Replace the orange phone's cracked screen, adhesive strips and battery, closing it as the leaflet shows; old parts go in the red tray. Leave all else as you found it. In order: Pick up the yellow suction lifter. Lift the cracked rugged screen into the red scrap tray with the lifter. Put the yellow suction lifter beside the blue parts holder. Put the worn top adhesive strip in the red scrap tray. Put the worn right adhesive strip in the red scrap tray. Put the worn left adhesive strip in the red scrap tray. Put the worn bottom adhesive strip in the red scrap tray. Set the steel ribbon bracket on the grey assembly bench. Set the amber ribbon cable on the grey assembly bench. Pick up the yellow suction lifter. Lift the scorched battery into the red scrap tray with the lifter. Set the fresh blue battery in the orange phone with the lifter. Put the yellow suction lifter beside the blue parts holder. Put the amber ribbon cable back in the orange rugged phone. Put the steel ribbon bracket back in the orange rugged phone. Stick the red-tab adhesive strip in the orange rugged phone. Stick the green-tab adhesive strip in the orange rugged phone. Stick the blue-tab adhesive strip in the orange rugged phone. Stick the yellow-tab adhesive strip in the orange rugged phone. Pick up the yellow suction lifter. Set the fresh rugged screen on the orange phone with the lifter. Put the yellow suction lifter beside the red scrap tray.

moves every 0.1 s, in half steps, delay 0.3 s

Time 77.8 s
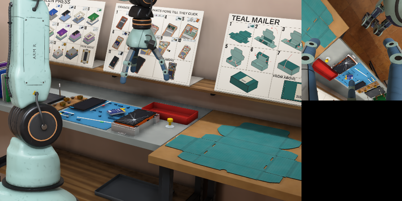C518 R496598602501600500402500518142t500418647i571541647m429541647e423525556

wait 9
Rt500501500i499500500m501500500
R500498500t500512500i490494500m510494500
R500494500
Rt500511499i491495499m509495499
Rt500507499i491495499m509495499
Rt500506500i490495500m510495500
Rt500505500i490494500m510494500
Rt500506500i489494500m511494500
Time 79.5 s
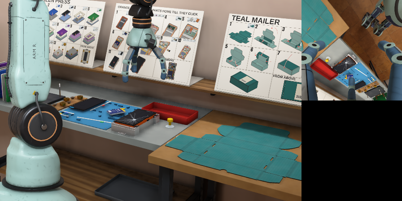C518 R496597602501600500402501518124t500430647i561535647m439535647e423525555

Rt500507500i490494500m510494500
Rt500508500i490494500m510494500
Rt500508500i490494497m510494497 B502501495
Rt500508500i490494493m510494493 B506503482
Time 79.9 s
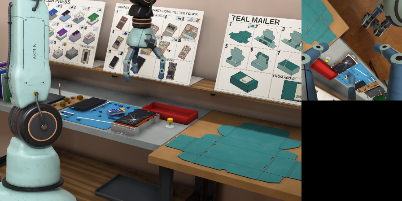C518 R496597602501600500402500518102t500437647i549529647m451529647e423525555

Rt500509500i490494490m510494490 B512506465
Rt500509500i489494489m511494489 B517508450
Rt500512494i490494492m510494492 B521510439
Rt500512490i491494495m509494495 B523510435
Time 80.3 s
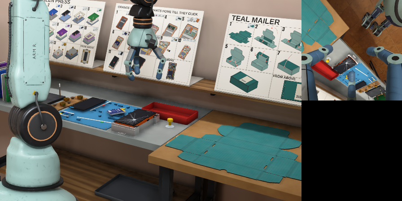C518 R498597601500600501402500522072t500448647i535520642m465520642e423525558

Rt500512488i493496499m507496499 B523510435
Rt500512491 B520509442
Rt500509495i498499500m502499500 B517507452
Rt500507498 B511505468
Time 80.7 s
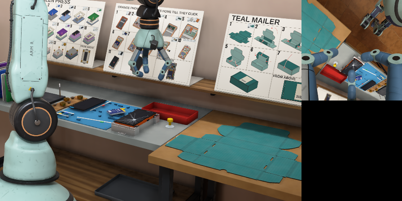C518 R502597598501600500407500537048t500461642i524514633m476514633e422525567

Rt500505500 B505502484
Rt500494503i497499499m503499499
Rt500499501i499500500m501500500
Rt500503499
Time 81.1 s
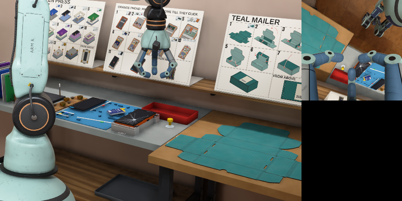C518 R507597594501600500414500550033t500473633i520512633m480512633e423525575

Ri501500500m499500500
hold
hold
E506500
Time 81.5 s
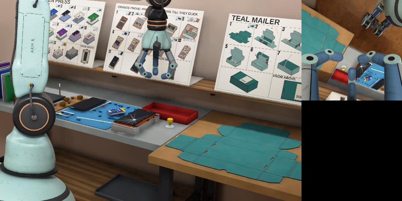C518 R507597593501600500414500551032t500473634i519511632m481511632e423525575

E527500
E558501
E588501
E601501
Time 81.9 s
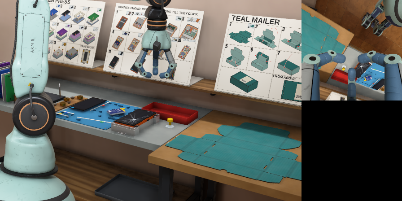C518 R507597594501600500414500551030t500477633i520511632m480511632e423525575

E594501
E567501
hold
hold
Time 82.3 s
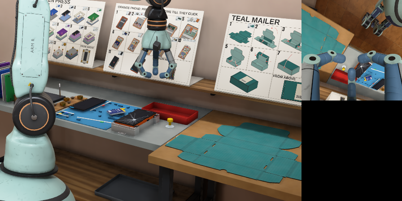C518 R507597594501600500414500551030t500477633i520511632m480511632e423525575

hold
hold
hold
hold
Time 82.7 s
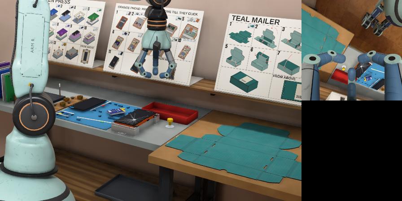C518 R507597594501600500414500551030t500477633i520511632m480511632e423525575

R503508511500508500500
R506520525500520500500
R512536545500534500500
R516550562500546500500
R519558573500556500500
R520562577501560499500
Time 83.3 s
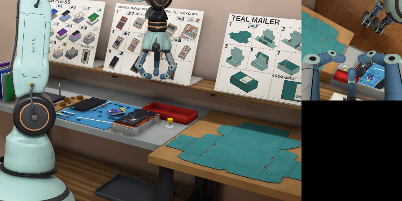C518 R508599596501600500418500557030t500477633i520511632m480511632e424525575

R522564582501562499500
R520564583503562500500
R522564582503562500500
R520564580501562499500
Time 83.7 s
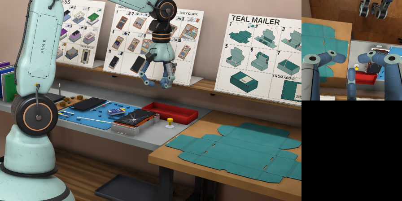C518 R512611611500600499446501584030t500477633i520511632m480511632e435526579

R520564580501562499500
R522564582501562499500
R522564582503562500500
R520562580503560500500
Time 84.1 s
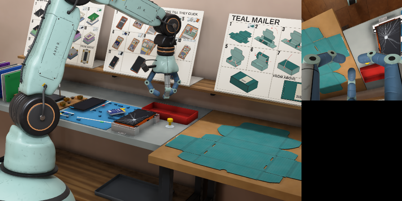C518 R517626629500600499491501600030t500477633i520511632m480511632e447532588

R519560576501558499500
R518554567501554499500
R514540549501540499500
R509526534501526499500
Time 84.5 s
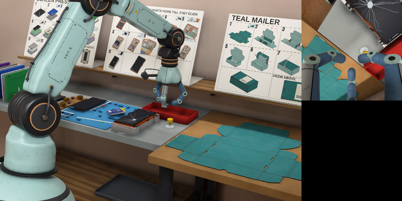C518 R521639647500600500536501593030t500477633i520511632m480511632e458541599

R505512515503512500500
hold
hold
hold
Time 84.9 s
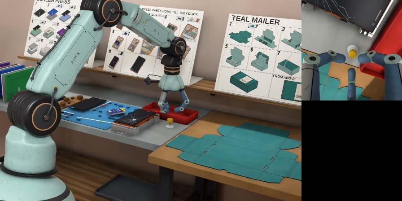C518 R524649658500600499564500577030t500477633i520511632m480511632e465550608

R501508501
R501520499
R501532499
R503540497
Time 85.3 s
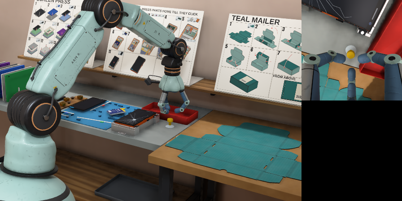C518 R524649658500600500564500577030t500477633i520511632m480511632e465549608

R501542499
R499538499
R499528499
R500516500
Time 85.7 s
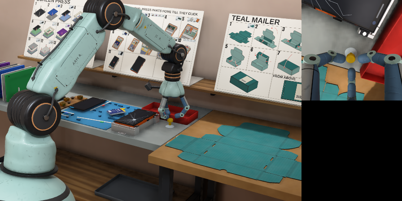C518 R525655658500600500564500577030t500477633i520511632m480511632e467552609

hold
R500502500
Rt500504500i496498500m504498500
hold
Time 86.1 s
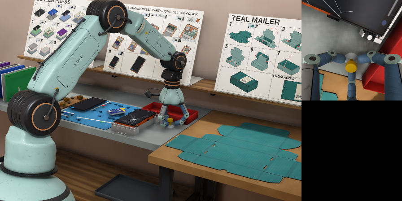C518 R525662658500600500564500577030t500477633i520511632m480511632e468554610

Rt500504500i496498500m504498500
Rt500504500i496498500m504498500
Ri496498500m504498500
Rt500504500i496498500m504498500
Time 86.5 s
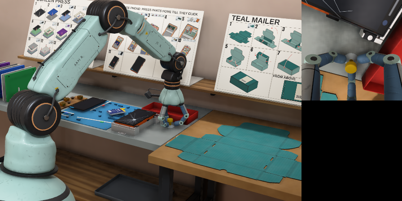C518 R525662658500600501564500577024t500480633i518510633m482510633e468554610

Rt500504500i496497500m504497500
Rt500504500i496497500m504497500
Rt500504500i496497500m504497500
Rt500505500i495498500m505498500
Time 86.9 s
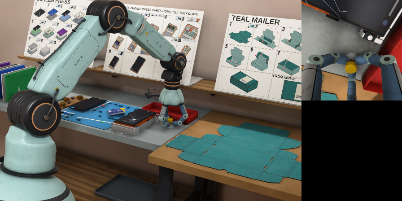C518 R525662658500600500564500577015t500484633i513508633m487508633e468554610

Rt500501499i498499499m502499499
Rt500503497i495498496m504498496
Ri495497495m505497495
Rt500504497i494497496m506497496
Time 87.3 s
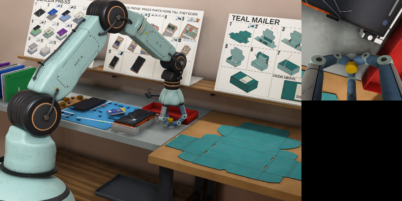C518 R525662658500600501564500577008t500488634i510506634m490506634e468554610

hold
hold
R500490500t500508495i489494492m511494492
R497480500499502499500t500514490i482489484m518490484
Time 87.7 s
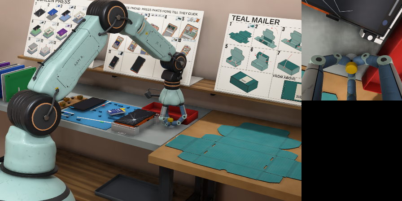C518 R525662658500600500564500577007t500488632i510506632m490505632e468554610

R484464499499506499500t500518486i477486477m523487477
R467454499500510500500
R443450498500516500500
R426452499500522500500
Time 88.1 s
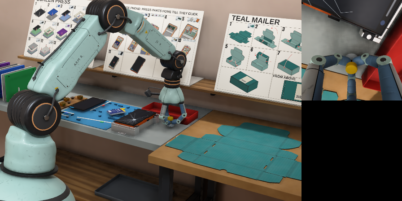C518 R524659658500600500565500576005t500489632i509505632m491505632e466552609

R414454498499528501500
R411460495499528501500
R419472498499526501500
R433484497500522503500
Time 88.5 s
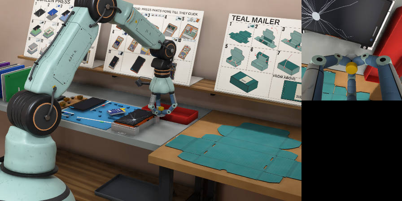C518 R511648658501600500575499566005t500489632i509505632m491505632e455542604

R456498500500514503500
R479506499500506500500
R492506500500502500500
R497502500
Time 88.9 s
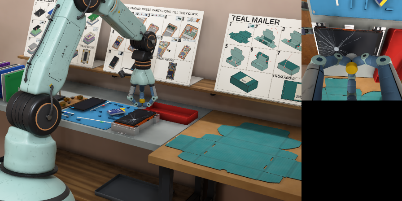C518 R495643657500600500586500552004t500489632i509505632m491505632e447536599

hold
hold
R500510500501500501500
R497522500503502500500
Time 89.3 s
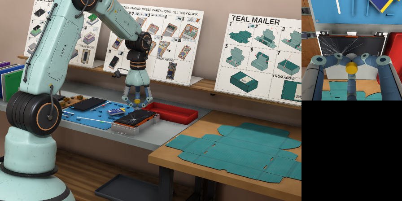C518 R493644657500600500587500550004t500489632i509505632m491505632e447536599

R496532502504502498500
R496536502504500498500
R499530501
R500520500503500500500
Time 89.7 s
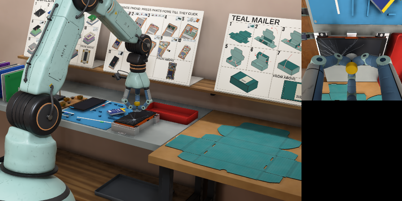C518 R492648657500600502587499549004t500489632i509505632m491505632e447537600

R500514500
R500510500
hold
hold
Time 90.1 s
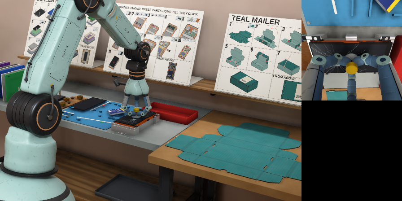C518 R492653658501600504587497549005t500489632i509505632m491505632e448538602

R500506500
R500502500
R500498500
R500494500
R500492500
R500488500
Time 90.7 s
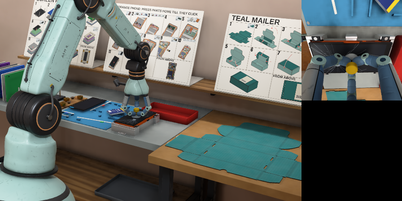C518 R492653658501600504587497549005t500489632i509505632m491505632e448538601

R500480500
R500478500
R500478500
R500480500
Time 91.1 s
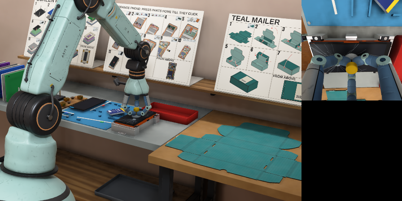C518 R492651658501600504587498549004t500489632i509505632m491505632e448537601

R500486500
hold
hold
hold
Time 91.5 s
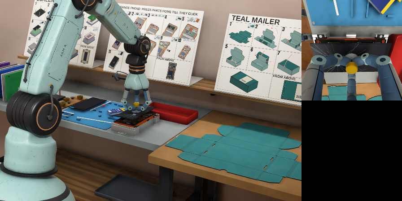C518 R492647658501600504587497549004t500489632i509505632m491505632e446536599

R504492501501494499500
R511482505504482496500
R526478516511458491500
R540478527518434484500
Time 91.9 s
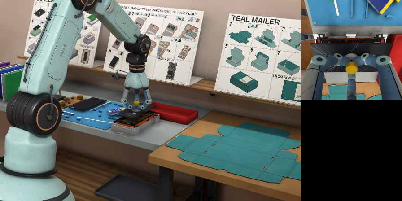C518 R493646658501600504586497551004t500489632i509505632m491505632e446536599

R553484534521416475500
R559488537522406468500
R562490540519404463500
R562492540517406456500
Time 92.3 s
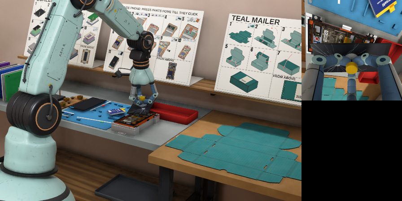C518 R499641662507599515562484577004t500489632i509505632m491505632e446535597

R560496541514410453500
R556504543512420453500
R549526544509440462500
R539546543504462473500
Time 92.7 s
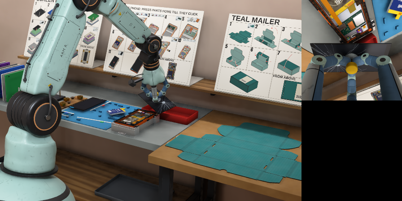C518 R514639673518591538481465592004t500489632i509505632m491505632e450537598

R526562536498482487500
R516568529496494499500t500517487i477486476m523487477
R509556522494500503500
R507540515494500503500
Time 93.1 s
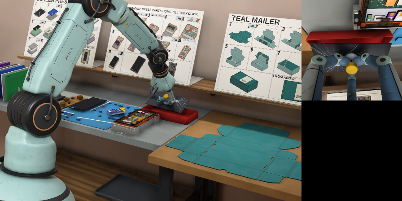C518 R523648681522586546446471579004t500489632i509505632m491505632e458544605

R506528511497500503500
R506524511497500503500
R504522510
R504518510
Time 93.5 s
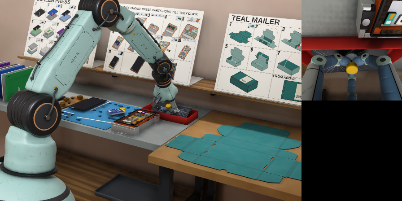C518 R525657685520588543447473580004t500490632i509505632m491505632e462549610

R502512507500500500500t500516489i477486477m524486474
hold
hold
hold
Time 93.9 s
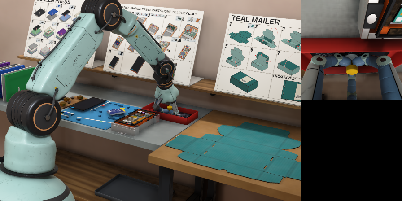C518 R526659686518589541447474581005t500490631i509506631m490506634e464552612

hold
R500508503
R500510503
Ri478486478m525486473
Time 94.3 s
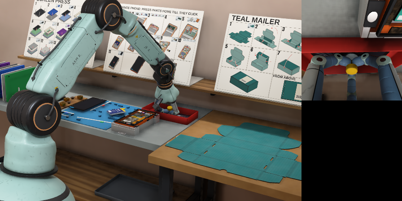C518 R526659687519589542447474580005t500490632i509505632m490505634e464552612

R499512501
hold
hold
R500512503
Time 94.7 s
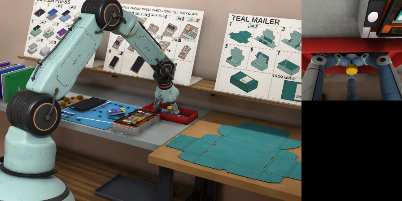C518 R526659687519589542447474580005t500490631i509505632m490505634e464552612

hold
Rt500516489m525486471
hold
R500510500
R496504496503502500500
R493492490504502498500
R490470485507500496500
R490452482508500494500
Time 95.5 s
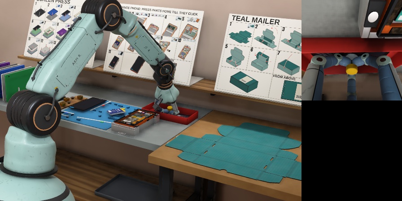C518 R526659686519589542447473580005t500490631i509505632m490505633e464552612

R493452485507500496500
R494464492506500497500
R497480497504500498500
hold
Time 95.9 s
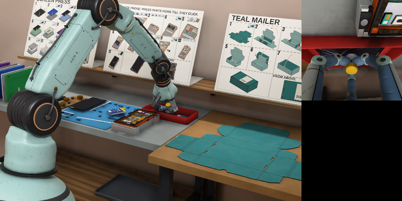C518 R524652683522586546446471579004t500489632i509505632m491505632e459546607

hold
hold
R484500493499506504500
R464500485496514510500
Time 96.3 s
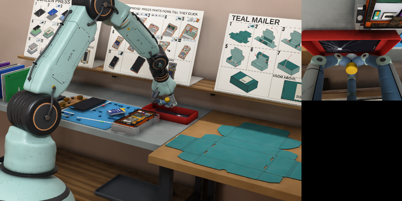C518 R524648683523585548446470579004t500489632i509505632m491505632e458544605

R436498475493524519500
R413500467489534526500
R399500461485542527500
R394500457485546527500
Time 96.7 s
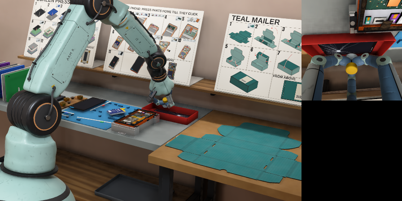C518 R520648681522586546451469581004t500489632i509505632m491505632e456542604

R393500456484546526500
R390500456482546524500
R393500459482546522500
R393500456483548520500
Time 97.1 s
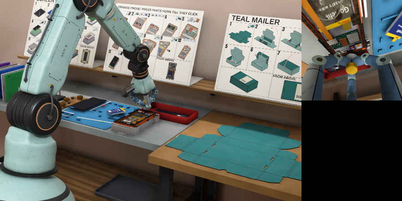C518 R499648673517593533483470594004t500489632i509505632m491505632e446536599

R394502457482548519500
R400508460481546517500
R419524469483538512500
R441540477487528507500
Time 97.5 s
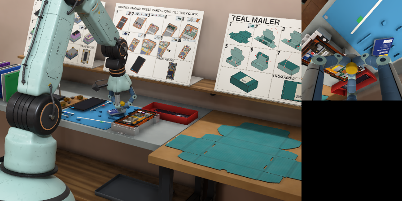C518 R475649663510598518521481596004t500489632i509505632m491505632e438531594

R467546488492514506500
R489546497t500516490i478487479
R499534501
R500520500t500512493i482490485m520489480
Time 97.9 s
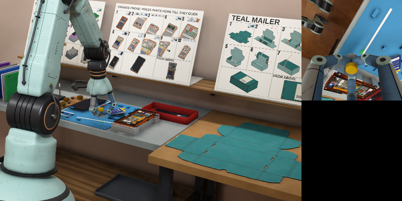C518 R458654656505600504549494587004t500489632i509505632m491505632e435531594

Rt500504497i493496495m508495494
R501502499t500499500i501500500m499500500
Rt500496500i503501500m497501500
Rt500495500i504503500m496502500
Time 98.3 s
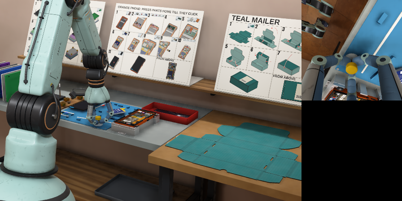C518 R456661656503600503550496586004t500490632i509505632m491505633e437533599

Rt500487501i511507500m488507500
Rt500489500
Rt500493500i507504500m493504500
Rt500499499
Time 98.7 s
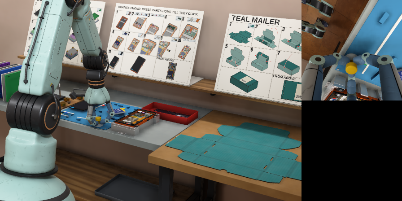C518 R456661655503600503550496586010t500486632i511506632m489506633e437533600

Rt500501500
hold
hold
Rm501500500
hold
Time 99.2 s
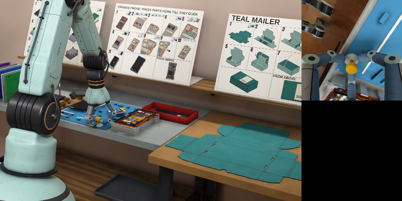C518 R456661655503600503550496586030t500477633i520511632m480512633e437533599

hold
R500488500
R500472500
R501450501500498500500
R509436503500494500500t500505500i496498500m504497500
R531442513499478501500
R557460524494462503500i496498500
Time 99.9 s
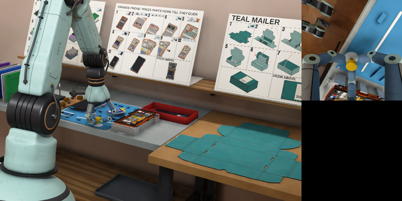C518 R456657655503600503550496586030t500477633i520511632m480512633e435531595

R583482538493446504500t500501499i497499498m503498498
R597500543493436504500t500506496i490495494m510495494
R606506546494432503500t500501499i497498499m503498499
R606506546496432504500t500505497i492495496m508496496
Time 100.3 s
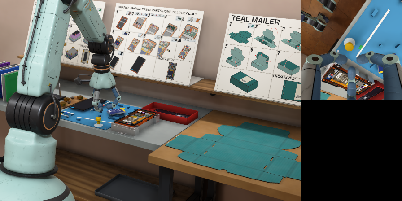C518 R463647658502600502536498593022t500482633i517510632m484509633e436531594

R601508544496432504500t500498503i504502504m495503504
R594508540497438506500t500498502
R570504531499454504500
R547504520499468501500
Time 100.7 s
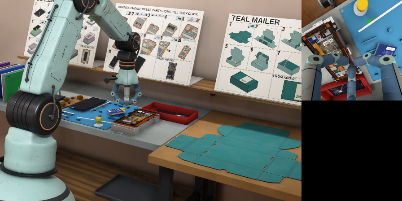C518 R488647669498600497481503598009t500485630i510506629m490505629e450543609

R521502509500484500500
hold
hold
hold
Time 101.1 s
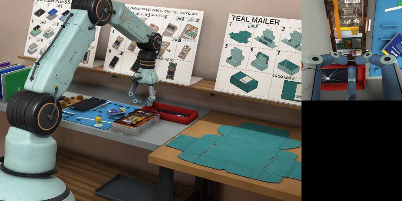C518 R501648674496600494452503588018t500483632i515508633m485509633e456550615

R500510500
R499520499
R499530499
R499534499
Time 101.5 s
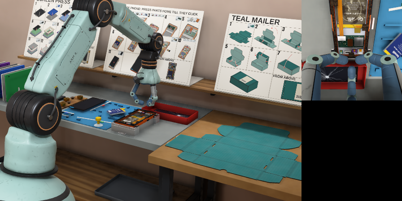C518 R502648674496600494451503587019t500483632i515509633m485509633e457550615

R499526499
R499514499
hold
R500502500
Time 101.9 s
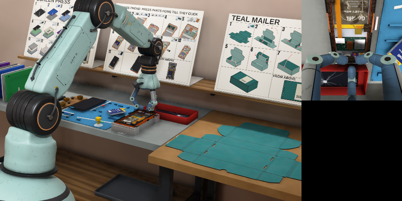C518 R501655674496600494451503587019t500483632i515509633m485509633e458552616

Rt500505500i496498500m505497499
hold
Rt500505500i496498500
Rt500499500i496498500m499500500
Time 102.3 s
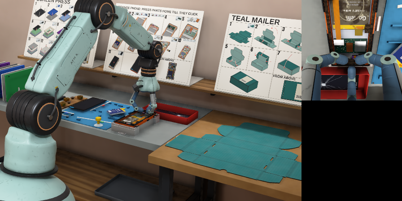C518 R501655674496600494451503587018t500483632i515508632m485509633e458552616

Rt500501498i498498498m503498498
Rt500503497i496497496m505497496
Ri496498497
Ri497498498
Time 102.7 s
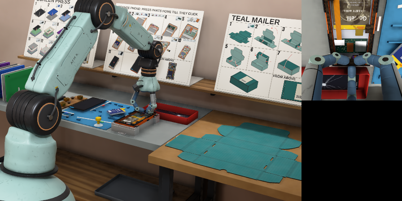C518 R501655674496600494451503587013t500485633i512507633m487508633e458552616

Rt500503499m504498498
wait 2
R500500500
R500498500
R500492500t500502499m503498498
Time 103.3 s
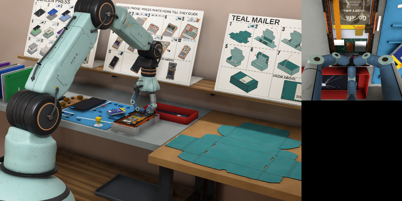C518 R501655674496600494451503587011t500486632i511507632m488507632e458552617

R500486500i498498498
R500478500t500502499
R500472500
R500474500t500501500i499498499m501500500
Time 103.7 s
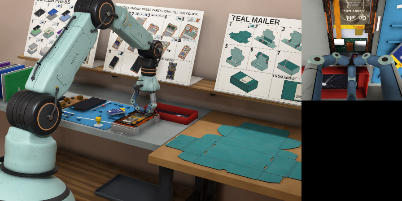C518 R501654674496600494451503587011t500486632i511507632m488507632e458552616

R500480500
R500488500t500502499m501499499
Rt500501499m500499500
hold
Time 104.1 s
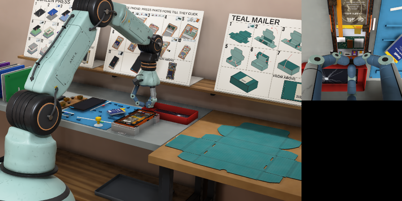C518 R501649674496600494451503587010t500486632i511507632m490506631e457550615

hold
R506504506504498496500
R510506513511498491500
R517510522520500488500
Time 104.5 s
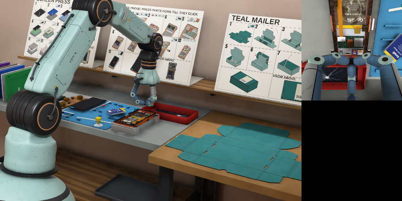C518 R501648674496600494451503587010t500486632i511506632m489505631e457550614

R525516529528500485500
R530518532532500484500
R532518536534500482500m500501500
R533518537533500479500t500501500i500499500
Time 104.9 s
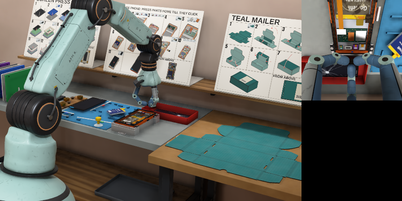C518 R505651679505600508450496587010t500486632i511506632m489505631e456548613

R532520536533500479500
R526522533529500484500
R525526529524500487500i499499499m501500500
R519524521515500490500
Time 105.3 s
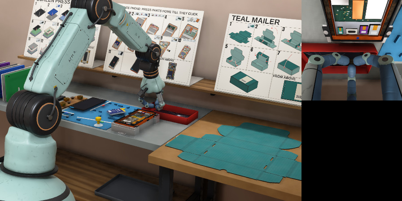C518 R512654686517594528449484584010t500486632i511506632m490506631e456548612

R510518513507500496500
R504508507i500499500m499500500
Rt500499500i501501500m498501500
Rt500496500i503502500m496502500
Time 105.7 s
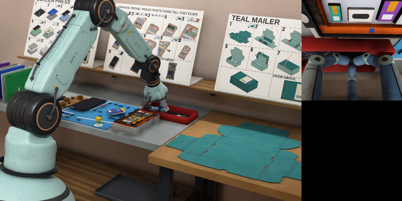C518 R517659692524588541447477581010t500486633i511506632m490506632e458550614

Rt500494500i505503500m495503500
Rt500489501i508505500m492505500
Rt500490501m493504501
Rt500493500
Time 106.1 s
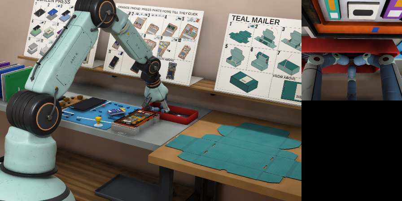C518 R517659693524587542447476581016t500482633i514508632m487508631e459551614

Rt500500499i502501501
Rt500503499
hold
hold
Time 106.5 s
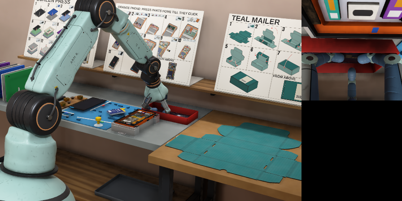C518 R517659693524587542447476581032t500473633i520511632m481512632e459551614

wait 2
R497494497
R493484490501504501500
R487476473500514508500
R481470457499528518500t500505500i495497499m504497500
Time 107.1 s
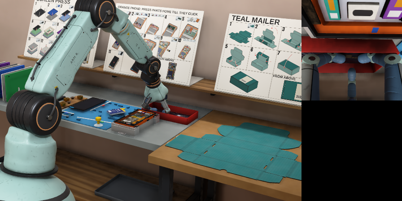C518 R517659693524587542447476581030t500476632i520512633m480512632e458550614

R473474438496548533500
R466480423494566541500i496498500
R463484415491580544500t500499500i499499500
R457488409487588546500t500499500i499499499m502499499
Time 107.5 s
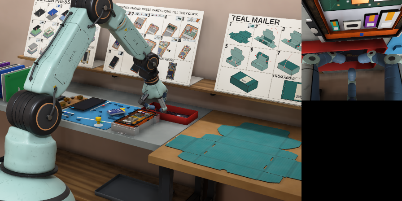C518 R514655687523589540458472586029t500478632i519511633m481511632e456546610

R458488410484590543500t500500499
R461488410481588537500
R464488416479584530500t500501500i499500500
R467488424478578526500m501500500
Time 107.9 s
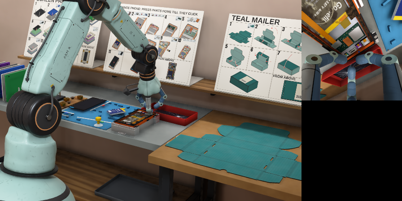C518 R504651666510597523529475592021t500480632i516509632m485509632e450538600

R475492443482558519500i499500500
R485496464487536510500t500499501i501501501m499501501
R493498482492518506500t500501500i499499500m501499500
R498500496497506503500
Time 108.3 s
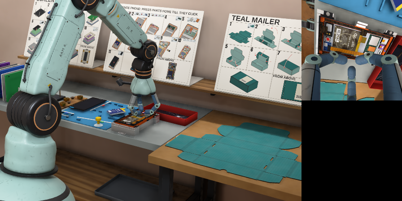C518 R496648649497600507580498560019t500481632i515509632m486508632e447534595

R500500500
R500500500t500501501i501501501m499501501
R500502500i501501501
R500510500
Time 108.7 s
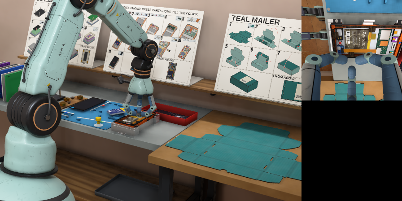C518 R495648645494600504587503550018t500482632i514508632m486508632e447534595

R499520501
R497530503500502500500
R497536503
R499528501
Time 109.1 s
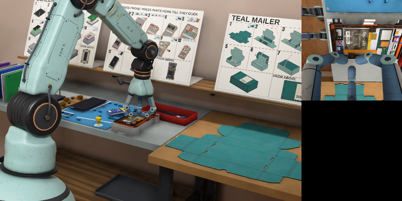C518 R495650645494600504587503550018t500483633i515509632m485509633e448535596

R500516500
hold
hold
Rt500505500i496497500m504497500
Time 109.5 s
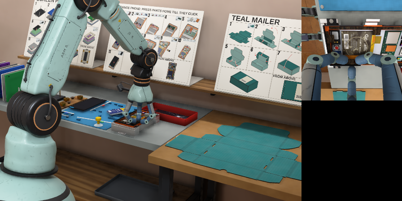C518 R494656646494600504587503549018t500483633i515509632m485509633e450537598

hold
Rm504497500
Rt500499500i496498500m500500499
R500504500t500501499i498499499m503498498
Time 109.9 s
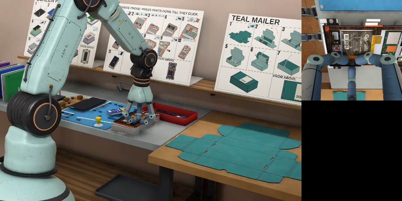C518 R494656646494600504587503549015t500485632i513508632m486508633e450537598

Rt500503498i496498497m506497496
hold
Rm505497497
hold
hold
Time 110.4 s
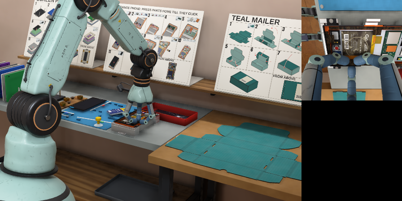C518 R494656646494600504587503549012t500486632i512506632m488507633e450537598

R500500500
R500498500
R500494500
R500488500
R500478500
R500472500
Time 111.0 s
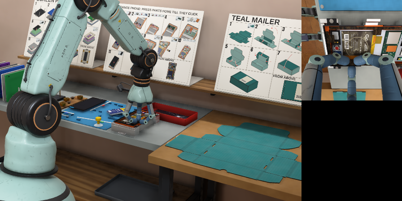C518 R494656646494600504587503549012t500486632i512507632m488507633e450537598

R500474500
R500480500
R500488500
hold
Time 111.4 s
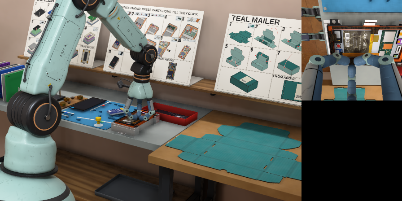C518 R494651646494600504587503549010t500487632i511507632m489506632e448535596

hold
Ri497496497
R503500503500498500500
R510502510501488499500t500502499i498497498m502499499
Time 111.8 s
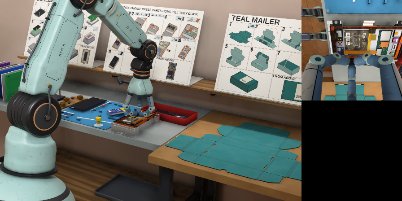C518 R494648646494600504587503549010t500487632i511507632m489506632e447534595

R520504522504472496500t500501499m501499499
R536506537508450491500i499497498
R552508553511432486500i499497499
R562510565511420483500i499498499
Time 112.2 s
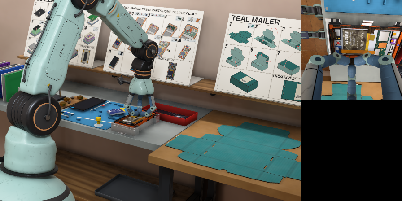C518 R496649648495600505581501558010t500486632i511507632m490506632e449535597

R565510571509412479500m499500500
R568512571509410476500
R568512571508412474500
R567516569505414474500t500501500m501500500
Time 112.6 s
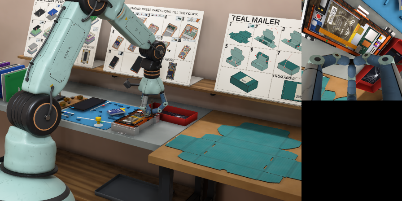C518 R508650659502599510543490590010t500486632i512506632m490506632e453540601

R561522564502422474500
R546530550502444480500
R532534536503464486500
R516530521503482491500
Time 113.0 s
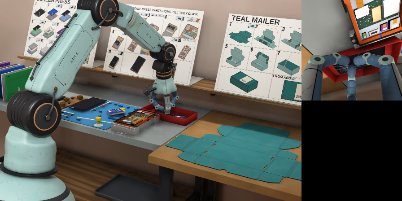C518 R523653674510598518478485596010t500486632i512506632m489506632e461549609

R506522508i500499500
Rt500501500
R500502500500500500500t500499500i501501500m499501500
Rt500496500i503502500m497502500
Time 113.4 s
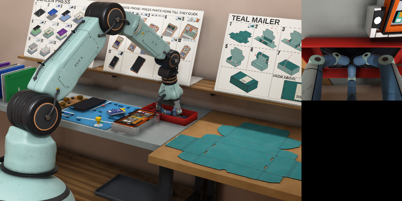C518 R529660681514597522454487588010t500486632i512506632m490506632e467557615

Rt500494500i505503500m495503500
Rt500489501i508505500m491505500
Rt500490501
Rt500492500
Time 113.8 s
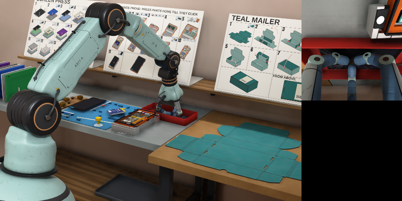C518 R529661681514597522454487588016t500483633i514508632m487508632e467557615

Rm497501501
Rt500498499
Rt500500499
hold
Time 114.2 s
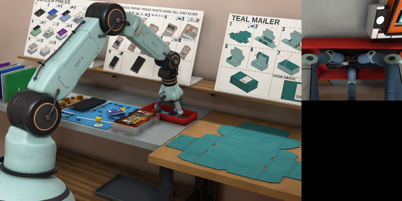C518 R529661681514597522454487588032t500473633i520511632m481512632e467557615

Rt500502500
Rt500503500i498499500m502499499
hold
hold
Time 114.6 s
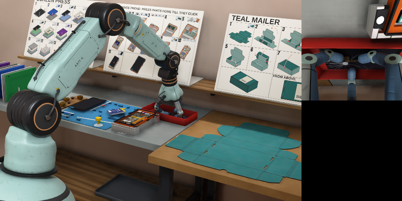C518 R529661681514597522454487588034t500473632i520512632m480512633e467557615

Rt500502500i501501500m499501500
Rt500502501
R499490499
R493480493500502500500
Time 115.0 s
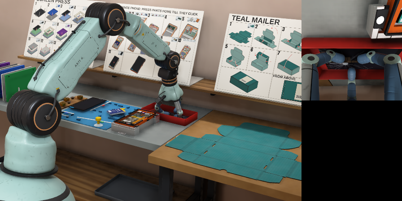C518 R529661681514597522454487588029t500476632i519511632m481511632e467557615

R476472485497506503500
R454468478496512507500i496498500m504498500
R430468472492522512500
R412476465489530514500i496498500m504498500
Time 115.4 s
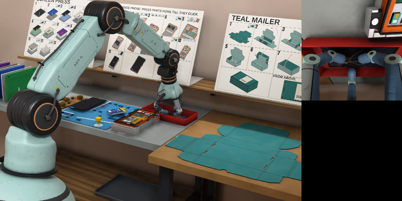C518 R526657680514597521456487589030t500477633i520512632m480512632e464554613

R402480461486532514500t500502499i500499499m501499499
R400482460486532514500t500503499i500499499m501499499
R402482461485532513500t500500499i500499500m500499500
R410484464485530513500t500500499i498499500m501499500
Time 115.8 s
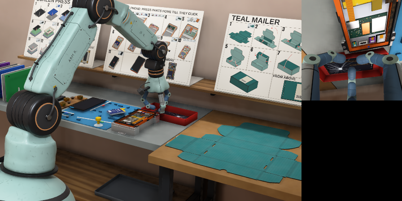C518 R511652674509599514473489596025t500477633i517510632m483510632e458547610

R431490473487524510500
R456494483492514506500t500501500
R477496492496506504500
Rm501500500
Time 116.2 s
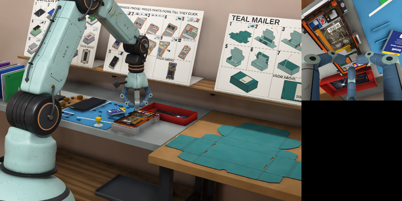C518 R490648665502600503496497600023t500478632i516509632m484509632e448539604

Rt500503501i500500501m500500501
R501500501500500500500t500501500i499500500m501500500
R500502500t500502499i498499499m502499499
R500510500t500501500i499500500m501499500
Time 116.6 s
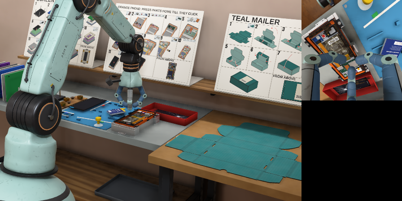C518 R486648664500600500501500600021t500480632i515509632m485509632e446538603

R499522501t500503499i497498498m503498498
R499530501500502500500t500499501i501501501m499501501
R499534501t500501501m499501501
R501526501t500500501
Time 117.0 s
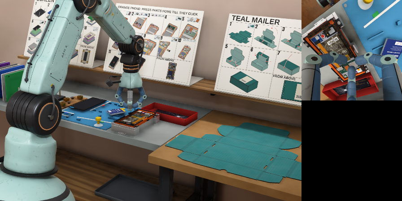C518 R486649664500600500501500600018t500482632i514508631m486508632e446538603

R500514500
R500504500
hold
R500500500t500505500i496497500m504498500
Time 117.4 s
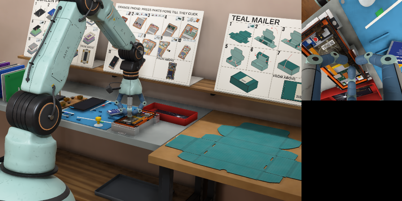C518 R486655664500600500502500600018t500482633i515509632m485509632e448540606

hold
Rt500501500m504497500
Rt500499500i496498500m504497500
Rt500501499i499500500m501499499
Rt500504498i497499498m503498498
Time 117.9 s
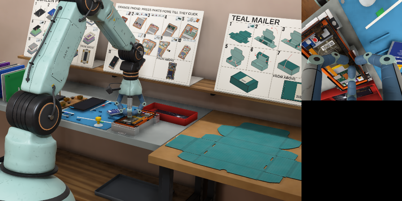C518 R486655664500600500502500600013t500485633i512507632m488507633e448540606

Rt500506497i496498496m504498496
Rm504498497
Rt500504498i496497497
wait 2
R500500500
R500498500
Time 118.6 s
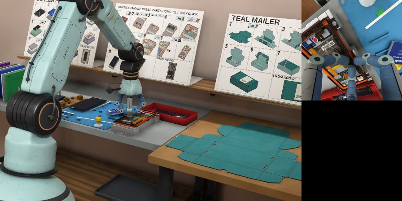C518 R486655664500600500502500600011t500486632i511507633m489507632e448540606

R501492501
R501486501
R500478500
R500474500
R500474500
R500478500
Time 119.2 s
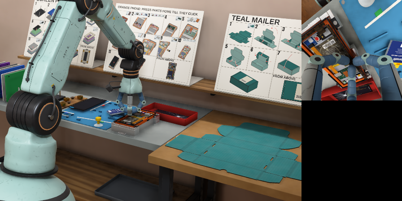C518 R486653664500600500502500600009t500486632i510506632m489507632e448540606

R500488500
hold
Rt500501500i498499499m503498499
Rm503498498
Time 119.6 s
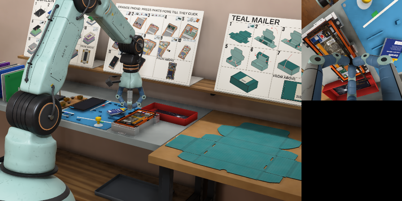C518 R486648664500600500502500600009t500486632i510505631m489507632e446538603

R500500500i498500499
R506494503501508499500i499500499
R514488508504520498500
R533490518510542496500m502498498
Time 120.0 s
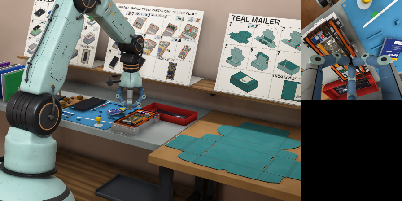C518 R486648664500600500502500600009t500486633i509505631m489507632e446538603

R550498529514564494500
R563508535520584497500i499500500m502499499
R570516539525594497500
R574520541528596499500
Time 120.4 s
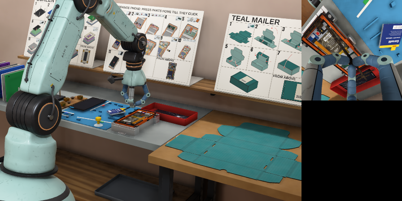C518 R493646668504600506532493595009t500486633i510505631m489507632e448539604

R573518542530596504500
R573522542533596506500
R570526542533588509500
R557534535528568508500
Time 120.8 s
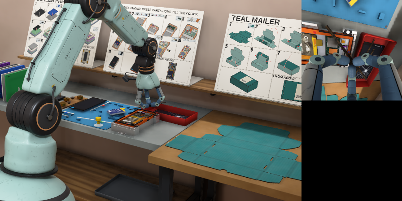C518 R507650676511598518581480556009t500486633i509505632m489507632e452542607

R540538530520544505500
R525534521511524503500
R512524511m501499499
R503512503t500501500i500500499
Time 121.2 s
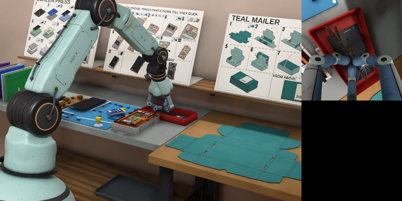C518 R522657685520593530598481494009t500486633i509505632m489507632e461551613

Rt500499500i501501500m499501500
Rt500496500i503502500m497502500
Rt500494500i505503500m495503500
Rt500489500i509505501m491505500
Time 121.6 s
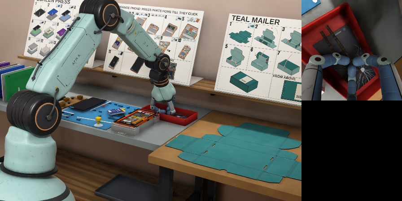C518 R523660687520593531598482490009t500486633i510506631m489507632e462553614

Rt500493500i508505501
Rm495502500
hold
Ri502501500
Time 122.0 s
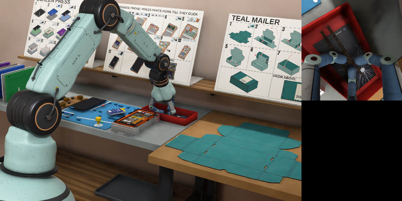C518 R523660687521593531598481491027t500477633i517510632m482511632e462553614

Rt500501500i501500500
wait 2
R497490497
R493480490500498500500
R477472475496490499500
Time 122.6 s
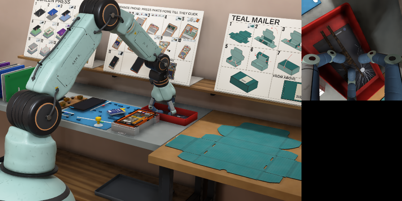C518 R523660687521593531598481491030t500477633i520512632m480511632e462553614

R461468457490478499500t500505500i496498500m504498500
R441474441486466500500
R428480428483456500500t500505500i496498500m504498500
R422486423482450502500t500500499i499499499m501499499
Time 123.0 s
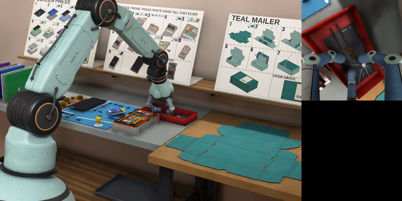C518 R520655683520593531598481496030t500477633i520512632m480511632e460549612

R419488420482446502500t500500499i498499499m502499499
R419488420483446503500
R419488420485446505500
R422488423486448506500
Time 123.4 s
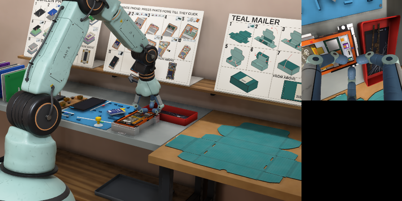C518 R501651665509597523591482537021t500481632i516509632m484509632e449537600

R428488431486452506500
R444492446489462506500
R464496465493476504500
R483498483497488503500
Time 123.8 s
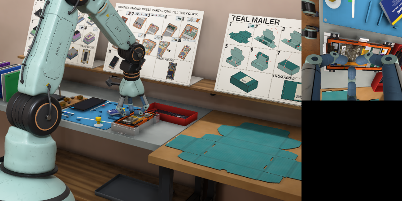C518 R484649648500599515571490570019t500482632i515509631m485509631e440530590

hold
R500500500499500501500
hold
R500502500t500501500i499499500m502499500
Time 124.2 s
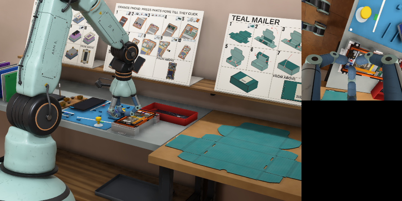C518 R479648643496599512562493578019t500482632i515509631m485509631e438529587

R499510501t500502499i497498499m503498499
R499520501t500499501i501500501m499501501
R499530504t500501500i498499500m501499500
R499534504t500500501i502501501m498501501
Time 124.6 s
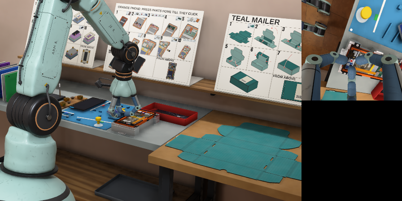C518 R479648643496599512563493578018t500482632i515509631m486508631e438529587

R497528503
R499514501500500500500m499501501
R500506500
Ri500500501
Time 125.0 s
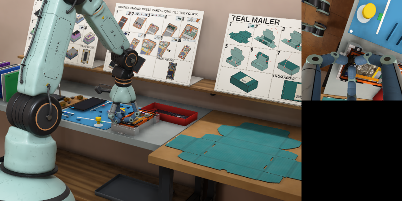C518 R479655644496599512563493578017t500483632i514508632m486508632e441531591

Rt500505500i497498501m503498501
Rt500502500
Rt500499500i496498500m503498501
Rt500498500i501500500m503498501
Rt500502499i498499499m501500500
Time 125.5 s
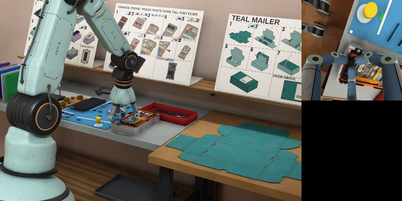C518 R479656644496599512563493578017t500483632i514508632m486508632e441531592

Rt500505498i495498497m504498498
hold
Rm503498498
hold
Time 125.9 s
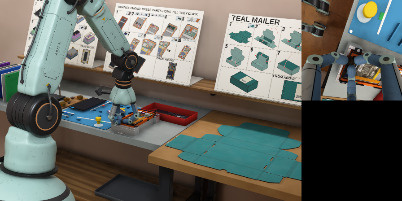C518 R479656644496599512563493578013t500484632i513507632m489506632e441531592

hold
R500500500
R500498500
R500494500
R500488500m503499498
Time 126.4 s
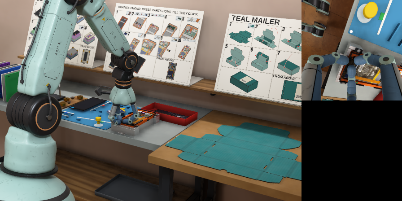C518 R479656644496599512563493578012t500485632i513507632m489506632e441531591

R500478500
R500472500
R500474500
R500478500m503499498
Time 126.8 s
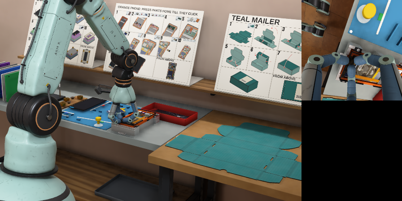C518 R479654644496599512563493578011t500485632i512507632m489506632e441531591

R501488501
hold
R500500500
hold
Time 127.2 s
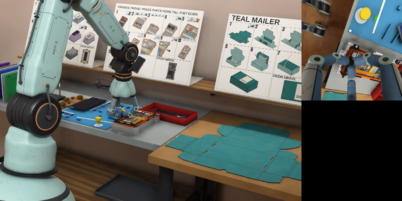C518 R479648644496599512563493578011t500486632i512507632m489506631e438529588

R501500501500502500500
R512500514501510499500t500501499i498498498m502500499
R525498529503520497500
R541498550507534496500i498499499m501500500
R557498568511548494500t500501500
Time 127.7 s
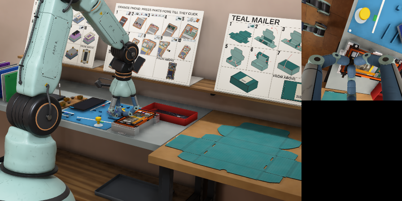C518 R479648644496599512563493577011t500486632i512507632m489506631e438529588

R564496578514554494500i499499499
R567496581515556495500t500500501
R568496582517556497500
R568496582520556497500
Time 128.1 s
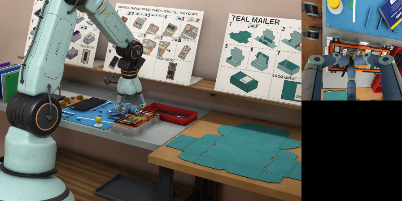C518 R487648654502599517580488559011t500486632i512507632m489506632e442532593

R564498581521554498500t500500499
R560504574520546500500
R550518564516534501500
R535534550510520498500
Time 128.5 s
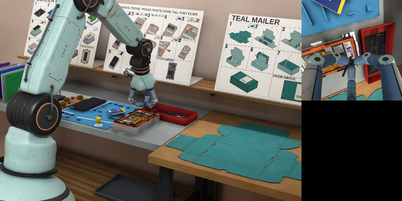C518 R504647674514596526597482514011t500486632i512506632m489506632e450540604

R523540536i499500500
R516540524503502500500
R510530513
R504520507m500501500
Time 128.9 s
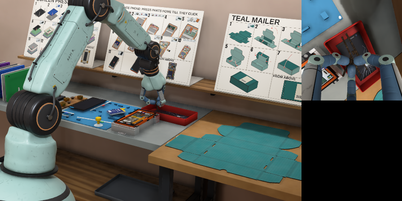C518 R514651686520593530598482492011t500486632i512506632m489506632e455546610

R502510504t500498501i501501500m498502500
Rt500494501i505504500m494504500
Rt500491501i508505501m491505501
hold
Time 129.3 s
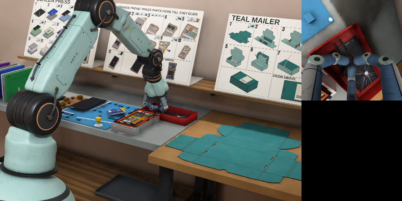C518 R516657690520593531598482490011t500486632i512506632m489506632e458551614

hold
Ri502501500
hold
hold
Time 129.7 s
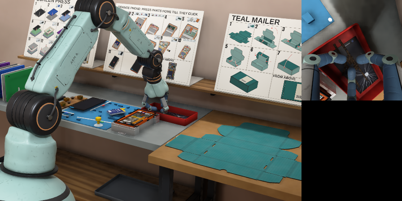C518 R516658690520593531598482491027t500478633i518510633m482510632e459551615

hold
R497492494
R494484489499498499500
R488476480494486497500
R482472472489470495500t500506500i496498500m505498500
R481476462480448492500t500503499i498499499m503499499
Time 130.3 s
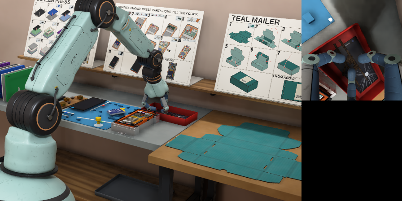C518 R516657690520593531598482491030t500476633i520511633m480511633e458550614

R478482457471428489500t500505500i496498500m504498500
R476486455469416492500t500501499i498499499m502499499
R476488455469410495500t500502500i498499500m502499500
R478490454470406496500t500500499i499499499m502499499
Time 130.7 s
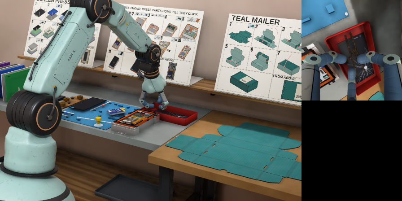C518 R513652684518594528596478514025t500480633i518510633m482510633e455546610

R478492454473406499500t500499500i501500500m500500501
R478492454475410503500t500501500i499499499m501499499
R479492458478418506500t500501500
R485494469485438507500t500501500i498499500
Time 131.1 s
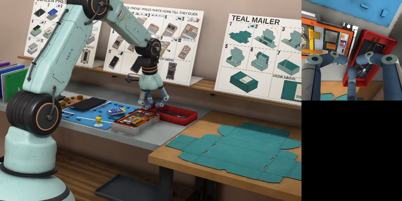C518 R507649673509599514564483575020t500482632i516509632m484509632e454543607

R490498482492460506500t500500501i500500501m500500501
R496500493496480502500
hold
R500500500
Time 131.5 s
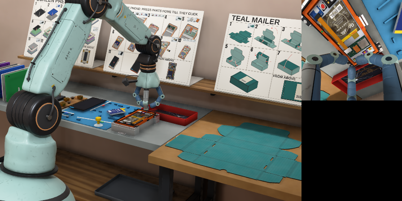C518 R502648664501600502510498599019t500482632i515509631m485508632e453542606

hold
R499502499
R496510499
R492520500
R487532499
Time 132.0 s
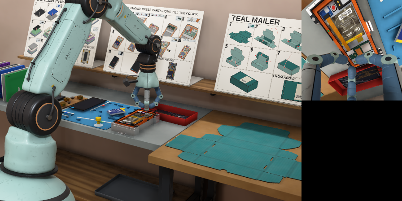C518 R502648663500600500501500600019t500482633i515509632m485509633e453542606

R487538499
R493530499
R497516500
hold
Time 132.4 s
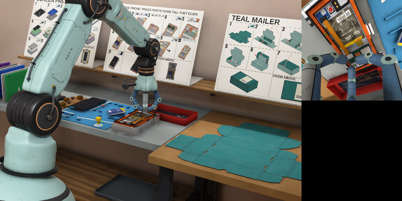C518 R500653663500600500501500600019t500482633i515509632m485509633e454543607

hold
Rt500504501i496498501m505497500
hold
hold
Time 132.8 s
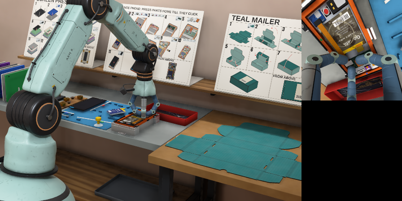C518 R499656663500600500501500600019t500482632i515509632m485509633e454544608

Rt500504500i496497500m505497499
Ri496497500m501500499
Rt500499500i496497500
Ri496498500
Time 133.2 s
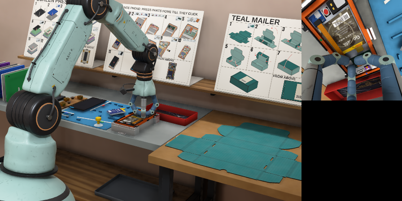C518 R499656663500600500501500600011t500486632i512507632m489507633e454544608

Ri496498501
Ri496498501
Ri498500500
Rt500501500i498500498m503498498
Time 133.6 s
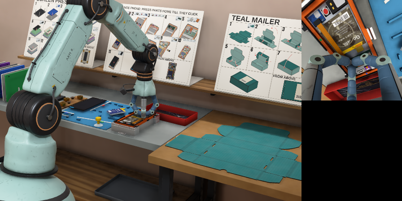C518 R499656663500600500501500600007t500487631i508504632m489507632e454544608

Rt500504499i496498497m506496497
hold
hold
R500504500
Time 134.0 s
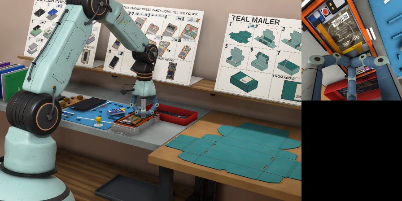C518 R499656663500600500501500600004t500487631i505503631m490506632e454544608

Ri497498497
hold
hold
R500502500t500501499i498499498m504497497
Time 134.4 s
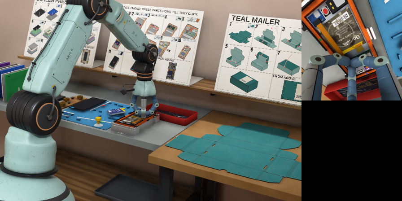C518 R499656663500600500501500600003t500488631i505503631m490506632e454544608

R500498500
R500490500
R500480500t500502499
R500476500
R500480500
R500488500
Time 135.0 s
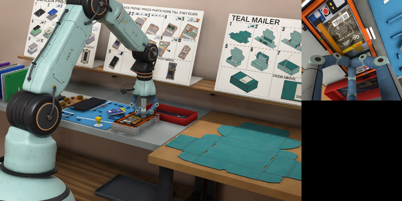C518 R499655663500600500501500600003t500487631i505503631m491506632e454543608

hold
hold
hold
R504500490499512501500
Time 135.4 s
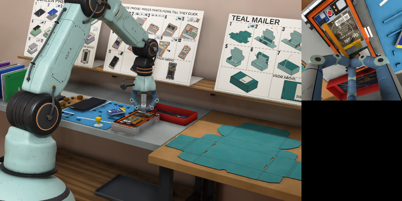C518 R499651663500600500502500600003t500487631i505502631m491506632e452542606

R508502477499528501500
R512502459500552500500
R516504443500572500500
R518504432500584500500t500503499m503498498
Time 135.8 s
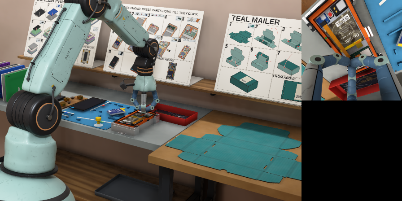C518 R500651661500600500508500600003t500487631i505502631m491506632e453542606

R520504427499590499500
R520504427497592500500
R520504427499592501500
R521510429499590499500
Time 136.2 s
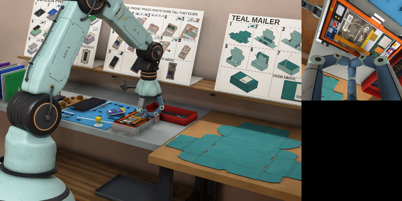C518 R504652646500600500567500575003t500488632i505503631m491506632e452538599

R517516436499580499500t500503498i497498498m504497498
R512528453497560500500
R508540469497540500500
R504540484500520500500
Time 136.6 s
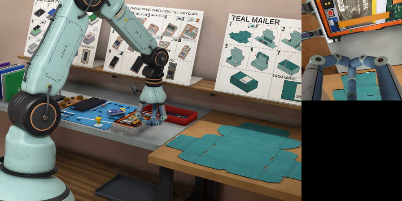C518 R508654631500600501598500518003t500488632i505503631m491506632e452536594

R501532496
R500522500
R500512500m503498498
R500504500t500501499i499499499m501499499
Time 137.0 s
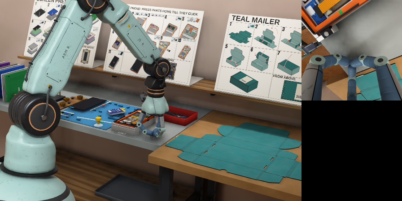C518 R509662627499600500600501499003t500488632i505503631m491506632e456538595

Rt500499500i501501500m499501500
Rt500496500i503502500m497502500
Rt500494500i505503500m495503500
Rt500492501i510506501m494503501
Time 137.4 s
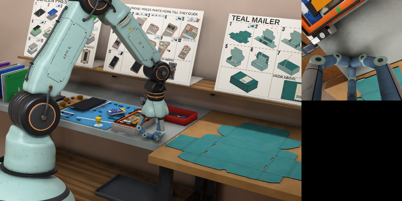C518 R509663627499600500600501499003t500488632i505502631m491506632e457539596

Rt500497501
hold
Ri504502501
Rm499500500
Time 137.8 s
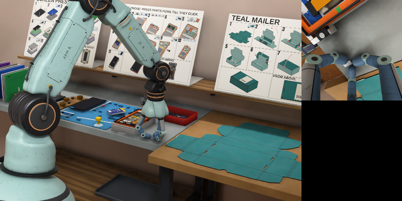C518 R509663627499600500600501499016t500481632i511506631m486509632e457539596

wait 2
R500494500
R499488501
R496478510499488499500
R492468523499470499500t500505500i496498500m504498500
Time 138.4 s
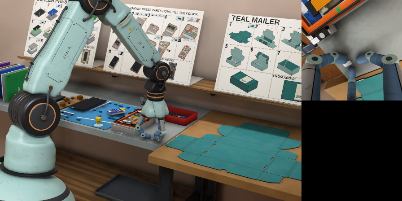C518 R509663627499600500600501499021t500481633i516509632m484509633e457539596

R487466543497444497500t500502499i498499499m503498499
R483466556496422496500t500504500i496498500m504498500
R480468567494410494500t500501499i498499499m502499499
R476468571493404496500t500503498i496498497m504498497
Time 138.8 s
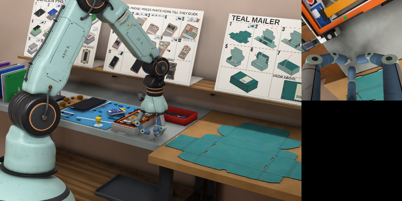C518 R508659629500600500599500510020t500482633i516509632m484509633e454537595

R475470573491402497500t500500499i499500500m501499500
R478472573490402499500t500502499i497498498m503498498
R482480565490412499500t500499501i501500501m499500501
R483490556492426500500t500502500i498499499m502499499
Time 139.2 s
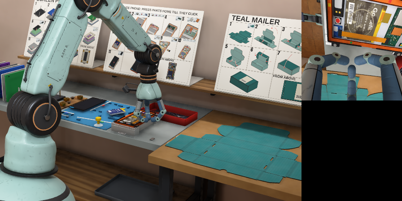C518 R503650645506600496565499576011t500486631i512507631m489507631e449537599

R488502536494450500500t500499502i501501502m498501502
R496508518497472500500
R499506507500488500500t500499501
hold
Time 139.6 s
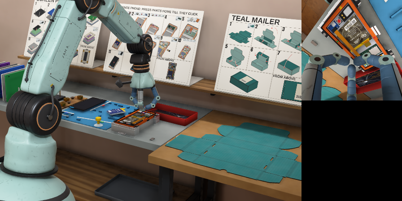C518 R499647658510599493510506599009t500487631i511506631m490506631e449539604

R500500500500500500500
hold
R500502500
R501512499
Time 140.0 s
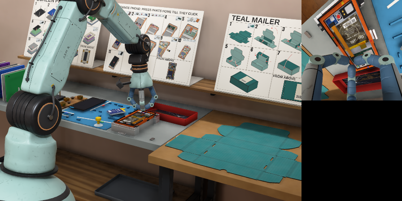C518 R499648660510599494501506600011t500486633i512507632m488507633e449540605

R503522497
R503532497
R503536497
R503528497500502497500
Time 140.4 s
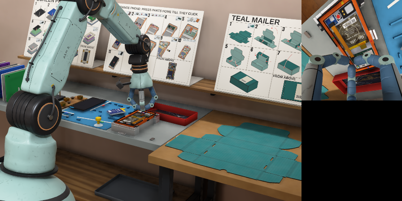C518 R499649660510599493501507600011t500486633i512507632m488507633e449540605

R501516499
R500506500500500500500
R500506500
Rt500504501i496497500m503498501
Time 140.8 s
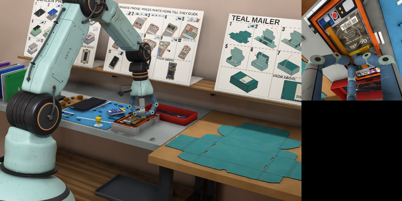C518 R500656659511599493502507600011t500486632i512507632m488507632e451542608

hold
Rm503498501
Rt500504501i496498500m503498501
Ri499500500m503498501
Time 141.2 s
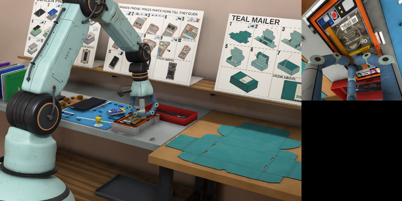C518 R500656659511599493502507600010t500487632i511507632m489507632e451542608

Rt500503501m504498501
Rt500504501
Rt500499500i498499499m501500500
Rt500502499i496497497m503498498
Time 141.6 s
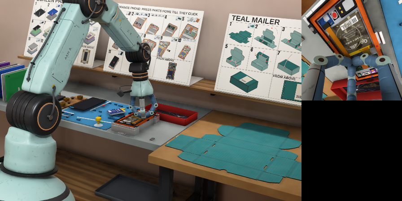C518 R500655659511599493502507600001t500493632i508505633m493504632e451542608

Ri495497497
Rm504498498
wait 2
R500504500
R500502500501500501500
R500498500
R500492500502500504500
R500484500i497498497m503498498
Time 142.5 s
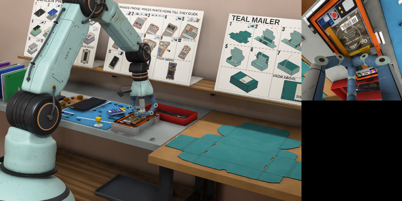C518 R499656659511599493502507600000t500493632i507505633m493504632e451542607

R500476500501500501500
R500476500
R500482500
hold
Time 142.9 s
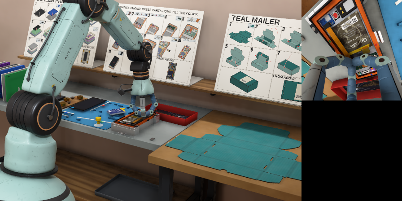C518 R500653659509599494502505600000t500493632i507505633m493504632e450541606

R500496500
hold
hold
R513502495
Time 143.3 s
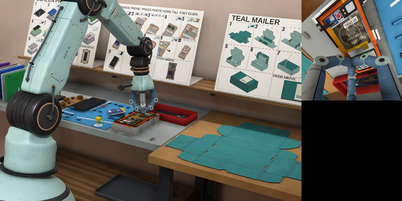C518 R499650659509599495502505600000t500493632i507505633m493504632e450540605

R531504488
R556508476
R574512469
R584516464
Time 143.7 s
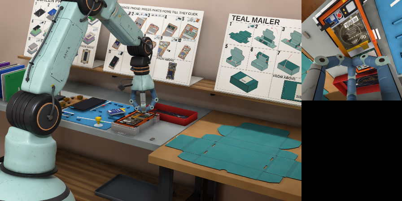C518 R500650659509599495502505600000t500493632i507505633m493504632e450540605

R583522466
R566534472
R545542479
R524540490
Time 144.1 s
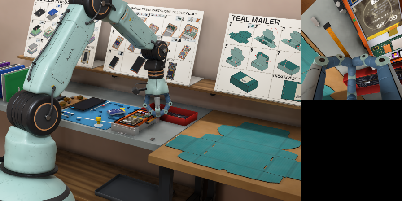C518 R518653651508599495502505600000t500493632i507505633m493504632e460545605

R510534496
R501522499
R500510500
R500504500t500499500i499499498m501499499
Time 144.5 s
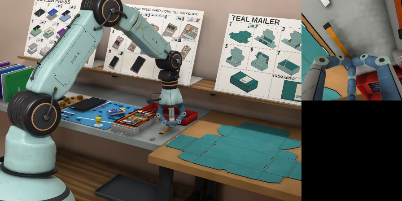C518 R526661648509599495502505600000t500493632i507505633m493504632e465550607

Rt500495500i503501499m497501500
Rt500492501i506503500m495503501
Rt500492501m494504501
Rt500493502m494504502
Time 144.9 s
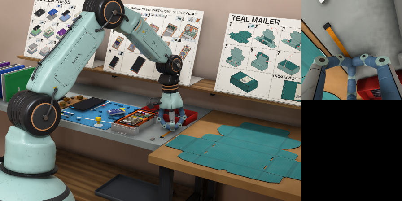C518 R526663648509599495502505600000t500493632i507505633m493504632e466550607

Rm495503502
Rt500496502m495503502
Rm496502502
hold
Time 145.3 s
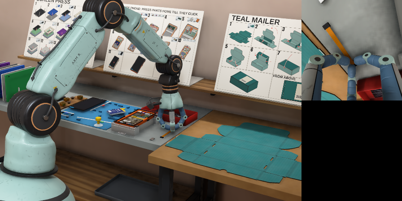C518 R526663648509599495502505600012t500486632i512507633m489507631e466550607

hold
R500498500t500499501i499499499m499501501
R499490501t500502499i497498498m502499499
R494472503m503498498
R486456503501502501500
R468450505501506501500t500499500i501501500m500500499
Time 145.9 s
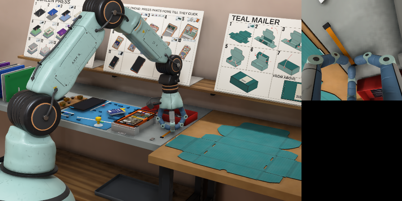C518 R526663648509599495502505600016t500483633i513507632m485508633e465550607

R446456507501510501500t500494501i506504501m495503501
R422470509503516503500t500492502i509505502m492505502
R401486511503522503500t500493501
R393494511503524503500i505503501
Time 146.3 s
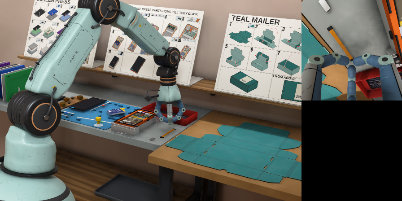C518 R521654649508600495505504600012t500485631i511506631m488507631e459544604

R390496511503524506500
R391498512503524506500
R391498512503524506500
R391498510503524506500
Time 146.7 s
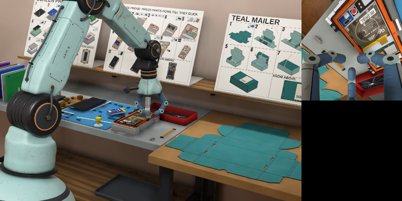C518 R503651651507600496519502598028t500477633i519511633m481511633e450538601

R393498511503522506500
R396498511503522506500
R405498509503520506500
R427498507502516504500
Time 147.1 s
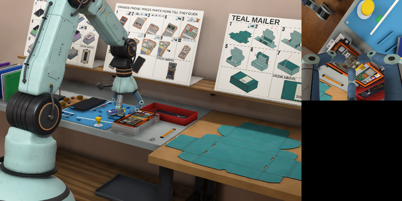C518 R479650653504600498536501593030t500477633i520512633m480512633e441533597

R453498505502510504500
R477500503502506504500
hold
hold
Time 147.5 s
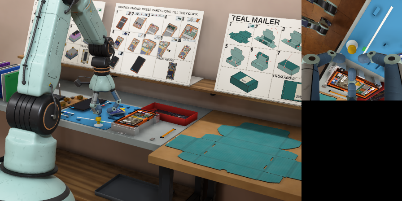C518 R459650655501600500549500587030t500477633i520512633m480512633e435531594

hold
R501508501
R501518501
R501528499
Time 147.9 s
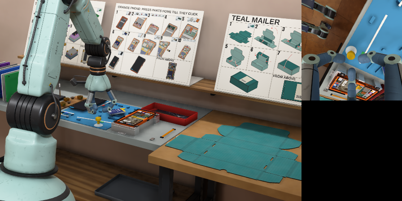C518 R456650656499600500551500586030t500477633i520512633m480512633e435531594

R501534499
R501534499
R501532499
R500524500
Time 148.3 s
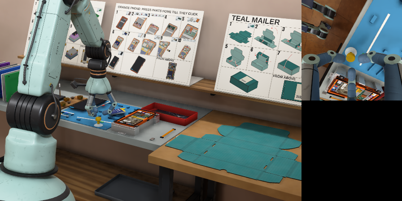C518 R456653656499600500551500586030t500477633i520512633m480512633e436532596

R500516500
R500508500
hold
hold
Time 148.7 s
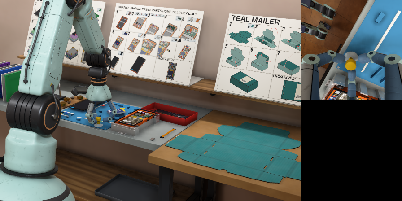C518 R456660656499600500551500586030t500477633i520512633m480512633e438534600

Rt500506500i495497500m504497500
hold
Rm504497500
Rt500504500i495497500m505497500
Rt500503500i495497500m505498500
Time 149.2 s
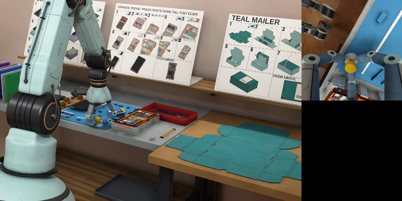C518 R456661656499600500551500586029t500478633i519511633m481511633e438534601

Rt500504500m505498500
Rt500504500i495497500m505497500
Rt500504500i495497500m505497500
Rt500505500i495497500m505497500
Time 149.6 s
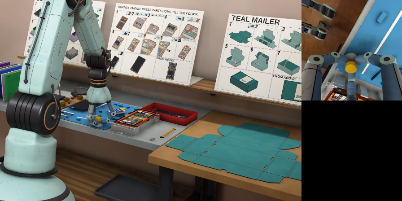C518 R456661656499600500551500586014t500484633i512507633m487507633e438534601

Rt500501499i498498498m502499498
Rt500503497i495497495m505497495
Rt500503496i494497494
Ri495497495
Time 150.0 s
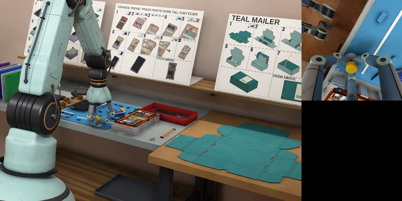C518 R456661656499600500551500586008t500487634i510506635m490506634e438534601

hold
Ri496498497
hold
hold
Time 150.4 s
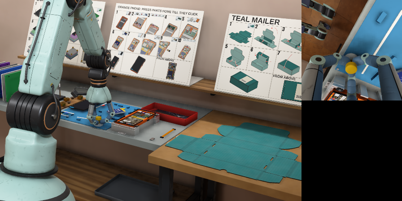C518 R456661656499600500551500586007t500487632i509505633m490505633e438534601

R500490500t500507496i490495493m510495493
R503478500501498499500t500513491i483490485m517491485
R508464500501492499500t500517487i477487478m523488478
R520454500500482500500
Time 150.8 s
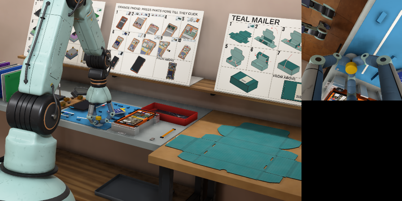C518 R456661656499600500551500586007t500488632i509505632m490505632e438534601

R541454500500464500500
R564464500497444500500
R583476500499426499500
R595488499500416500500
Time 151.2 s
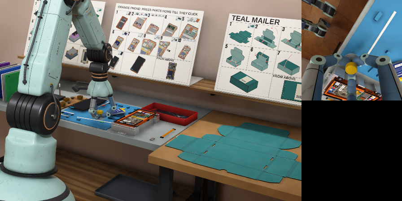C518 R460652656500600501542499591005t500489631i508505632m491505632e437532595

R592492499500418500500
R581494500500426500500
R561496500501444499500
R538496501500464497500
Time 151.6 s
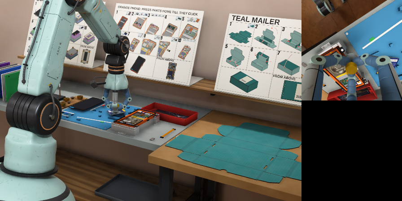C518 R478648655499600500487500599005t500489631i508505632m491505632e442534597

R517498500499482499500
R506500500
hold
hold
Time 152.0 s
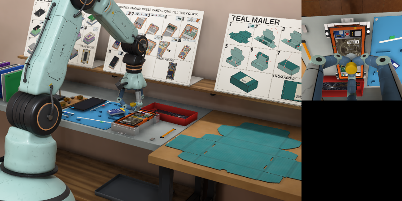C518 R489646655500600500453499588005t500489631i508505632m491505632e445535599

R500508500501500499500
R500518500503500500500
R501526499503500503500
R501530499
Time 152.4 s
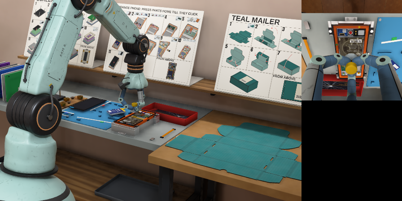C518 R490646655500600500451500587005t500489631i508505632m491505632e446536599

R501528499501500501500
R499520499501500501500
R499512499
R500508500
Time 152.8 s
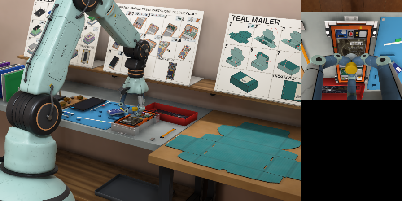C518 R490652655499600502451498587005t500489631i508505632m491505632e448537601

hold
hold
R500502500
R500494500
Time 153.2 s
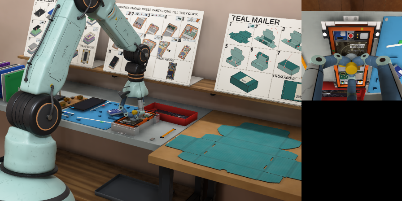C518 R490654655498600502451497587005t500489631i508505632m491505632e448538601

R500482500
R500472500
R500470500
R500476500
R500486500
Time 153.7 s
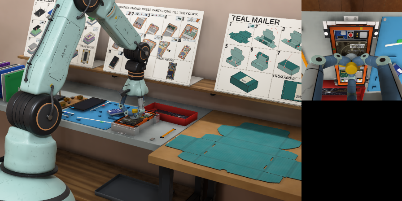C518 R490652655498600502451497587005t500489631i508505632m491505632e448537601

hold
hold
hold
R510498513504500498500
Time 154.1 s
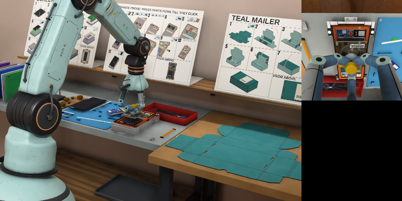C518 R490648655498600502451497587005t500489631i508505632m491505632e446536599

R522494526511502494500
R538490542518502487500
R549486555525504482500
R558484567528504482500
R562484571532504481500
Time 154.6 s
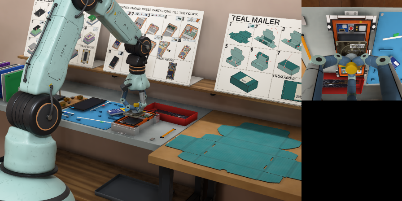C518 R493647658500600506452495587005t500489631i508505632m491505632e447536599

R562490571532504481500
R558500567528504482500
R548522560521504487500
R535542547514502491500
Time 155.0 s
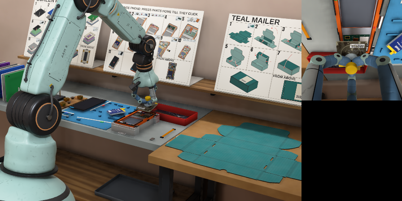C518 R505644672513596525452484586005t500489631i508505632m491505632e449537601

R520550531
R512550520
R509538514
R506528511500500500500
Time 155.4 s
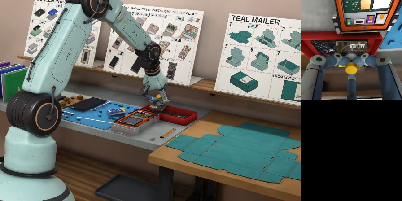C518 R516648685523589539452476584005t500489631i508505632m491505632e454543607

R504518507
R503516506
Ri479486480m522487477
hold
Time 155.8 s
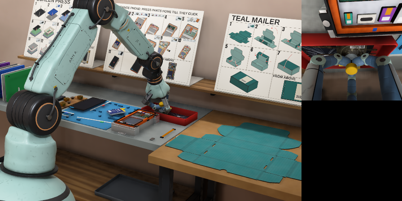C518 R518656688523589539452475584005t500489631i508505632m491505632e458548611

R501508501500500500500
hold
hold
hold
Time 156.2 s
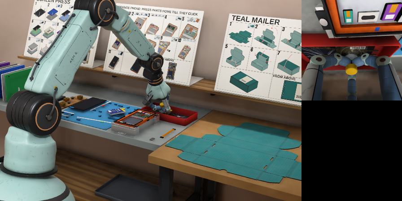C518 R519657689523589539452476584005t500489631i508505631m491506632e459549612

R499506501
hold
R499502499
R497496494
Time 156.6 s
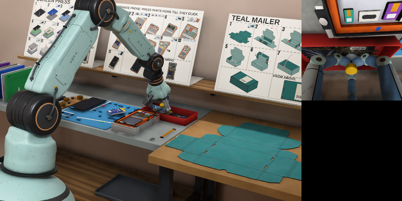C518 R519657689523589539452476585005t500489631i508505632m491505632e459549612

R493482490503500500500
R491464486
R491458486501500499500
R494466492
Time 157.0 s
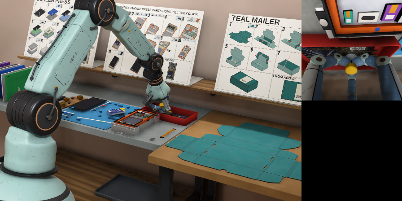C518 R518656688523589539452475584004t500489631i508505632m491505632e458548611

R497478497
R500490500
hold
R500500500
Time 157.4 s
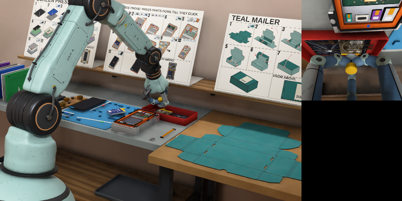C518 R517649686524588540452475584004t500489631i508505632m491505632e455544608

hold
R492500500499502501500
R480500500496508504500
R459502505495516509500
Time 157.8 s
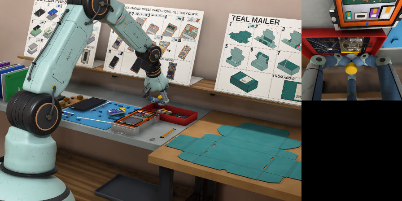C518 R517648686524588540452475584004t500489631i508505632m491505632e455543607

R437506509489524514500m522487476
R417508509483530515500
R408506509481536515500
R403506509481538515500
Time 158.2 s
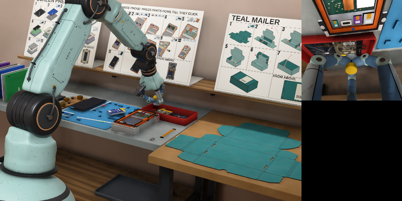C518 R510648687522591535461475589004t500489631i508505632m491505632e453543607

R401508511481540515500
R403508509479540513500
R410508511480536509500
R428506509485528507500
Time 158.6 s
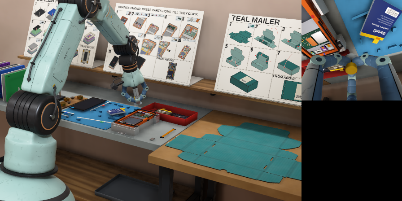C518 R490650688519597517488485598004t500489631i508505632m491505632e446543611

R452506504489520506500
R473502502493512504500
R490502502
hold
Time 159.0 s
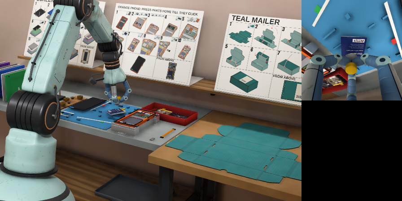C518 R472651690515599500513498599004t500489631i508505632m491505632e441546617

R500500500
hold
R500504500
R503512500499500501500
R504520498
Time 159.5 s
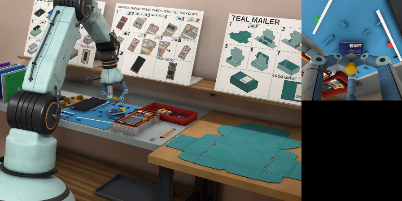C518 R470652690514599498516500599004t500489631i508505632m491505632e441547619

R504526498497500503500
R504526498
R503522500
R503514500
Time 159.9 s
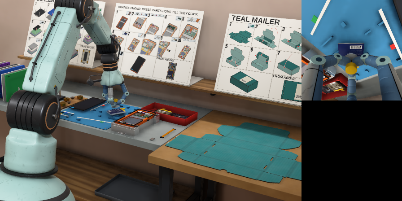C518 R470656690512599496516502599004t500489631i508505632m491505632e442549621

R503508500
R501506499
hold
hold
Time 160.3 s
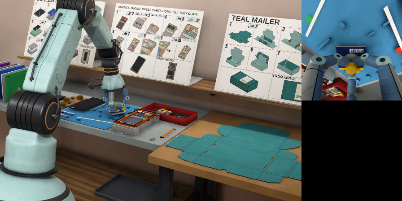C518 R471659690512599496516502599005t500489631i508505632m491505632e442550622

R500502500
R500496500
R501482499504502507500
R501470499510502513500
R503472497512500514500
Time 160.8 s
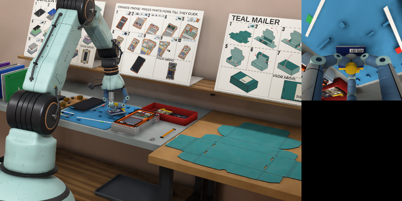C518 R471658690512599496516502599004t500489631i508505632m491505632e442550622

R503478497510500513500
R503486500506500508500
Ri480486480m522486475
hold
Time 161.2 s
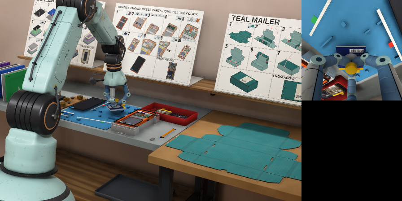C518 R471653689504600503517497599004t500489631i508505632m491505632e443547618

hold
R504492490500496500500
R509484479500488500500
R523482453500476500500
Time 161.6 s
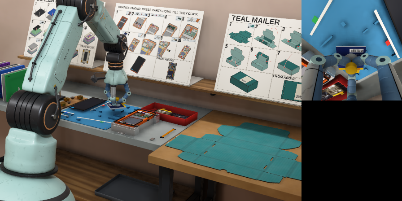C518 R471652689501600504517496598004t500489631i508505632m491505632e444546617

R534486430500464500500
R545492413500454500500
R549498403497448500500
R549502403497446500500
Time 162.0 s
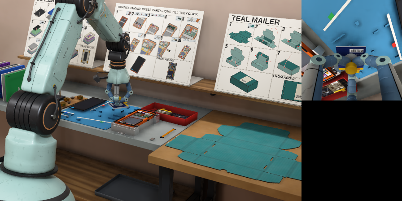C518 R476649680501600505499495600004t500489631i508505632m491505632e444541610

R545502407500450500500
R534500430500462500500
R522500454497474500500
R511502480497488500500
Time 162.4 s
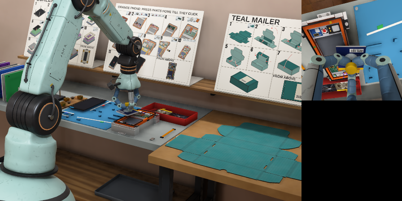C518 R485649661499600505466495594004t500489631i508505632m491505632e445537602

R504500496
hold
R500500500
hold
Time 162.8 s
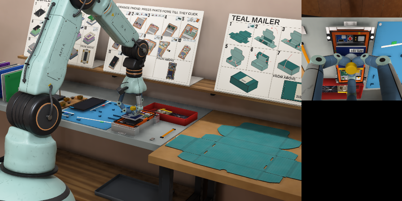C518 R489649653498600504451495587004t500489631i508505632m491505632e445535597

R500506500
R500512500
R500516500
R500518500499498499500
R500516500
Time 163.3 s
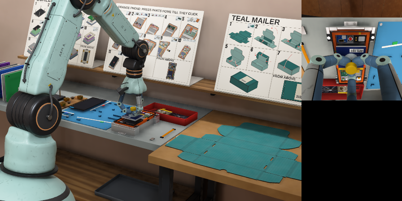C518 R489650653498600504451496587004t500489631i508505632m491505632e446535597

R500512500501500499500
R500510500
R499508499
hold
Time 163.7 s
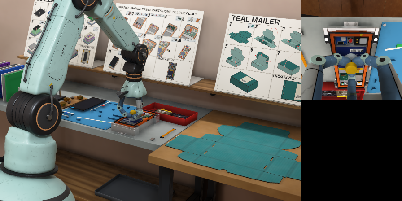C518 R489654653499600504451496587004t500489631i508505632m491505632e447536599

hold
R497506500493500490500
R496506502487500479500
R493504502482500472500t500516488i480486481
R493504502481500468500
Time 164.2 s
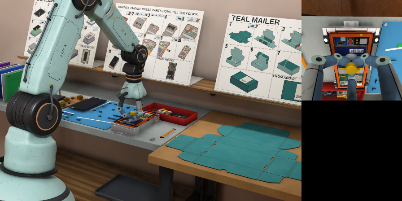C518 R489654653500600503451497587005t500489631i508505632m491505632e446536599

R494504503482500469500
R494504503484500473500i481487482
R496506502490500485500
R499508501496500493500
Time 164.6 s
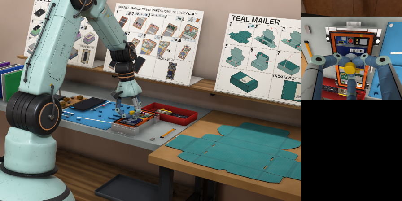C518 R489654653518598493452515586005t500488632i508504631m491505632e443536601

R500508500
hold
hold
R500502500
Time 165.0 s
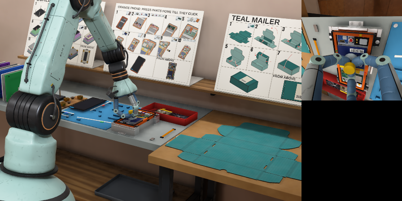C518 R488653653529595486454527585005t500488632i508504631m491504631e442537603

R500498500
R501490499502500504500
R503480497504500510500
R503476497507502515500
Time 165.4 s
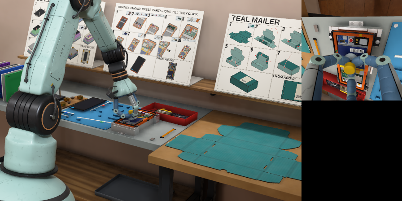C518 R488653653529595486454527585005t500488632i508504631m491504632e442536603

R503476497510500518500
R504482498509500517500
R503488500507500513500
hold
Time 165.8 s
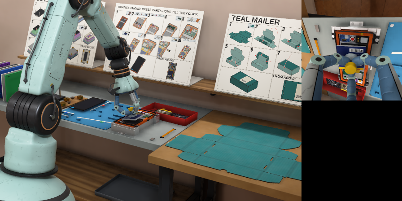C518 R488649653521597490453519586005t500488632i508504632m491505632e442534599

hold
hold
R501502499503500506500
R501504499504500510500
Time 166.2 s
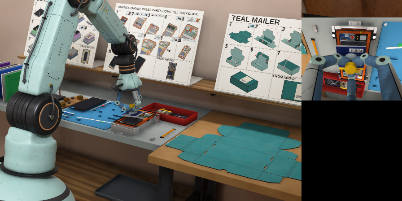C518 R489647653514599495451512587005t500488632i508504632m491505632e442534597

R503506497509500514500
R503508497510500518500
R503506497510500515500
R503504500507500513500
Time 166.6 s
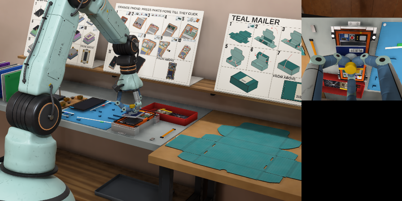C518 R489648653510599496451508587005t500488632i508504632m491505632e443534597

hold
R500500500501500501500
hold
hold
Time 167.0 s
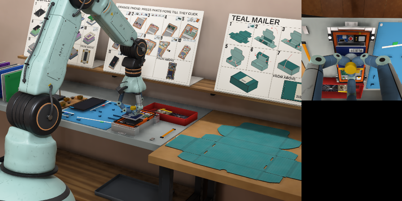C518 R489649653499600504451496587005t500488632i508504632m491505632e445535597

hold
R501500501
hold
hold
hold
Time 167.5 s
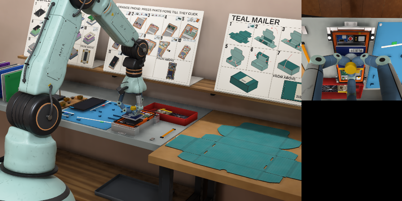C518 R489649652499600504451496587005t500488632i508504632m491505632e445534597

hold
R499506501499500499500
R499514501496502499500t500517487i481487483
R499518501496502499500
R499518501496500499500
R500516500499500499500
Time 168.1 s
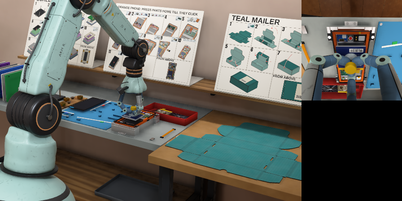C518 R489650653499600503451497587005t500488632i508504632m491505632e445535597

R500514500
R500512500
R500508500
hold
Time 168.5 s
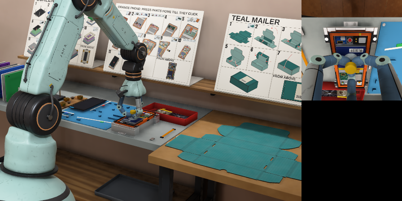C518 R489653653500600501451499587004t500488632i508504632m491504632e447536600

hold
R499508501494500492500
R497508500488500483500
R496508502485500478500
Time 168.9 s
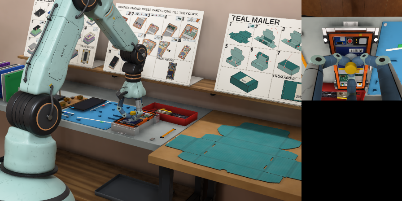C518 R489654653500600501452499587005t500488632i508504632m491505632e447537600

R494508503484500473500
R494508503484500471500
R494508503484500471500
R494508503484500473500
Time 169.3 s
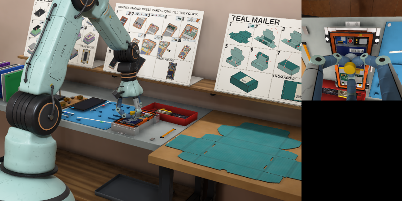C518 R489654653515598492453515587005t500488632i508504631m491504631e444537602

R494508503485500478500t500518486i482488485m522487476
hold
Ri479489479m522489479
hold
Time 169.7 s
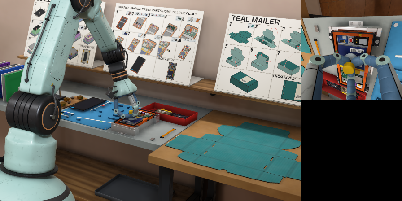C518 R488653653533593482457532584005t500487632i508503631m491504631e442538606

hold
R500506500
R500500500
R500490500502502504500
R503482497506502511500
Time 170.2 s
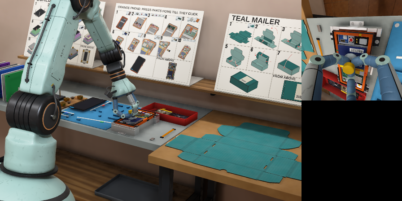C518 R488653653534592481457533584005t500487632i508504631m491504631e441538606

R504476496510500518500
R506476497513500524500
R504482498512500520500
R503488500509500514500
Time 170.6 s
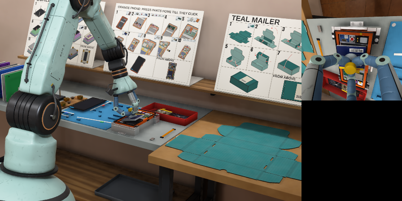C518 R488650653526595485455526586005t500488632i508504632m491505632e441536602

hold
Rt500517487i478488477m522487477
hold
hold
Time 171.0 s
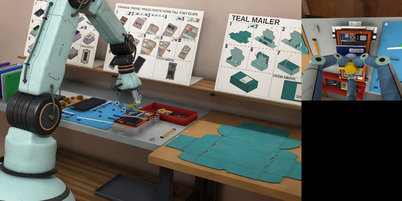C518 R489647653515598492453515587005t500488632i508504632m491505632e442534599

R501502499503500506500
R501504499506500508500
R503506497509500514500
R503508497510500518500
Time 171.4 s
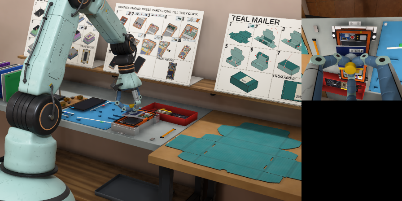C518 R488647653515599492453514587005t500488632i508504632m491505632e442534599

R504506498509500517500
R501504499507500513500
R501502499
R501500499501500501500
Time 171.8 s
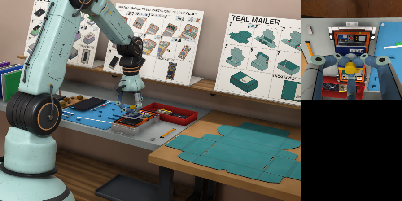C518 R489649653504600498452503588005t500488632i508504632m491505632e444535598

R500500500
hold
hold
hold
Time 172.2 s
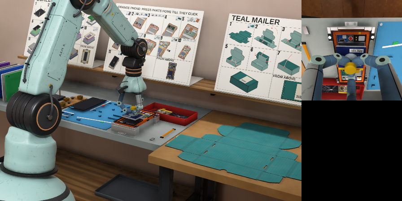C518 R489649653500600501452499588005t500488632i508504632m491505632e445535598

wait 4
R499500501
hold
hold
hold
Rt500516488i478487476
R500504500
R499510499499498499500
R499514499499496499500
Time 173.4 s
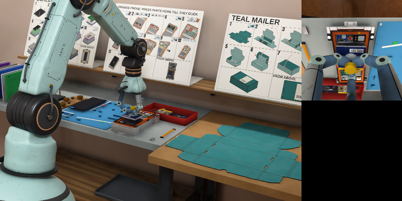C518 R489649653500600501452499588004t500488632i508504632m491505632e445535598

R500516500
R501518499501498499500
R500516500
R500512500
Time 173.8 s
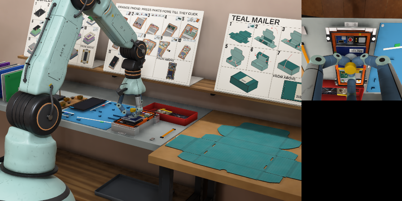C518 R489652653501600500450500587005t500488632i508504632m491504632e446536599

R500510500
hold
R500512500
hold
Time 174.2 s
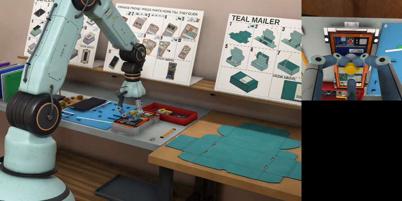C518 R489654653501600501450500586005t500488631i508504631m491505632e446536600

hold
R499512501493500490500
R496514502488500480500
R496514502485500475500
R494514503481500471500t500517487i479488479m522488479
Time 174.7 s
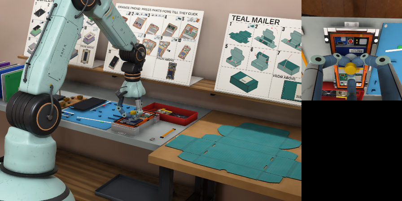C518 R489654653502600500450501586005t500488631i508504631m491505631e446536600

R493514504481500468500
R493512504481500468500
R494512503482500472500
R494512503485500475500
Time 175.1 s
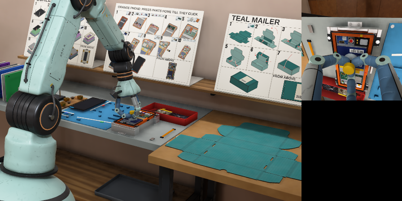C518 R488654653524596487452523585005t500487631i508503630m491504631e443537603

R496512502491500483500
hold
hold
R499508501
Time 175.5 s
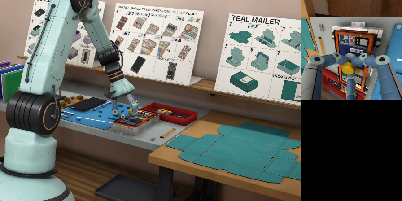C518 R488653653538590479457537582005t500486631i507503631m491503631e441538607

R500502500499502499500
R500492500503502506500
R501482499509500514500
R504476496513500524500
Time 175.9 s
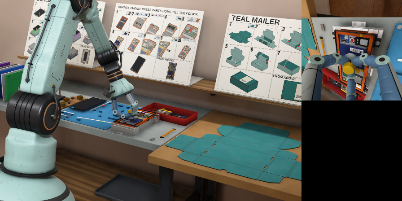C518 R488653653539590479457538582005t500487631i508503631m491503631e441538607

R506476494516500529500
R506482497515500525500
R504488498510500515500
R501494501506500508500
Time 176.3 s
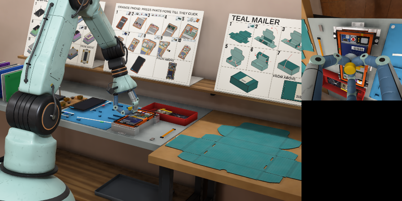C518 R488649653526595485453526584005t500488631i508504631m491505632e441536602

hold
Ri478488478m522487478
hold
R500502500
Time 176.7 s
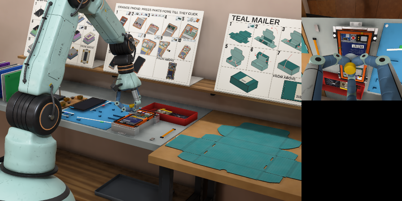C518 R488647653516598492451515586005t500488631i508504631m491505632e442534598

R501506499500502506500
R501512499502502513500
R504518498505502518500
R504524498505504521500
R503524500503502517500
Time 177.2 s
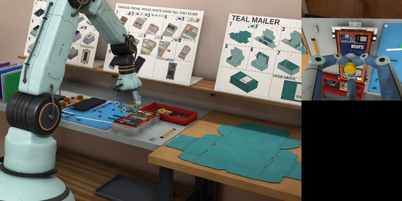C518 R488648653512599492451512586005t500488631i508504631m491505632e443535599

R500520500502500510500
R499514499
R499508499
R500506500
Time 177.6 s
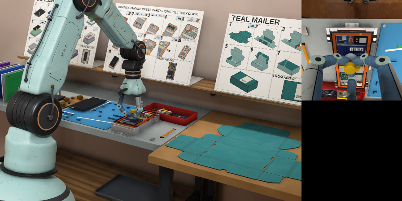C518 R489653653500600495451504587005t500488631i508504631m491505632e447537602

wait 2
R500502500
R500498500
R501498501501500499500
R503500503504500498500
R501502501507502496500t500517488i478488477m522486477
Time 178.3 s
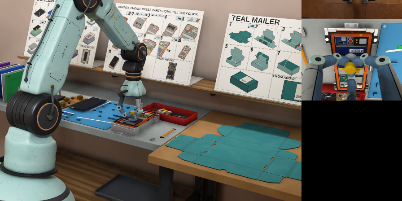C518 R489654653500600495451504587005t500488631i508504631m491505632e447538602

R499504499510502496500
R499506499507500496500
R500506500
R500506500
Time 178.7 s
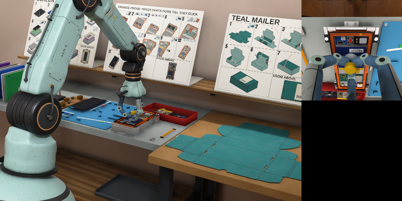C518 R489654653502600500452501587004t500488632i508504631m491505632e446536600

hold
hold
R497508500496500493500
R497508500490500485500
R496508502485500478500
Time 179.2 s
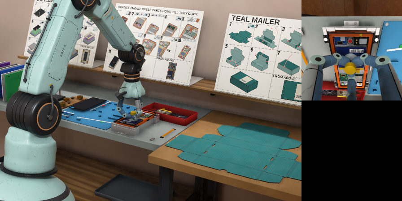C518 R489654653503600501451501587005t500488631i508504631m491505632e446536600

R494508503484500473500
R493508502482500472500
R493508502482500472500
R494508503484500473500
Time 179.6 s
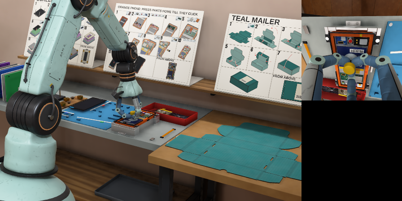C518 R489654653516599494452513587005t500487632i508504631m491505632e444536601

R494508503487500476500
R496510502491500486500t500518487i479489480m522488479
hold
hold
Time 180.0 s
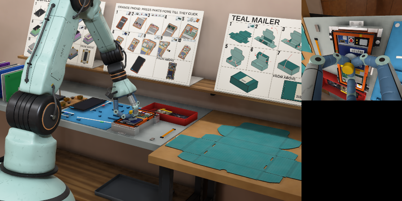C518 R488654653534593483456531584005t500487632i507503631m491504631e442537605

R499506501
R499500501
R500492500502502504500
R501482499506500511500
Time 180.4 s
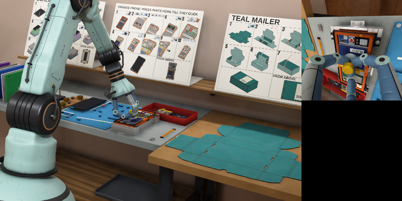C518 R488653653536591482457534584005t500487632i507503631m491504632e441538606

R504478496510500518500i479488478m522487478
R504478496515500522500
R504482498512500520500
R503488500509500514500
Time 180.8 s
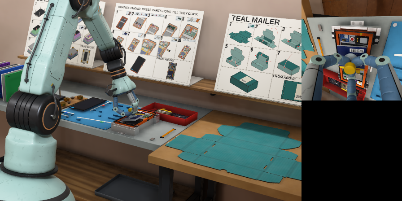C518 R488651653531594485455529585004t500488632i507504632m491505632e441537604

R503494500504500507500
hold
hold
hold
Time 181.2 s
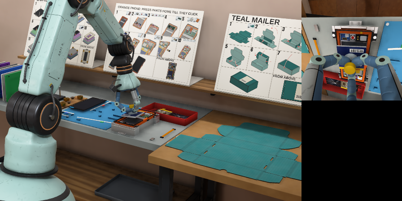C518 R488647653519598492452516587004t500488632i507504632m491505632e441534599

R499506499504500507500
R500512497506502514500
R501516499507502515500
R501514499507500513500
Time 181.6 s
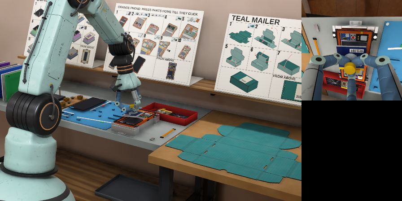C518 R488647653518598493452515587004t500488632i507504632m491505632e442534598

R501508499506500508500
hold
Ri478488477m522487477
hold
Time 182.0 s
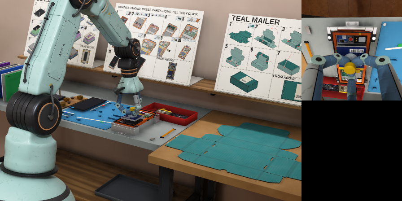C518 R488650653508600498452506587004t500488632i507504632m491505632e444535598

hold
R500504500
R500506500
R500510500500500503500
R500512500
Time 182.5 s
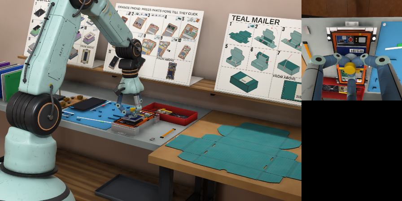C518 R488651653507600499452505588004t500488632i507504632m491505632e444535598

R501512501501500501500
R500510500
R501508499
R500506500
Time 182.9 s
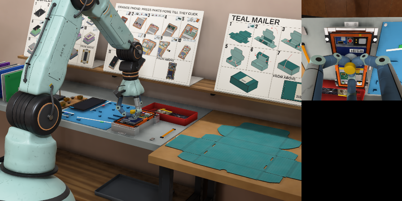C518 R489653653506600499452504588004t500488632i507504632m491505632e445536600

hold
hold
R500506497508500494500
R498506496518500490500
R497508494525500485500
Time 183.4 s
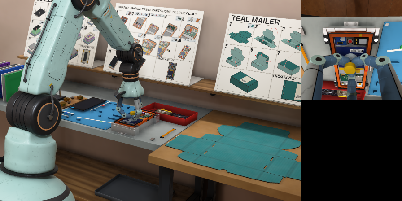C518 R489654653506600499452503588004t500488632i507504632m491505632e446536600

R497508494529500484500
R496508493529500484500t500516489
R496508493529500484500
R494508494528498485500
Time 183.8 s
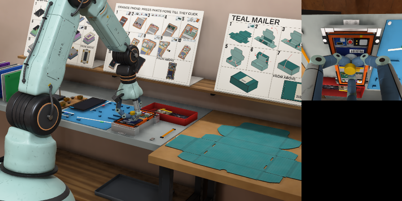C518 R489654653514598514452495587005t500488631i507505631m491506632e441532594

R494508494524500487500
hold
R497510497504500498500
hold
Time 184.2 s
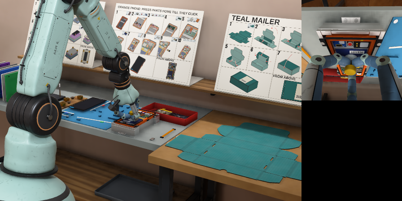C518 R488653652525591534449483585005t500489631i507505631m491506633e438529588

hold
R497510500t500515490i479486477m523485475
hold
R497510500500500500500
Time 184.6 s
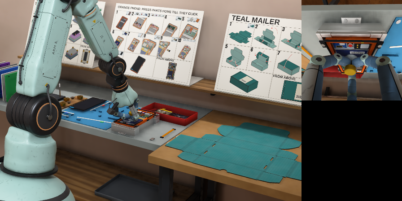C518 R489653652528589537449481584005t500489631i507505631m490507632e437529588

hold
hold
R496506502
R494500503499500501500
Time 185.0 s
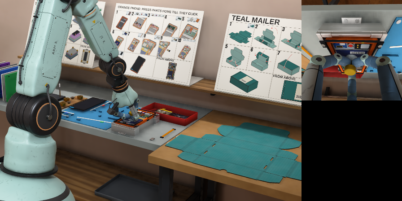C518 R489653652528589537449481584005t500489631i507505631m490507632e438529588

R493492504494500506500
R496484504487500507500
R502480504480500509500
R504480501479500510500
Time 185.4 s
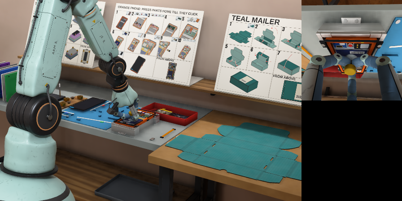C518 R488653652527589536450481584005t500489631i507505631m491506632e437529587

R504484501483500509500
R503490503489500506500
R500496503494500503500t500515490m522484474
hold
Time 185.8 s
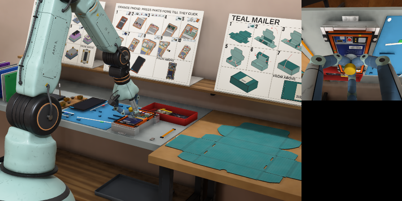C518 R488649652521595525451488586004t500488632i507504631m491506632e437529588

hold
R483500503499516504500
R462500505499534510500
R434502509496558516500
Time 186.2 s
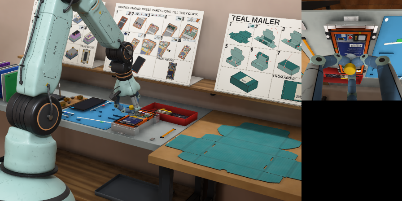C518 R488648652518596520451491587004t500488632i507504631m491506632e438530589

R411502512493580519500
R400504515492592517500
R398510514492592514500
R418526510493576510500
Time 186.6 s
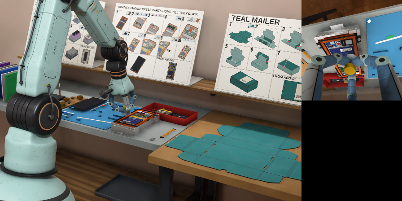C518 R480648653516598515475490596004t500488632i507504631m491506632e436529589

R442542508493556507500
R472548503497530506500
R492548500500512503500
R501534499
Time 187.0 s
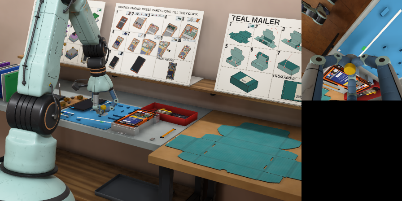C518 R458652656510599500543496590004t500488632i507504631m491506632e435532596

R501518499t500511493i483490483m518487481
R500508500t500504498i493496495m507495495
Rt500499500i501500500m499500500
Rt500497500i503502500m497502500
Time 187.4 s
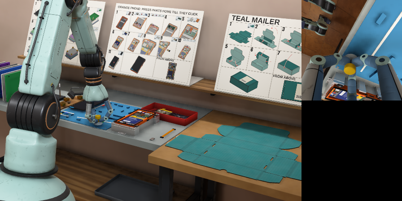C518 R456660656509600498551497586004t500488632i507504631m491506632e436534601

Rt500495500i505503500m496503500
Rt500487501i513508501m489506500
Rt500489500i511506501
Rt500494500m493503500
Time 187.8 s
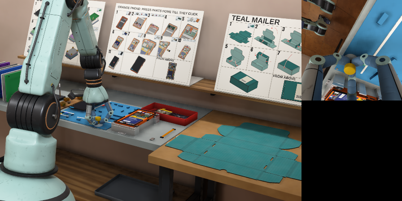C518 R456661656509600498551497586007t500487632i508505631m489507633e436534602

Rm498501500
Rt500502500
hold
hold
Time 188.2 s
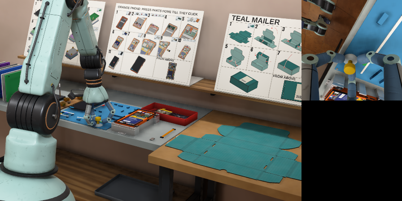C518 R456661656509600498551497586031t500476632i520511632m480512633e436534602

hold
R500488500
R499474499
R500452500
R504438498499498501500t500505500i496498500m504497500
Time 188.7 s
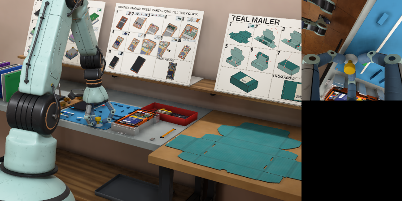C518 R456661656509600498551497586030t500477632i520512632m480512633e436534602

R527444495497492500500
R553460487497486500500i496498500m504497500
R580484483497482500500t500503500i496498500m505497500
R599502478496478499500t500503500i496498500m505498500
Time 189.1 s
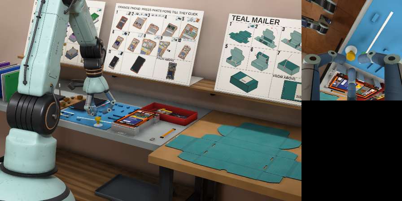C518 R458649656509600498549498587024t500481632i518510632m482510633e434531594

R606510476496478499500t500503500i496498500
R607512475496476499500t500501499i497498499m503498498
R608512474496476499500t500506496i491494494m510494493
R608512474496476499500t500502499i497498498m503498498
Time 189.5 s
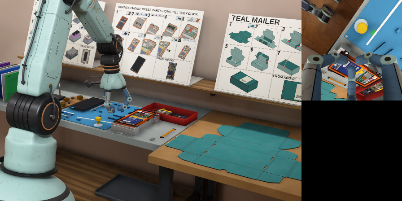C518 R475647652508600497537500593016t500484632i514508632m487508633e437531593

R610512475496476499500t500505497i493496495m508496495
R607514475496476499500t500498503i504502504m495503504
R597518477496478499500
R584522481496480499500
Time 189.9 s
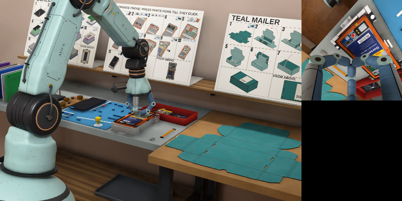C518 R502650645509600495517503599004t500488630i508505629m493504629e448536598

R558524486497488497500
R532522492499494499500i501501500
R511512497
R504504498
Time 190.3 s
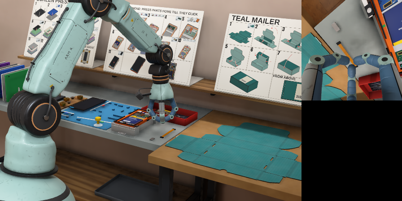C518 R519654641509599494504506600011t500486633i511506633m489507632e456541600

hold
hold
R500512500
R500522500500498497500
R503530500
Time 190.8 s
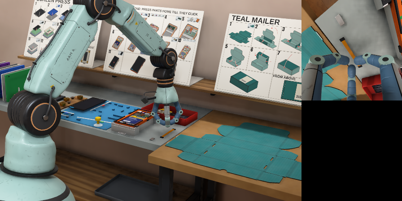C518 R521656640509599494502506600012t500486633i512507633m488507633e460543601

R503532500
R503526500
R501516499
hold
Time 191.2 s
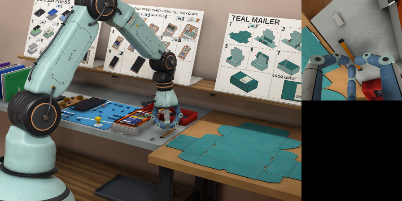C518 R522660640511599494501506600012t500486633i512507633m488507633e461544603

hold
Rt500504501i496498500m504498501
hold
Rt500504501i496497500
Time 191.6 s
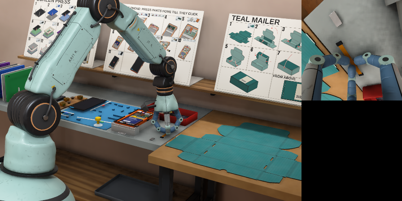C518 R522663640511599494501506600011t500486632i512507633m488507632e462545604

Rt500504501i496497500m504497501
Rt500504501i496497500
Rt500504501i499500500m504497501
Rt500500499i498499498m501499499
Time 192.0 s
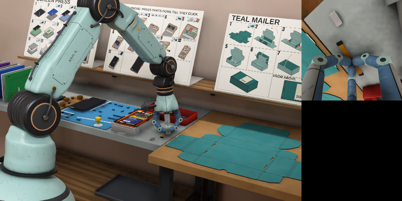C518 R522663640511599494501506600002t500491632i508505633m492505632e462545604

Rt500501499i496498497m503498498
hold
Rt500502499i495498497m504498498
hold
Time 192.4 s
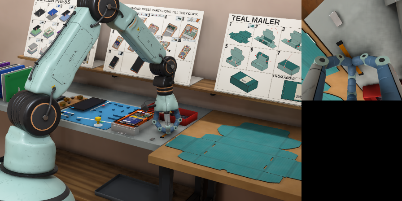C518 R522663640511599494501506600001t500492632i508504633m493504632e462545604

hold
R500502500
R500498500500500503500
R500488500
R501478499501500501500
R500474500
R500478500
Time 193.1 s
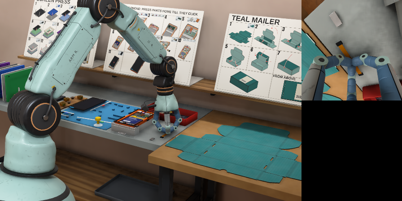C518 R522662640510599494501506600000t500492632i507504633m493504632e462545603

R500488500
R500496500
hold
hold
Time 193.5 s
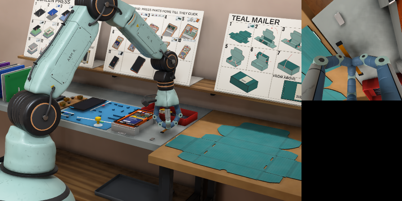C518 R522658640510599495501505600000t500492632i507504633m493504632e461544602

R487494505501502501500
R472484512
R448472522500502503500
R430464530502502504500
R420458534503504506500
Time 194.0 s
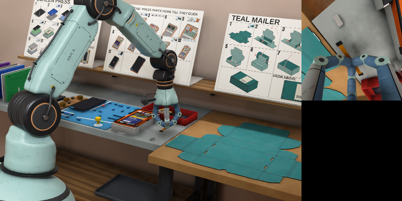C518 R520657641509599495502505600000t500492632i507504633m493504632e460543602

R419460536503504506500
R429478531
R447500524502502504500
R471516513
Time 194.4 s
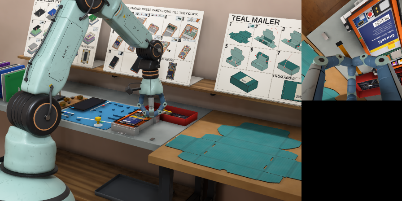C518 R505649648506600497504503600000t500492632i507504633m493504632e452538600

R490522504
R497516500
hold
hold
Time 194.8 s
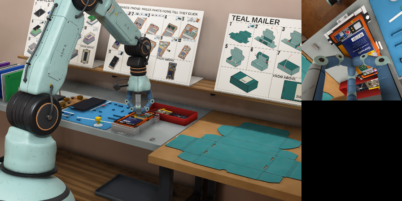C518 R495650652504600497505503600000t500492632i507504633m493504632e447536600

hold
R501506501
R501514501
R500518500
R499520499
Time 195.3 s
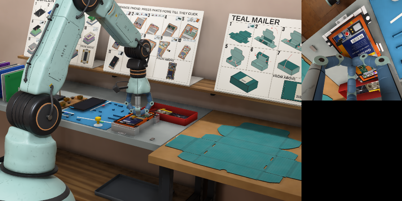C518 R495651652504600497505503600000t500492632i507504633m493504632e447537600

R500516500
R500510500
R500504500t500500499i498499498m501499499
Rt500496500i503502499m497502500
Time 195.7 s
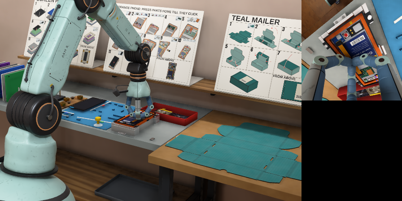C518 R495655652504600497505503600000t500492632i507504633m493504632e449538602

Rt500493500i506503499m494503500
Ri506504500
Rt500494501m495503501
Rm496503501
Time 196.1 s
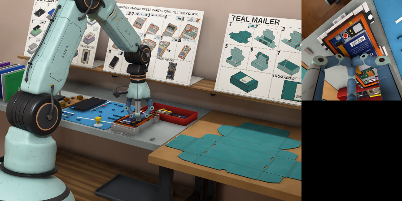C518 R495655652504600497505503600002t500491632i508505633m492504632e449538602

Rt500497501i501500500
Rt500492501i505503500m492505501
R500498500t500491501m491505501
R499494501501498501500t500492501m492505501
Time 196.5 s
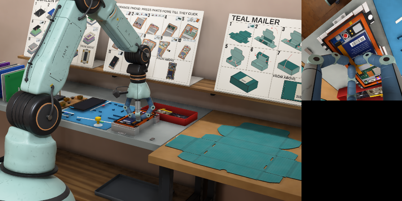C518 R495655652504600497505503600014t500484632i513508633m487507632e449538602

R494488503504496504500t500497500i502501500m497502500
R492486506504496507500t500502500m501499500
R492488506504496507500t500503500m503498500
R492492506504496507500t500503500
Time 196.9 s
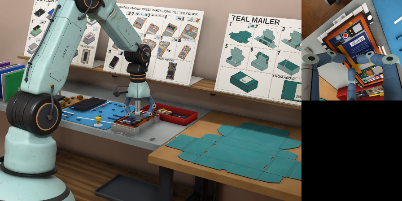C518 R494654652503600499504501600030t500476633i518511633m479513633e449538601

hold
hold
hold
R500510500
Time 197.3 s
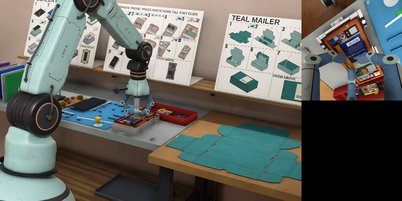C518 R492652653498600501501499600027t500479633i518511633m481511633e448537600

R500520500
R500520500
R500516500
R499512499
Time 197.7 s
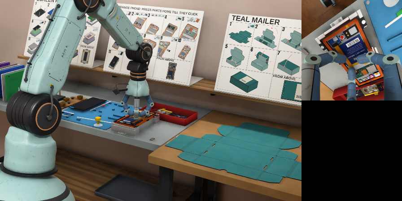C518 R492654653498600501501499600026t500479633i518511633m482511633e449538601

R499512499
hold
hold
R499506501t500499500i498499498m501499500
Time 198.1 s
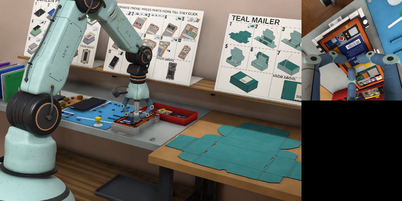C518 R492656653499600502501498600025t500480632i518511633m482511632e450538602

R500500500t500500501i497498498
R500490500t500501500m502499500
R499480499
R499478499t500500501i503501501m499500501
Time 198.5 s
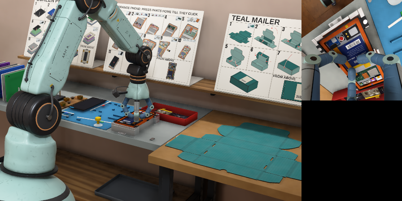C518 R492656653499600501501499600025t500479631i517510632m482510631e450538602

R500482500t500499501i503502502
R501490501m498501501
Ri501501501
hold
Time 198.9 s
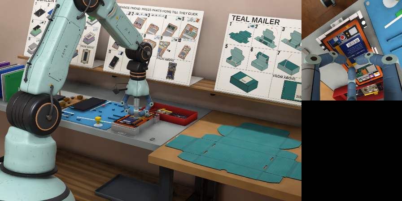C518 R492652653498600502501499600023t500480632i516509631m483510632e448537600

hold
R504500490500514500500t500502499i498499499m502499499
R512500479499534499500t500503499i497498499m503498499
R522500463497558500500t500501499i499499499m501499499
R529500450497578500500t500502499i498499499m502499499
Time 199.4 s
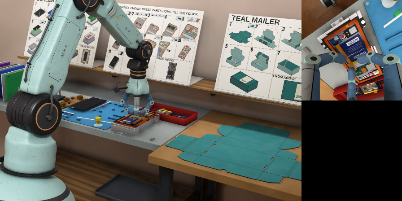C518 R492651653498600501501499600026t500479633i518511633m482510632e448537600

R533500443499590499500t500501500i499500500m501500500
R534502438499596499500t500501500i498499500m502499500
R537502436497600500500
R535502437497598500500i500499500m500499500
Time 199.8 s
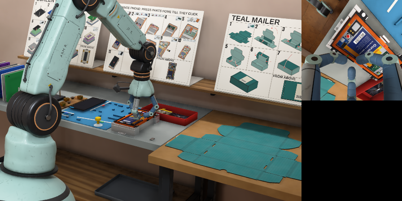C518 R497651646499600501542500591021t500481632i516509632m484509631e449536597

R531506444499588499500t500500501i501500501m499500501
R526514453499574499500
R518518470499550499500
R510518484499528499500
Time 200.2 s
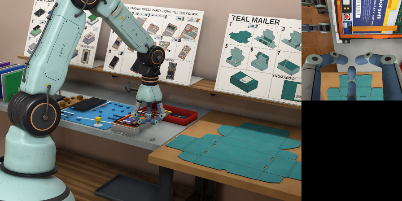C518 R505652630499600501595500531018t500482632i515508632m485508631e450534592

R504510493
hold
R500500500500500500500
hold
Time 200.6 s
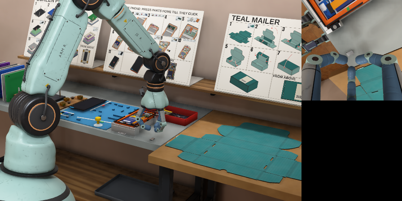C518 R508655625500600501600500500020t500482633i515509632m484509632e452535592

R499502501
R499510504500498500500
R499522507500496500500
R499534510500494500500
R499538510500494500500
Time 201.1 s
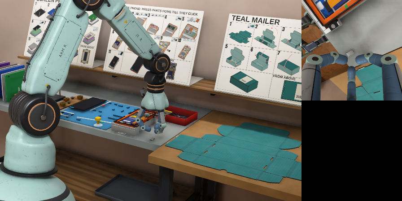C518 R508656625500600500600500499020t500482633i515509632m484509632e453535592

R500528508500496500500
R500516503
R500506500
hold
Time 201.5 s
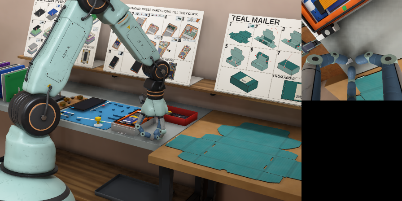C518 R508663626500600500600500503020t500482633i515509632m484509632e456538595

Rt500505500i496498500m504498500
hold
Rt500505500i496498500m504498500
Rt500504500i496498500m504498500
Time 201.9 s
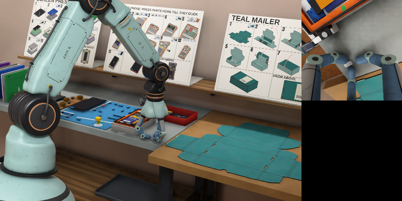C518 R508664627500600500600500503019t500482633i515509632m484509632e457539596

Rt500499500i496498500m500500501
Ri496498500m499500500
Ri496498500m499500500
Ri496498500
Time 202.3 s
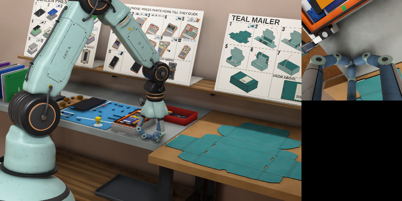C518 R508664627500600500600500503009t500487633i510506632m488507633e457539596

Ri496498500
Rt500501499i499499499m502499499
Rt500504498i497498497m505498497
hold
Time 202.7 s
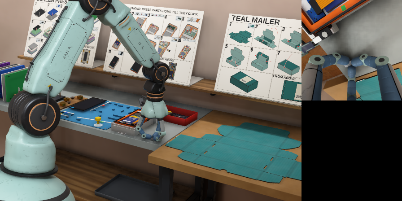C518 R508664627500600500600500503007t500486632i506503632m488507632e457539596

Rm504498498
hold
Rm503497499
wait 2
R500500500
R500496500
R500488500
R500480500t500503499i497499498m502497498
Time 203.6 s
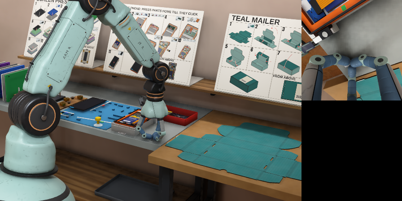C518 R508664627500600500600500503004t500488631i505503631m490507632e457538596

R500478500
R500480500
R501488501
hold
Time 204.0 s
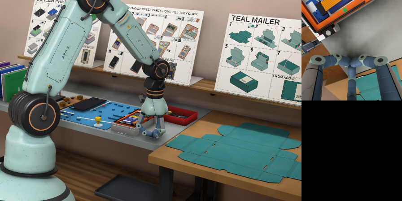C518 R508661627500600500600500503003t500488632i505503631m490506632e456538595

R500500500t500501499i498499499m501497499
hold
R499498501500496500500
R496494513500484500500t500502499
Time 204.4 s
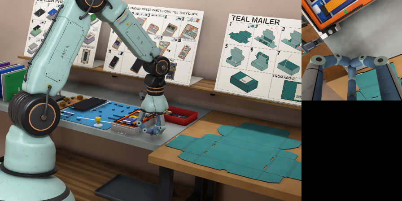C518 R508658627500600500600500503003t500488632i505503631m490506632e454537594

R492488528500466500500m502499498
R487480551500440500500
R485472568500418500500
R481468578500406500500m503498498
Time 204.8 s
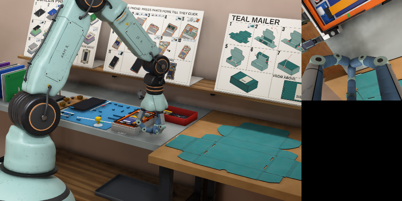C518 R507657630500600500599500516003t500488632i504502631m490506632e454536594

R478468581501402501500i498499498
R478466584501398501500t500503499i497498498m504498498
R478470581501400501500
R480488570501414501500
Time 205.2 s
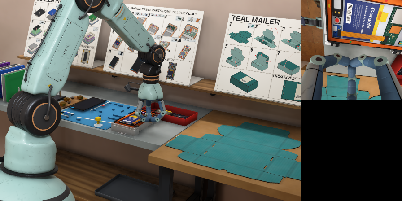C518 R504651644500600500574500567003t500488632i504503631m490506632e452537597

R486506555500434500500m504497497
R492522534501460499500
R496526513503482500500
R499516501i498499498m503498498
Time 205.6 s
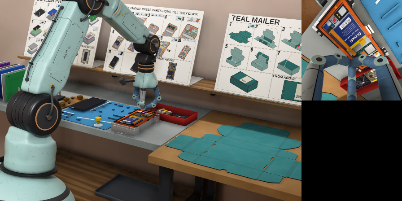C518 R499647661500600499509501600003t500489632i505502632m490506632e452541605

R500506500t500502499i498499499
hold
hold
R500512500
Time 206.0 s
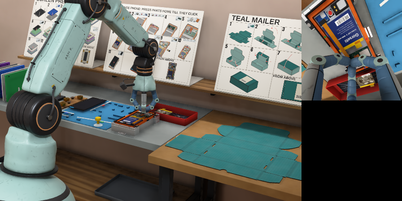C518 R499651663500600500501500600003t500489632i505502631m490506632e452542606

R500524500
R500522500
R500514500t500501499i499500499m502499499
Rm501500500
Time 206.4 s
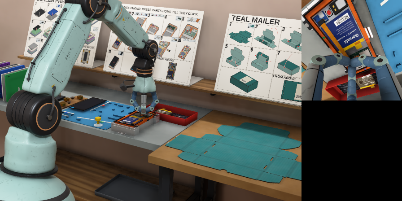C518 R499654663500600501501499600003t500489632i504502632m490506632e453543607

Rt500499500i501501500m499501500
Rt500496500i503502500m497502500
Rt500494500i505503500m495503500
Rt500493501i509505501
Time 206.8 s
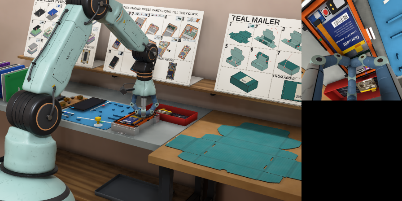C518 R499655663500600501501499600003t500489632i505503632m490506632e454543608

Rt500496501
Rt500497501m499500501
hold
R501496499
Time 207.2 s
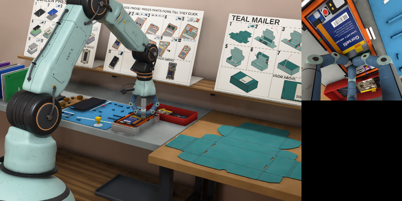C518 R499655663500600501501499600014t500483632i511506632m486509632e454543608

R504490498
R508486497t500501500
R511488497t500502500
R508494497
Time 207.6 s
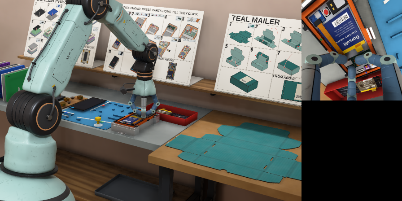C518 R499655663500600500501500600019t500481633i514508633m485509633e454543608

hold
R500500500
hold
Rt500505500i496497500m505497500
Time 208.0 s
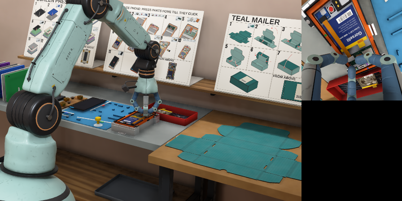C518 R501653662500600501501499600018t500483633i514508633m485509633e454543607

R500502500500498500500
R499504501t500505500i496497500
R497504500499498501500t500505500i495498500m505497500
R497504500499496501500t500505500i495498500m505497500
R499504501t500505500i495498500
R499506501t500505500i495497500m504497499
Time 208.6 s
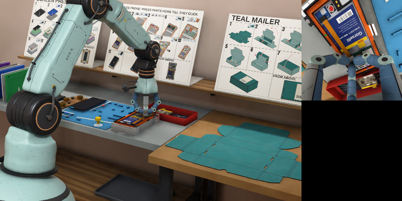C518 R501653663500600500500500600008t500488633i510506633m490506633e454543607

R500508500t500501499i498498498m503498498
R500510500t500503498i496497497m505497497
R499510499t500504497i494497496m507496496
R499512499t500505497i493496496m507496496
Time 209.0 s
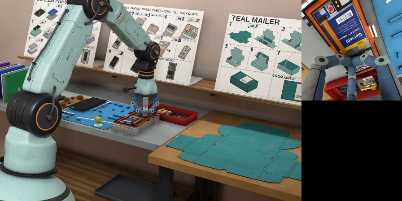C518 R500654663500600500498500600000t500492634i507504634m493504634e454544608

hold
hold
hold
R501500499
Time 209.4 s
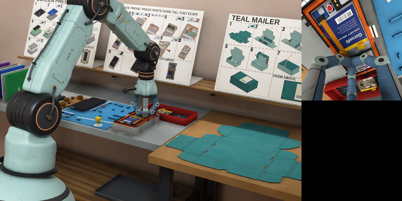C518 R500655663500600500498500600000t500492633i507504633m493504633e454544608

R503488500i494497496
R506474503500504500500t500501498i497499497m503499497
R507466504t500495499i504502498m496503498
R506476503500504500500t500490500i508505499m492505499
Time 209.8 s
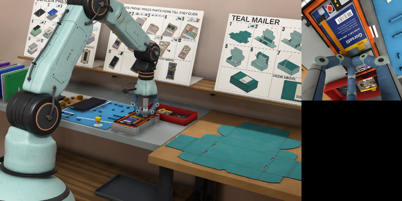C518 R501654663499600500498500600000t500493633i507504634m494503634e454544608

Ri508505500m492505500
hold
hold
R489502512t500498500i503501500m497502500
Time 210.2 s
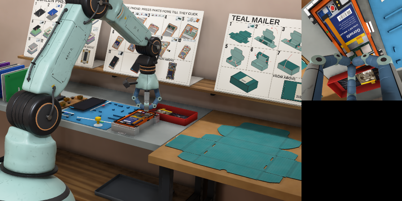C518 R502649663500600500501500600013t500485633i512507632m488507632e454543606

R474502525t500498500i502501500
R454504545
R439506561
R427508571
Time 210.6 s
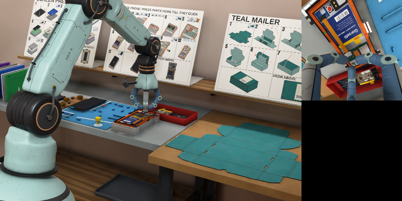C518 R499649666500600500501500600021t500482633i516509632m484509633e453543607

R422508575
R421508577501498499500
R421508577
R422508575
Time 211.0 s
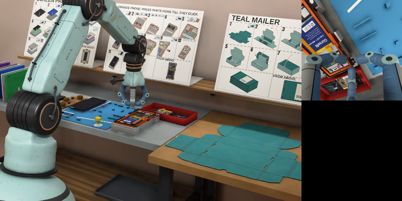C518 R484651681500600500501500600022t500481633i517509633m483510633e449546614

R422506575
R427506571
R432508565
R450506549
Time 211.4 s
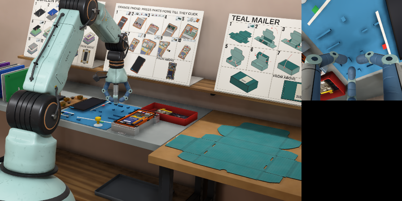C518 R469652695501600500501500600022t500481633i517509633m483510633e444550621

R467504532
R485502516
R496500504
hold
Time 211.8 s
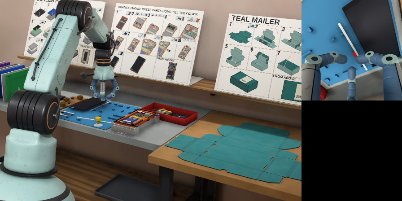C518 R456654709500600500501500600022t500481633i517509633m483510633e439558631

hold
R501510501
R501522501
R501530501
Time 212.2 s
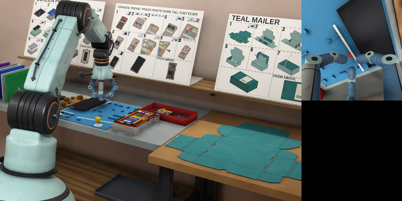C518 R455654709500600500500500600022t500481633i517509633m483510633e439558631

R501534501500502500500
R501526501
R501514501
R500506500
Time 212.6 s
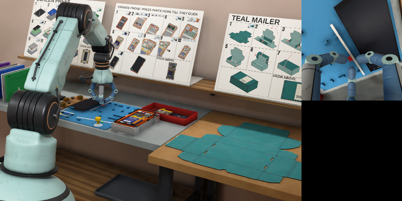C518 R456660710500600500501500600022t500481633i517509633m483510633e439560633

hold
hold
Rt500506500i496498501m504497500
hold
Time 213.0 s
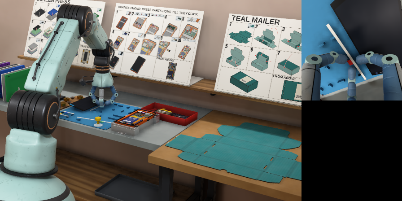C518 R456662710500600500501500600022t500481633i516509632m483510633e439561633

Rm504497500
Rt500504500i496497500m505498500
Rt500504500i496497500m505498500
Rt500500499i496497500m500500499
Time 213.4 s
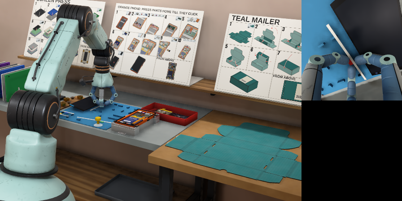C518 R456662710500600500501500600014t500486633i513508633m486508633e439561633

Rt500501498i499500499m503498498
hold
Rt500502499
hold
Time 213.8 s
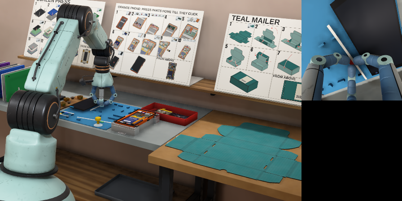C518 R456661710500600500501500600010t500487633i510506633m487507633e439561633

hold
R500498500
R500492500
R500480500
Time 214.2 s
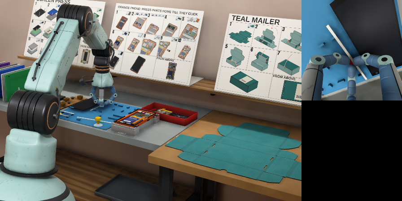C518 R456662710500600500501500600010t500487633i510506632m488507633e439561633

R500470500
R500468500
R500474500
R500486500
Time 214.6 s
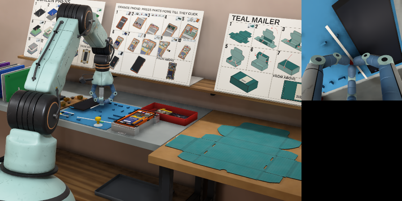C518 R456659710500600500501500600010t500487633i510506632m488507633e439560633

hold
hold
hold
R510500487
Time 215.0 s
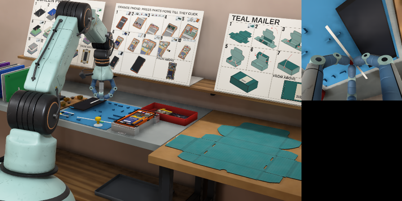C518 R456654710500600500501500600010t500487633i510506632m488507633e439558631

R521498470
R537494447
R552494425
R559494412
R562492407
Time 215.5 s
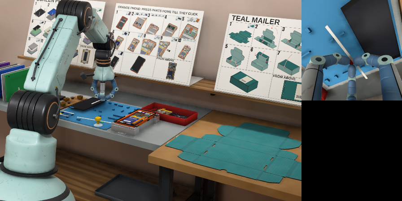C518 R458654707500600500501500600010t500487633i510506632m488507633e440556629

R563492408
R562492409499500501500
R559492412
R555494420
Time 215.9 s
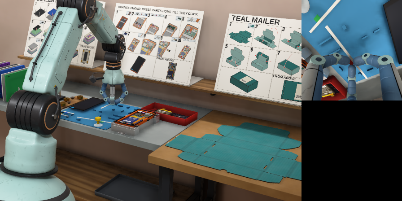C518 R470653688500600501501499600010t500487633i510506632m488507633e444547618

R542496438
R526496461
R512498481
hold
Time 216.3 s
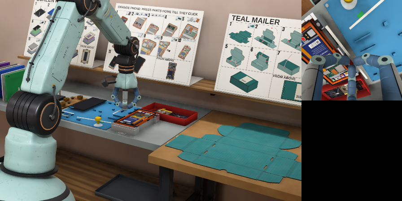C518 R483651669499600501501499600010t500487633i510506632m488507633e446540607

hold
hold
R500512500499504499500
R501522499499508499500
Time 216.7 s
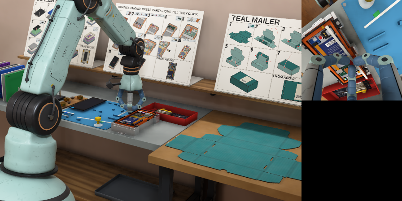C518 R486651664499600500501500600010t500487633i510506632m488507633e447539604

R501522499
R499514499m502498498
R499508499t500500499m501499499
Rt500499500i501501500m499501500
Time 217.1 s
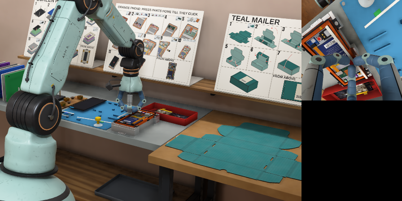C518 R486653664500600500504500600010t500487633i510506632m488507633e447539605

Rt500496500i503502500m497502500
hold
hold
Rt500496500i504502500m497502500
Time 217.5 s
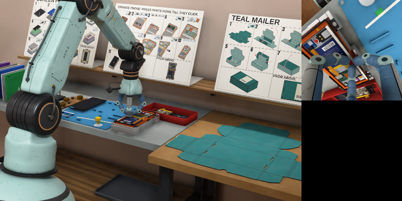C518 R486655663500600500505500600010t500487633i510506632m488507633e448540606

Rm498501500
Ri503502501
hold
hold
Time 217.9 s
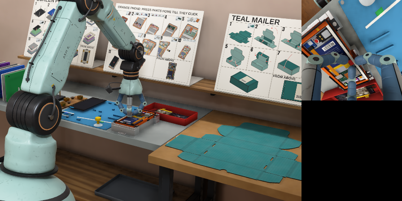C518 R486655663500600500505500600018t500483633i514508632m485509633e448540606

hold
R499492501
R494486500500498500500
R486484500500496500500
R480486500500494500500
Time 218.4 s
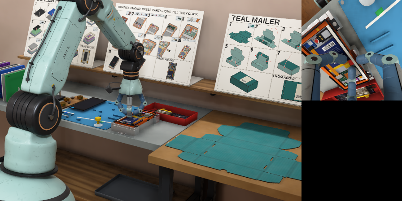C518 R486655663500600500505500600023t500480633i516510633m484510633e448540606

R487492499500494500500
hold
R500500500
hold
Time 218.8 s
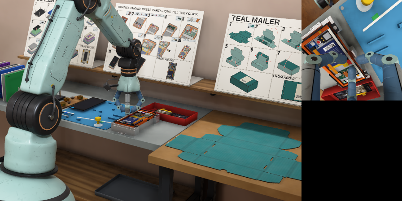C518 R484652663500600500502500600023t500480633i516510633m484510633e446538604

Rt500506500i496497500m504497500
R500504500t500503499i498499499m502498498
R500506500501502501500t500505500i496497500m504497500
R500508500t500501499i498499499m502499499
R501510501t500502500i498499500m502499500
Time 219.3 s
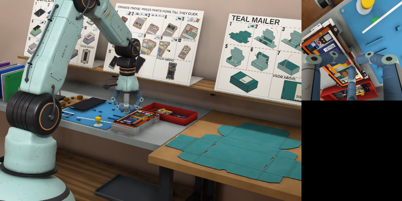C518 R483652663500600500501500600019t500483633i515509633m485509633e446538604

R501512501t500501499i498499499m502499499
R500512500t500499500i500500501m500500501
R499510499t500500499i499499499m502499499
R499510499t500500501i500500501m499500501
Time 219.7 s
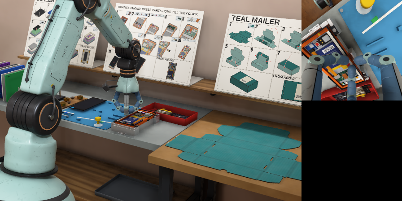C518 R483653663500600500502500600013t500485632i513507632m487507632e446539605

hold
Rm498501503
hold
hold
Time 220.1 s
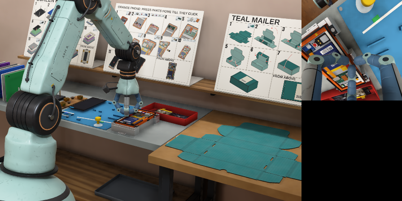C518 R483655664500600501502499600011t500486631i512507632m489506630e447539605

R499502499m497501504
R499492499
R500472500m497501504
R500450500t500494500i505503500m494503502
R500430500t500483500i516509500m485509499
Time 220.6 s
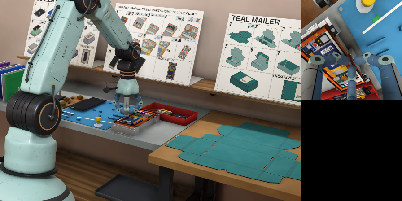C518 R483654663500600501502499600012t500486633i512507633m489507632e446539605

R500414500t500480506i524514512m477514511
R501406499t500479512i519511512
R500406500t500485511i513508510
R496418502500506500500i505503503
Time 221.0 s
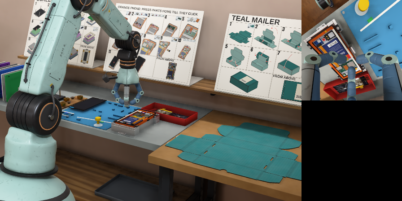C518 R483642663500600501501499600031t500476633i520511633m479512634e444536601

R492434503500514497500t500497502
R479472505501532496500
R465514508503552494500
R452548512504570493500
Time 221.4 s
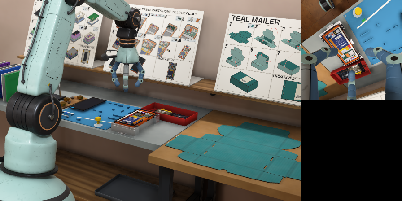C518 R482621664501600501507499600069t500457646i537521645m463522646e439531593

R444568513507580490500
R441578513510584490500
R444576513513584490500
R447572513514580491500
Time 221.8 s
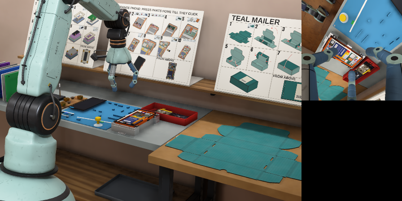C518 R474628666506600502546495589069t500457645i537521645m463522646e437531592

R451566511514570494500
R462550508511554497500
R476530505508536497500
R487514502504518498500
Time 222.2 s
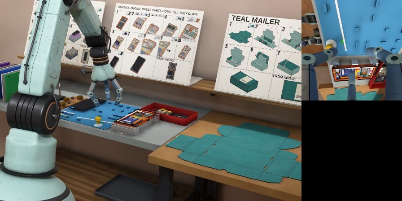C518 R461646669516599504590483540069t500457645i537521645m463522646e434533598

R497504500
hold
hold
R503508500
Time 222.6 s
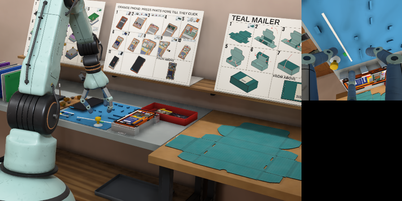C518 R458650669518598505595481524069t500457645i537521645m463522646e434534601

R507518501
R510524501
R508522500
R506520497
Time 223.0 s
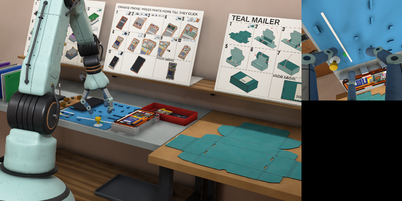C518 R459651669518598505595481524069t500457645i537521645m463522646e434534601

R503518500501500499500
R500516500
R500514500
R500508500
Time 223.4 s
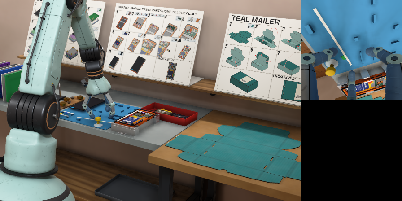C518 R460656669518598505595481524069t500457645i537521645m463522646e435536604

hold
Rt500499501
hold
hold
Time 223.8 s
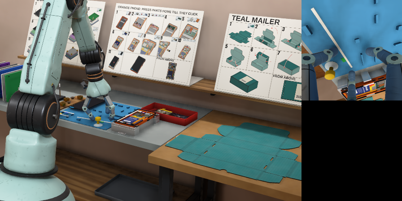C518 R460658669518598505595481524069t500458645i537521645m463522646e436536605

R503502503t500498501
R503502506
R504502510
R505502515
R506504517
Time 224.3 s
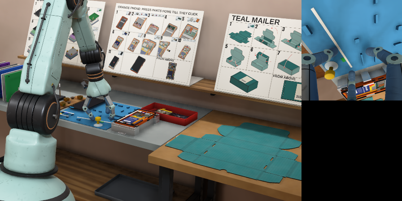C518 R460658670518598505595481524070t500457646i537521645m463522646e436536605

R506504517
R507504518
R507504518
R506504517t500501500
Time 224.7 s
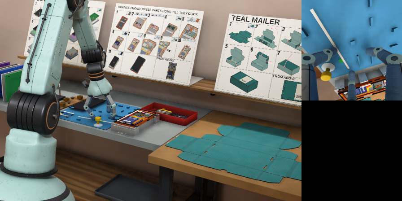C518 R461657672518598505595481524070t500456646i537521645m463522646e436537607

R506504514
hold
Rt500502500
hold
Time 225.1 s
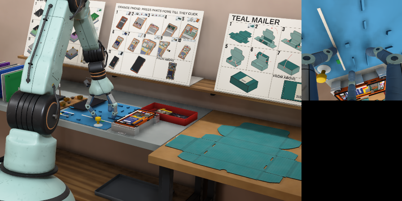C518 R462657675518598505595482525070t500456646i537521645m463522646e437539609

hold
R501498501
R500494500t500503500
R497484497t500501500
R496476493t500504495i495497493m505497493
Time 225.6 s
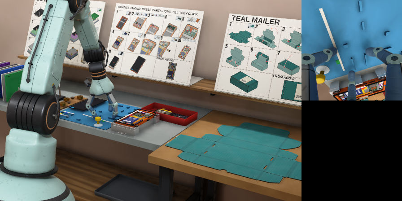C518 R463657676518598505595481524070t500456646i537521645m463522646e437539609

R494476494t500508492i490494487m510494487
R491480497500502503500t500511488i490494488m510494488
R487486499499504507500t500510491i491495493m509495493
R482496499497504509500t500507495i491495498m509495498
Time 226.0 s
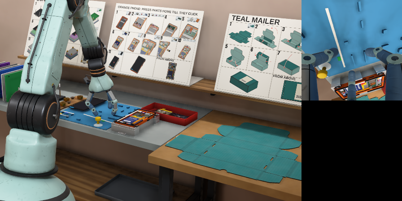C518 R462654675519598505595481524063t500460643i534520642m466520642e436537607

R477504501499504510500i489494499m511493499
R477510501497506511500t500503499i490494500m510494499
R476512499496508513500t500505500i496497500m505497500
R476512499496506513500t500508500i496498500m504498500
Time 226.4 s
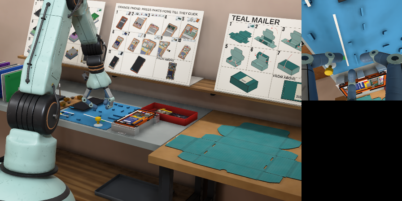C518 R458652675514599504596485522037t500472633i522513633m478513633e435536605

R477510501497506511500t500508500i499500500m501500500
R479508502499506510500t500500499i497498499m503498499
R484506502499504507500t500503500i499499500m501499500
R490504499499502507500t500501499i498499499m502499499
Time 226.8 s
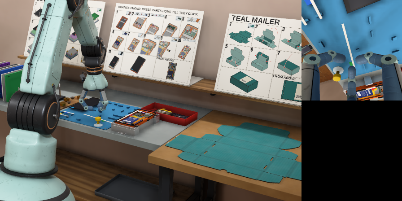C518 R453654674505600501598495517021t500478633i515509633m485509633e436537607

R496502499m501499499
Rm501499500
Rt500501500i499499500m501499500
hold
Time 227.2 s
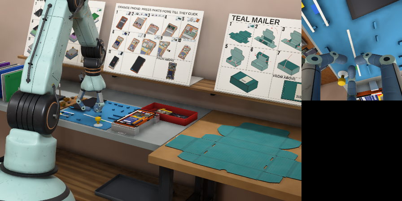C518 R450655675500600501599500515016t500482632i513508632m487507632e436538608

R500500500500502500500t500501500i499499500
R499500504500516500500t500502501i501501501m499501501
R499498510500530500500
R497498511499536499500
R497498511499536499500
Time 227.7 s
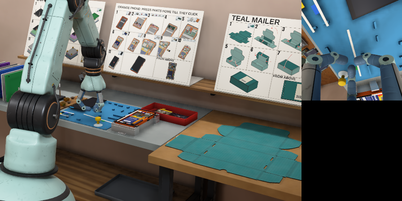C518 R450655675500600501600500510014t500483632i512507632m488507632e436538609

R499498507501522499500
hold
hold
hold
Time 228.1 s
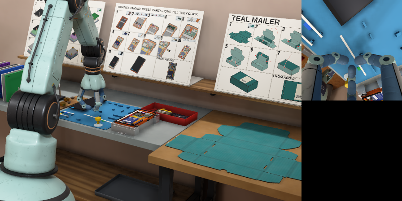C518 R449655677500600500599500487014t500484633i513508633m487507633e436539610

R499512501
R497524500
R497536500499498501500
R497538500499496501500
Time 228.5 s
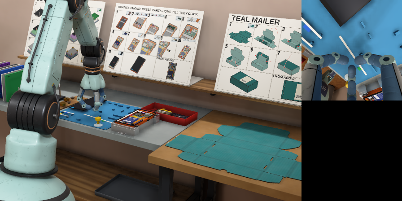C518 R449655677501600501599500486014t500484633i513508633m487508633e436539610

R497530500
R497516500
R500506500
Rt500505500i496497500m504497500
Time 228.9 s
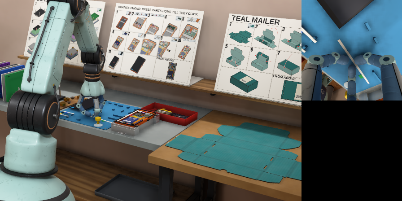C518 R449663677500600500599500488015t500484633i513508633m487508633e437542614

hold
hold
Rt500504500i496497500m504498500
Rt500504500i498499500m504498500
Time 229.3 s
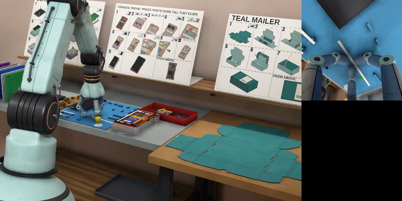C518 R449663677500600500599500488011t500486632i512507632m488507632e437542614

Rt500499500i501500500m504498500
Rm505498500
Rm505497500
Rt500502500i498499499m502499499
Rt500503499i497499498
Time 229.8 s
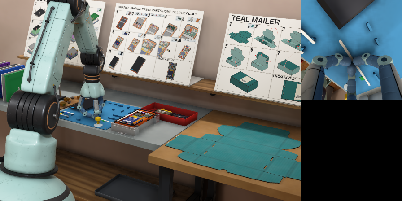C518 R449663677500600500599500488005t500489632i511506632m492504633e437542614

Rm501500498
Ri497499499
hold
hold
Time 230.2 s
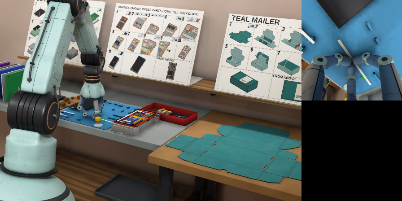C518 R449663677500600500599500488004t500490632i511506632m492504632e437542614

R499500501
R499496501
R500482500
R500470500
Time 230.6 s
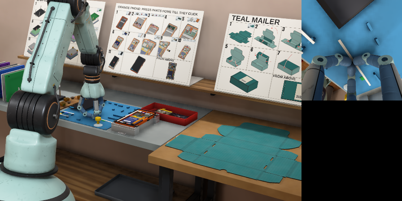C518 R449663677500600500599500488004t500491632i511506632m492504632e437542614

R500468500
R500476500
R500486500
hold
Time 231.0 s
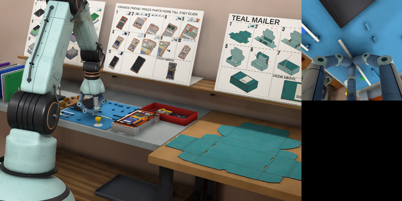C518 R449659677500600500599500488004t500491632i511506633m493504632e436541612

hold
hold
R503488500500502500500
R510474498500506500500
R528466491500522500500
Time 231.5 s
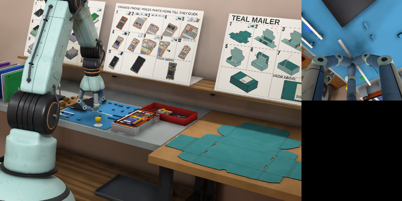C518 R448656677500600500599500488004t500491632i511506633m493504632e436539611

R551468482500540500500
R574482474500556500500
R591494468500572500500
R601502467499578499500
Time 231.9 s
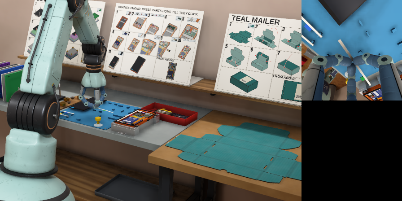C518 R453651676500600500597500476004t500491632i511506633m493504632e437537607

R602504465499580499500
R602504465499580499500
R602502465500580497500
R597504468500576497500
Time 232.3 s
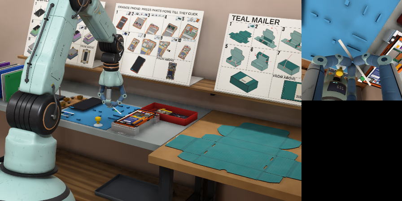C518 R470649670499600500576501436004t500491632i511506633m493504632e441537605

R587502473499568499500
R566502477499552499500
R542502485500534497500
R520500494501516499500
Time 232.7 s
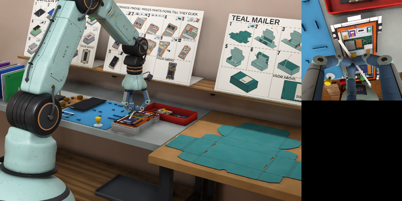C518 R494650661500600500520500402004t500491632i511506633m493504632e451540604

hold
hold
hold
R496512499499498499500
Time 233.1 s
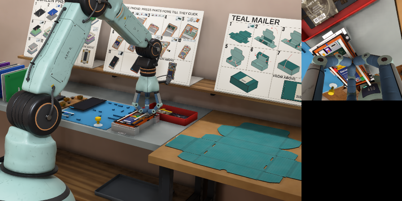C518 R502650659500600501498501400004t500491632i511506633m493504632e453541604

R494522497
R496520499
R497512500
R500508500t500499500i498499499m500501500
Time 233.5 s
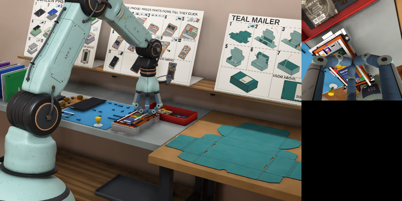C518 R502652658501600500499500400004t500491632i511506633m493504632e453542605

Rt500497500i500500499m497502500
R500502500t500495501i502501500m495504501
hold
Ri503502501
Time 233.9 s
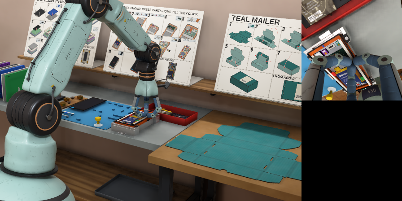C518 R501654658501600500499500400004t500491632i511506632m492504632e454542605

Rt500496500i505503501m496502500
Ri506503502
Ri505503502
Ri504503502
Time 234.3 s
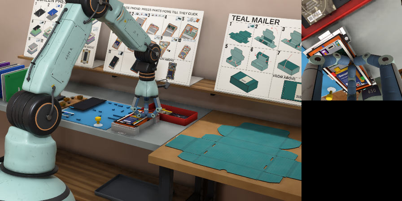C518 R501654658501600500499500400011t500486633i511506632m488507633e454542605

Ri500501500
Ri499499499
Ri498499499
hold
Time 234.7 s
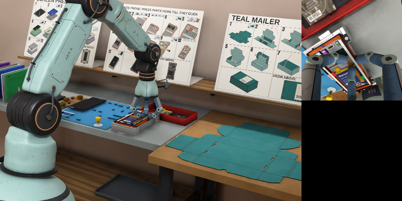C518 R501654658501600500499500400020t500483632i517510633m485508632e454542605

hold
R500494500
R500488497
R500488486
R499492475
R499496472
R501496476
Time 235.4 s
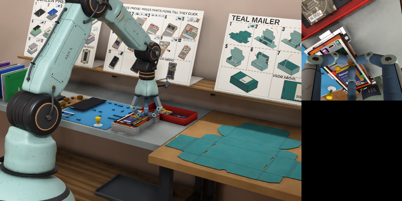C518 R501653658501600500499500400019t500482632i515509632m485509632e453541605

R500498486
hold
hold
R500504500499498501500t500504500i497498500m503498500
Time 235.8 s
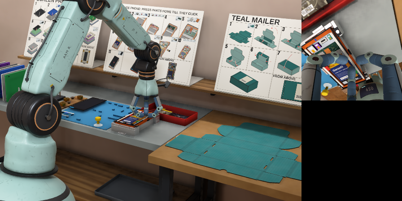C518 R501652652501600500499500400019t500482632i515509632m485509632e452539601

R500508500t500502499i498498499m502499499
R500510500500498500500t500503500i497498500m503499500
R499512499500496500500t500501499i498499499m502499499
R499512499t500499500i500500501m500500501
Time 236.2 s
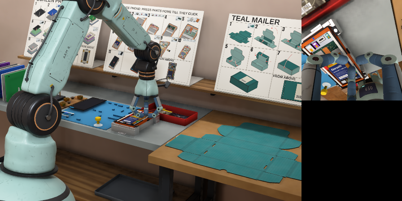C518 R501652652500600500500500400018t500483632i515509632m485508632e452539602

R500510500t500501499i498499499m502499499
R501506501t500499501i500500501m499500501
Rt500501500i498499499m501499500
R503504500500504500500
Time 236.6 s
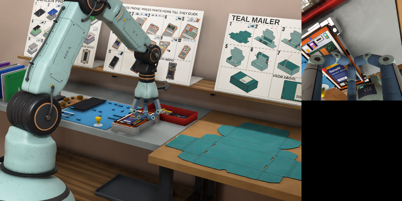C518 R501654652500600500502500400012t500486632i512507632m488507632e453540602

R503504500500506500500
hold
Rt500500501i501501501m499501502
R503506500t500500502m498501503
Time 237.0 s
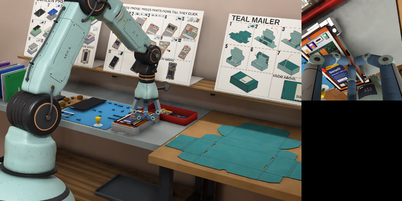C518 R501655652500600500500500400010t500486631i511506632m489506631e453540603

R503508500
Rt500499502
Rm498501504
Rm497501504
hold
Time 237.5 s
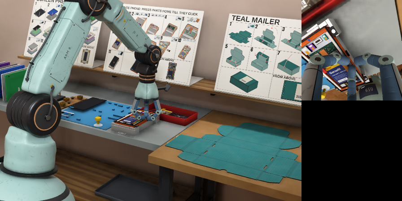C518 R501655652500600500499500400010t500487632i512507632m489506631e453540603

Rm497502504
R501502501m496502505
R500494500
R494478503501498499500t500499501m496502505
R482466507501490499500t500493501i505503500m492505503
R457468517500476500500t500495499m496503498
R434478526500464500500i504502500m498501497
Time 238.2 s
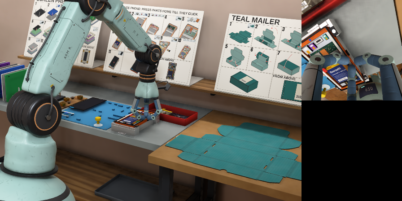C518 R501654652500600500499500400013t500486633i512507632m487507634e453540602

R416492533500452500500
R403504538499444501500m501499499
R398510541499442501500
R399508539501444501500
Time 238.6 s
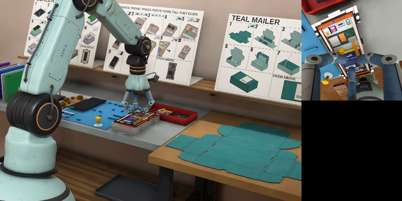C518 R491648656501600500520500402023t500481633i516510632m483510634e447536600

R398508538501442501500
R399510539500442503500
R398510541500440503500
R398510541500442503500
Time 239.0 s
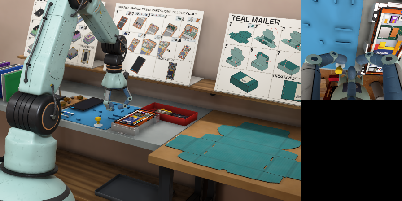C518 R468649665501600500560499420022t500481632i516510632m483509633e440535601

R398510541501442501500
R400510540501444501500
R402508539500444503500
R413508533500450503500
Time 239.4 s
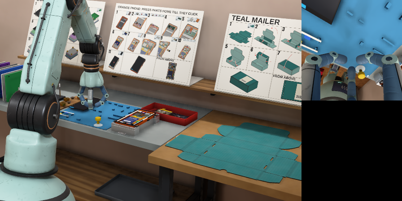C518 R443652675501600500591499459022t500481632i516510632m483509633e433537607

R434506526501462501500
R458504515501476501500
R479502508
R494502503499498501500
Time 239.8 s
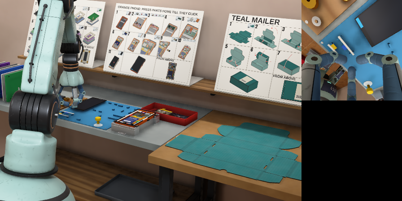C518 R426653682501600500600499492022t500481632i516509632m483509633e429539612

hold
hold
R501510501
R503522503
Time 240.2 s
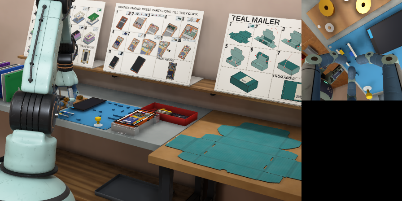C518 R422654683500600499600500499022t500481632i516510632m483509633e427540614

R503532506503500500500
R503534506
R501526501
R500514500
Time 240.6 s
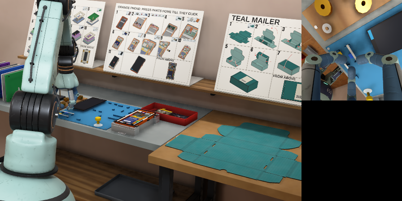C518 R422657684500600499600500499022t500481632i516510632m483509633e427541615

R500506500
hold
Rt500505500i496497500m505498500
hold
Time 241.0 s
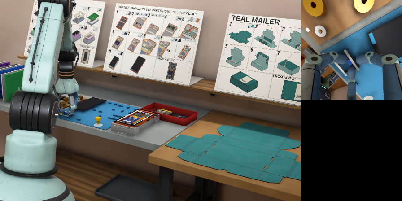C518 R423662684500600501600500499022t500481632i516510632m483509633e427543618

Rm505498500
Rt500504500i496498500m505497500
Rt500504500i496498500m505497500
Rt500499500i496498500m500500499
Ri498499500
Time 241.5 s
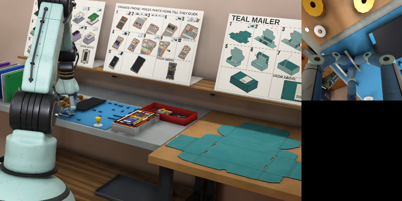C518 R423662684500600501600500499013t500485632i513507633m488507633e427543618

Rt500502498i498499498m504497497
hold
Rm504498499
hold
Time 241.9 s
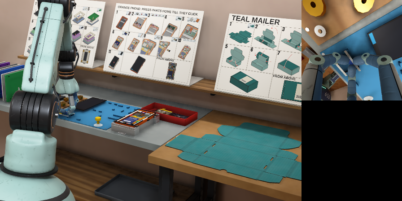C518 R423662684500600501600500499011t500485633i510506633m488507633e427543618

Ri499500500
hold
hold
R500498500
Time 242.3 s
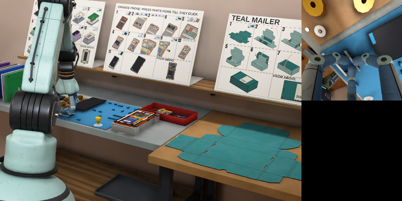C518 R423662684500600501600500499010t500485633i510505632m489507633e427543618

R500492500
R500480500
R500470500
R500470500
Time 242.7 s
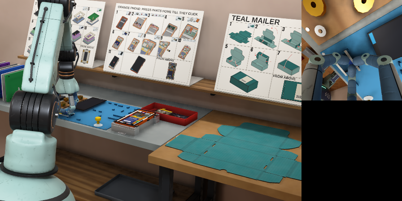C518 R423661684500600501600500499009t500486633i510506632m490507633e427543618

R500476500
R500486500
Rm502497498
hold
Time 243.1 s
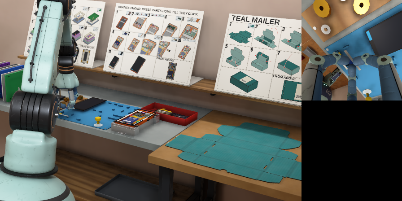C518 R423656684500600501600500499009t500486633i510506633m490507633e427541615

hold
R518498498
R540496496
R569492491
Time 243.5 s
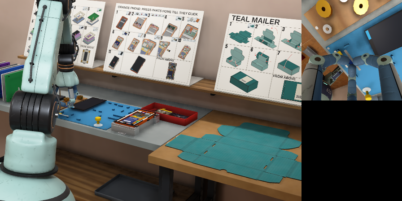C518 R423655684500600501600500499009t500486633i510506633m490507633e427541614

R593490489
R610490486
R614490485
R614488485
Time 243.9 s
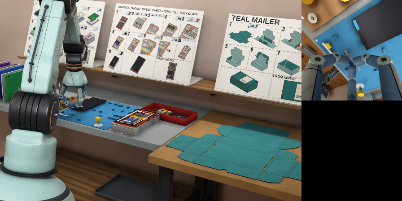C518 R437653683500600501600500499009t500486633i510506633m490507633e432540612

R616488486499502499500
R616490486
R616490486499500499500
R616488486
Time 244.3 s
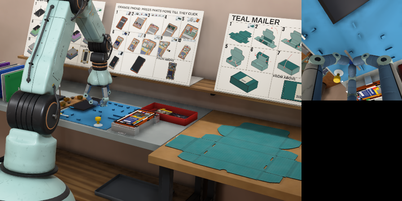C518 R459651680500600501600500499009t500486633i510506633m490507633e438540610

R611490485
R604496486
R590504489
R562510493
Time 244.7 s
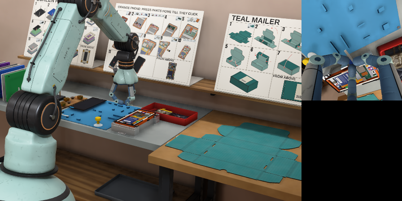C518 R487648676500600500600500499009t500486633i510506632m490507633e449543611

R534514496
R513510498
R503504500
hold
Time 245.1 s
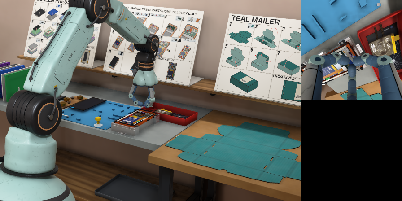C518 R501649674500600500600500499009t500486633i510506632m490507633e454547612

hold
R499510499500508500500
R499518499500514500500
R499518501500510500500
R499514501m501497499
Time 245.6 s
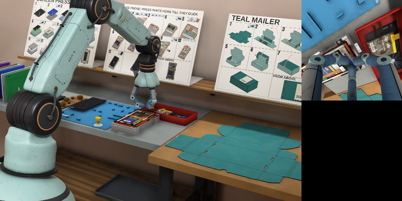C518 R502650674500600500600500498009t500486633i510506632m490507633e455548613

Rt500501500i500500499m500499500
Rt500499500i501501500m499501500
Rt500496500i503502500m497502500
Ri503502500
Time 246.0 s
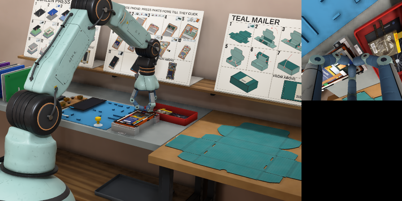C518 R501654674500600500600500492009t500486633i510506632m490507633e456549614

Rt500498500i504502500m496502500
Rm498501500
Rt500501500m499500500
Rt500498500i503502501m497501500
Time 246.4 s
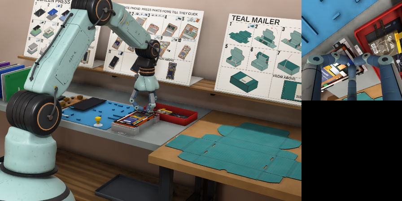C518 R501654674500600500600500492014t500483633i512507632m488508633e456549614

Ri503502500
hold
hold
hold
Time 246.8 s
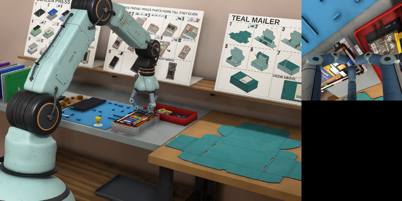C518 R501654674500600500600500492021t500481633i516509633m484510633e456549614

hold
R500494500
R501490501
R506488506500492500500
R509490508500486500500
R506494506
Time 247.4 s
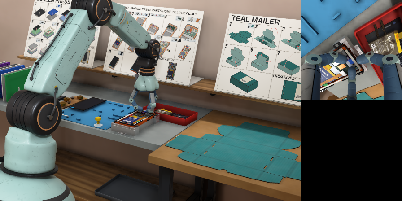C518 R501653674500600500600500492023t500481633i517510632m483510633e456548613

hold
hold
R500504500t500505499i496497500m504497499
R500506500500498500500
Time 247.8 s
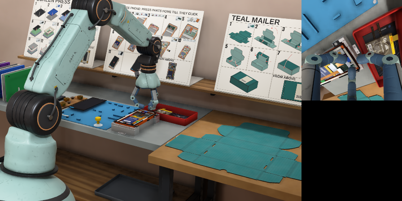C518 R503651675500600500600500498023t500481633i517510632m483510633e456549614

R500508500
R500510500i499499499m502499499
R500512500i499500499m501499499
R500512500i498499500
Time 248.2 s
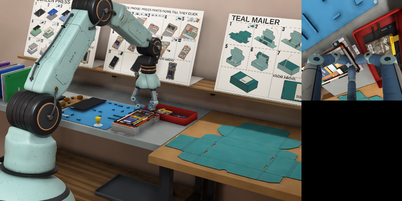C518 R503652675500600500600500499015t500485632i514508633m486508632e456549614

R500510500i498499500m501499500
R500508500
R500506500
Rm501500500
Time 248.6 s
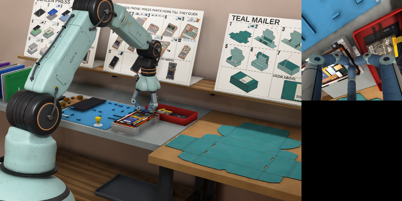C518 R503655675500600500600500499012t500486632i512507632m488507631e457550615

hold
hold
R500498500
R500490500
R494476500501498501500
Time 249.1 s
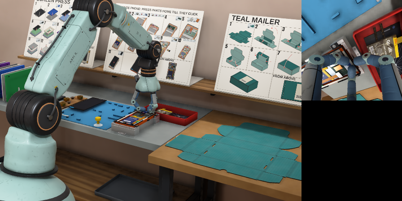C518 R503655675500600500600500499011t500486631i511506632m488507631e457550615

R483464500501494501500t500499501i502501501m498501502
R459466500500484500500
R435476501500476500500m498501501
R414492503500468500500
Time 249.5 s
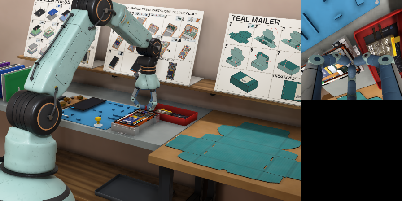C518 R501650675500600501600500501011t500486632i511506632m489507632e455548613

R401504502500462500500
R397508501500462500500
R394508501500462500500
R391510501499460501500
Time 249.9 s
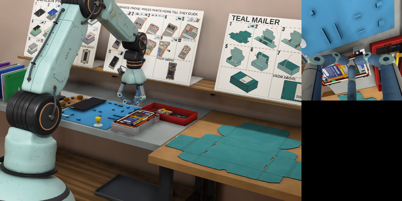C518 R483648676500600501597499525014t500485633i513507633m487508633e447542610

R394508501499460501500
R397508501499462501500
R395508502501462501500
R395510502501462501500
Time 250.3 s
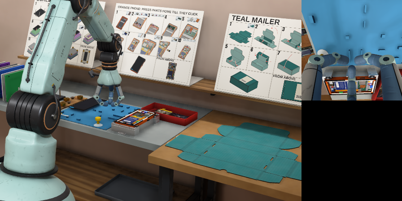C518 R463650676501600500587499549014t500485633i513507633m487508633e440539608

R395510502500462503500
R401508502499464501500
R411508501499466501500
R434506500500474503500
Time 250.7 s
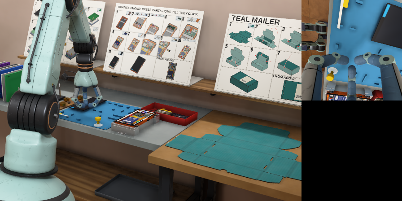C518 R440652677501600501570499572014t500485633i513507633m487508633e433537607

R458504501501484501500
R480502500
hold
R499500499499500501500
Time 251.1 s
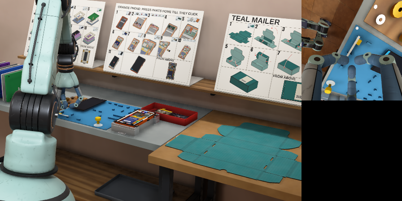C518 R422653677501600501551499586014t500485633i513507633m487508633e427537609

R500500500
hold
R500502500
R499510501
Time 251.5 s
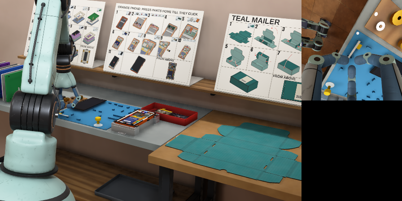C518 R421653677500600500550500586014t500485633i513507633m487508633e427537609

R499522504
R497530506
R497534506
R497528503
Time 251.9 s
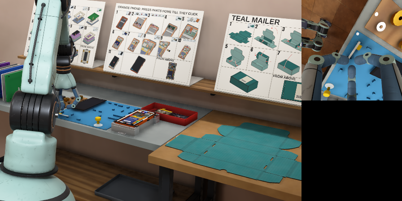C518 R421655677500600500550500586014t500485633i513507633m487508633e427537610

R500516500
hold
hold
Rt500505500i495498500m504497500
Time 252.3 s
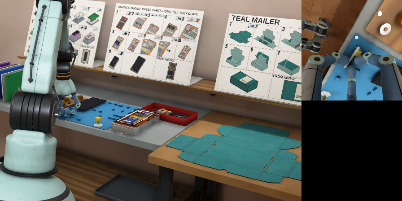C518 R420661678500600500550500586014t500485633i513507633m487508633e427540614

hold
Rt500505500i495497500m504497500
Rt500505500i495497500m505497500
Rt500500499i495497500
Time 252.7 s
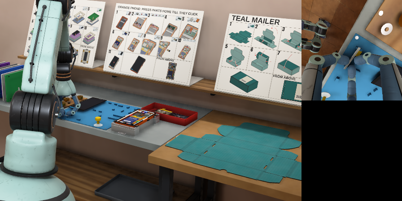C518 R420662678500600500550500586008t500488633i510506633m489506633e427540614

Rt500499499i495497499m505497499
Rt500502499i499498499m501499499
Rt500504499i498498498m502499498
hold
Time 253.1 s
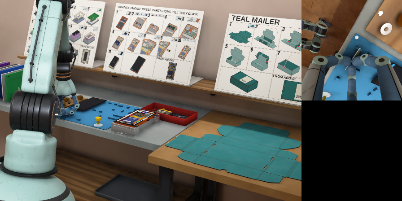C518 R420661678500600500550500586002t500489633i506505634m493505633e427540614

Ri498498498
Rt500502499
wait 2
R500498500
R500494500
R500482500
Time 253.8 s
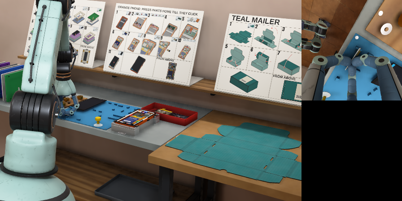C518 R420661678500600500550500586001t500491633i506505633m493505633e427540614

R500470500
R500468500
R499474501
R499486501
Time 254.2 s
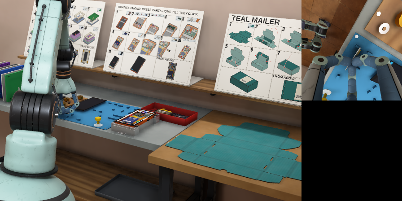C518 R420659678500600500550500586001t500491633i506505633m493505633e427540613

hold
hold
R500498500
Rt500500499i500499498m499499499
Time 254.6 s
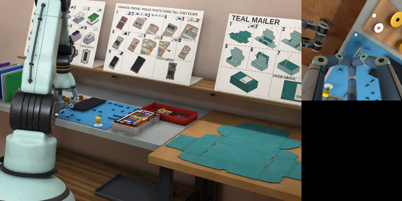C518 R420654678500600500550500586001t500491633i506505633m493505633e427538610

R500496500t500496500i504501499m496501500
Rt500494500i507503500m494502500
R501498499500502500500t500494500i507503500m494503500
Rt500497500m496502500
Ri502501500
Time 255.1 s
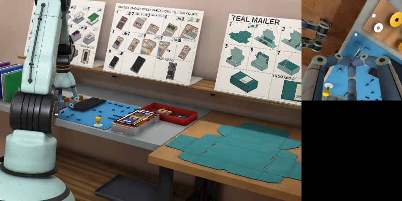C518 R420654678500600500550500586005t500489633i508505632m491505632e427538610

hold
hold
R500506497500504500500
R500514492500508500500
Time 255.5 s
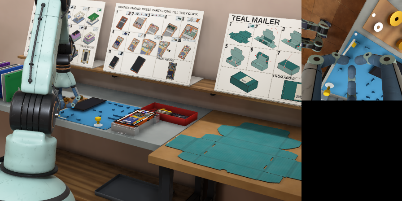C518 R420654678500600500551500586015t500485633i513508632m486508633e427537610

R500520486500512500500
R498522484500512500500
R500522489500510500500
R500522492500508500500
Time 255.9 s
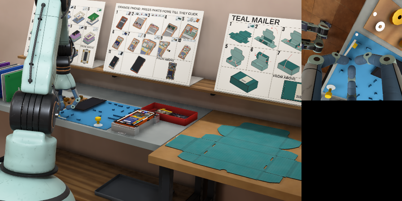C518 R420656677500600500555500584015t500485633i513508632m486508633e427538610

R498518496
R500516497
R500510500
hold
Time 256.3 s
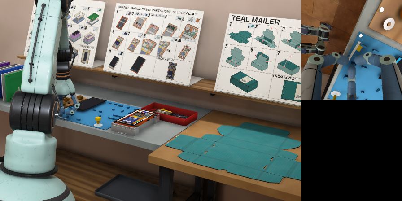C518 R420661674500600500561500580015t500485633i513508632m486508633e427539611

Rt500505500i496497500m503498501
hold
Rt500505500i496497500m504498501
Rt500505500i495498500m504498501
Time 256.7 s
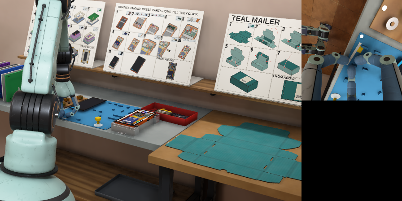C518 R420662674500600500561500580015t500485633i513508633m486507632e427539612

Rt500505500i495498500m504498500
Rt500505500i495498500m505498500
Rt500504500i496497500m505498500
Rm504498500
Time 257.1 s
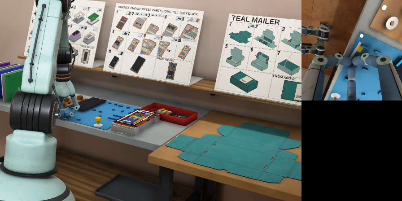C518 R420661674500600501561499580004t500492633i508505633m489506633e427539612

Rm504498501
Rm504498500
Rm505498500
Rt500503498i496497497m502499499
R497502500t500504497i495496496m503499498
R497496500
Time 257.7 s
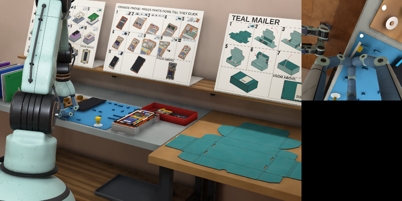C518 R420661674500600501561499580000t500494634i506504635m492504633e427539612

R500482500i496497496
R500470500
R500468500t500503497
R500474500
R500486500
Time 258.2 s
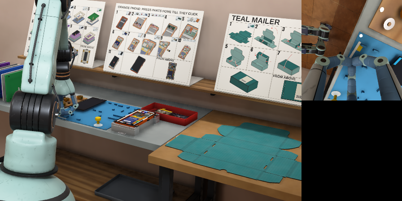C518 R420658674500600500561500580000t500494634i506505634m492505633e427537610

hold
Ri496498497
Rt500502498
hold
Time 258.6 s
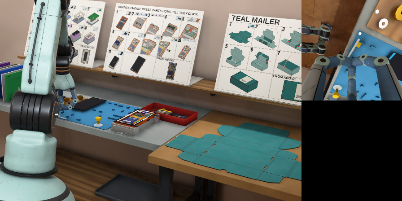C518 R420654674500600500561500580000t500494633i506505634m492505632e427536608

Rt500499499i500499498m500500499
Rt500493499i505503498m497502499
Rt500490500i508505499m495503500
Rt500491500i507504500m495503501
Rt500495500
hold
Rt500501500i501500500
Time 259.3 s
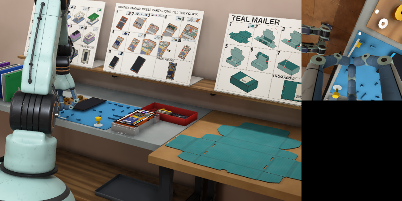C518 R420654674500600500561500580013t500485633i512508632m489507632e427536608

R501500499t500501500
Ri500499500
Rt500501500
hold
hold
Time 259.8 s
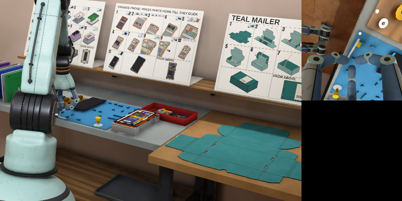C518 R420654674500600500561500580015t500484633i514508633m487508633e427536608

R499506501500498500500
R499512501500496500500
R499518501500496500500
R500520500500496500500
R500520500500496500500
R500520500500496500500
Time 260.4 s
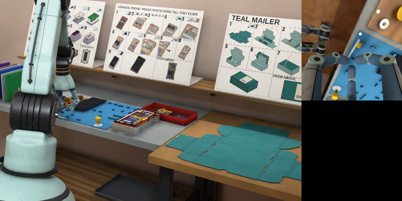C518 R420656674500600500559500580015t500485633i514508633m487508633e427537608

R500520500
R500516500
R500508500
hold
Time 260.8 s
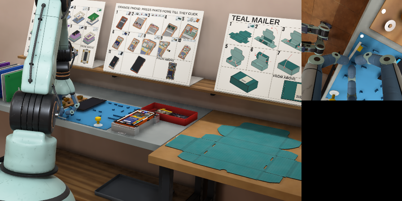C518 R420660674500600500557500582015t500485633i514508633m487508633e427538611

R497504500t500505500i495497500m503498501
hold
Rt500505500
Rt500505500i495497500m504498501
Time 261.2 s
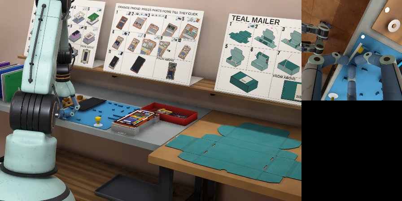C518 R420662674500600500557500582014t500485633i514508633m487507631e427539612

Rt500505500i495497500
Rt500505500i495497500m504498501
Rt500504500m504498501
hold
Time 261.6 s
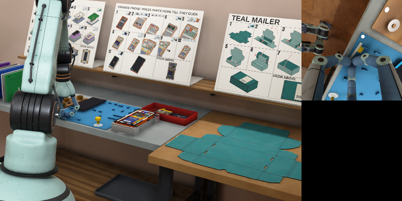C518 R420662674500600500557500582003t500492633i507504633m490506632e427539612

Rm504498500
hold
Rm504498501
Rm502499501
R497502500t500504497i495496496m502499499
R497498500m502498498
R497486500
R500470500
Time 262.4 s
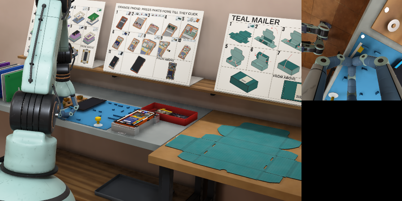C518 R420661674500600500557500582000t500494634i506505635m492505633e427539612

R501468499t500503497
R500474500i496497496
R500486500
hold
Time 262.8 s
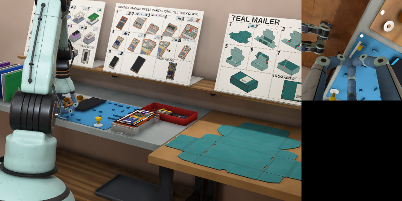C518 R420656674500600500557500582000t500494634i506505634m492505632e427537609

R500500500t500503498m502499499
Ri496498497
Rt500502498
Rt500499498i499500497m500500499
Rt500493499i505503498m497502500
Rt500489500i508505499m495503501
Ri508504500m495503501
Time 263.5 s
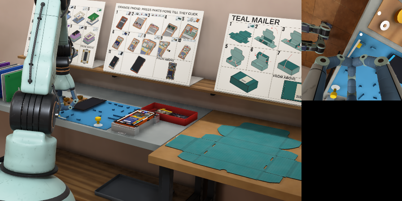C518 R420655674500600500557500582000t500493633i506505634m492505632e427536608

Ri505502501
Rt500499500
R499498501
Rt500501500
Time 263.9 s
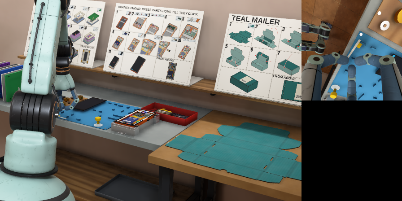C518 R420655674500600500557500582016t500483633i513509632m487507632e427536608

Ri500499500
Rt500501500
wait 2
R501506499500502500500
R501512499500504500500
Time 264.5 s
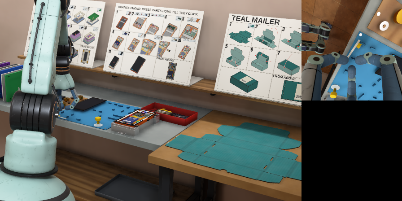C518 R420654674500600500557500582015t500484633i514508633m487508633e427536608

R500516500500506500500
R500518500500506500500
R500520500500504500500
R500520500
R500518500500502500500
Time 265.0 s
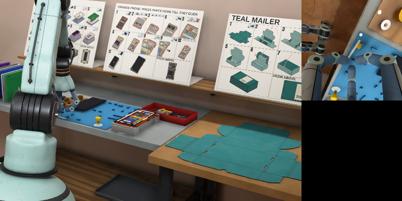C518 R420657674500600500559500581015t500484633i514508633m487508633e427537609

R500516500
R500510500
hold
hold
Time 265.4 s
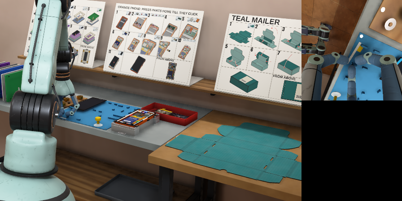C518 R420661674500600500561500579015t500484633i514508633m487508633e427539612

Rt500505500i496497500m503498502
Rm503498501
Rt500505500i496497500
Rt500505500i495498500m504498501
Rt500505500i495498500
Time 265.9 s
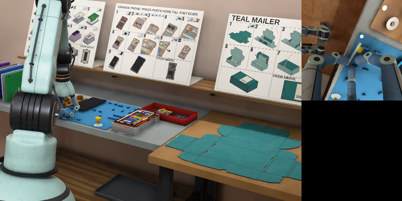C518 R420662674500600500561500579012t500486633i512507633m487507632e427539612

Rt500505500i495498500
Rt500504500i496497500m504498500
Rm504497500
Rm504498500
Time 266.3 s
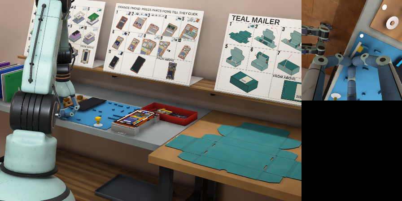C518 R421661674500600500561500579004t500492633i508505633m489507632e427539612

Rt500503498i497497497m501500500
Rt500504497i495496496m502499499
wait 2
R497500500i496497496
R497494500
R500482500
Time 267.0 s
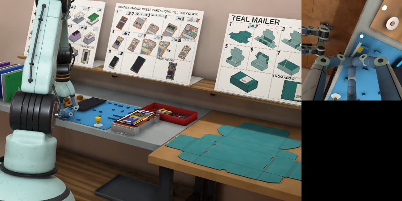C518 R420662674500600500561500579000t500494633i506504634m491505631e427539612

R500470500t500502498
R500468500i496497497
R500474500
R500486500i497498497
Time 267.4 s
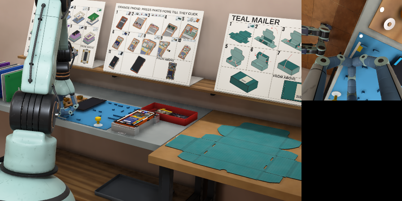C518 R420659674500600500561500579000t500494633i506505634m492505632e427538611

Rm502499499
Rt500502498
hold
hold
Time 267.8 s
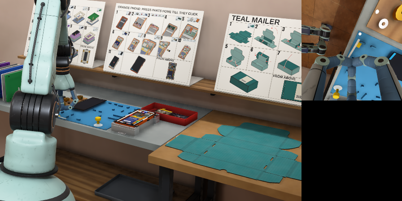C518 R420655674500600500561500579000t500494633i506505633m492505632e427536608

Rt500498499i500500498m500500499
Rt500493500i505503499m497502500
R500498500t500489500i508505500m495503501
hold
Rt500495500i505502500
Rt500499500i502500500
hold
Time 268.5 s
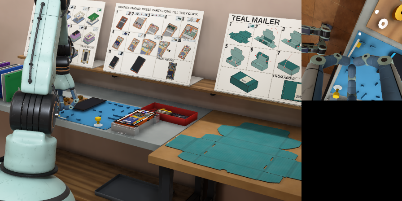C518 R420654674500600500561500579013t500484633i512509633m488507632e427536608

Rt500501500
hold
R500506500500498500500t500501500i499499500
R500514500500496500500
R500520500500494500500
R500522500
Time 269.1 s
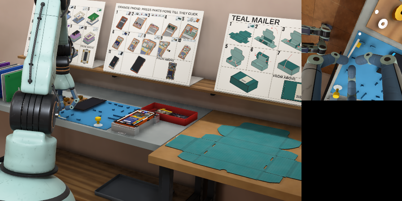C518 R420654674500600500561500579016t500484632i514509633m487508633e427536608

R501520499500496500500
R500520500
R500518500
R500516500
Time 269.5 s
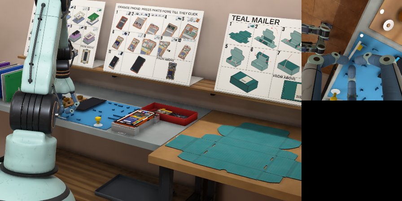C518 R420659674500600500558500581015t500484632i513508632m487508633e427538610

R500510500
hold
Rm499501502
Rt500505500i496497500m502499502
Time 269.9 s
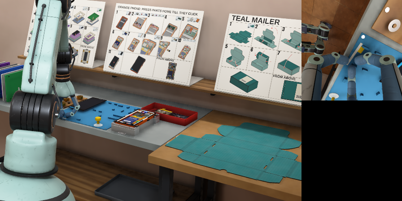C518 R420662674500600500557500582014t500484632i513508632m487507631e427539612

hold
Rt500505500i496497500
Rt500505500i496497500m503498502
Rt500505500i496498500
Rt500505500i496498500
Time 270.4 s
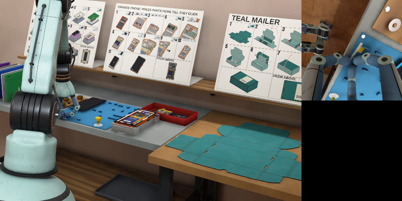C518 R420662674500600500557500582009t500488633i510506633m488507631e427539612

Rt500500499i499500499m500500501
Rt500502498i496498497m503498499
Rt500502498i496497497
hold
hold
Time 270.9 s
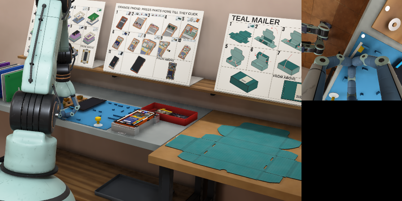C518 R421662674500600500557500582003t500493633i507505633m488507632e427539612

R497502500
R497496500
R497482500
R500470500
R501470499
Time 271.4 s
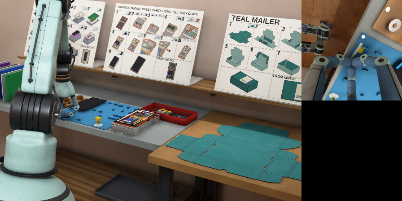C518 R420662674500600500557500582001t500493632i506505633m491505631e427539612

R500474500
R499486501
R500496500
hold
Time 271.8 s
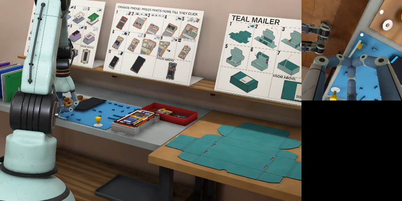C518 R420656674500600500557500582001t500493632i506505633m491505631e427537608

hold
R497500500500516500500
R496500502500536500500t500500499i500499498m499501500
R493500502500564500500t500495500i504501499m497502501
R490500502500588500500t500492500i507503500m496503502
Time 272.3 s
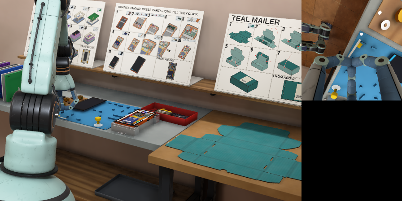C518 R420655674500600500559500581001t500493632i506505633m491505631e427536608

R489502503501598499500i507503501
R490502502501596499500
R492500500501574501500
R494500500501548501500m499500500
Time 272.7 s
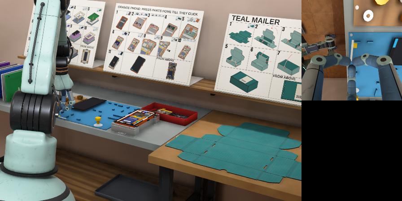C518 R418655674500600500592500540009t500487632i510506632m488507632e426537608

R497500500500526500500
hold
hold
R501514501t500499500
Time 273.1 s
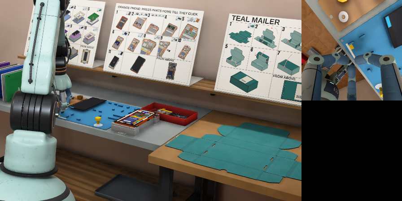C518 R417655675500600501600500491015t500485632i514508633m487508633e426537608

R501526501
R503532500
R503532500
R500524500
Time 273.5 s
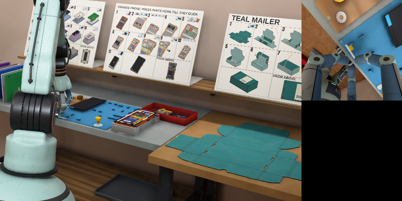C518 R417657675500600501600500491015t500484632i514508633m487508633e426537609

R500514500
R500506500
hold
Ri500501500m499501501
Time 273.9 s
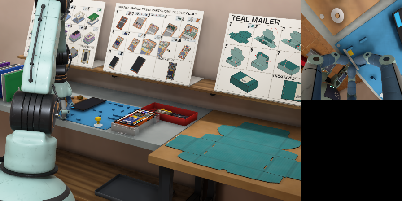C518 R417663675500600501600500491015t500484632i514507633m487507632e426540613

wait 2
Rt500505500i496498500m503498501
hold
Rt500502500i496498500m504498501
Rt500498500i495497500m504498501
Rm504498501
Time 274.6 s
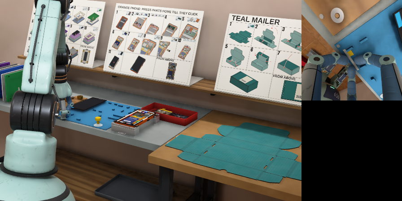C518 R417663675500600501600500491010t500487633i511507633m489507632e426540613

Ri496497500m504498501
Ri500500499m504498501
Rt500501500i499499499m501500500
Rt500502499i497498498m501499499
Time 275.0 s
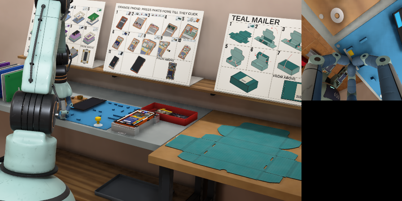C518 R417663675500600501600500491005t500485633i508504633m493504632e426540613

hold
Rt500502499
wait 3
R499500499
R499494499
R500482500
R500470500
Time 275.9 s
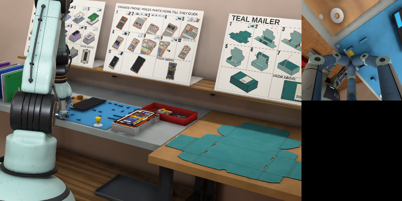C518 R417663675500600501600500491004t500486633i508505633m494503632e426540613

R500468500
R500474500t500501500i497499498m502500499
R500486500t500504501i496499500m503500501
R500496500t500504501
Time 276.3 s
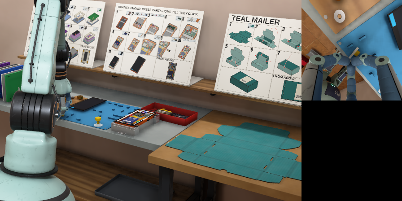C518 R417659675500600501600500491002t500487632i507503633m494503632e426538611

Rt500504501i497499500
Rt500505500
Rt500502499m502499498
R499500499t500503498i495497496m505498497
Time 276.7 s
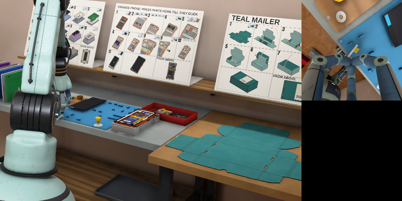C518 R417656675500600501600500491000t500491634i507504635m494503634e426537609

R497500497499502501500i494497496
hold
hold
R500496500
R500490500t500498501i500499500m500500501
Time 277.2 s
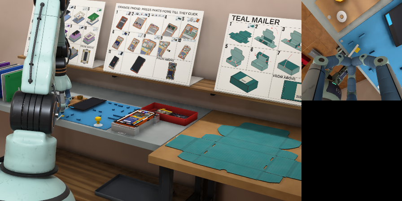C518 R417656674500600500600500490000t500491633i506504634m494503634e426537609

R500482497499500501500t500484508i514508507m486508507
R498476496496500502500t500472511i528516510m472516511
R497474492493500504500t500470510i530517510m470518510
R494474489490500507500
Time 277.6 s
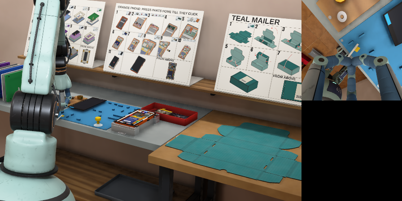C518 R417654674499600500600501490001t500490634i507504635m493503634e426537608

R494474486487500507500i510506502m490506502
R493476485487500507500i503502500m497502500
R493480485489498509500t500498500
R494486486489500509500t500499500
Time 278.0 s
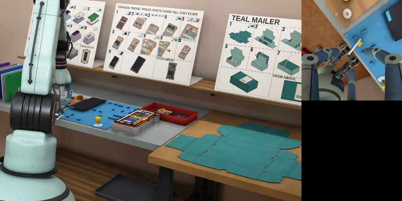C518 R415648671495600493599504490068t500459646i537521646m463521646e426535606

R495498487492500506500
R496512490494500503500
R496522493
R497526494
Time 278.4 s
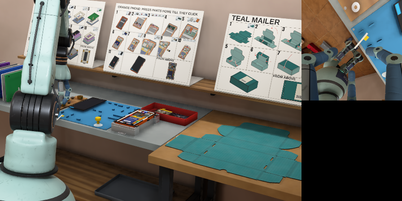C518 R414645668490599486599509490069t500457646i537521645m463521645e427535605

R497520497
R499512499
hold
hold
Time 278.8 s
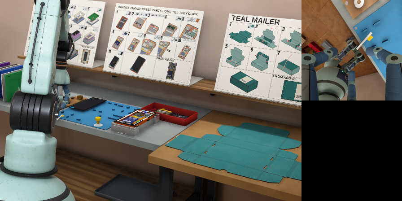C518 R413650667489598485599509490070t500457646i537521645m463521645e427536607

hold
R499516501
R499532501
R500532500
R500522500
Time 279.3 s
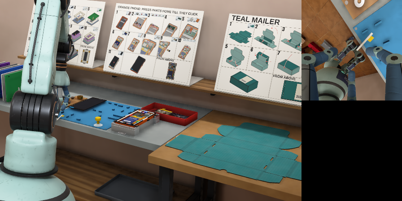C518 R413651667489598485599509490070t500457646i537521645m463521645e427536608

R500516500
R500512500
R500506500
hold
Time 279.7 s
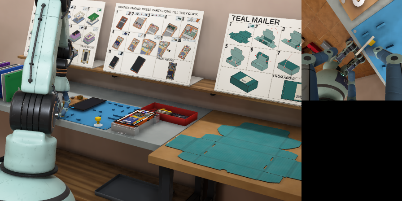C518 R413656667489598485599509490070t500457646i537521645m463521645e427538611

hold
R499502504i501501501
R499502507
R500502511i502501501
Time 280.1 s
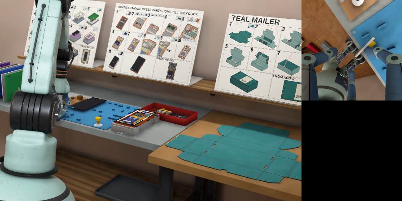C518 R413658667489598485599509490069t500457646i537521645m463521645e427539612

R500502514
R503502514i505501501
R505502513
R505502513i506502501
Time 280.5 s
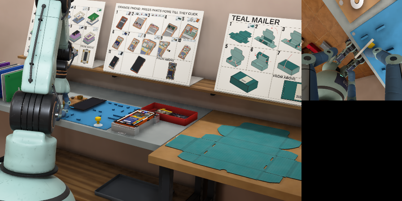C518 R413658669489598485599509490067t500457646i534521645m463521645e426540613

R505502513i507502501
R507502513i508503501
R507502513
R506502511i508504501
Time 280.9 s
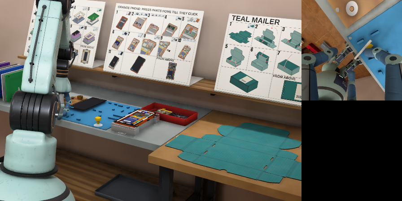C518 R414658671489598485599509490067t500457646i534520645m463521645e427541615

R507502510i508504501
R504502507i508504501
Ri508504502
Ri508504502
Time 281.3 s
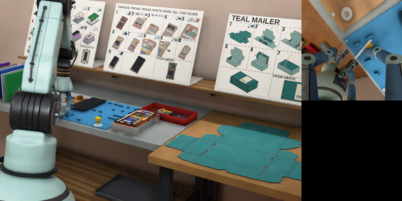C518 R415658673489598485599509490068t500457646i536520645m463521645e427542616

Ri508504502
hold
R502502504i508505501
R503502508
R506504511
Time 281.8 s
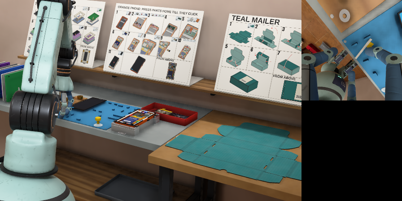C518 R415658674489598485599509490069t500457646i537521645m463521645e427542616

R507504513
R507502515i508504501
R507502515
R507504515
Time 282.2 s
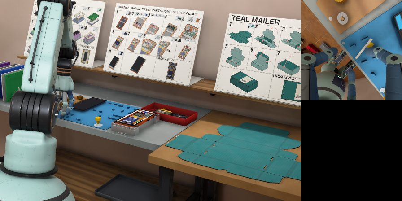C518 R416658675489598485599509490069t500457646i537521645m463521645e427542617

R507504515
R506504514
R506504514
R507502515
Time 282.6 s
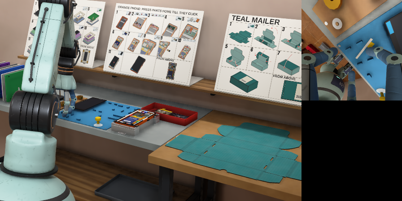C518 R418658679489598485599509490070t500457646i537522645m463521645e428544619

R507502515
R507504515
R507502515
R504496510
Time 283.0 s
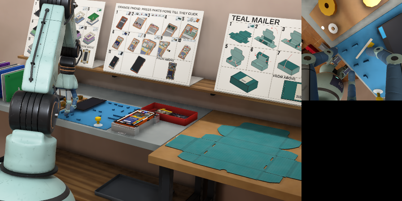C518 R419658682489598485599509490070t500457646i538522645m463521645e428546621

R502488504i507503501
R492482500
R480480498i496498499
R473484496i494497499
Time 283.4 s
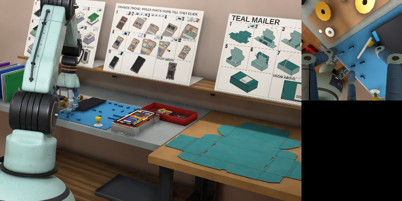C518 R420657684489598485599509490073t500457646i542524646m463521645e428546622

R473488499i494497499
R483494500i496498500
R494498500i498499500
hold
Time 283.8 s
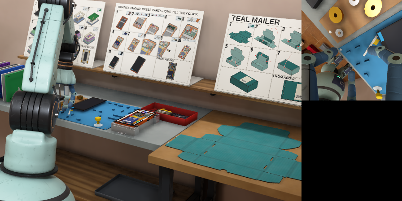C518 R415653683489598485599509490071t500457646i539522646m463521645e426545620

hold
R510502498500478500500
R517506497500458500500
R514514497500464500500
R508520497500478500500
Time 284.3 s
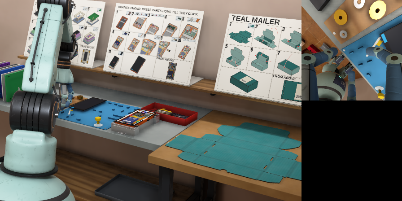C518 R414653683489598485599509492070t500457646i538522646m463521645e426545620

R504518498500490500500
R503514500500496500500
R500512500
R500508500
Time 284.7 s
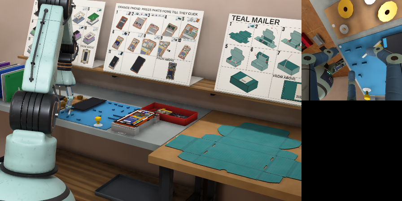C518 R417655683493598483599509514070t500457646i538522646m463521645e426546621

R500504500
hold
hold
R501502499
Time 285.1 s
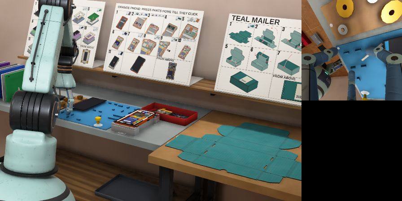C518 R417658683493598483598509516070t500457646i537521645m463521645e426547622

R504502498
R508502500
R513502501
R516502501i500503501
R517502500
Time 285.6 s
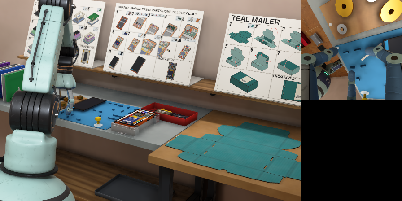C518 R418658683493598483598509516069t500457646i538520645m463521645e426547622

R516502501i501504501
R516502501
R516502498i502505501
R515502495
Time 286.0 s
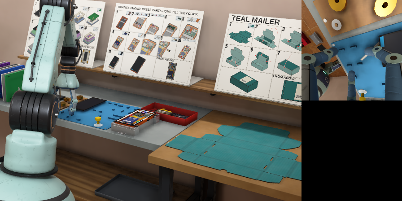C518 R421658683493598483598509516068t500457646i536519645m463521645e427547622

R515502493i502505501
R514502491i502506501
R514502491
R515504493
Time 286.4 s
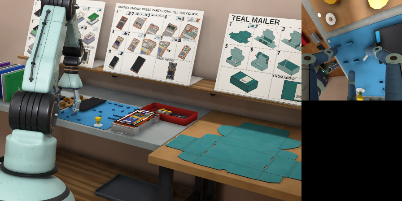C518 R424658682493598483598509516069t500457646i537520645m463521645e429547622

R515504493i501505500
R514504491
R513504490
R511502491
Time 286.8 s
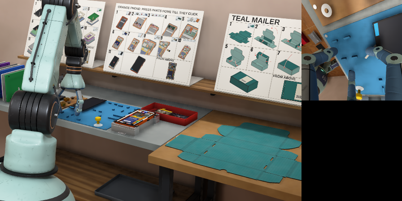C518 R427658681493598483598509516070t500457646i538521646m463521645e430546621

R507502496i500505501
Ri500504501
Ri500504501
hold
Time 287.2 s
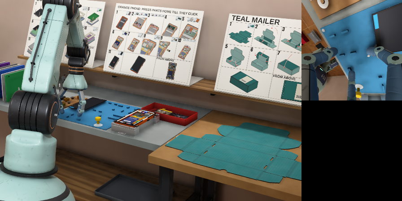C518 R429658679493598483598509516071t500457646i538523645m463521645e431545620

Ri499503501
R501500499
R500496497
R497488497
R496480499500496500500t500504495i495496493m505497493
R497480500501488501500t500509492i490491487m510494488
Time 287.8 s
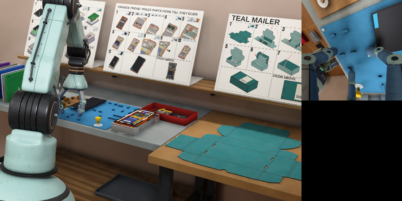C518 R430657679493598483598509516071t500457646i537525646m463521645e431545619

R501484501503480503500t500511488i491491488m510494489
R506492506506470503500t500511491i491493492m509495493
R507500510507464504500i491494497m509495497
R507502510507460504500t500504498i492495499m510495499
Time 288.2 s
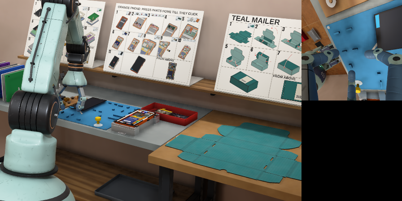C518 R429654679494598483597510522054t500464640i530519638m470517637e431544618

R507504510509460503500t500503499i489493499m511494499
R507504510509460503500t500505500i496497500m505497500
R507504510509460503500t500506500i496497500m504497500
R507504510507460501500t500510500i497498500
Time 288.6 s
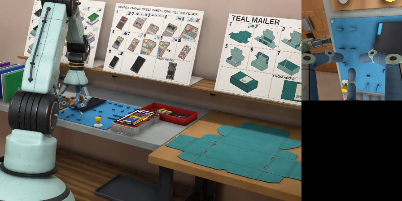C518 R431653681496599487587510548033t500473633i520512633m481511633e431543617

R507502510507460501500t500501499i497498499m503498499
R506502511507460501500t500503500i498499500m501500500
R507504510507462501500t500500499i498499499m502499499
R507504510506460500500i498499499m502499499
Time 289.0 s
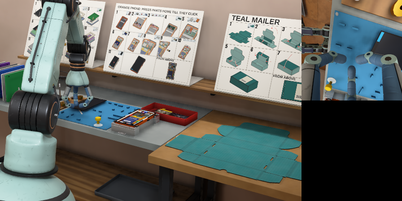C518 R432654683497600492565507576018t500481633i514508633m486508633e431543617

R507504510506460500500t500501500i499500500m501499500
R507504510507462498500t500501500i498499499m502499499
R506502508507466498500i499500500m500501500
R504500507504474498500t500502499i499499499m501500499
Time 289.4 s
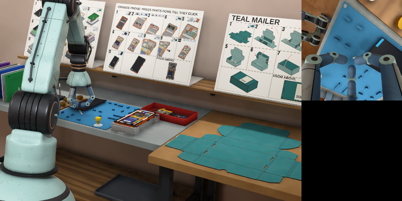C518 R434655686499600496539504592015t500481632i513507632m488507632e431543617

R503502506503482500500t500501500i500500501m499500500
Rt500502501i502501501m498501501
hold
hold
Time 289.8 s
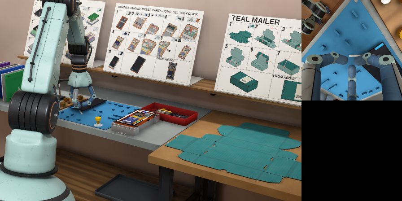C518 R435656687500600500520500598013t500483632i512507631m489507631e431543617

hold
R500514500500498500500
R500528500500496500500
R500530500
R500524500
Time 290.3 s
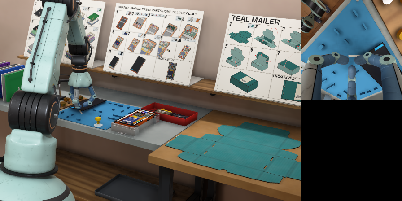C518 R435656687500600500519500598015t500484633i513508633m487508632e431543617

R499518499
R500514500
R500508500
hold
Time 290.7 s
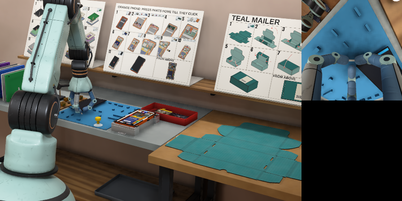C518 R435661687500600500517500598015t500484633i514508633m487508632e432545619

hold
Rt500505500i496498500m504497500
hold
Rt500505500
Rt500505500i496497500m504498500
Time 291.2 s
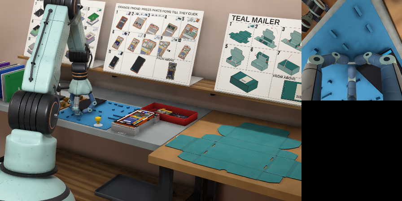C518 R435663687500600500517500598015t500484633i514508632m487508632e432546620

Rt500502500i496497500m502499500
Rt500499500i496497500m501500500
Ri495498499m500500499
Rt500502498i498500498m503498498
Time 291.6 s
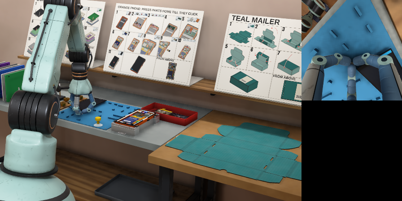C518 R435663687500600500517500598006t500490633i509505633m490506633e432546620

Rt500503499i498500498
hold
hold
R501500499
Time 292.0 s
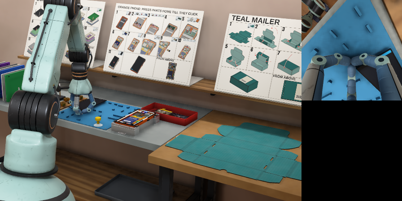C518 R435663687500600500517500598004t500490632i507503633m490506633e432546620

R503500494
R504500490
R505500486
R507500484
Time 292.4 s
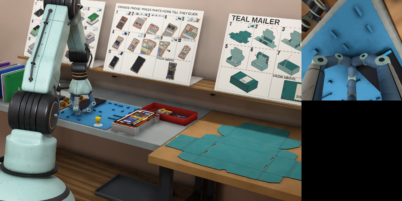C518 R435663687500600500517500598004t500491633i508503632m490506633e432545620

R507500484
R508500486500498500500
R510500487500494500500
R511500488500492500500
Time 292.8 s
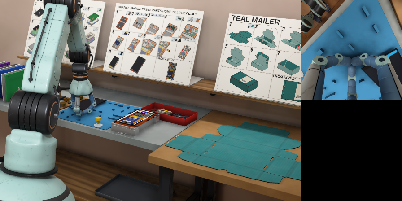C518 R436663684500600500517500598004t500491633i507503632m490506633e432544618

R513500490500492500500
R513500490500492500500
R514500488500490500500
R514500488499490499500
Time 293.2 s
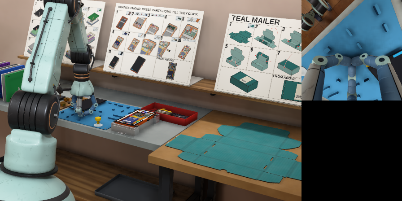C518 R439663681500600500513500599004t500491633i507503632m490506633e433543616

R513500490499492499500
R510500493500492500500
R508500494500494500500
R504500496
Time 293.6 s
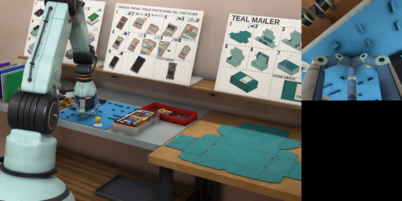C518 R442663679500600500506500600004t500491633i507503632m490506633e434542615

Ri499501500m503497497
hold
hold
R500502500
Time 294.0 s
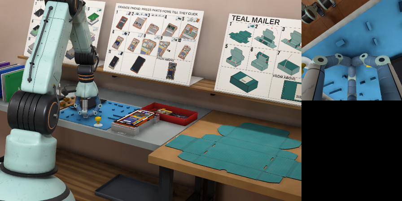C518 R443663678500600500503500600004t500491633i507503632m490506633e434542614

Rm503498498
Rt500501500i499500500m501499500
Rt500499500i501501500m499501500
Rt500496500i503502500m497502500
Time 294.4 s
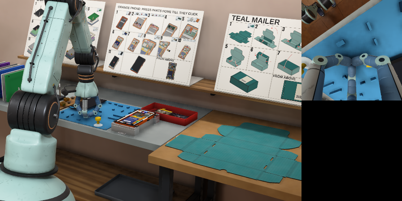C518 R443663678500600500503500600004t500491633i508503632m490506633e434542614

Rt500495500i504502500m496502500
hold
Ri502501500
Rm498501501
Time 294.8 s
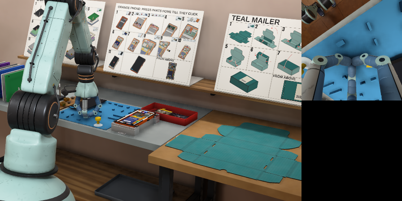C518 R443663678500600500503500600005t500490633i508504632m489507633e434542614

Rt500495500i505503500m494503501
Rm494503500
Ri504503500m494503500
Rt500499500m495502500
Rm499500500
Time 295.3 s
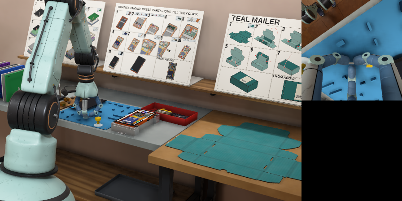C518 R443663678500600500503500600014t500485633i512506632m486508633e434542614

Rm501499500
Rm502499500
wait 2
R500498500m502499500
R500492500
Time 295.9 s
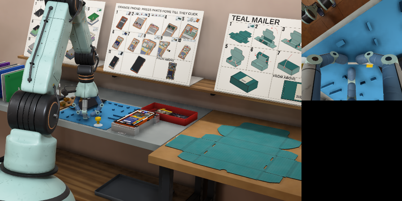C518 R443663678500600500503500600022t500482633i516509632m482510633e434542614

R501480501500502500500
R501470501500510500500t500503500i497499500m504498500
R500468503500528500500t500501499i498499499m502499499
R499472507500550500500t500502500i498499500m503499500
R497482511500572500500t500501499i498499499m502499499
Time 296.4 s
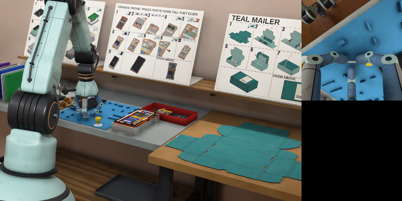C518 R443660678500600500505500600021t500482633i516509632m484509632e434540612

R499494513500586500500t500499500i500500501m500500501
R499500513500588500500t500501499i499499499m501499499
R497502511500582500500t500499500i500500501m499500500
R497500509500564500500t500501500i499499499m501499499
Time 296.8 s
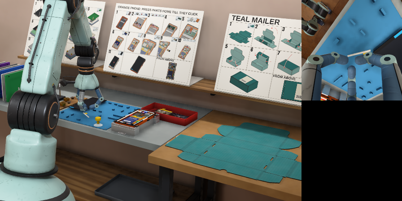C518 R443655679500600500538500592016t500484632i514508632m486508632e434539611

R500500506500540500500
R500500503500518500500
R500500500500506500500i499500500m501500500
R500500500t500500501i501501501m500501501
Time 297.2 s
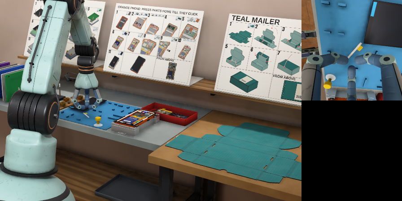C518 R442655681500600500583500555015t500483632i513507632m486508632e434540613

hold
R500504500
R501514501
R501526501
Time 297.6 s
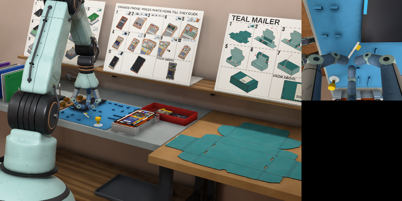C518 R443655682500600500588500548015t500484633i513508632m487508632e434541613

R503532500503500500500
R503532500
R503526500
R501516501
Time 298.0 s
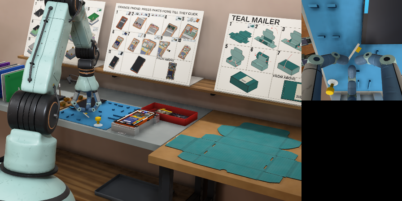C518 R443659682500600500588500548015t500484633i514508632m487508632e434542615

hold
Ri500500501m499500500
hold
hold
Rt500505501i496498501m504497501
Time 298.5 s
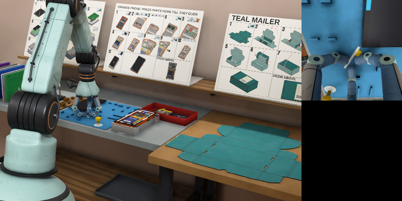C518 R443663682500600501588499548015t500484632i513508632m487508632e435544617

hold
Rt500505500
Rt500505500i496497500m504497500
Rt500505500i495497500m505497500
Rt500500499m501500500
Rt500500499i495497499m500500499
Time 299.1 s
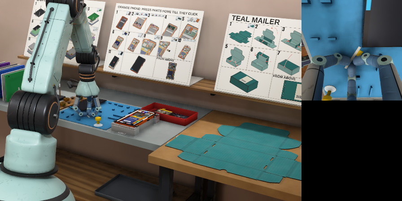C518 R443663682500600501588499548007t500489633i510506633m490506633e435543617

Rt500503498i497498498m503498498
hold
Rm503498499
Ri499498499
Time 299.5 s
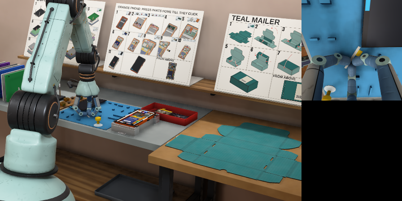C518 R443663682500600501588499548004t500488633i507505633m491505633e435543617

hold
hold
R503502497
R501498496
R501484496
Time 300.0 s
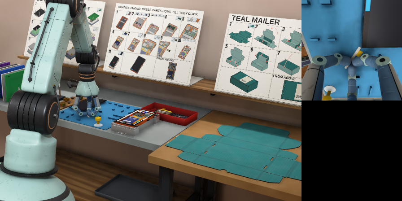C518 R443663682500600501588499548004t500489633i508506633m492506633e435543617

R503470497
R503468497i500497499m501497498
R501474499
R500486500
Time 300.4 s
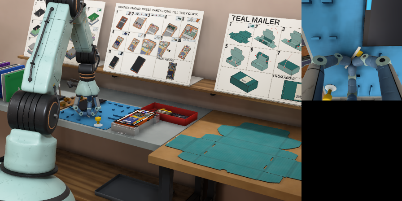C518 R443661682500600501588499548003t500489634i507506633m493505633e434542615

Ri498498498m501498499
hold
hold
R510498490500496500500
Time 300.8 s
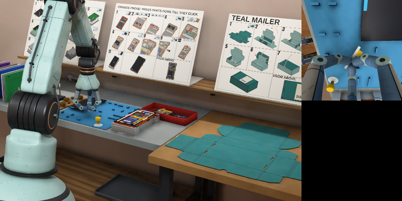C518 R444656681500600501588499548003t500489634i508505633m493505632e434541613

R522494477500490500500
R542488459500484500500
R557486444499480499500
R569484433499474499500
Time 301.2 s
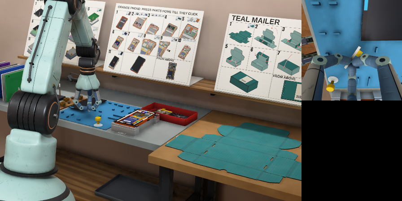C518 R445656680500600501587499550003t500489634i507505633m493505632e435540611

R573482429499472501500
R575482428499472501500
R576482426499472499500
R575482428499472499500
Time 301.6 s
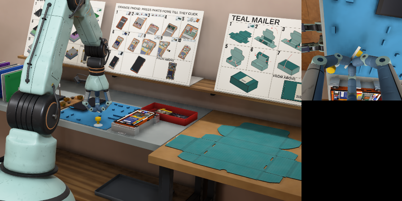C518 R456653669500600501579499562003t500489634i507505632m493505632e437536604

R572484430499472499500
R564494436499476499500
R554502446499480499500
R536508465499488499500
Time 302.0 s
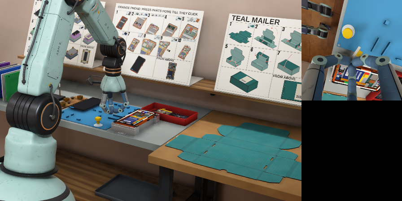C518 R474649651500600501562499579003t500489634i507505632m493505632e439531592

R521512481499494499500
R507508493499496499500
R501504499
hold
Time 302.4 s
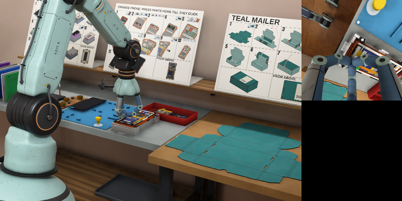C518 R484649641500600501552499586003t500489634i507505632m493505632e440531590

hold
R499510501
R497520503499502501500
R497520503
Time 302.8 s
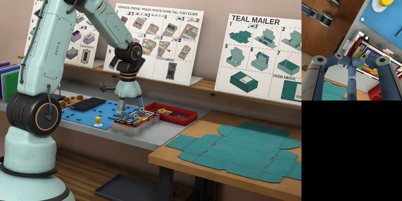C518 R485650640500600501550499586003t500489634i507505632m493505632e441531591

R499512501
R500506500t500502498i500499499m500499499
Rt500498499i503501500m497501500
Rt500495500i505503501m495503501
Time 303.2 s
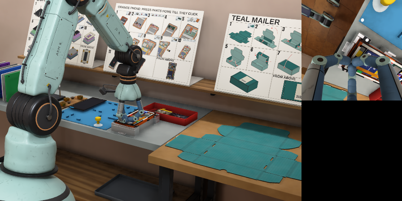C518 R484654641500600500551500586003t500489634i507505633m493505632e443532593

Rt500495500i505503501m495503501
hold
hold
hold
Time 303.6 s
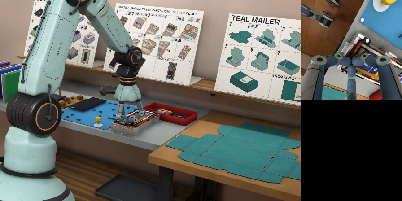C518 R484654641500600500551500586008t500488633i510506632m490506632e443532593

Rt500497500i503502500m497502500
hold
hold
hold
hold
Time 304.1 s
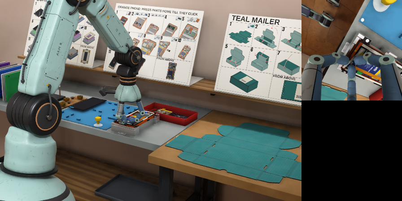C518 R484654641500600500551500586015t500484632i513508633m487508633e443532593

hold
Rt500491500i507504500m493504500
hold
Rt500493500
Rm497502500
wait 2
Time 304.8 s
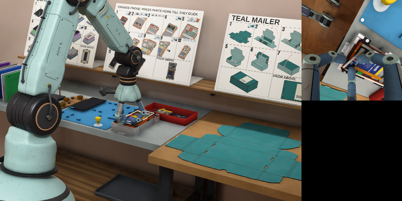C518 R484654641500600500551500586029t500476633i519511633m481511633e443532593

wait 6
R500494500
R500490497
R500488494
R498490493
R498492493
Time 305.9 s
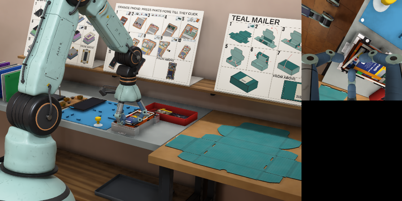C518 R484654641500600500551500586035t500474633i522513633m478513633e443532593

hold
R500500500
hold
R500502500500502500500t500508500i495497500m505497500
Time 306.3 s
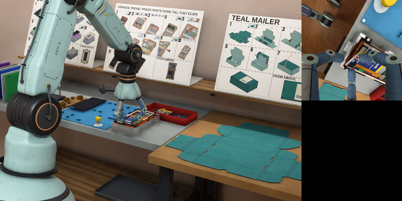C518 R484652640500600500551500586035t500474633i522513633m478513633e441531591

R501506501500512500500t500502500i498499499m502499499
R503510503500524500500t500502499i498498499m502499499
R503512503501528499500t500503500i495497500m504497500
R503512503501524499500t500505500i496498500m504498500
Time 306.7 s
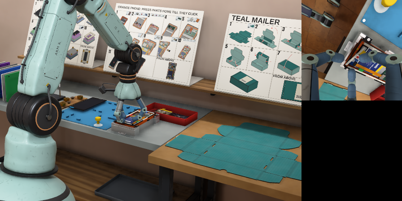C518 R484652639500600500552500586034t500475633i521513633m478513633e441531591

R501512501500516500500t500503500i496498500
R500512500t500503500i496497500m504498500
Rt500503500i496498500m504498500
R499504499500498500500t500504500m503498501
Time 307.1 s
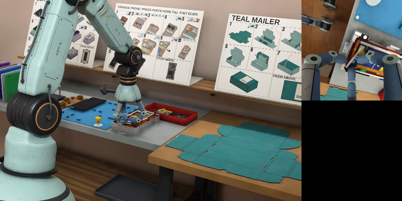C518 R485654640500600500566500575023t500480632i517510633m483510633e442532593

R500502500500494500500t500500499i499499499m500499500
R499502499500490500500t500500499i498499499m501499500
R499502499500488500500t500501500
R497502497499488501500t500501500
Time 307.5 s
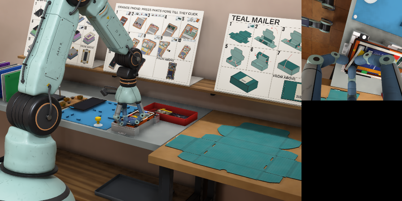C518 R485655640500600500568499574014t500484633i512507633m488508632e443532593

R497502497499486501500i499499500
R497500497500486500500
R497500497500486500500t500501500
R497502497500486500500i499499500
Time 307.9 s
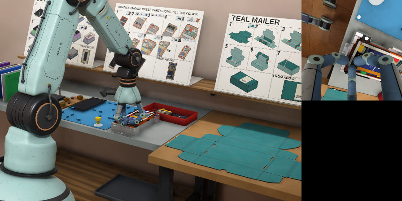C518 R484655640500600500562500578012t500485632i511507632m488508632e443532593

R497502497500488500500m501498499
R497500497500490500500t500501501i502499501m500499501
Rt500500501
R497502497499498501500i503498500
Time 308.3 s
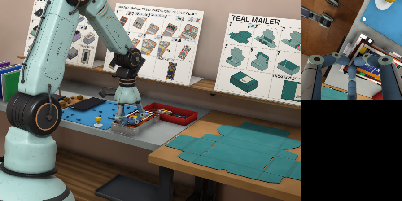C518 R484655640501600500553500585012t500485632i510508632m488508632e443532593

R499504499m500498500
hold
Ri502497500m500497500
R497506497501500501500i502497500
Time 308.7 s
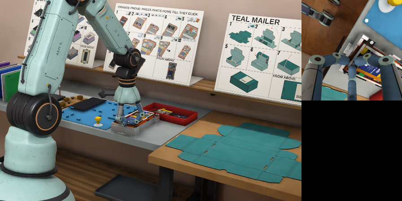C518 R484655639501600500549500587013t500486633i512509633m488508633e443532593

Ri501496500
hold
hold
hold
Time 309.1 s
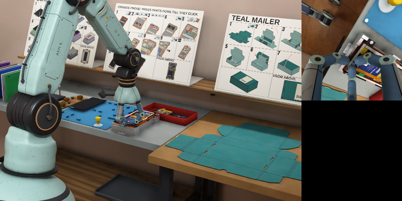C518 R484655640501600501549499587013t500486633i513508633m488508633e442532593

Rm500497500
R497508497i501495499m500497499
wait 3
Rm501497500
Ri500495499
hold
hold
R496500496
R497490494t500497500i503497499m497499500
R498482496
R497478497i503497499m497499499
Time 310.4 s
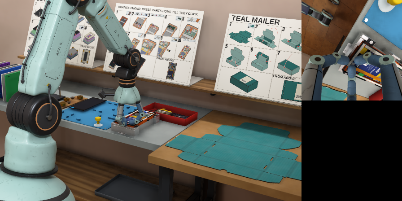C518 R484656640501600501549499587013t500486633i513507633m488507633e442532593

R500486500i501500500m499502500
Ri500503500
R500500500i500504500m500502500
Ri500503500
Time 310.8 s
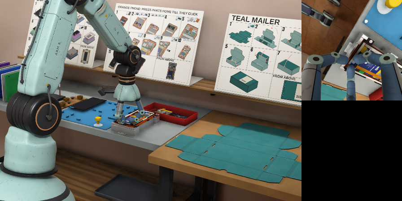C518 R483652639500600501549499587017t500483633i516505632m485506633e441531591

R500500500t500501500i499501500m501500500
R501504501t500502499i498499499m503499499
R501508501500502500500t500503500i497498500m503499500
R501510501500504500500t500502499i499499499m502499499
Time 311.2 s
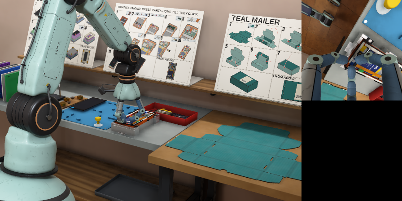C518 R484652639500600500549500587018t500483633i515509632m485508633e441531591

R500510500t500501500i498499500m501499500
R500510500t500501499m502499499
R500510500t500499501i501501501m500500501
Rt500501500i499500500m501499500
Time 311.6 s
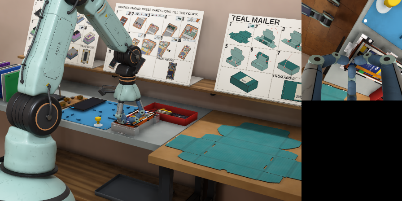C518 R484654639500600500550500586013t500486632i513507632m488507632e442532592

R500502500t500500501i500500501m499500501
hold
R499502499
Ri500500501m499501501
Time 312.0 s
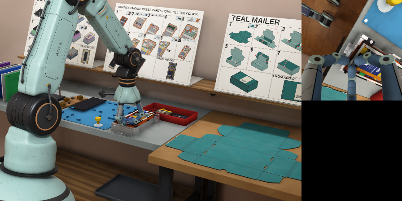C518 R484655639500600500550500586012t500485632i513507632m489507632e442532593

hold
R499504499
R499506499
Rm498501502
hold
Ri501500502
hold
R499506499
hold
R499508499m498502503
hold
R499510499i502500503
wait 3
R499502499i503500503
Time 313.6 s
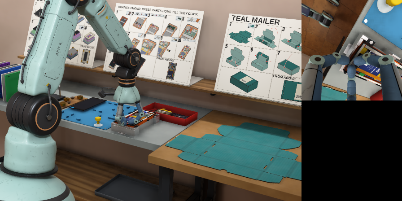C518 R484655639500600501550499586011t500486633i511507632m488506632e442532593

R499492499t500497500i506502504m495505504
R499484499i507503503m494505503
R500480500i504502500m496502500
R500486500i500501498m500499498
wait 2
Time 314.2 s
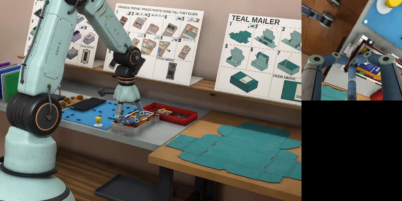C518 R483653639500600500550500586019t500484633i516508635m484510635e441531591

Ri499500499m501499499
Rt500501499i498499499m502499499
R500504503t500502499i497499498m503498498
R497508506t500503500i497498500m503498500
R494512506t500501500i498499499m502499499
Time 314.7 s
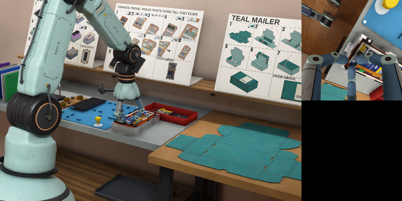C518 R483652639500600500550500586019t500483633i516509633m484509633e441531591

R493514504500498500500t500502501i499499501m501499501
R497512503t500501499i499499499m502499499
R501510501t500499500i500500501m500500501
R500506500t500501500
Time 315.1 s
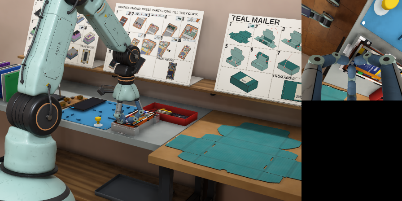C518 R483654640500600500550500586014t500485632i513507632m487507632e441531592

Rt500500501i500500501m500500501
R501502499t500501500
R503504497
R504504496499502501500
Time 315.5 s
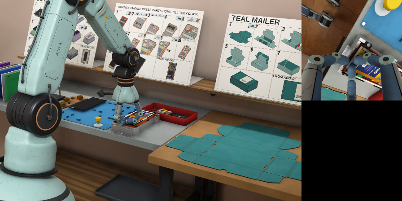C518 R482655640500600501550499587012t500486633i512507632m488507632e442532593

R506502494m499501501
R507502496
R506504497500502500500
R504504496i500501501m498501501
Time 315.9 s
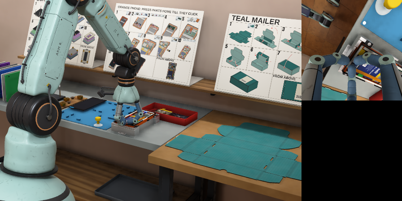C518 R483655640500600500550500586011t500486632i512507632m489507632e442532593

R504502496m498501502
Ri500501502m497501502
hold
R500506500
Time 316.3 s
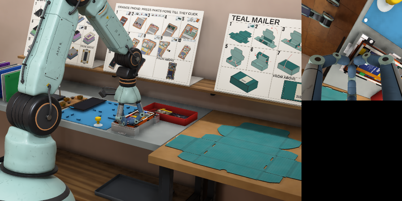C518 R484655639500600500551500586011t500486632i512507632m489507632e443532593

hold
Ri501502502
Ri502502502
Rm498502502
hold
Rm497502503
R500508500
hold
R500510500
Ri503503503
hold
Rm497503504
hold
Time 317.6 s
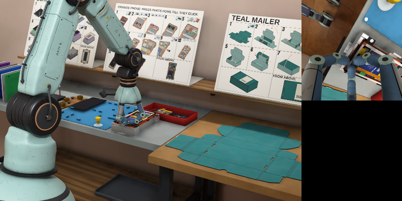C518 R484655639500600500551500586011t500486632i512506632m488507632e443532593

Ri503504504
Rm496503505
hold
R499508499
R499502499i504504504
R500494500t500496500i507506504m492505505
R500486500i508505503
R500480500m493504502
R500486500i500499498m500500498
Ri497497497m503498496
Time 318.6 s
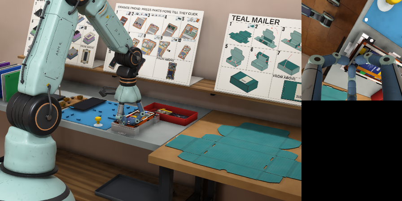C518 R484654639500600500551500586019t500484632i515510635m485509635e442532592

hold
hold
R506492500t500497500i502501499m498501499
R513486501m498501500
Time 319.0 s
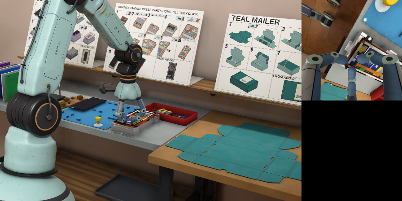C518 R484652639500600500551500586022t500482632i517510634m483510634e441531591

R516484501i502501500
R516484501
hold
R503498500
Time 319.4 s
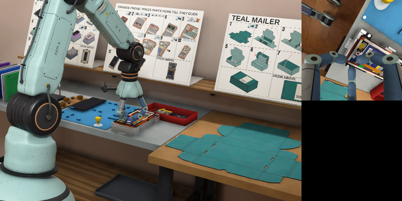C518 R486650639500600500551500586025t500480632i518510632m483510633e441531591

hold
hold
R496504502t500506500i496497500m504497500
R492510500500500497500
R489514500i496497500m504497500
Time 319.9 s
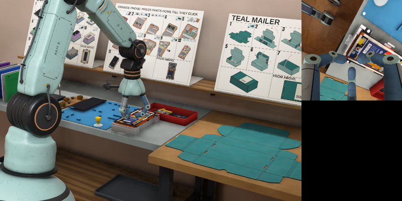C518 R488648639500600500551500586025t500479632i518511633m482511633e441531590

R489516500t500500499i498499499m502499499
R489516500t500500499i498499499m502499499
R490516502
R490516502i498499499m502499499
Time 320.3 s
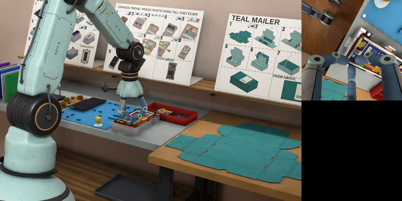C518 R486650639501600500551499586015t500485632i514508633m486508633e441531591

R493514502
R497510500
R500508500
R500506500
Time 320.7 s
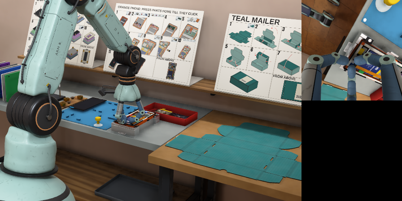C518 R484654640501600500551500586013t500485631i513507632m488507632e442532592

hold
R501500499
R503500497
R501500496
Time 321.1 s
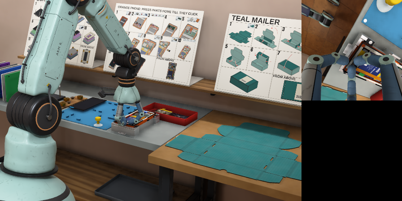C518 R484655640501600500551499586012t500485631i512507631m488507631e442532593

R501500496
hold
hold
R500502500
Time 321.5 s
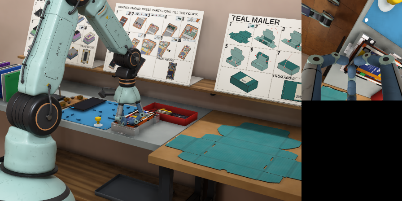C518 R484655639501600500551499586012t500485631i512507631m488507631e442532593

R500504500
R500504500
hold
hold
R500498500
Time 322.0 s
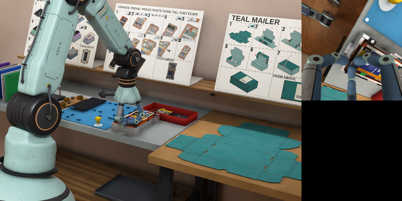C518 R484655639501600500551499586012t500485631i512506631m489506631e442532593

R500490500
R494476503
R487466507
R469468518t500499501i502501501m498501501
R451476531t500495501i505503501m494503501
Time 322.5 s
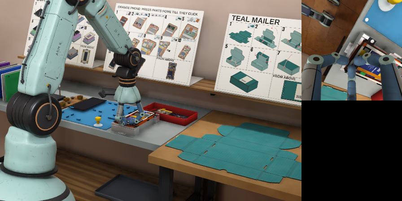C518 R484654639501600500551500586012t500485631i512507631m488507631e441531591

R432490543t500493501i508505501m492505501
R419504550m493504501
R418510549
R425508544
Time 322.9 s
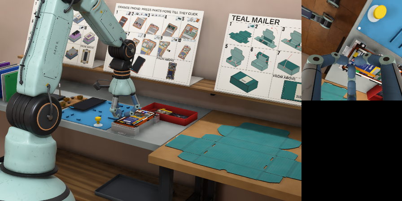C518 R478648643501600500551499586015t500483632i513507632m487507632e438530589

R444506532t500499500
R467506521
R485502510
R494500503
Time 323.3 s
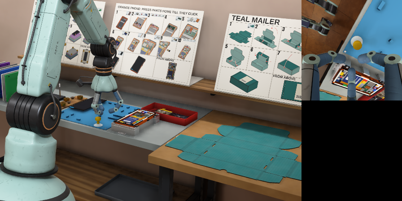C518 R459649654501600500551500586029t500478632i520511632m480511633e435530593

hold
hold
R500508500
R501518499
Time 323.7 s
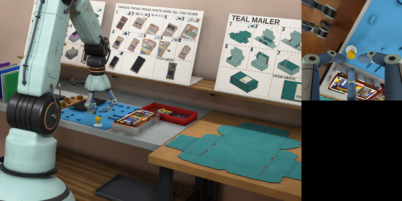C518 R456650656501600500551500586030t500477632i520511632m480511633e435531594

R501528499
R501534501
R500536500
R500534500501500501500
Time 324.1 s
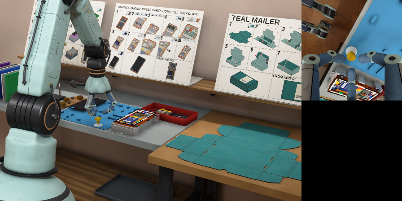C518 R456652656501600500551500586030t500477632i520511632m480511633e435531595

R500524500
R500514500
R500506500
hold
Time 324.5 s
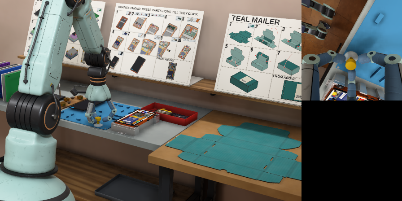C518 R456660656500600500551500586030t500477632i520512632m480511633e437533599

hold
Rt500505500i496498500m504498500
hold
Rt500505500m504498500
Rt500504500i496498500m504497500
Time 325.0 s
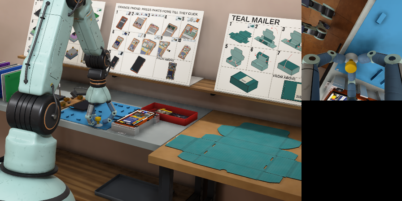C518 R456661656500600501551499586030t500477632i520511632m480511633e437534600

Rt500503500i496498500m504497500
Rt500503500i496498500m504497500
Rt500504500i496497500m505498500
Rt500504500i496497500m505498500
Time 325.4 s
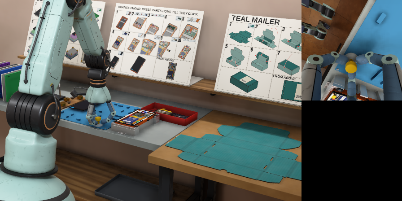C518 R456661656500600501551499586019t500483633i515509632m485509633e437534600

Rt500504500i496497500m505498500
Rt500504500i496498500m505497500
Rt500501499i498499498m502498498
Rt500503497i495498496m505497495
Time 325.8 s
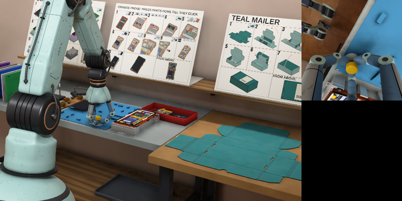C518 R456661656500600501551499586009t500488633i511506633m490506633e437534600

hold
hold
hold
R500490500t500507495i490494492m510494492
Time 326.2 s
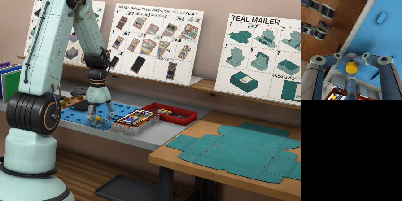C518 R456661656500600501551499586007t500488632i510506632m491505633e437534600

R499478501500498500500t500512491i483490485m517490485
R497462509500494500500t500517487i478487478m522488478
R495454523500488500500
R487460548500476500500t500516488i479488479
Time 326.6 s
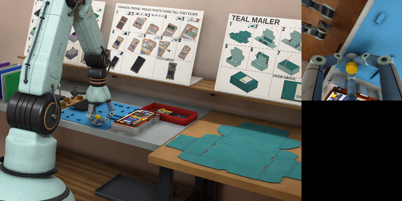C518 R456659656500600501551499586005t500489631i509505631m491505632e437533599

R479474571500464500500
R474490585500456500500
R472500595500450500500
R470504601500446500500
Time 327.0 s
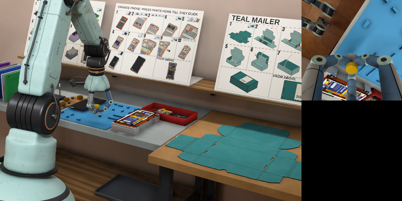C518 R453650666500600501535499594005t500490631i509506631m492505631e436534600

R470506601500448500500
R468504603500448500500
R470504601501448501500
R472504595501450501500
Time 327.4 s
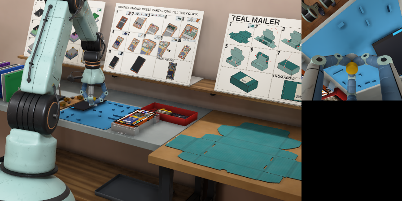C518 R448650684500600500501500600005t500490631i509506631m492505631e435539611

R474504585503454500500
R480502564503466500500
R488500541503478500500
R496500518
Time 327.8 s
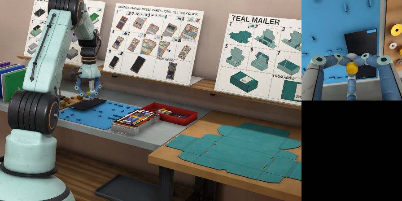C518 R442651706500600499464501593005t500490631i509506631m492505631e434551626

R499500504
R500500500500500500500
R500500500
hold
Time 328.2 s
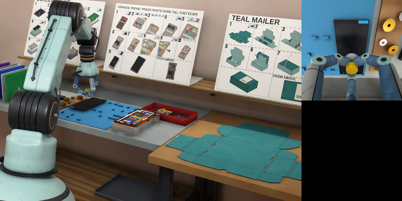C518 R440651714500600500451500587005t500490631i509506631m492505631e432558633

R500502500
R500508500
R501518499501500501500
R503528500
R503532500501500501500
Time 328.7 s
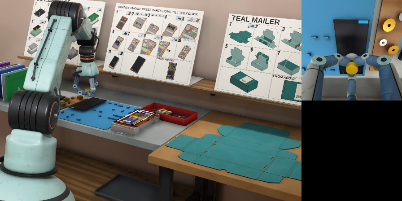C518 R440652714500600500451500587005t500490631i509506631m492505631e432558633

R503528500
R501520499
R500512500
R500508500
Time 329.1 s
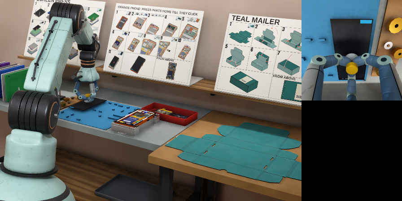C518 R440658714499600501451499587005t500490631i509506631m492505631e433560634

hold
hold
R500504500
R500498500
R500486500
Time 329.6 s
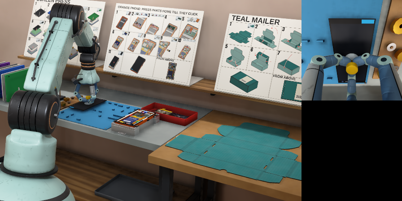C518 R440659714499600501451498587005t500490631i509506631m492505631e433561634

R500474500
R500470500
R500476500501500501500
R500486500
hold
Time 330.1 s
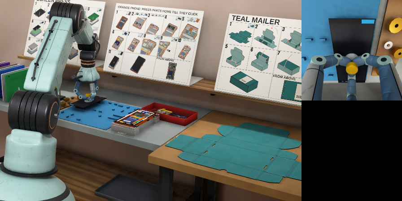C518 R440656713499600501451499587005t500490631i509506631m492505631e433560634

hold
Ri479487479m522489480
R501498499
R511498488
R525496474
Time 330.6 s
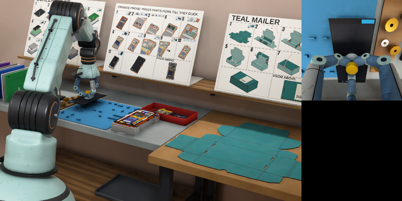C518 R440653714499600502451498587005t500490631i509506631m492505631e433558632

R546492452
R564490433
R573490423
R576490418
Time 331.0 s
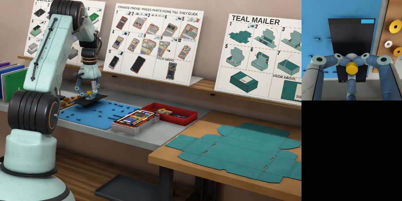C518 R444653710499600502451498587005t500490631i510506631m492505632e435554628

R576488418
R577488419
R577488419499500499500
R577488419
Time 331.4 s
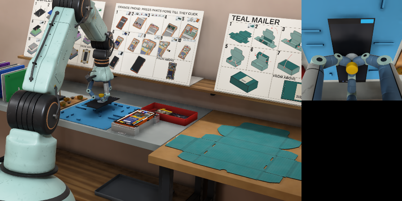C518 R458651695498600502451497587005t500490631i510506631m492505632e440547620

R575488419
R576490420
R570498426
R559504438
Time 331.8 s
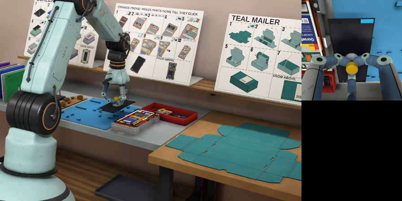C518 R476648674499600502451497587005t500490631i510505631m492505632e444539606

R540510458
R521514478i478487478
R508510491
hold
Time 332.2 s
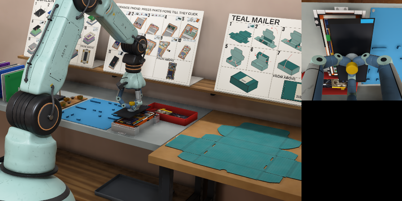C518 R489648660499600502451497587005t500490631i510505631m492505632e447537601

R500500500
hold
hold
R500508500501502499500
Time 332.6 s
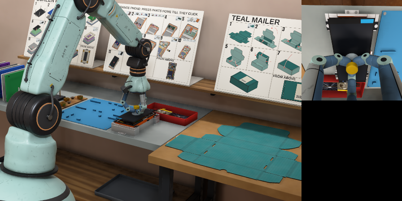C518 R492650657499600502451498587005t500490631i510505631m492505632e448537601

R501514501503504500500
R501516501
R500514500
R500514500
R500518500
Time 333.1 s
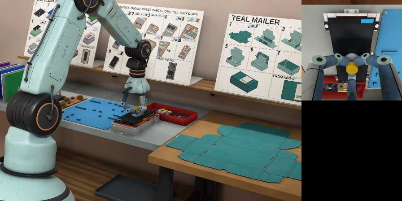C518 R492651658500600503452497588005t500490631i510505631m492505632e448538602

R500522500
R500524500i478487480m521487479
R500524500
hold
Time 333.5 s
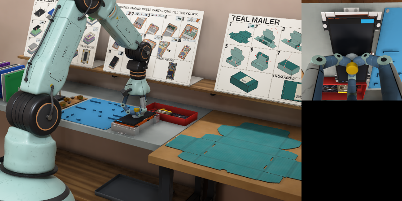C518 R493653658500600503452497588005t500490631i510506631m492505631e449538602

hold
R499516499500500500500
R499510499503500497500
R497508497513500493500
R496508496522500488500
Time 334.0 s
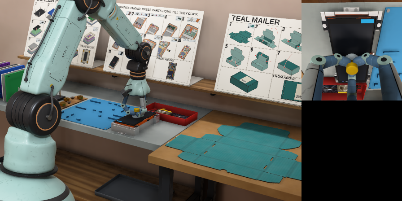C518 R493653658500600504452497588005t500489630i510506631m492505631e449538602

R497508494527500487500
R496508493528500485500
R494508494525500485500
R494512494521502487500
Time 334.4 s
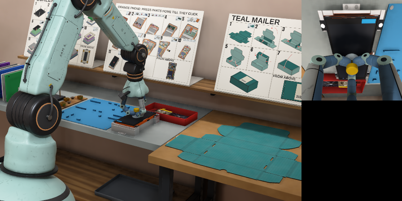C518 R493653658508598517452488587005t500490630i510506631m491505632e445534597

R497516494513502493500i479487480m522487477
R497520497506500497500
R497522497
hold
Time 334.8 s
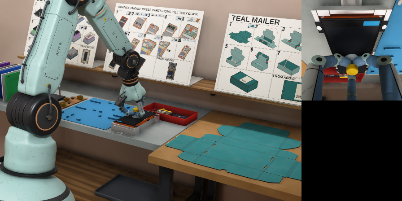C518 R492652657516594531451480585005t500490630i509506631m491505632e442532593

hold
R496514499499500501500
R496510499496500504500
R496510502487500507500
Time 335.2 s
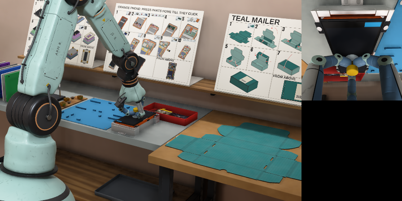C518 R493652657517593532450480585005t500490629i509507630m490506631e442532592

R499510504479500513500
R502512504473500516500
R502512504472500515500
R502510504473500513500
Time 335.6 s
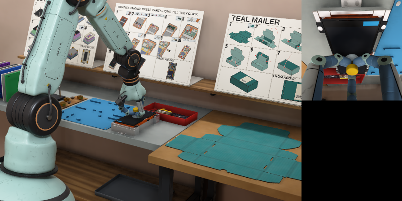C518 R492652657511597523452485586005t500490630i509506630m491505631e444533595

R503510503479500513500m522487479
R503510503487500507500
hold
R501504501
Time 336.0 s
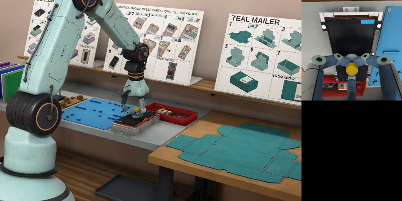C518 R492653657500600505453496588005t500490631i509506631m491505631e448538601

R501498501
hold
Rt500516487i478488479m521488480
hold
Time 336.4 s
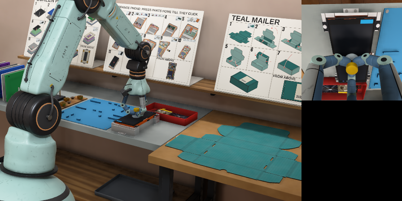C518 R492652658500600503453497588005t500490631i509505631m491505631e449538602

hold
R500496500
hold
R500496500
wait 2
R500504500
R500510500504500498500
R499510499513500493500
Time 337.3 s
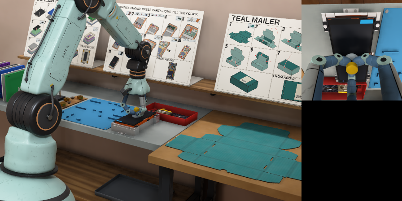C518 R492652658500600503453497588005t500490631i509505631m491505632e449538602

R497510497522500488500
R496510496528500485500
R496508496529500484500
R494506494527500484500
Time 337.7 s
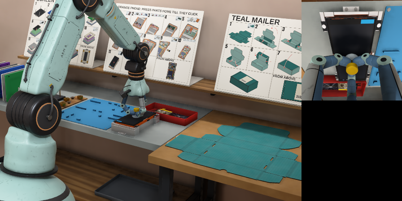C518 R492653658505599513452491587005t500490631i509506631m491505631e446536598

R496506493522500485500
R497506494514500491500
hold
hold
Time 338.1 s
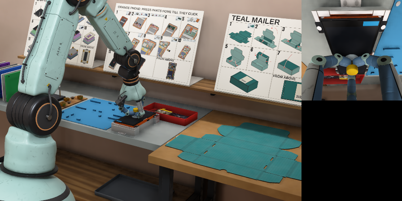C518 R492652657515594530451481585005t500490630i509506631m490505633e443532593

hold
R499502499
R499494499500500500500
R500480500494500503500
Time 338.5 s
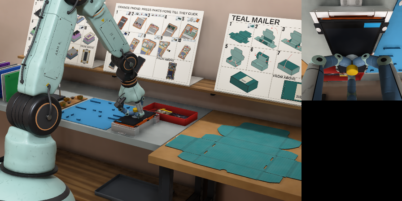C518 R492652657517593533450479584005t500490630i509506631m490506633e441531592

R501466501489500506500
R500462500489502506500m524487475
R500478500489502506500
R503490503493500504500
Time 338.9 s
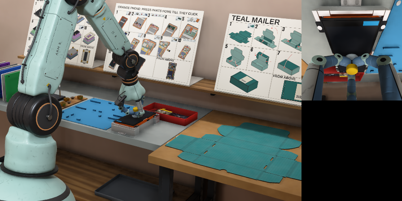C518 R492650657515594530450481585005t500490631i509506632m490505633e441531592

hold
hold
hold
R511502500500512503500
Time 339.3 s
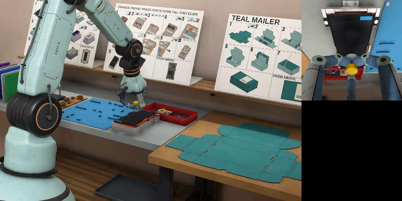C518 R492645657512596524452485586005t500490631i509506632m490505633e441531591

R527504501497528506500
R547508500496550510500
R564510503495570511500
R575512503495584511500
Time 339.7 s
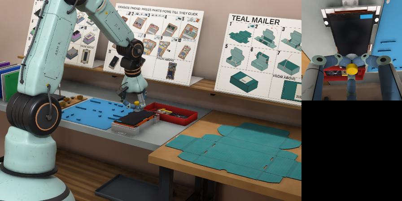C518 R494646657512597523458484589005t500490631i509506632m490505633e441531591

R581514502493590510500
R578520502494586506500
R574526504494580503500
R557536502496562502500
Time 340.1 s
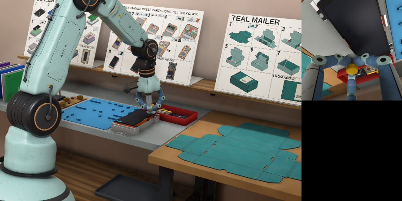C518 R508648657512598512511486598005t500490631i509506632m490505633e449536598

R538546501497540500500
R521548501499520499500
R510540501
R504526501
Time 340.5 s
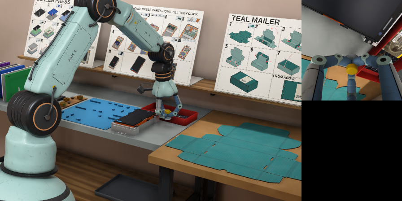C518 R523656657512599501562492578005t500490631i509506632m490505633e461547607

R503514500t500512491i483490485m519490483
R500506500t500504497i494496495m507496495
Rt500499500i501500500m499501500
R500506500t500497500i503502500m497502500
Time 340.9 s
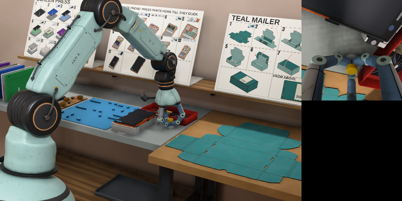C518 R525662657513599500564491576005t500490631i509506631m490505633e464550610

Rt500495500i504503500m495503501
Rt500486503i512507502m489507501
Rt500484503i513507502m490507500
Rt500486503i513507502m494504500
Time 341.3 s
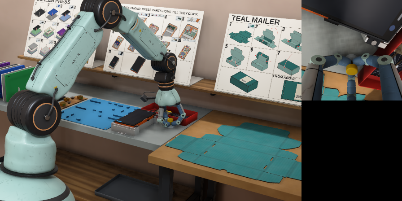C518 R525662657513599501564491576008t500489630i510506631m488506633e464550610

Rt500496500i509505501
Rt500502500m501499500
Rt500504500
Ri500501501
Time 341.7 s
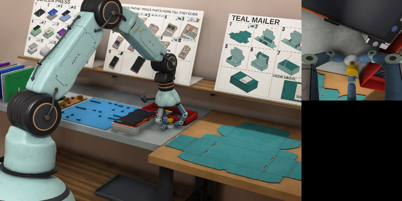C518 R525663657513599501564491577036t500472633i524513633m479512633e464550610

Ri499501501
R500500500i497500501
Ri497500500
Ri496499500
Rt500501499i496499499
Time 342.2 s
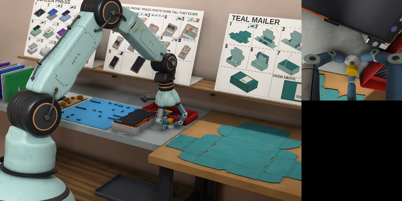C518 R525663657513599501564491577034t500476633i525514633m480511633e464550610

R500498500i497498499
R497488500
R497474500
R497452500500500503500
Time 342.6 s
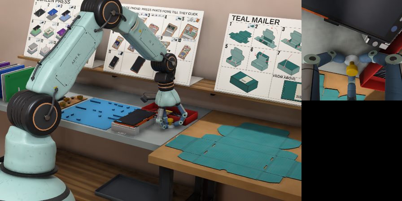C518 R525663657513599500564491577031t500477633i521513633m480511633e464550610

R499430501500500508500t500493500i505503500m494503500
R503418500499500513500t500490502i509505501m491505501
R507416501499500516500i508504501
R506434503500500514500t500495501
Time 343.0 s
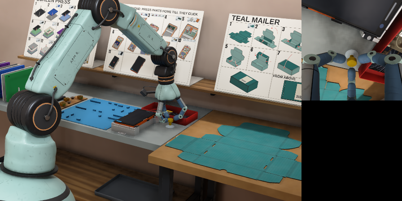C518 R524653657510599501564493577031t500476632i521512633m479512633e461547607

R503456503500500511500
R503478500
hold
hold
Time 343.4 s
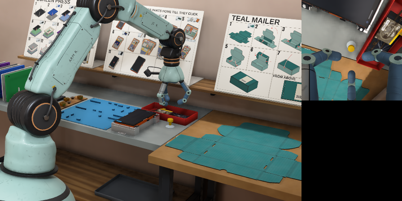C518 R525638658501600501564499577049t500467634i528516633m472516634e462546605

hold
hold
hold
hold
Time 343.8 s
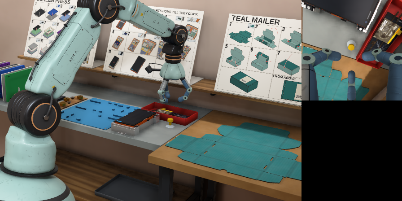C518 R525637658500600501564499577049t500467634i528516633m471516634e462546605

hold
hold
hold
hold
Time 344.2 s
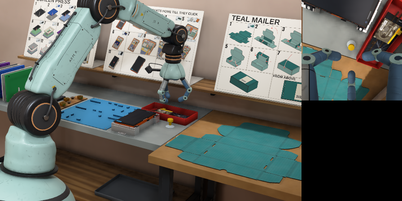C518 R525637658500600501564499577049t500467634i528516633m471516634e462546605

hold
hold
hold
hold
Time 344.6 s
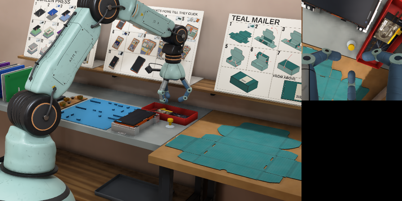C518 R525637658500600501564499577049t500467634i528516633m471516634e462546605

done
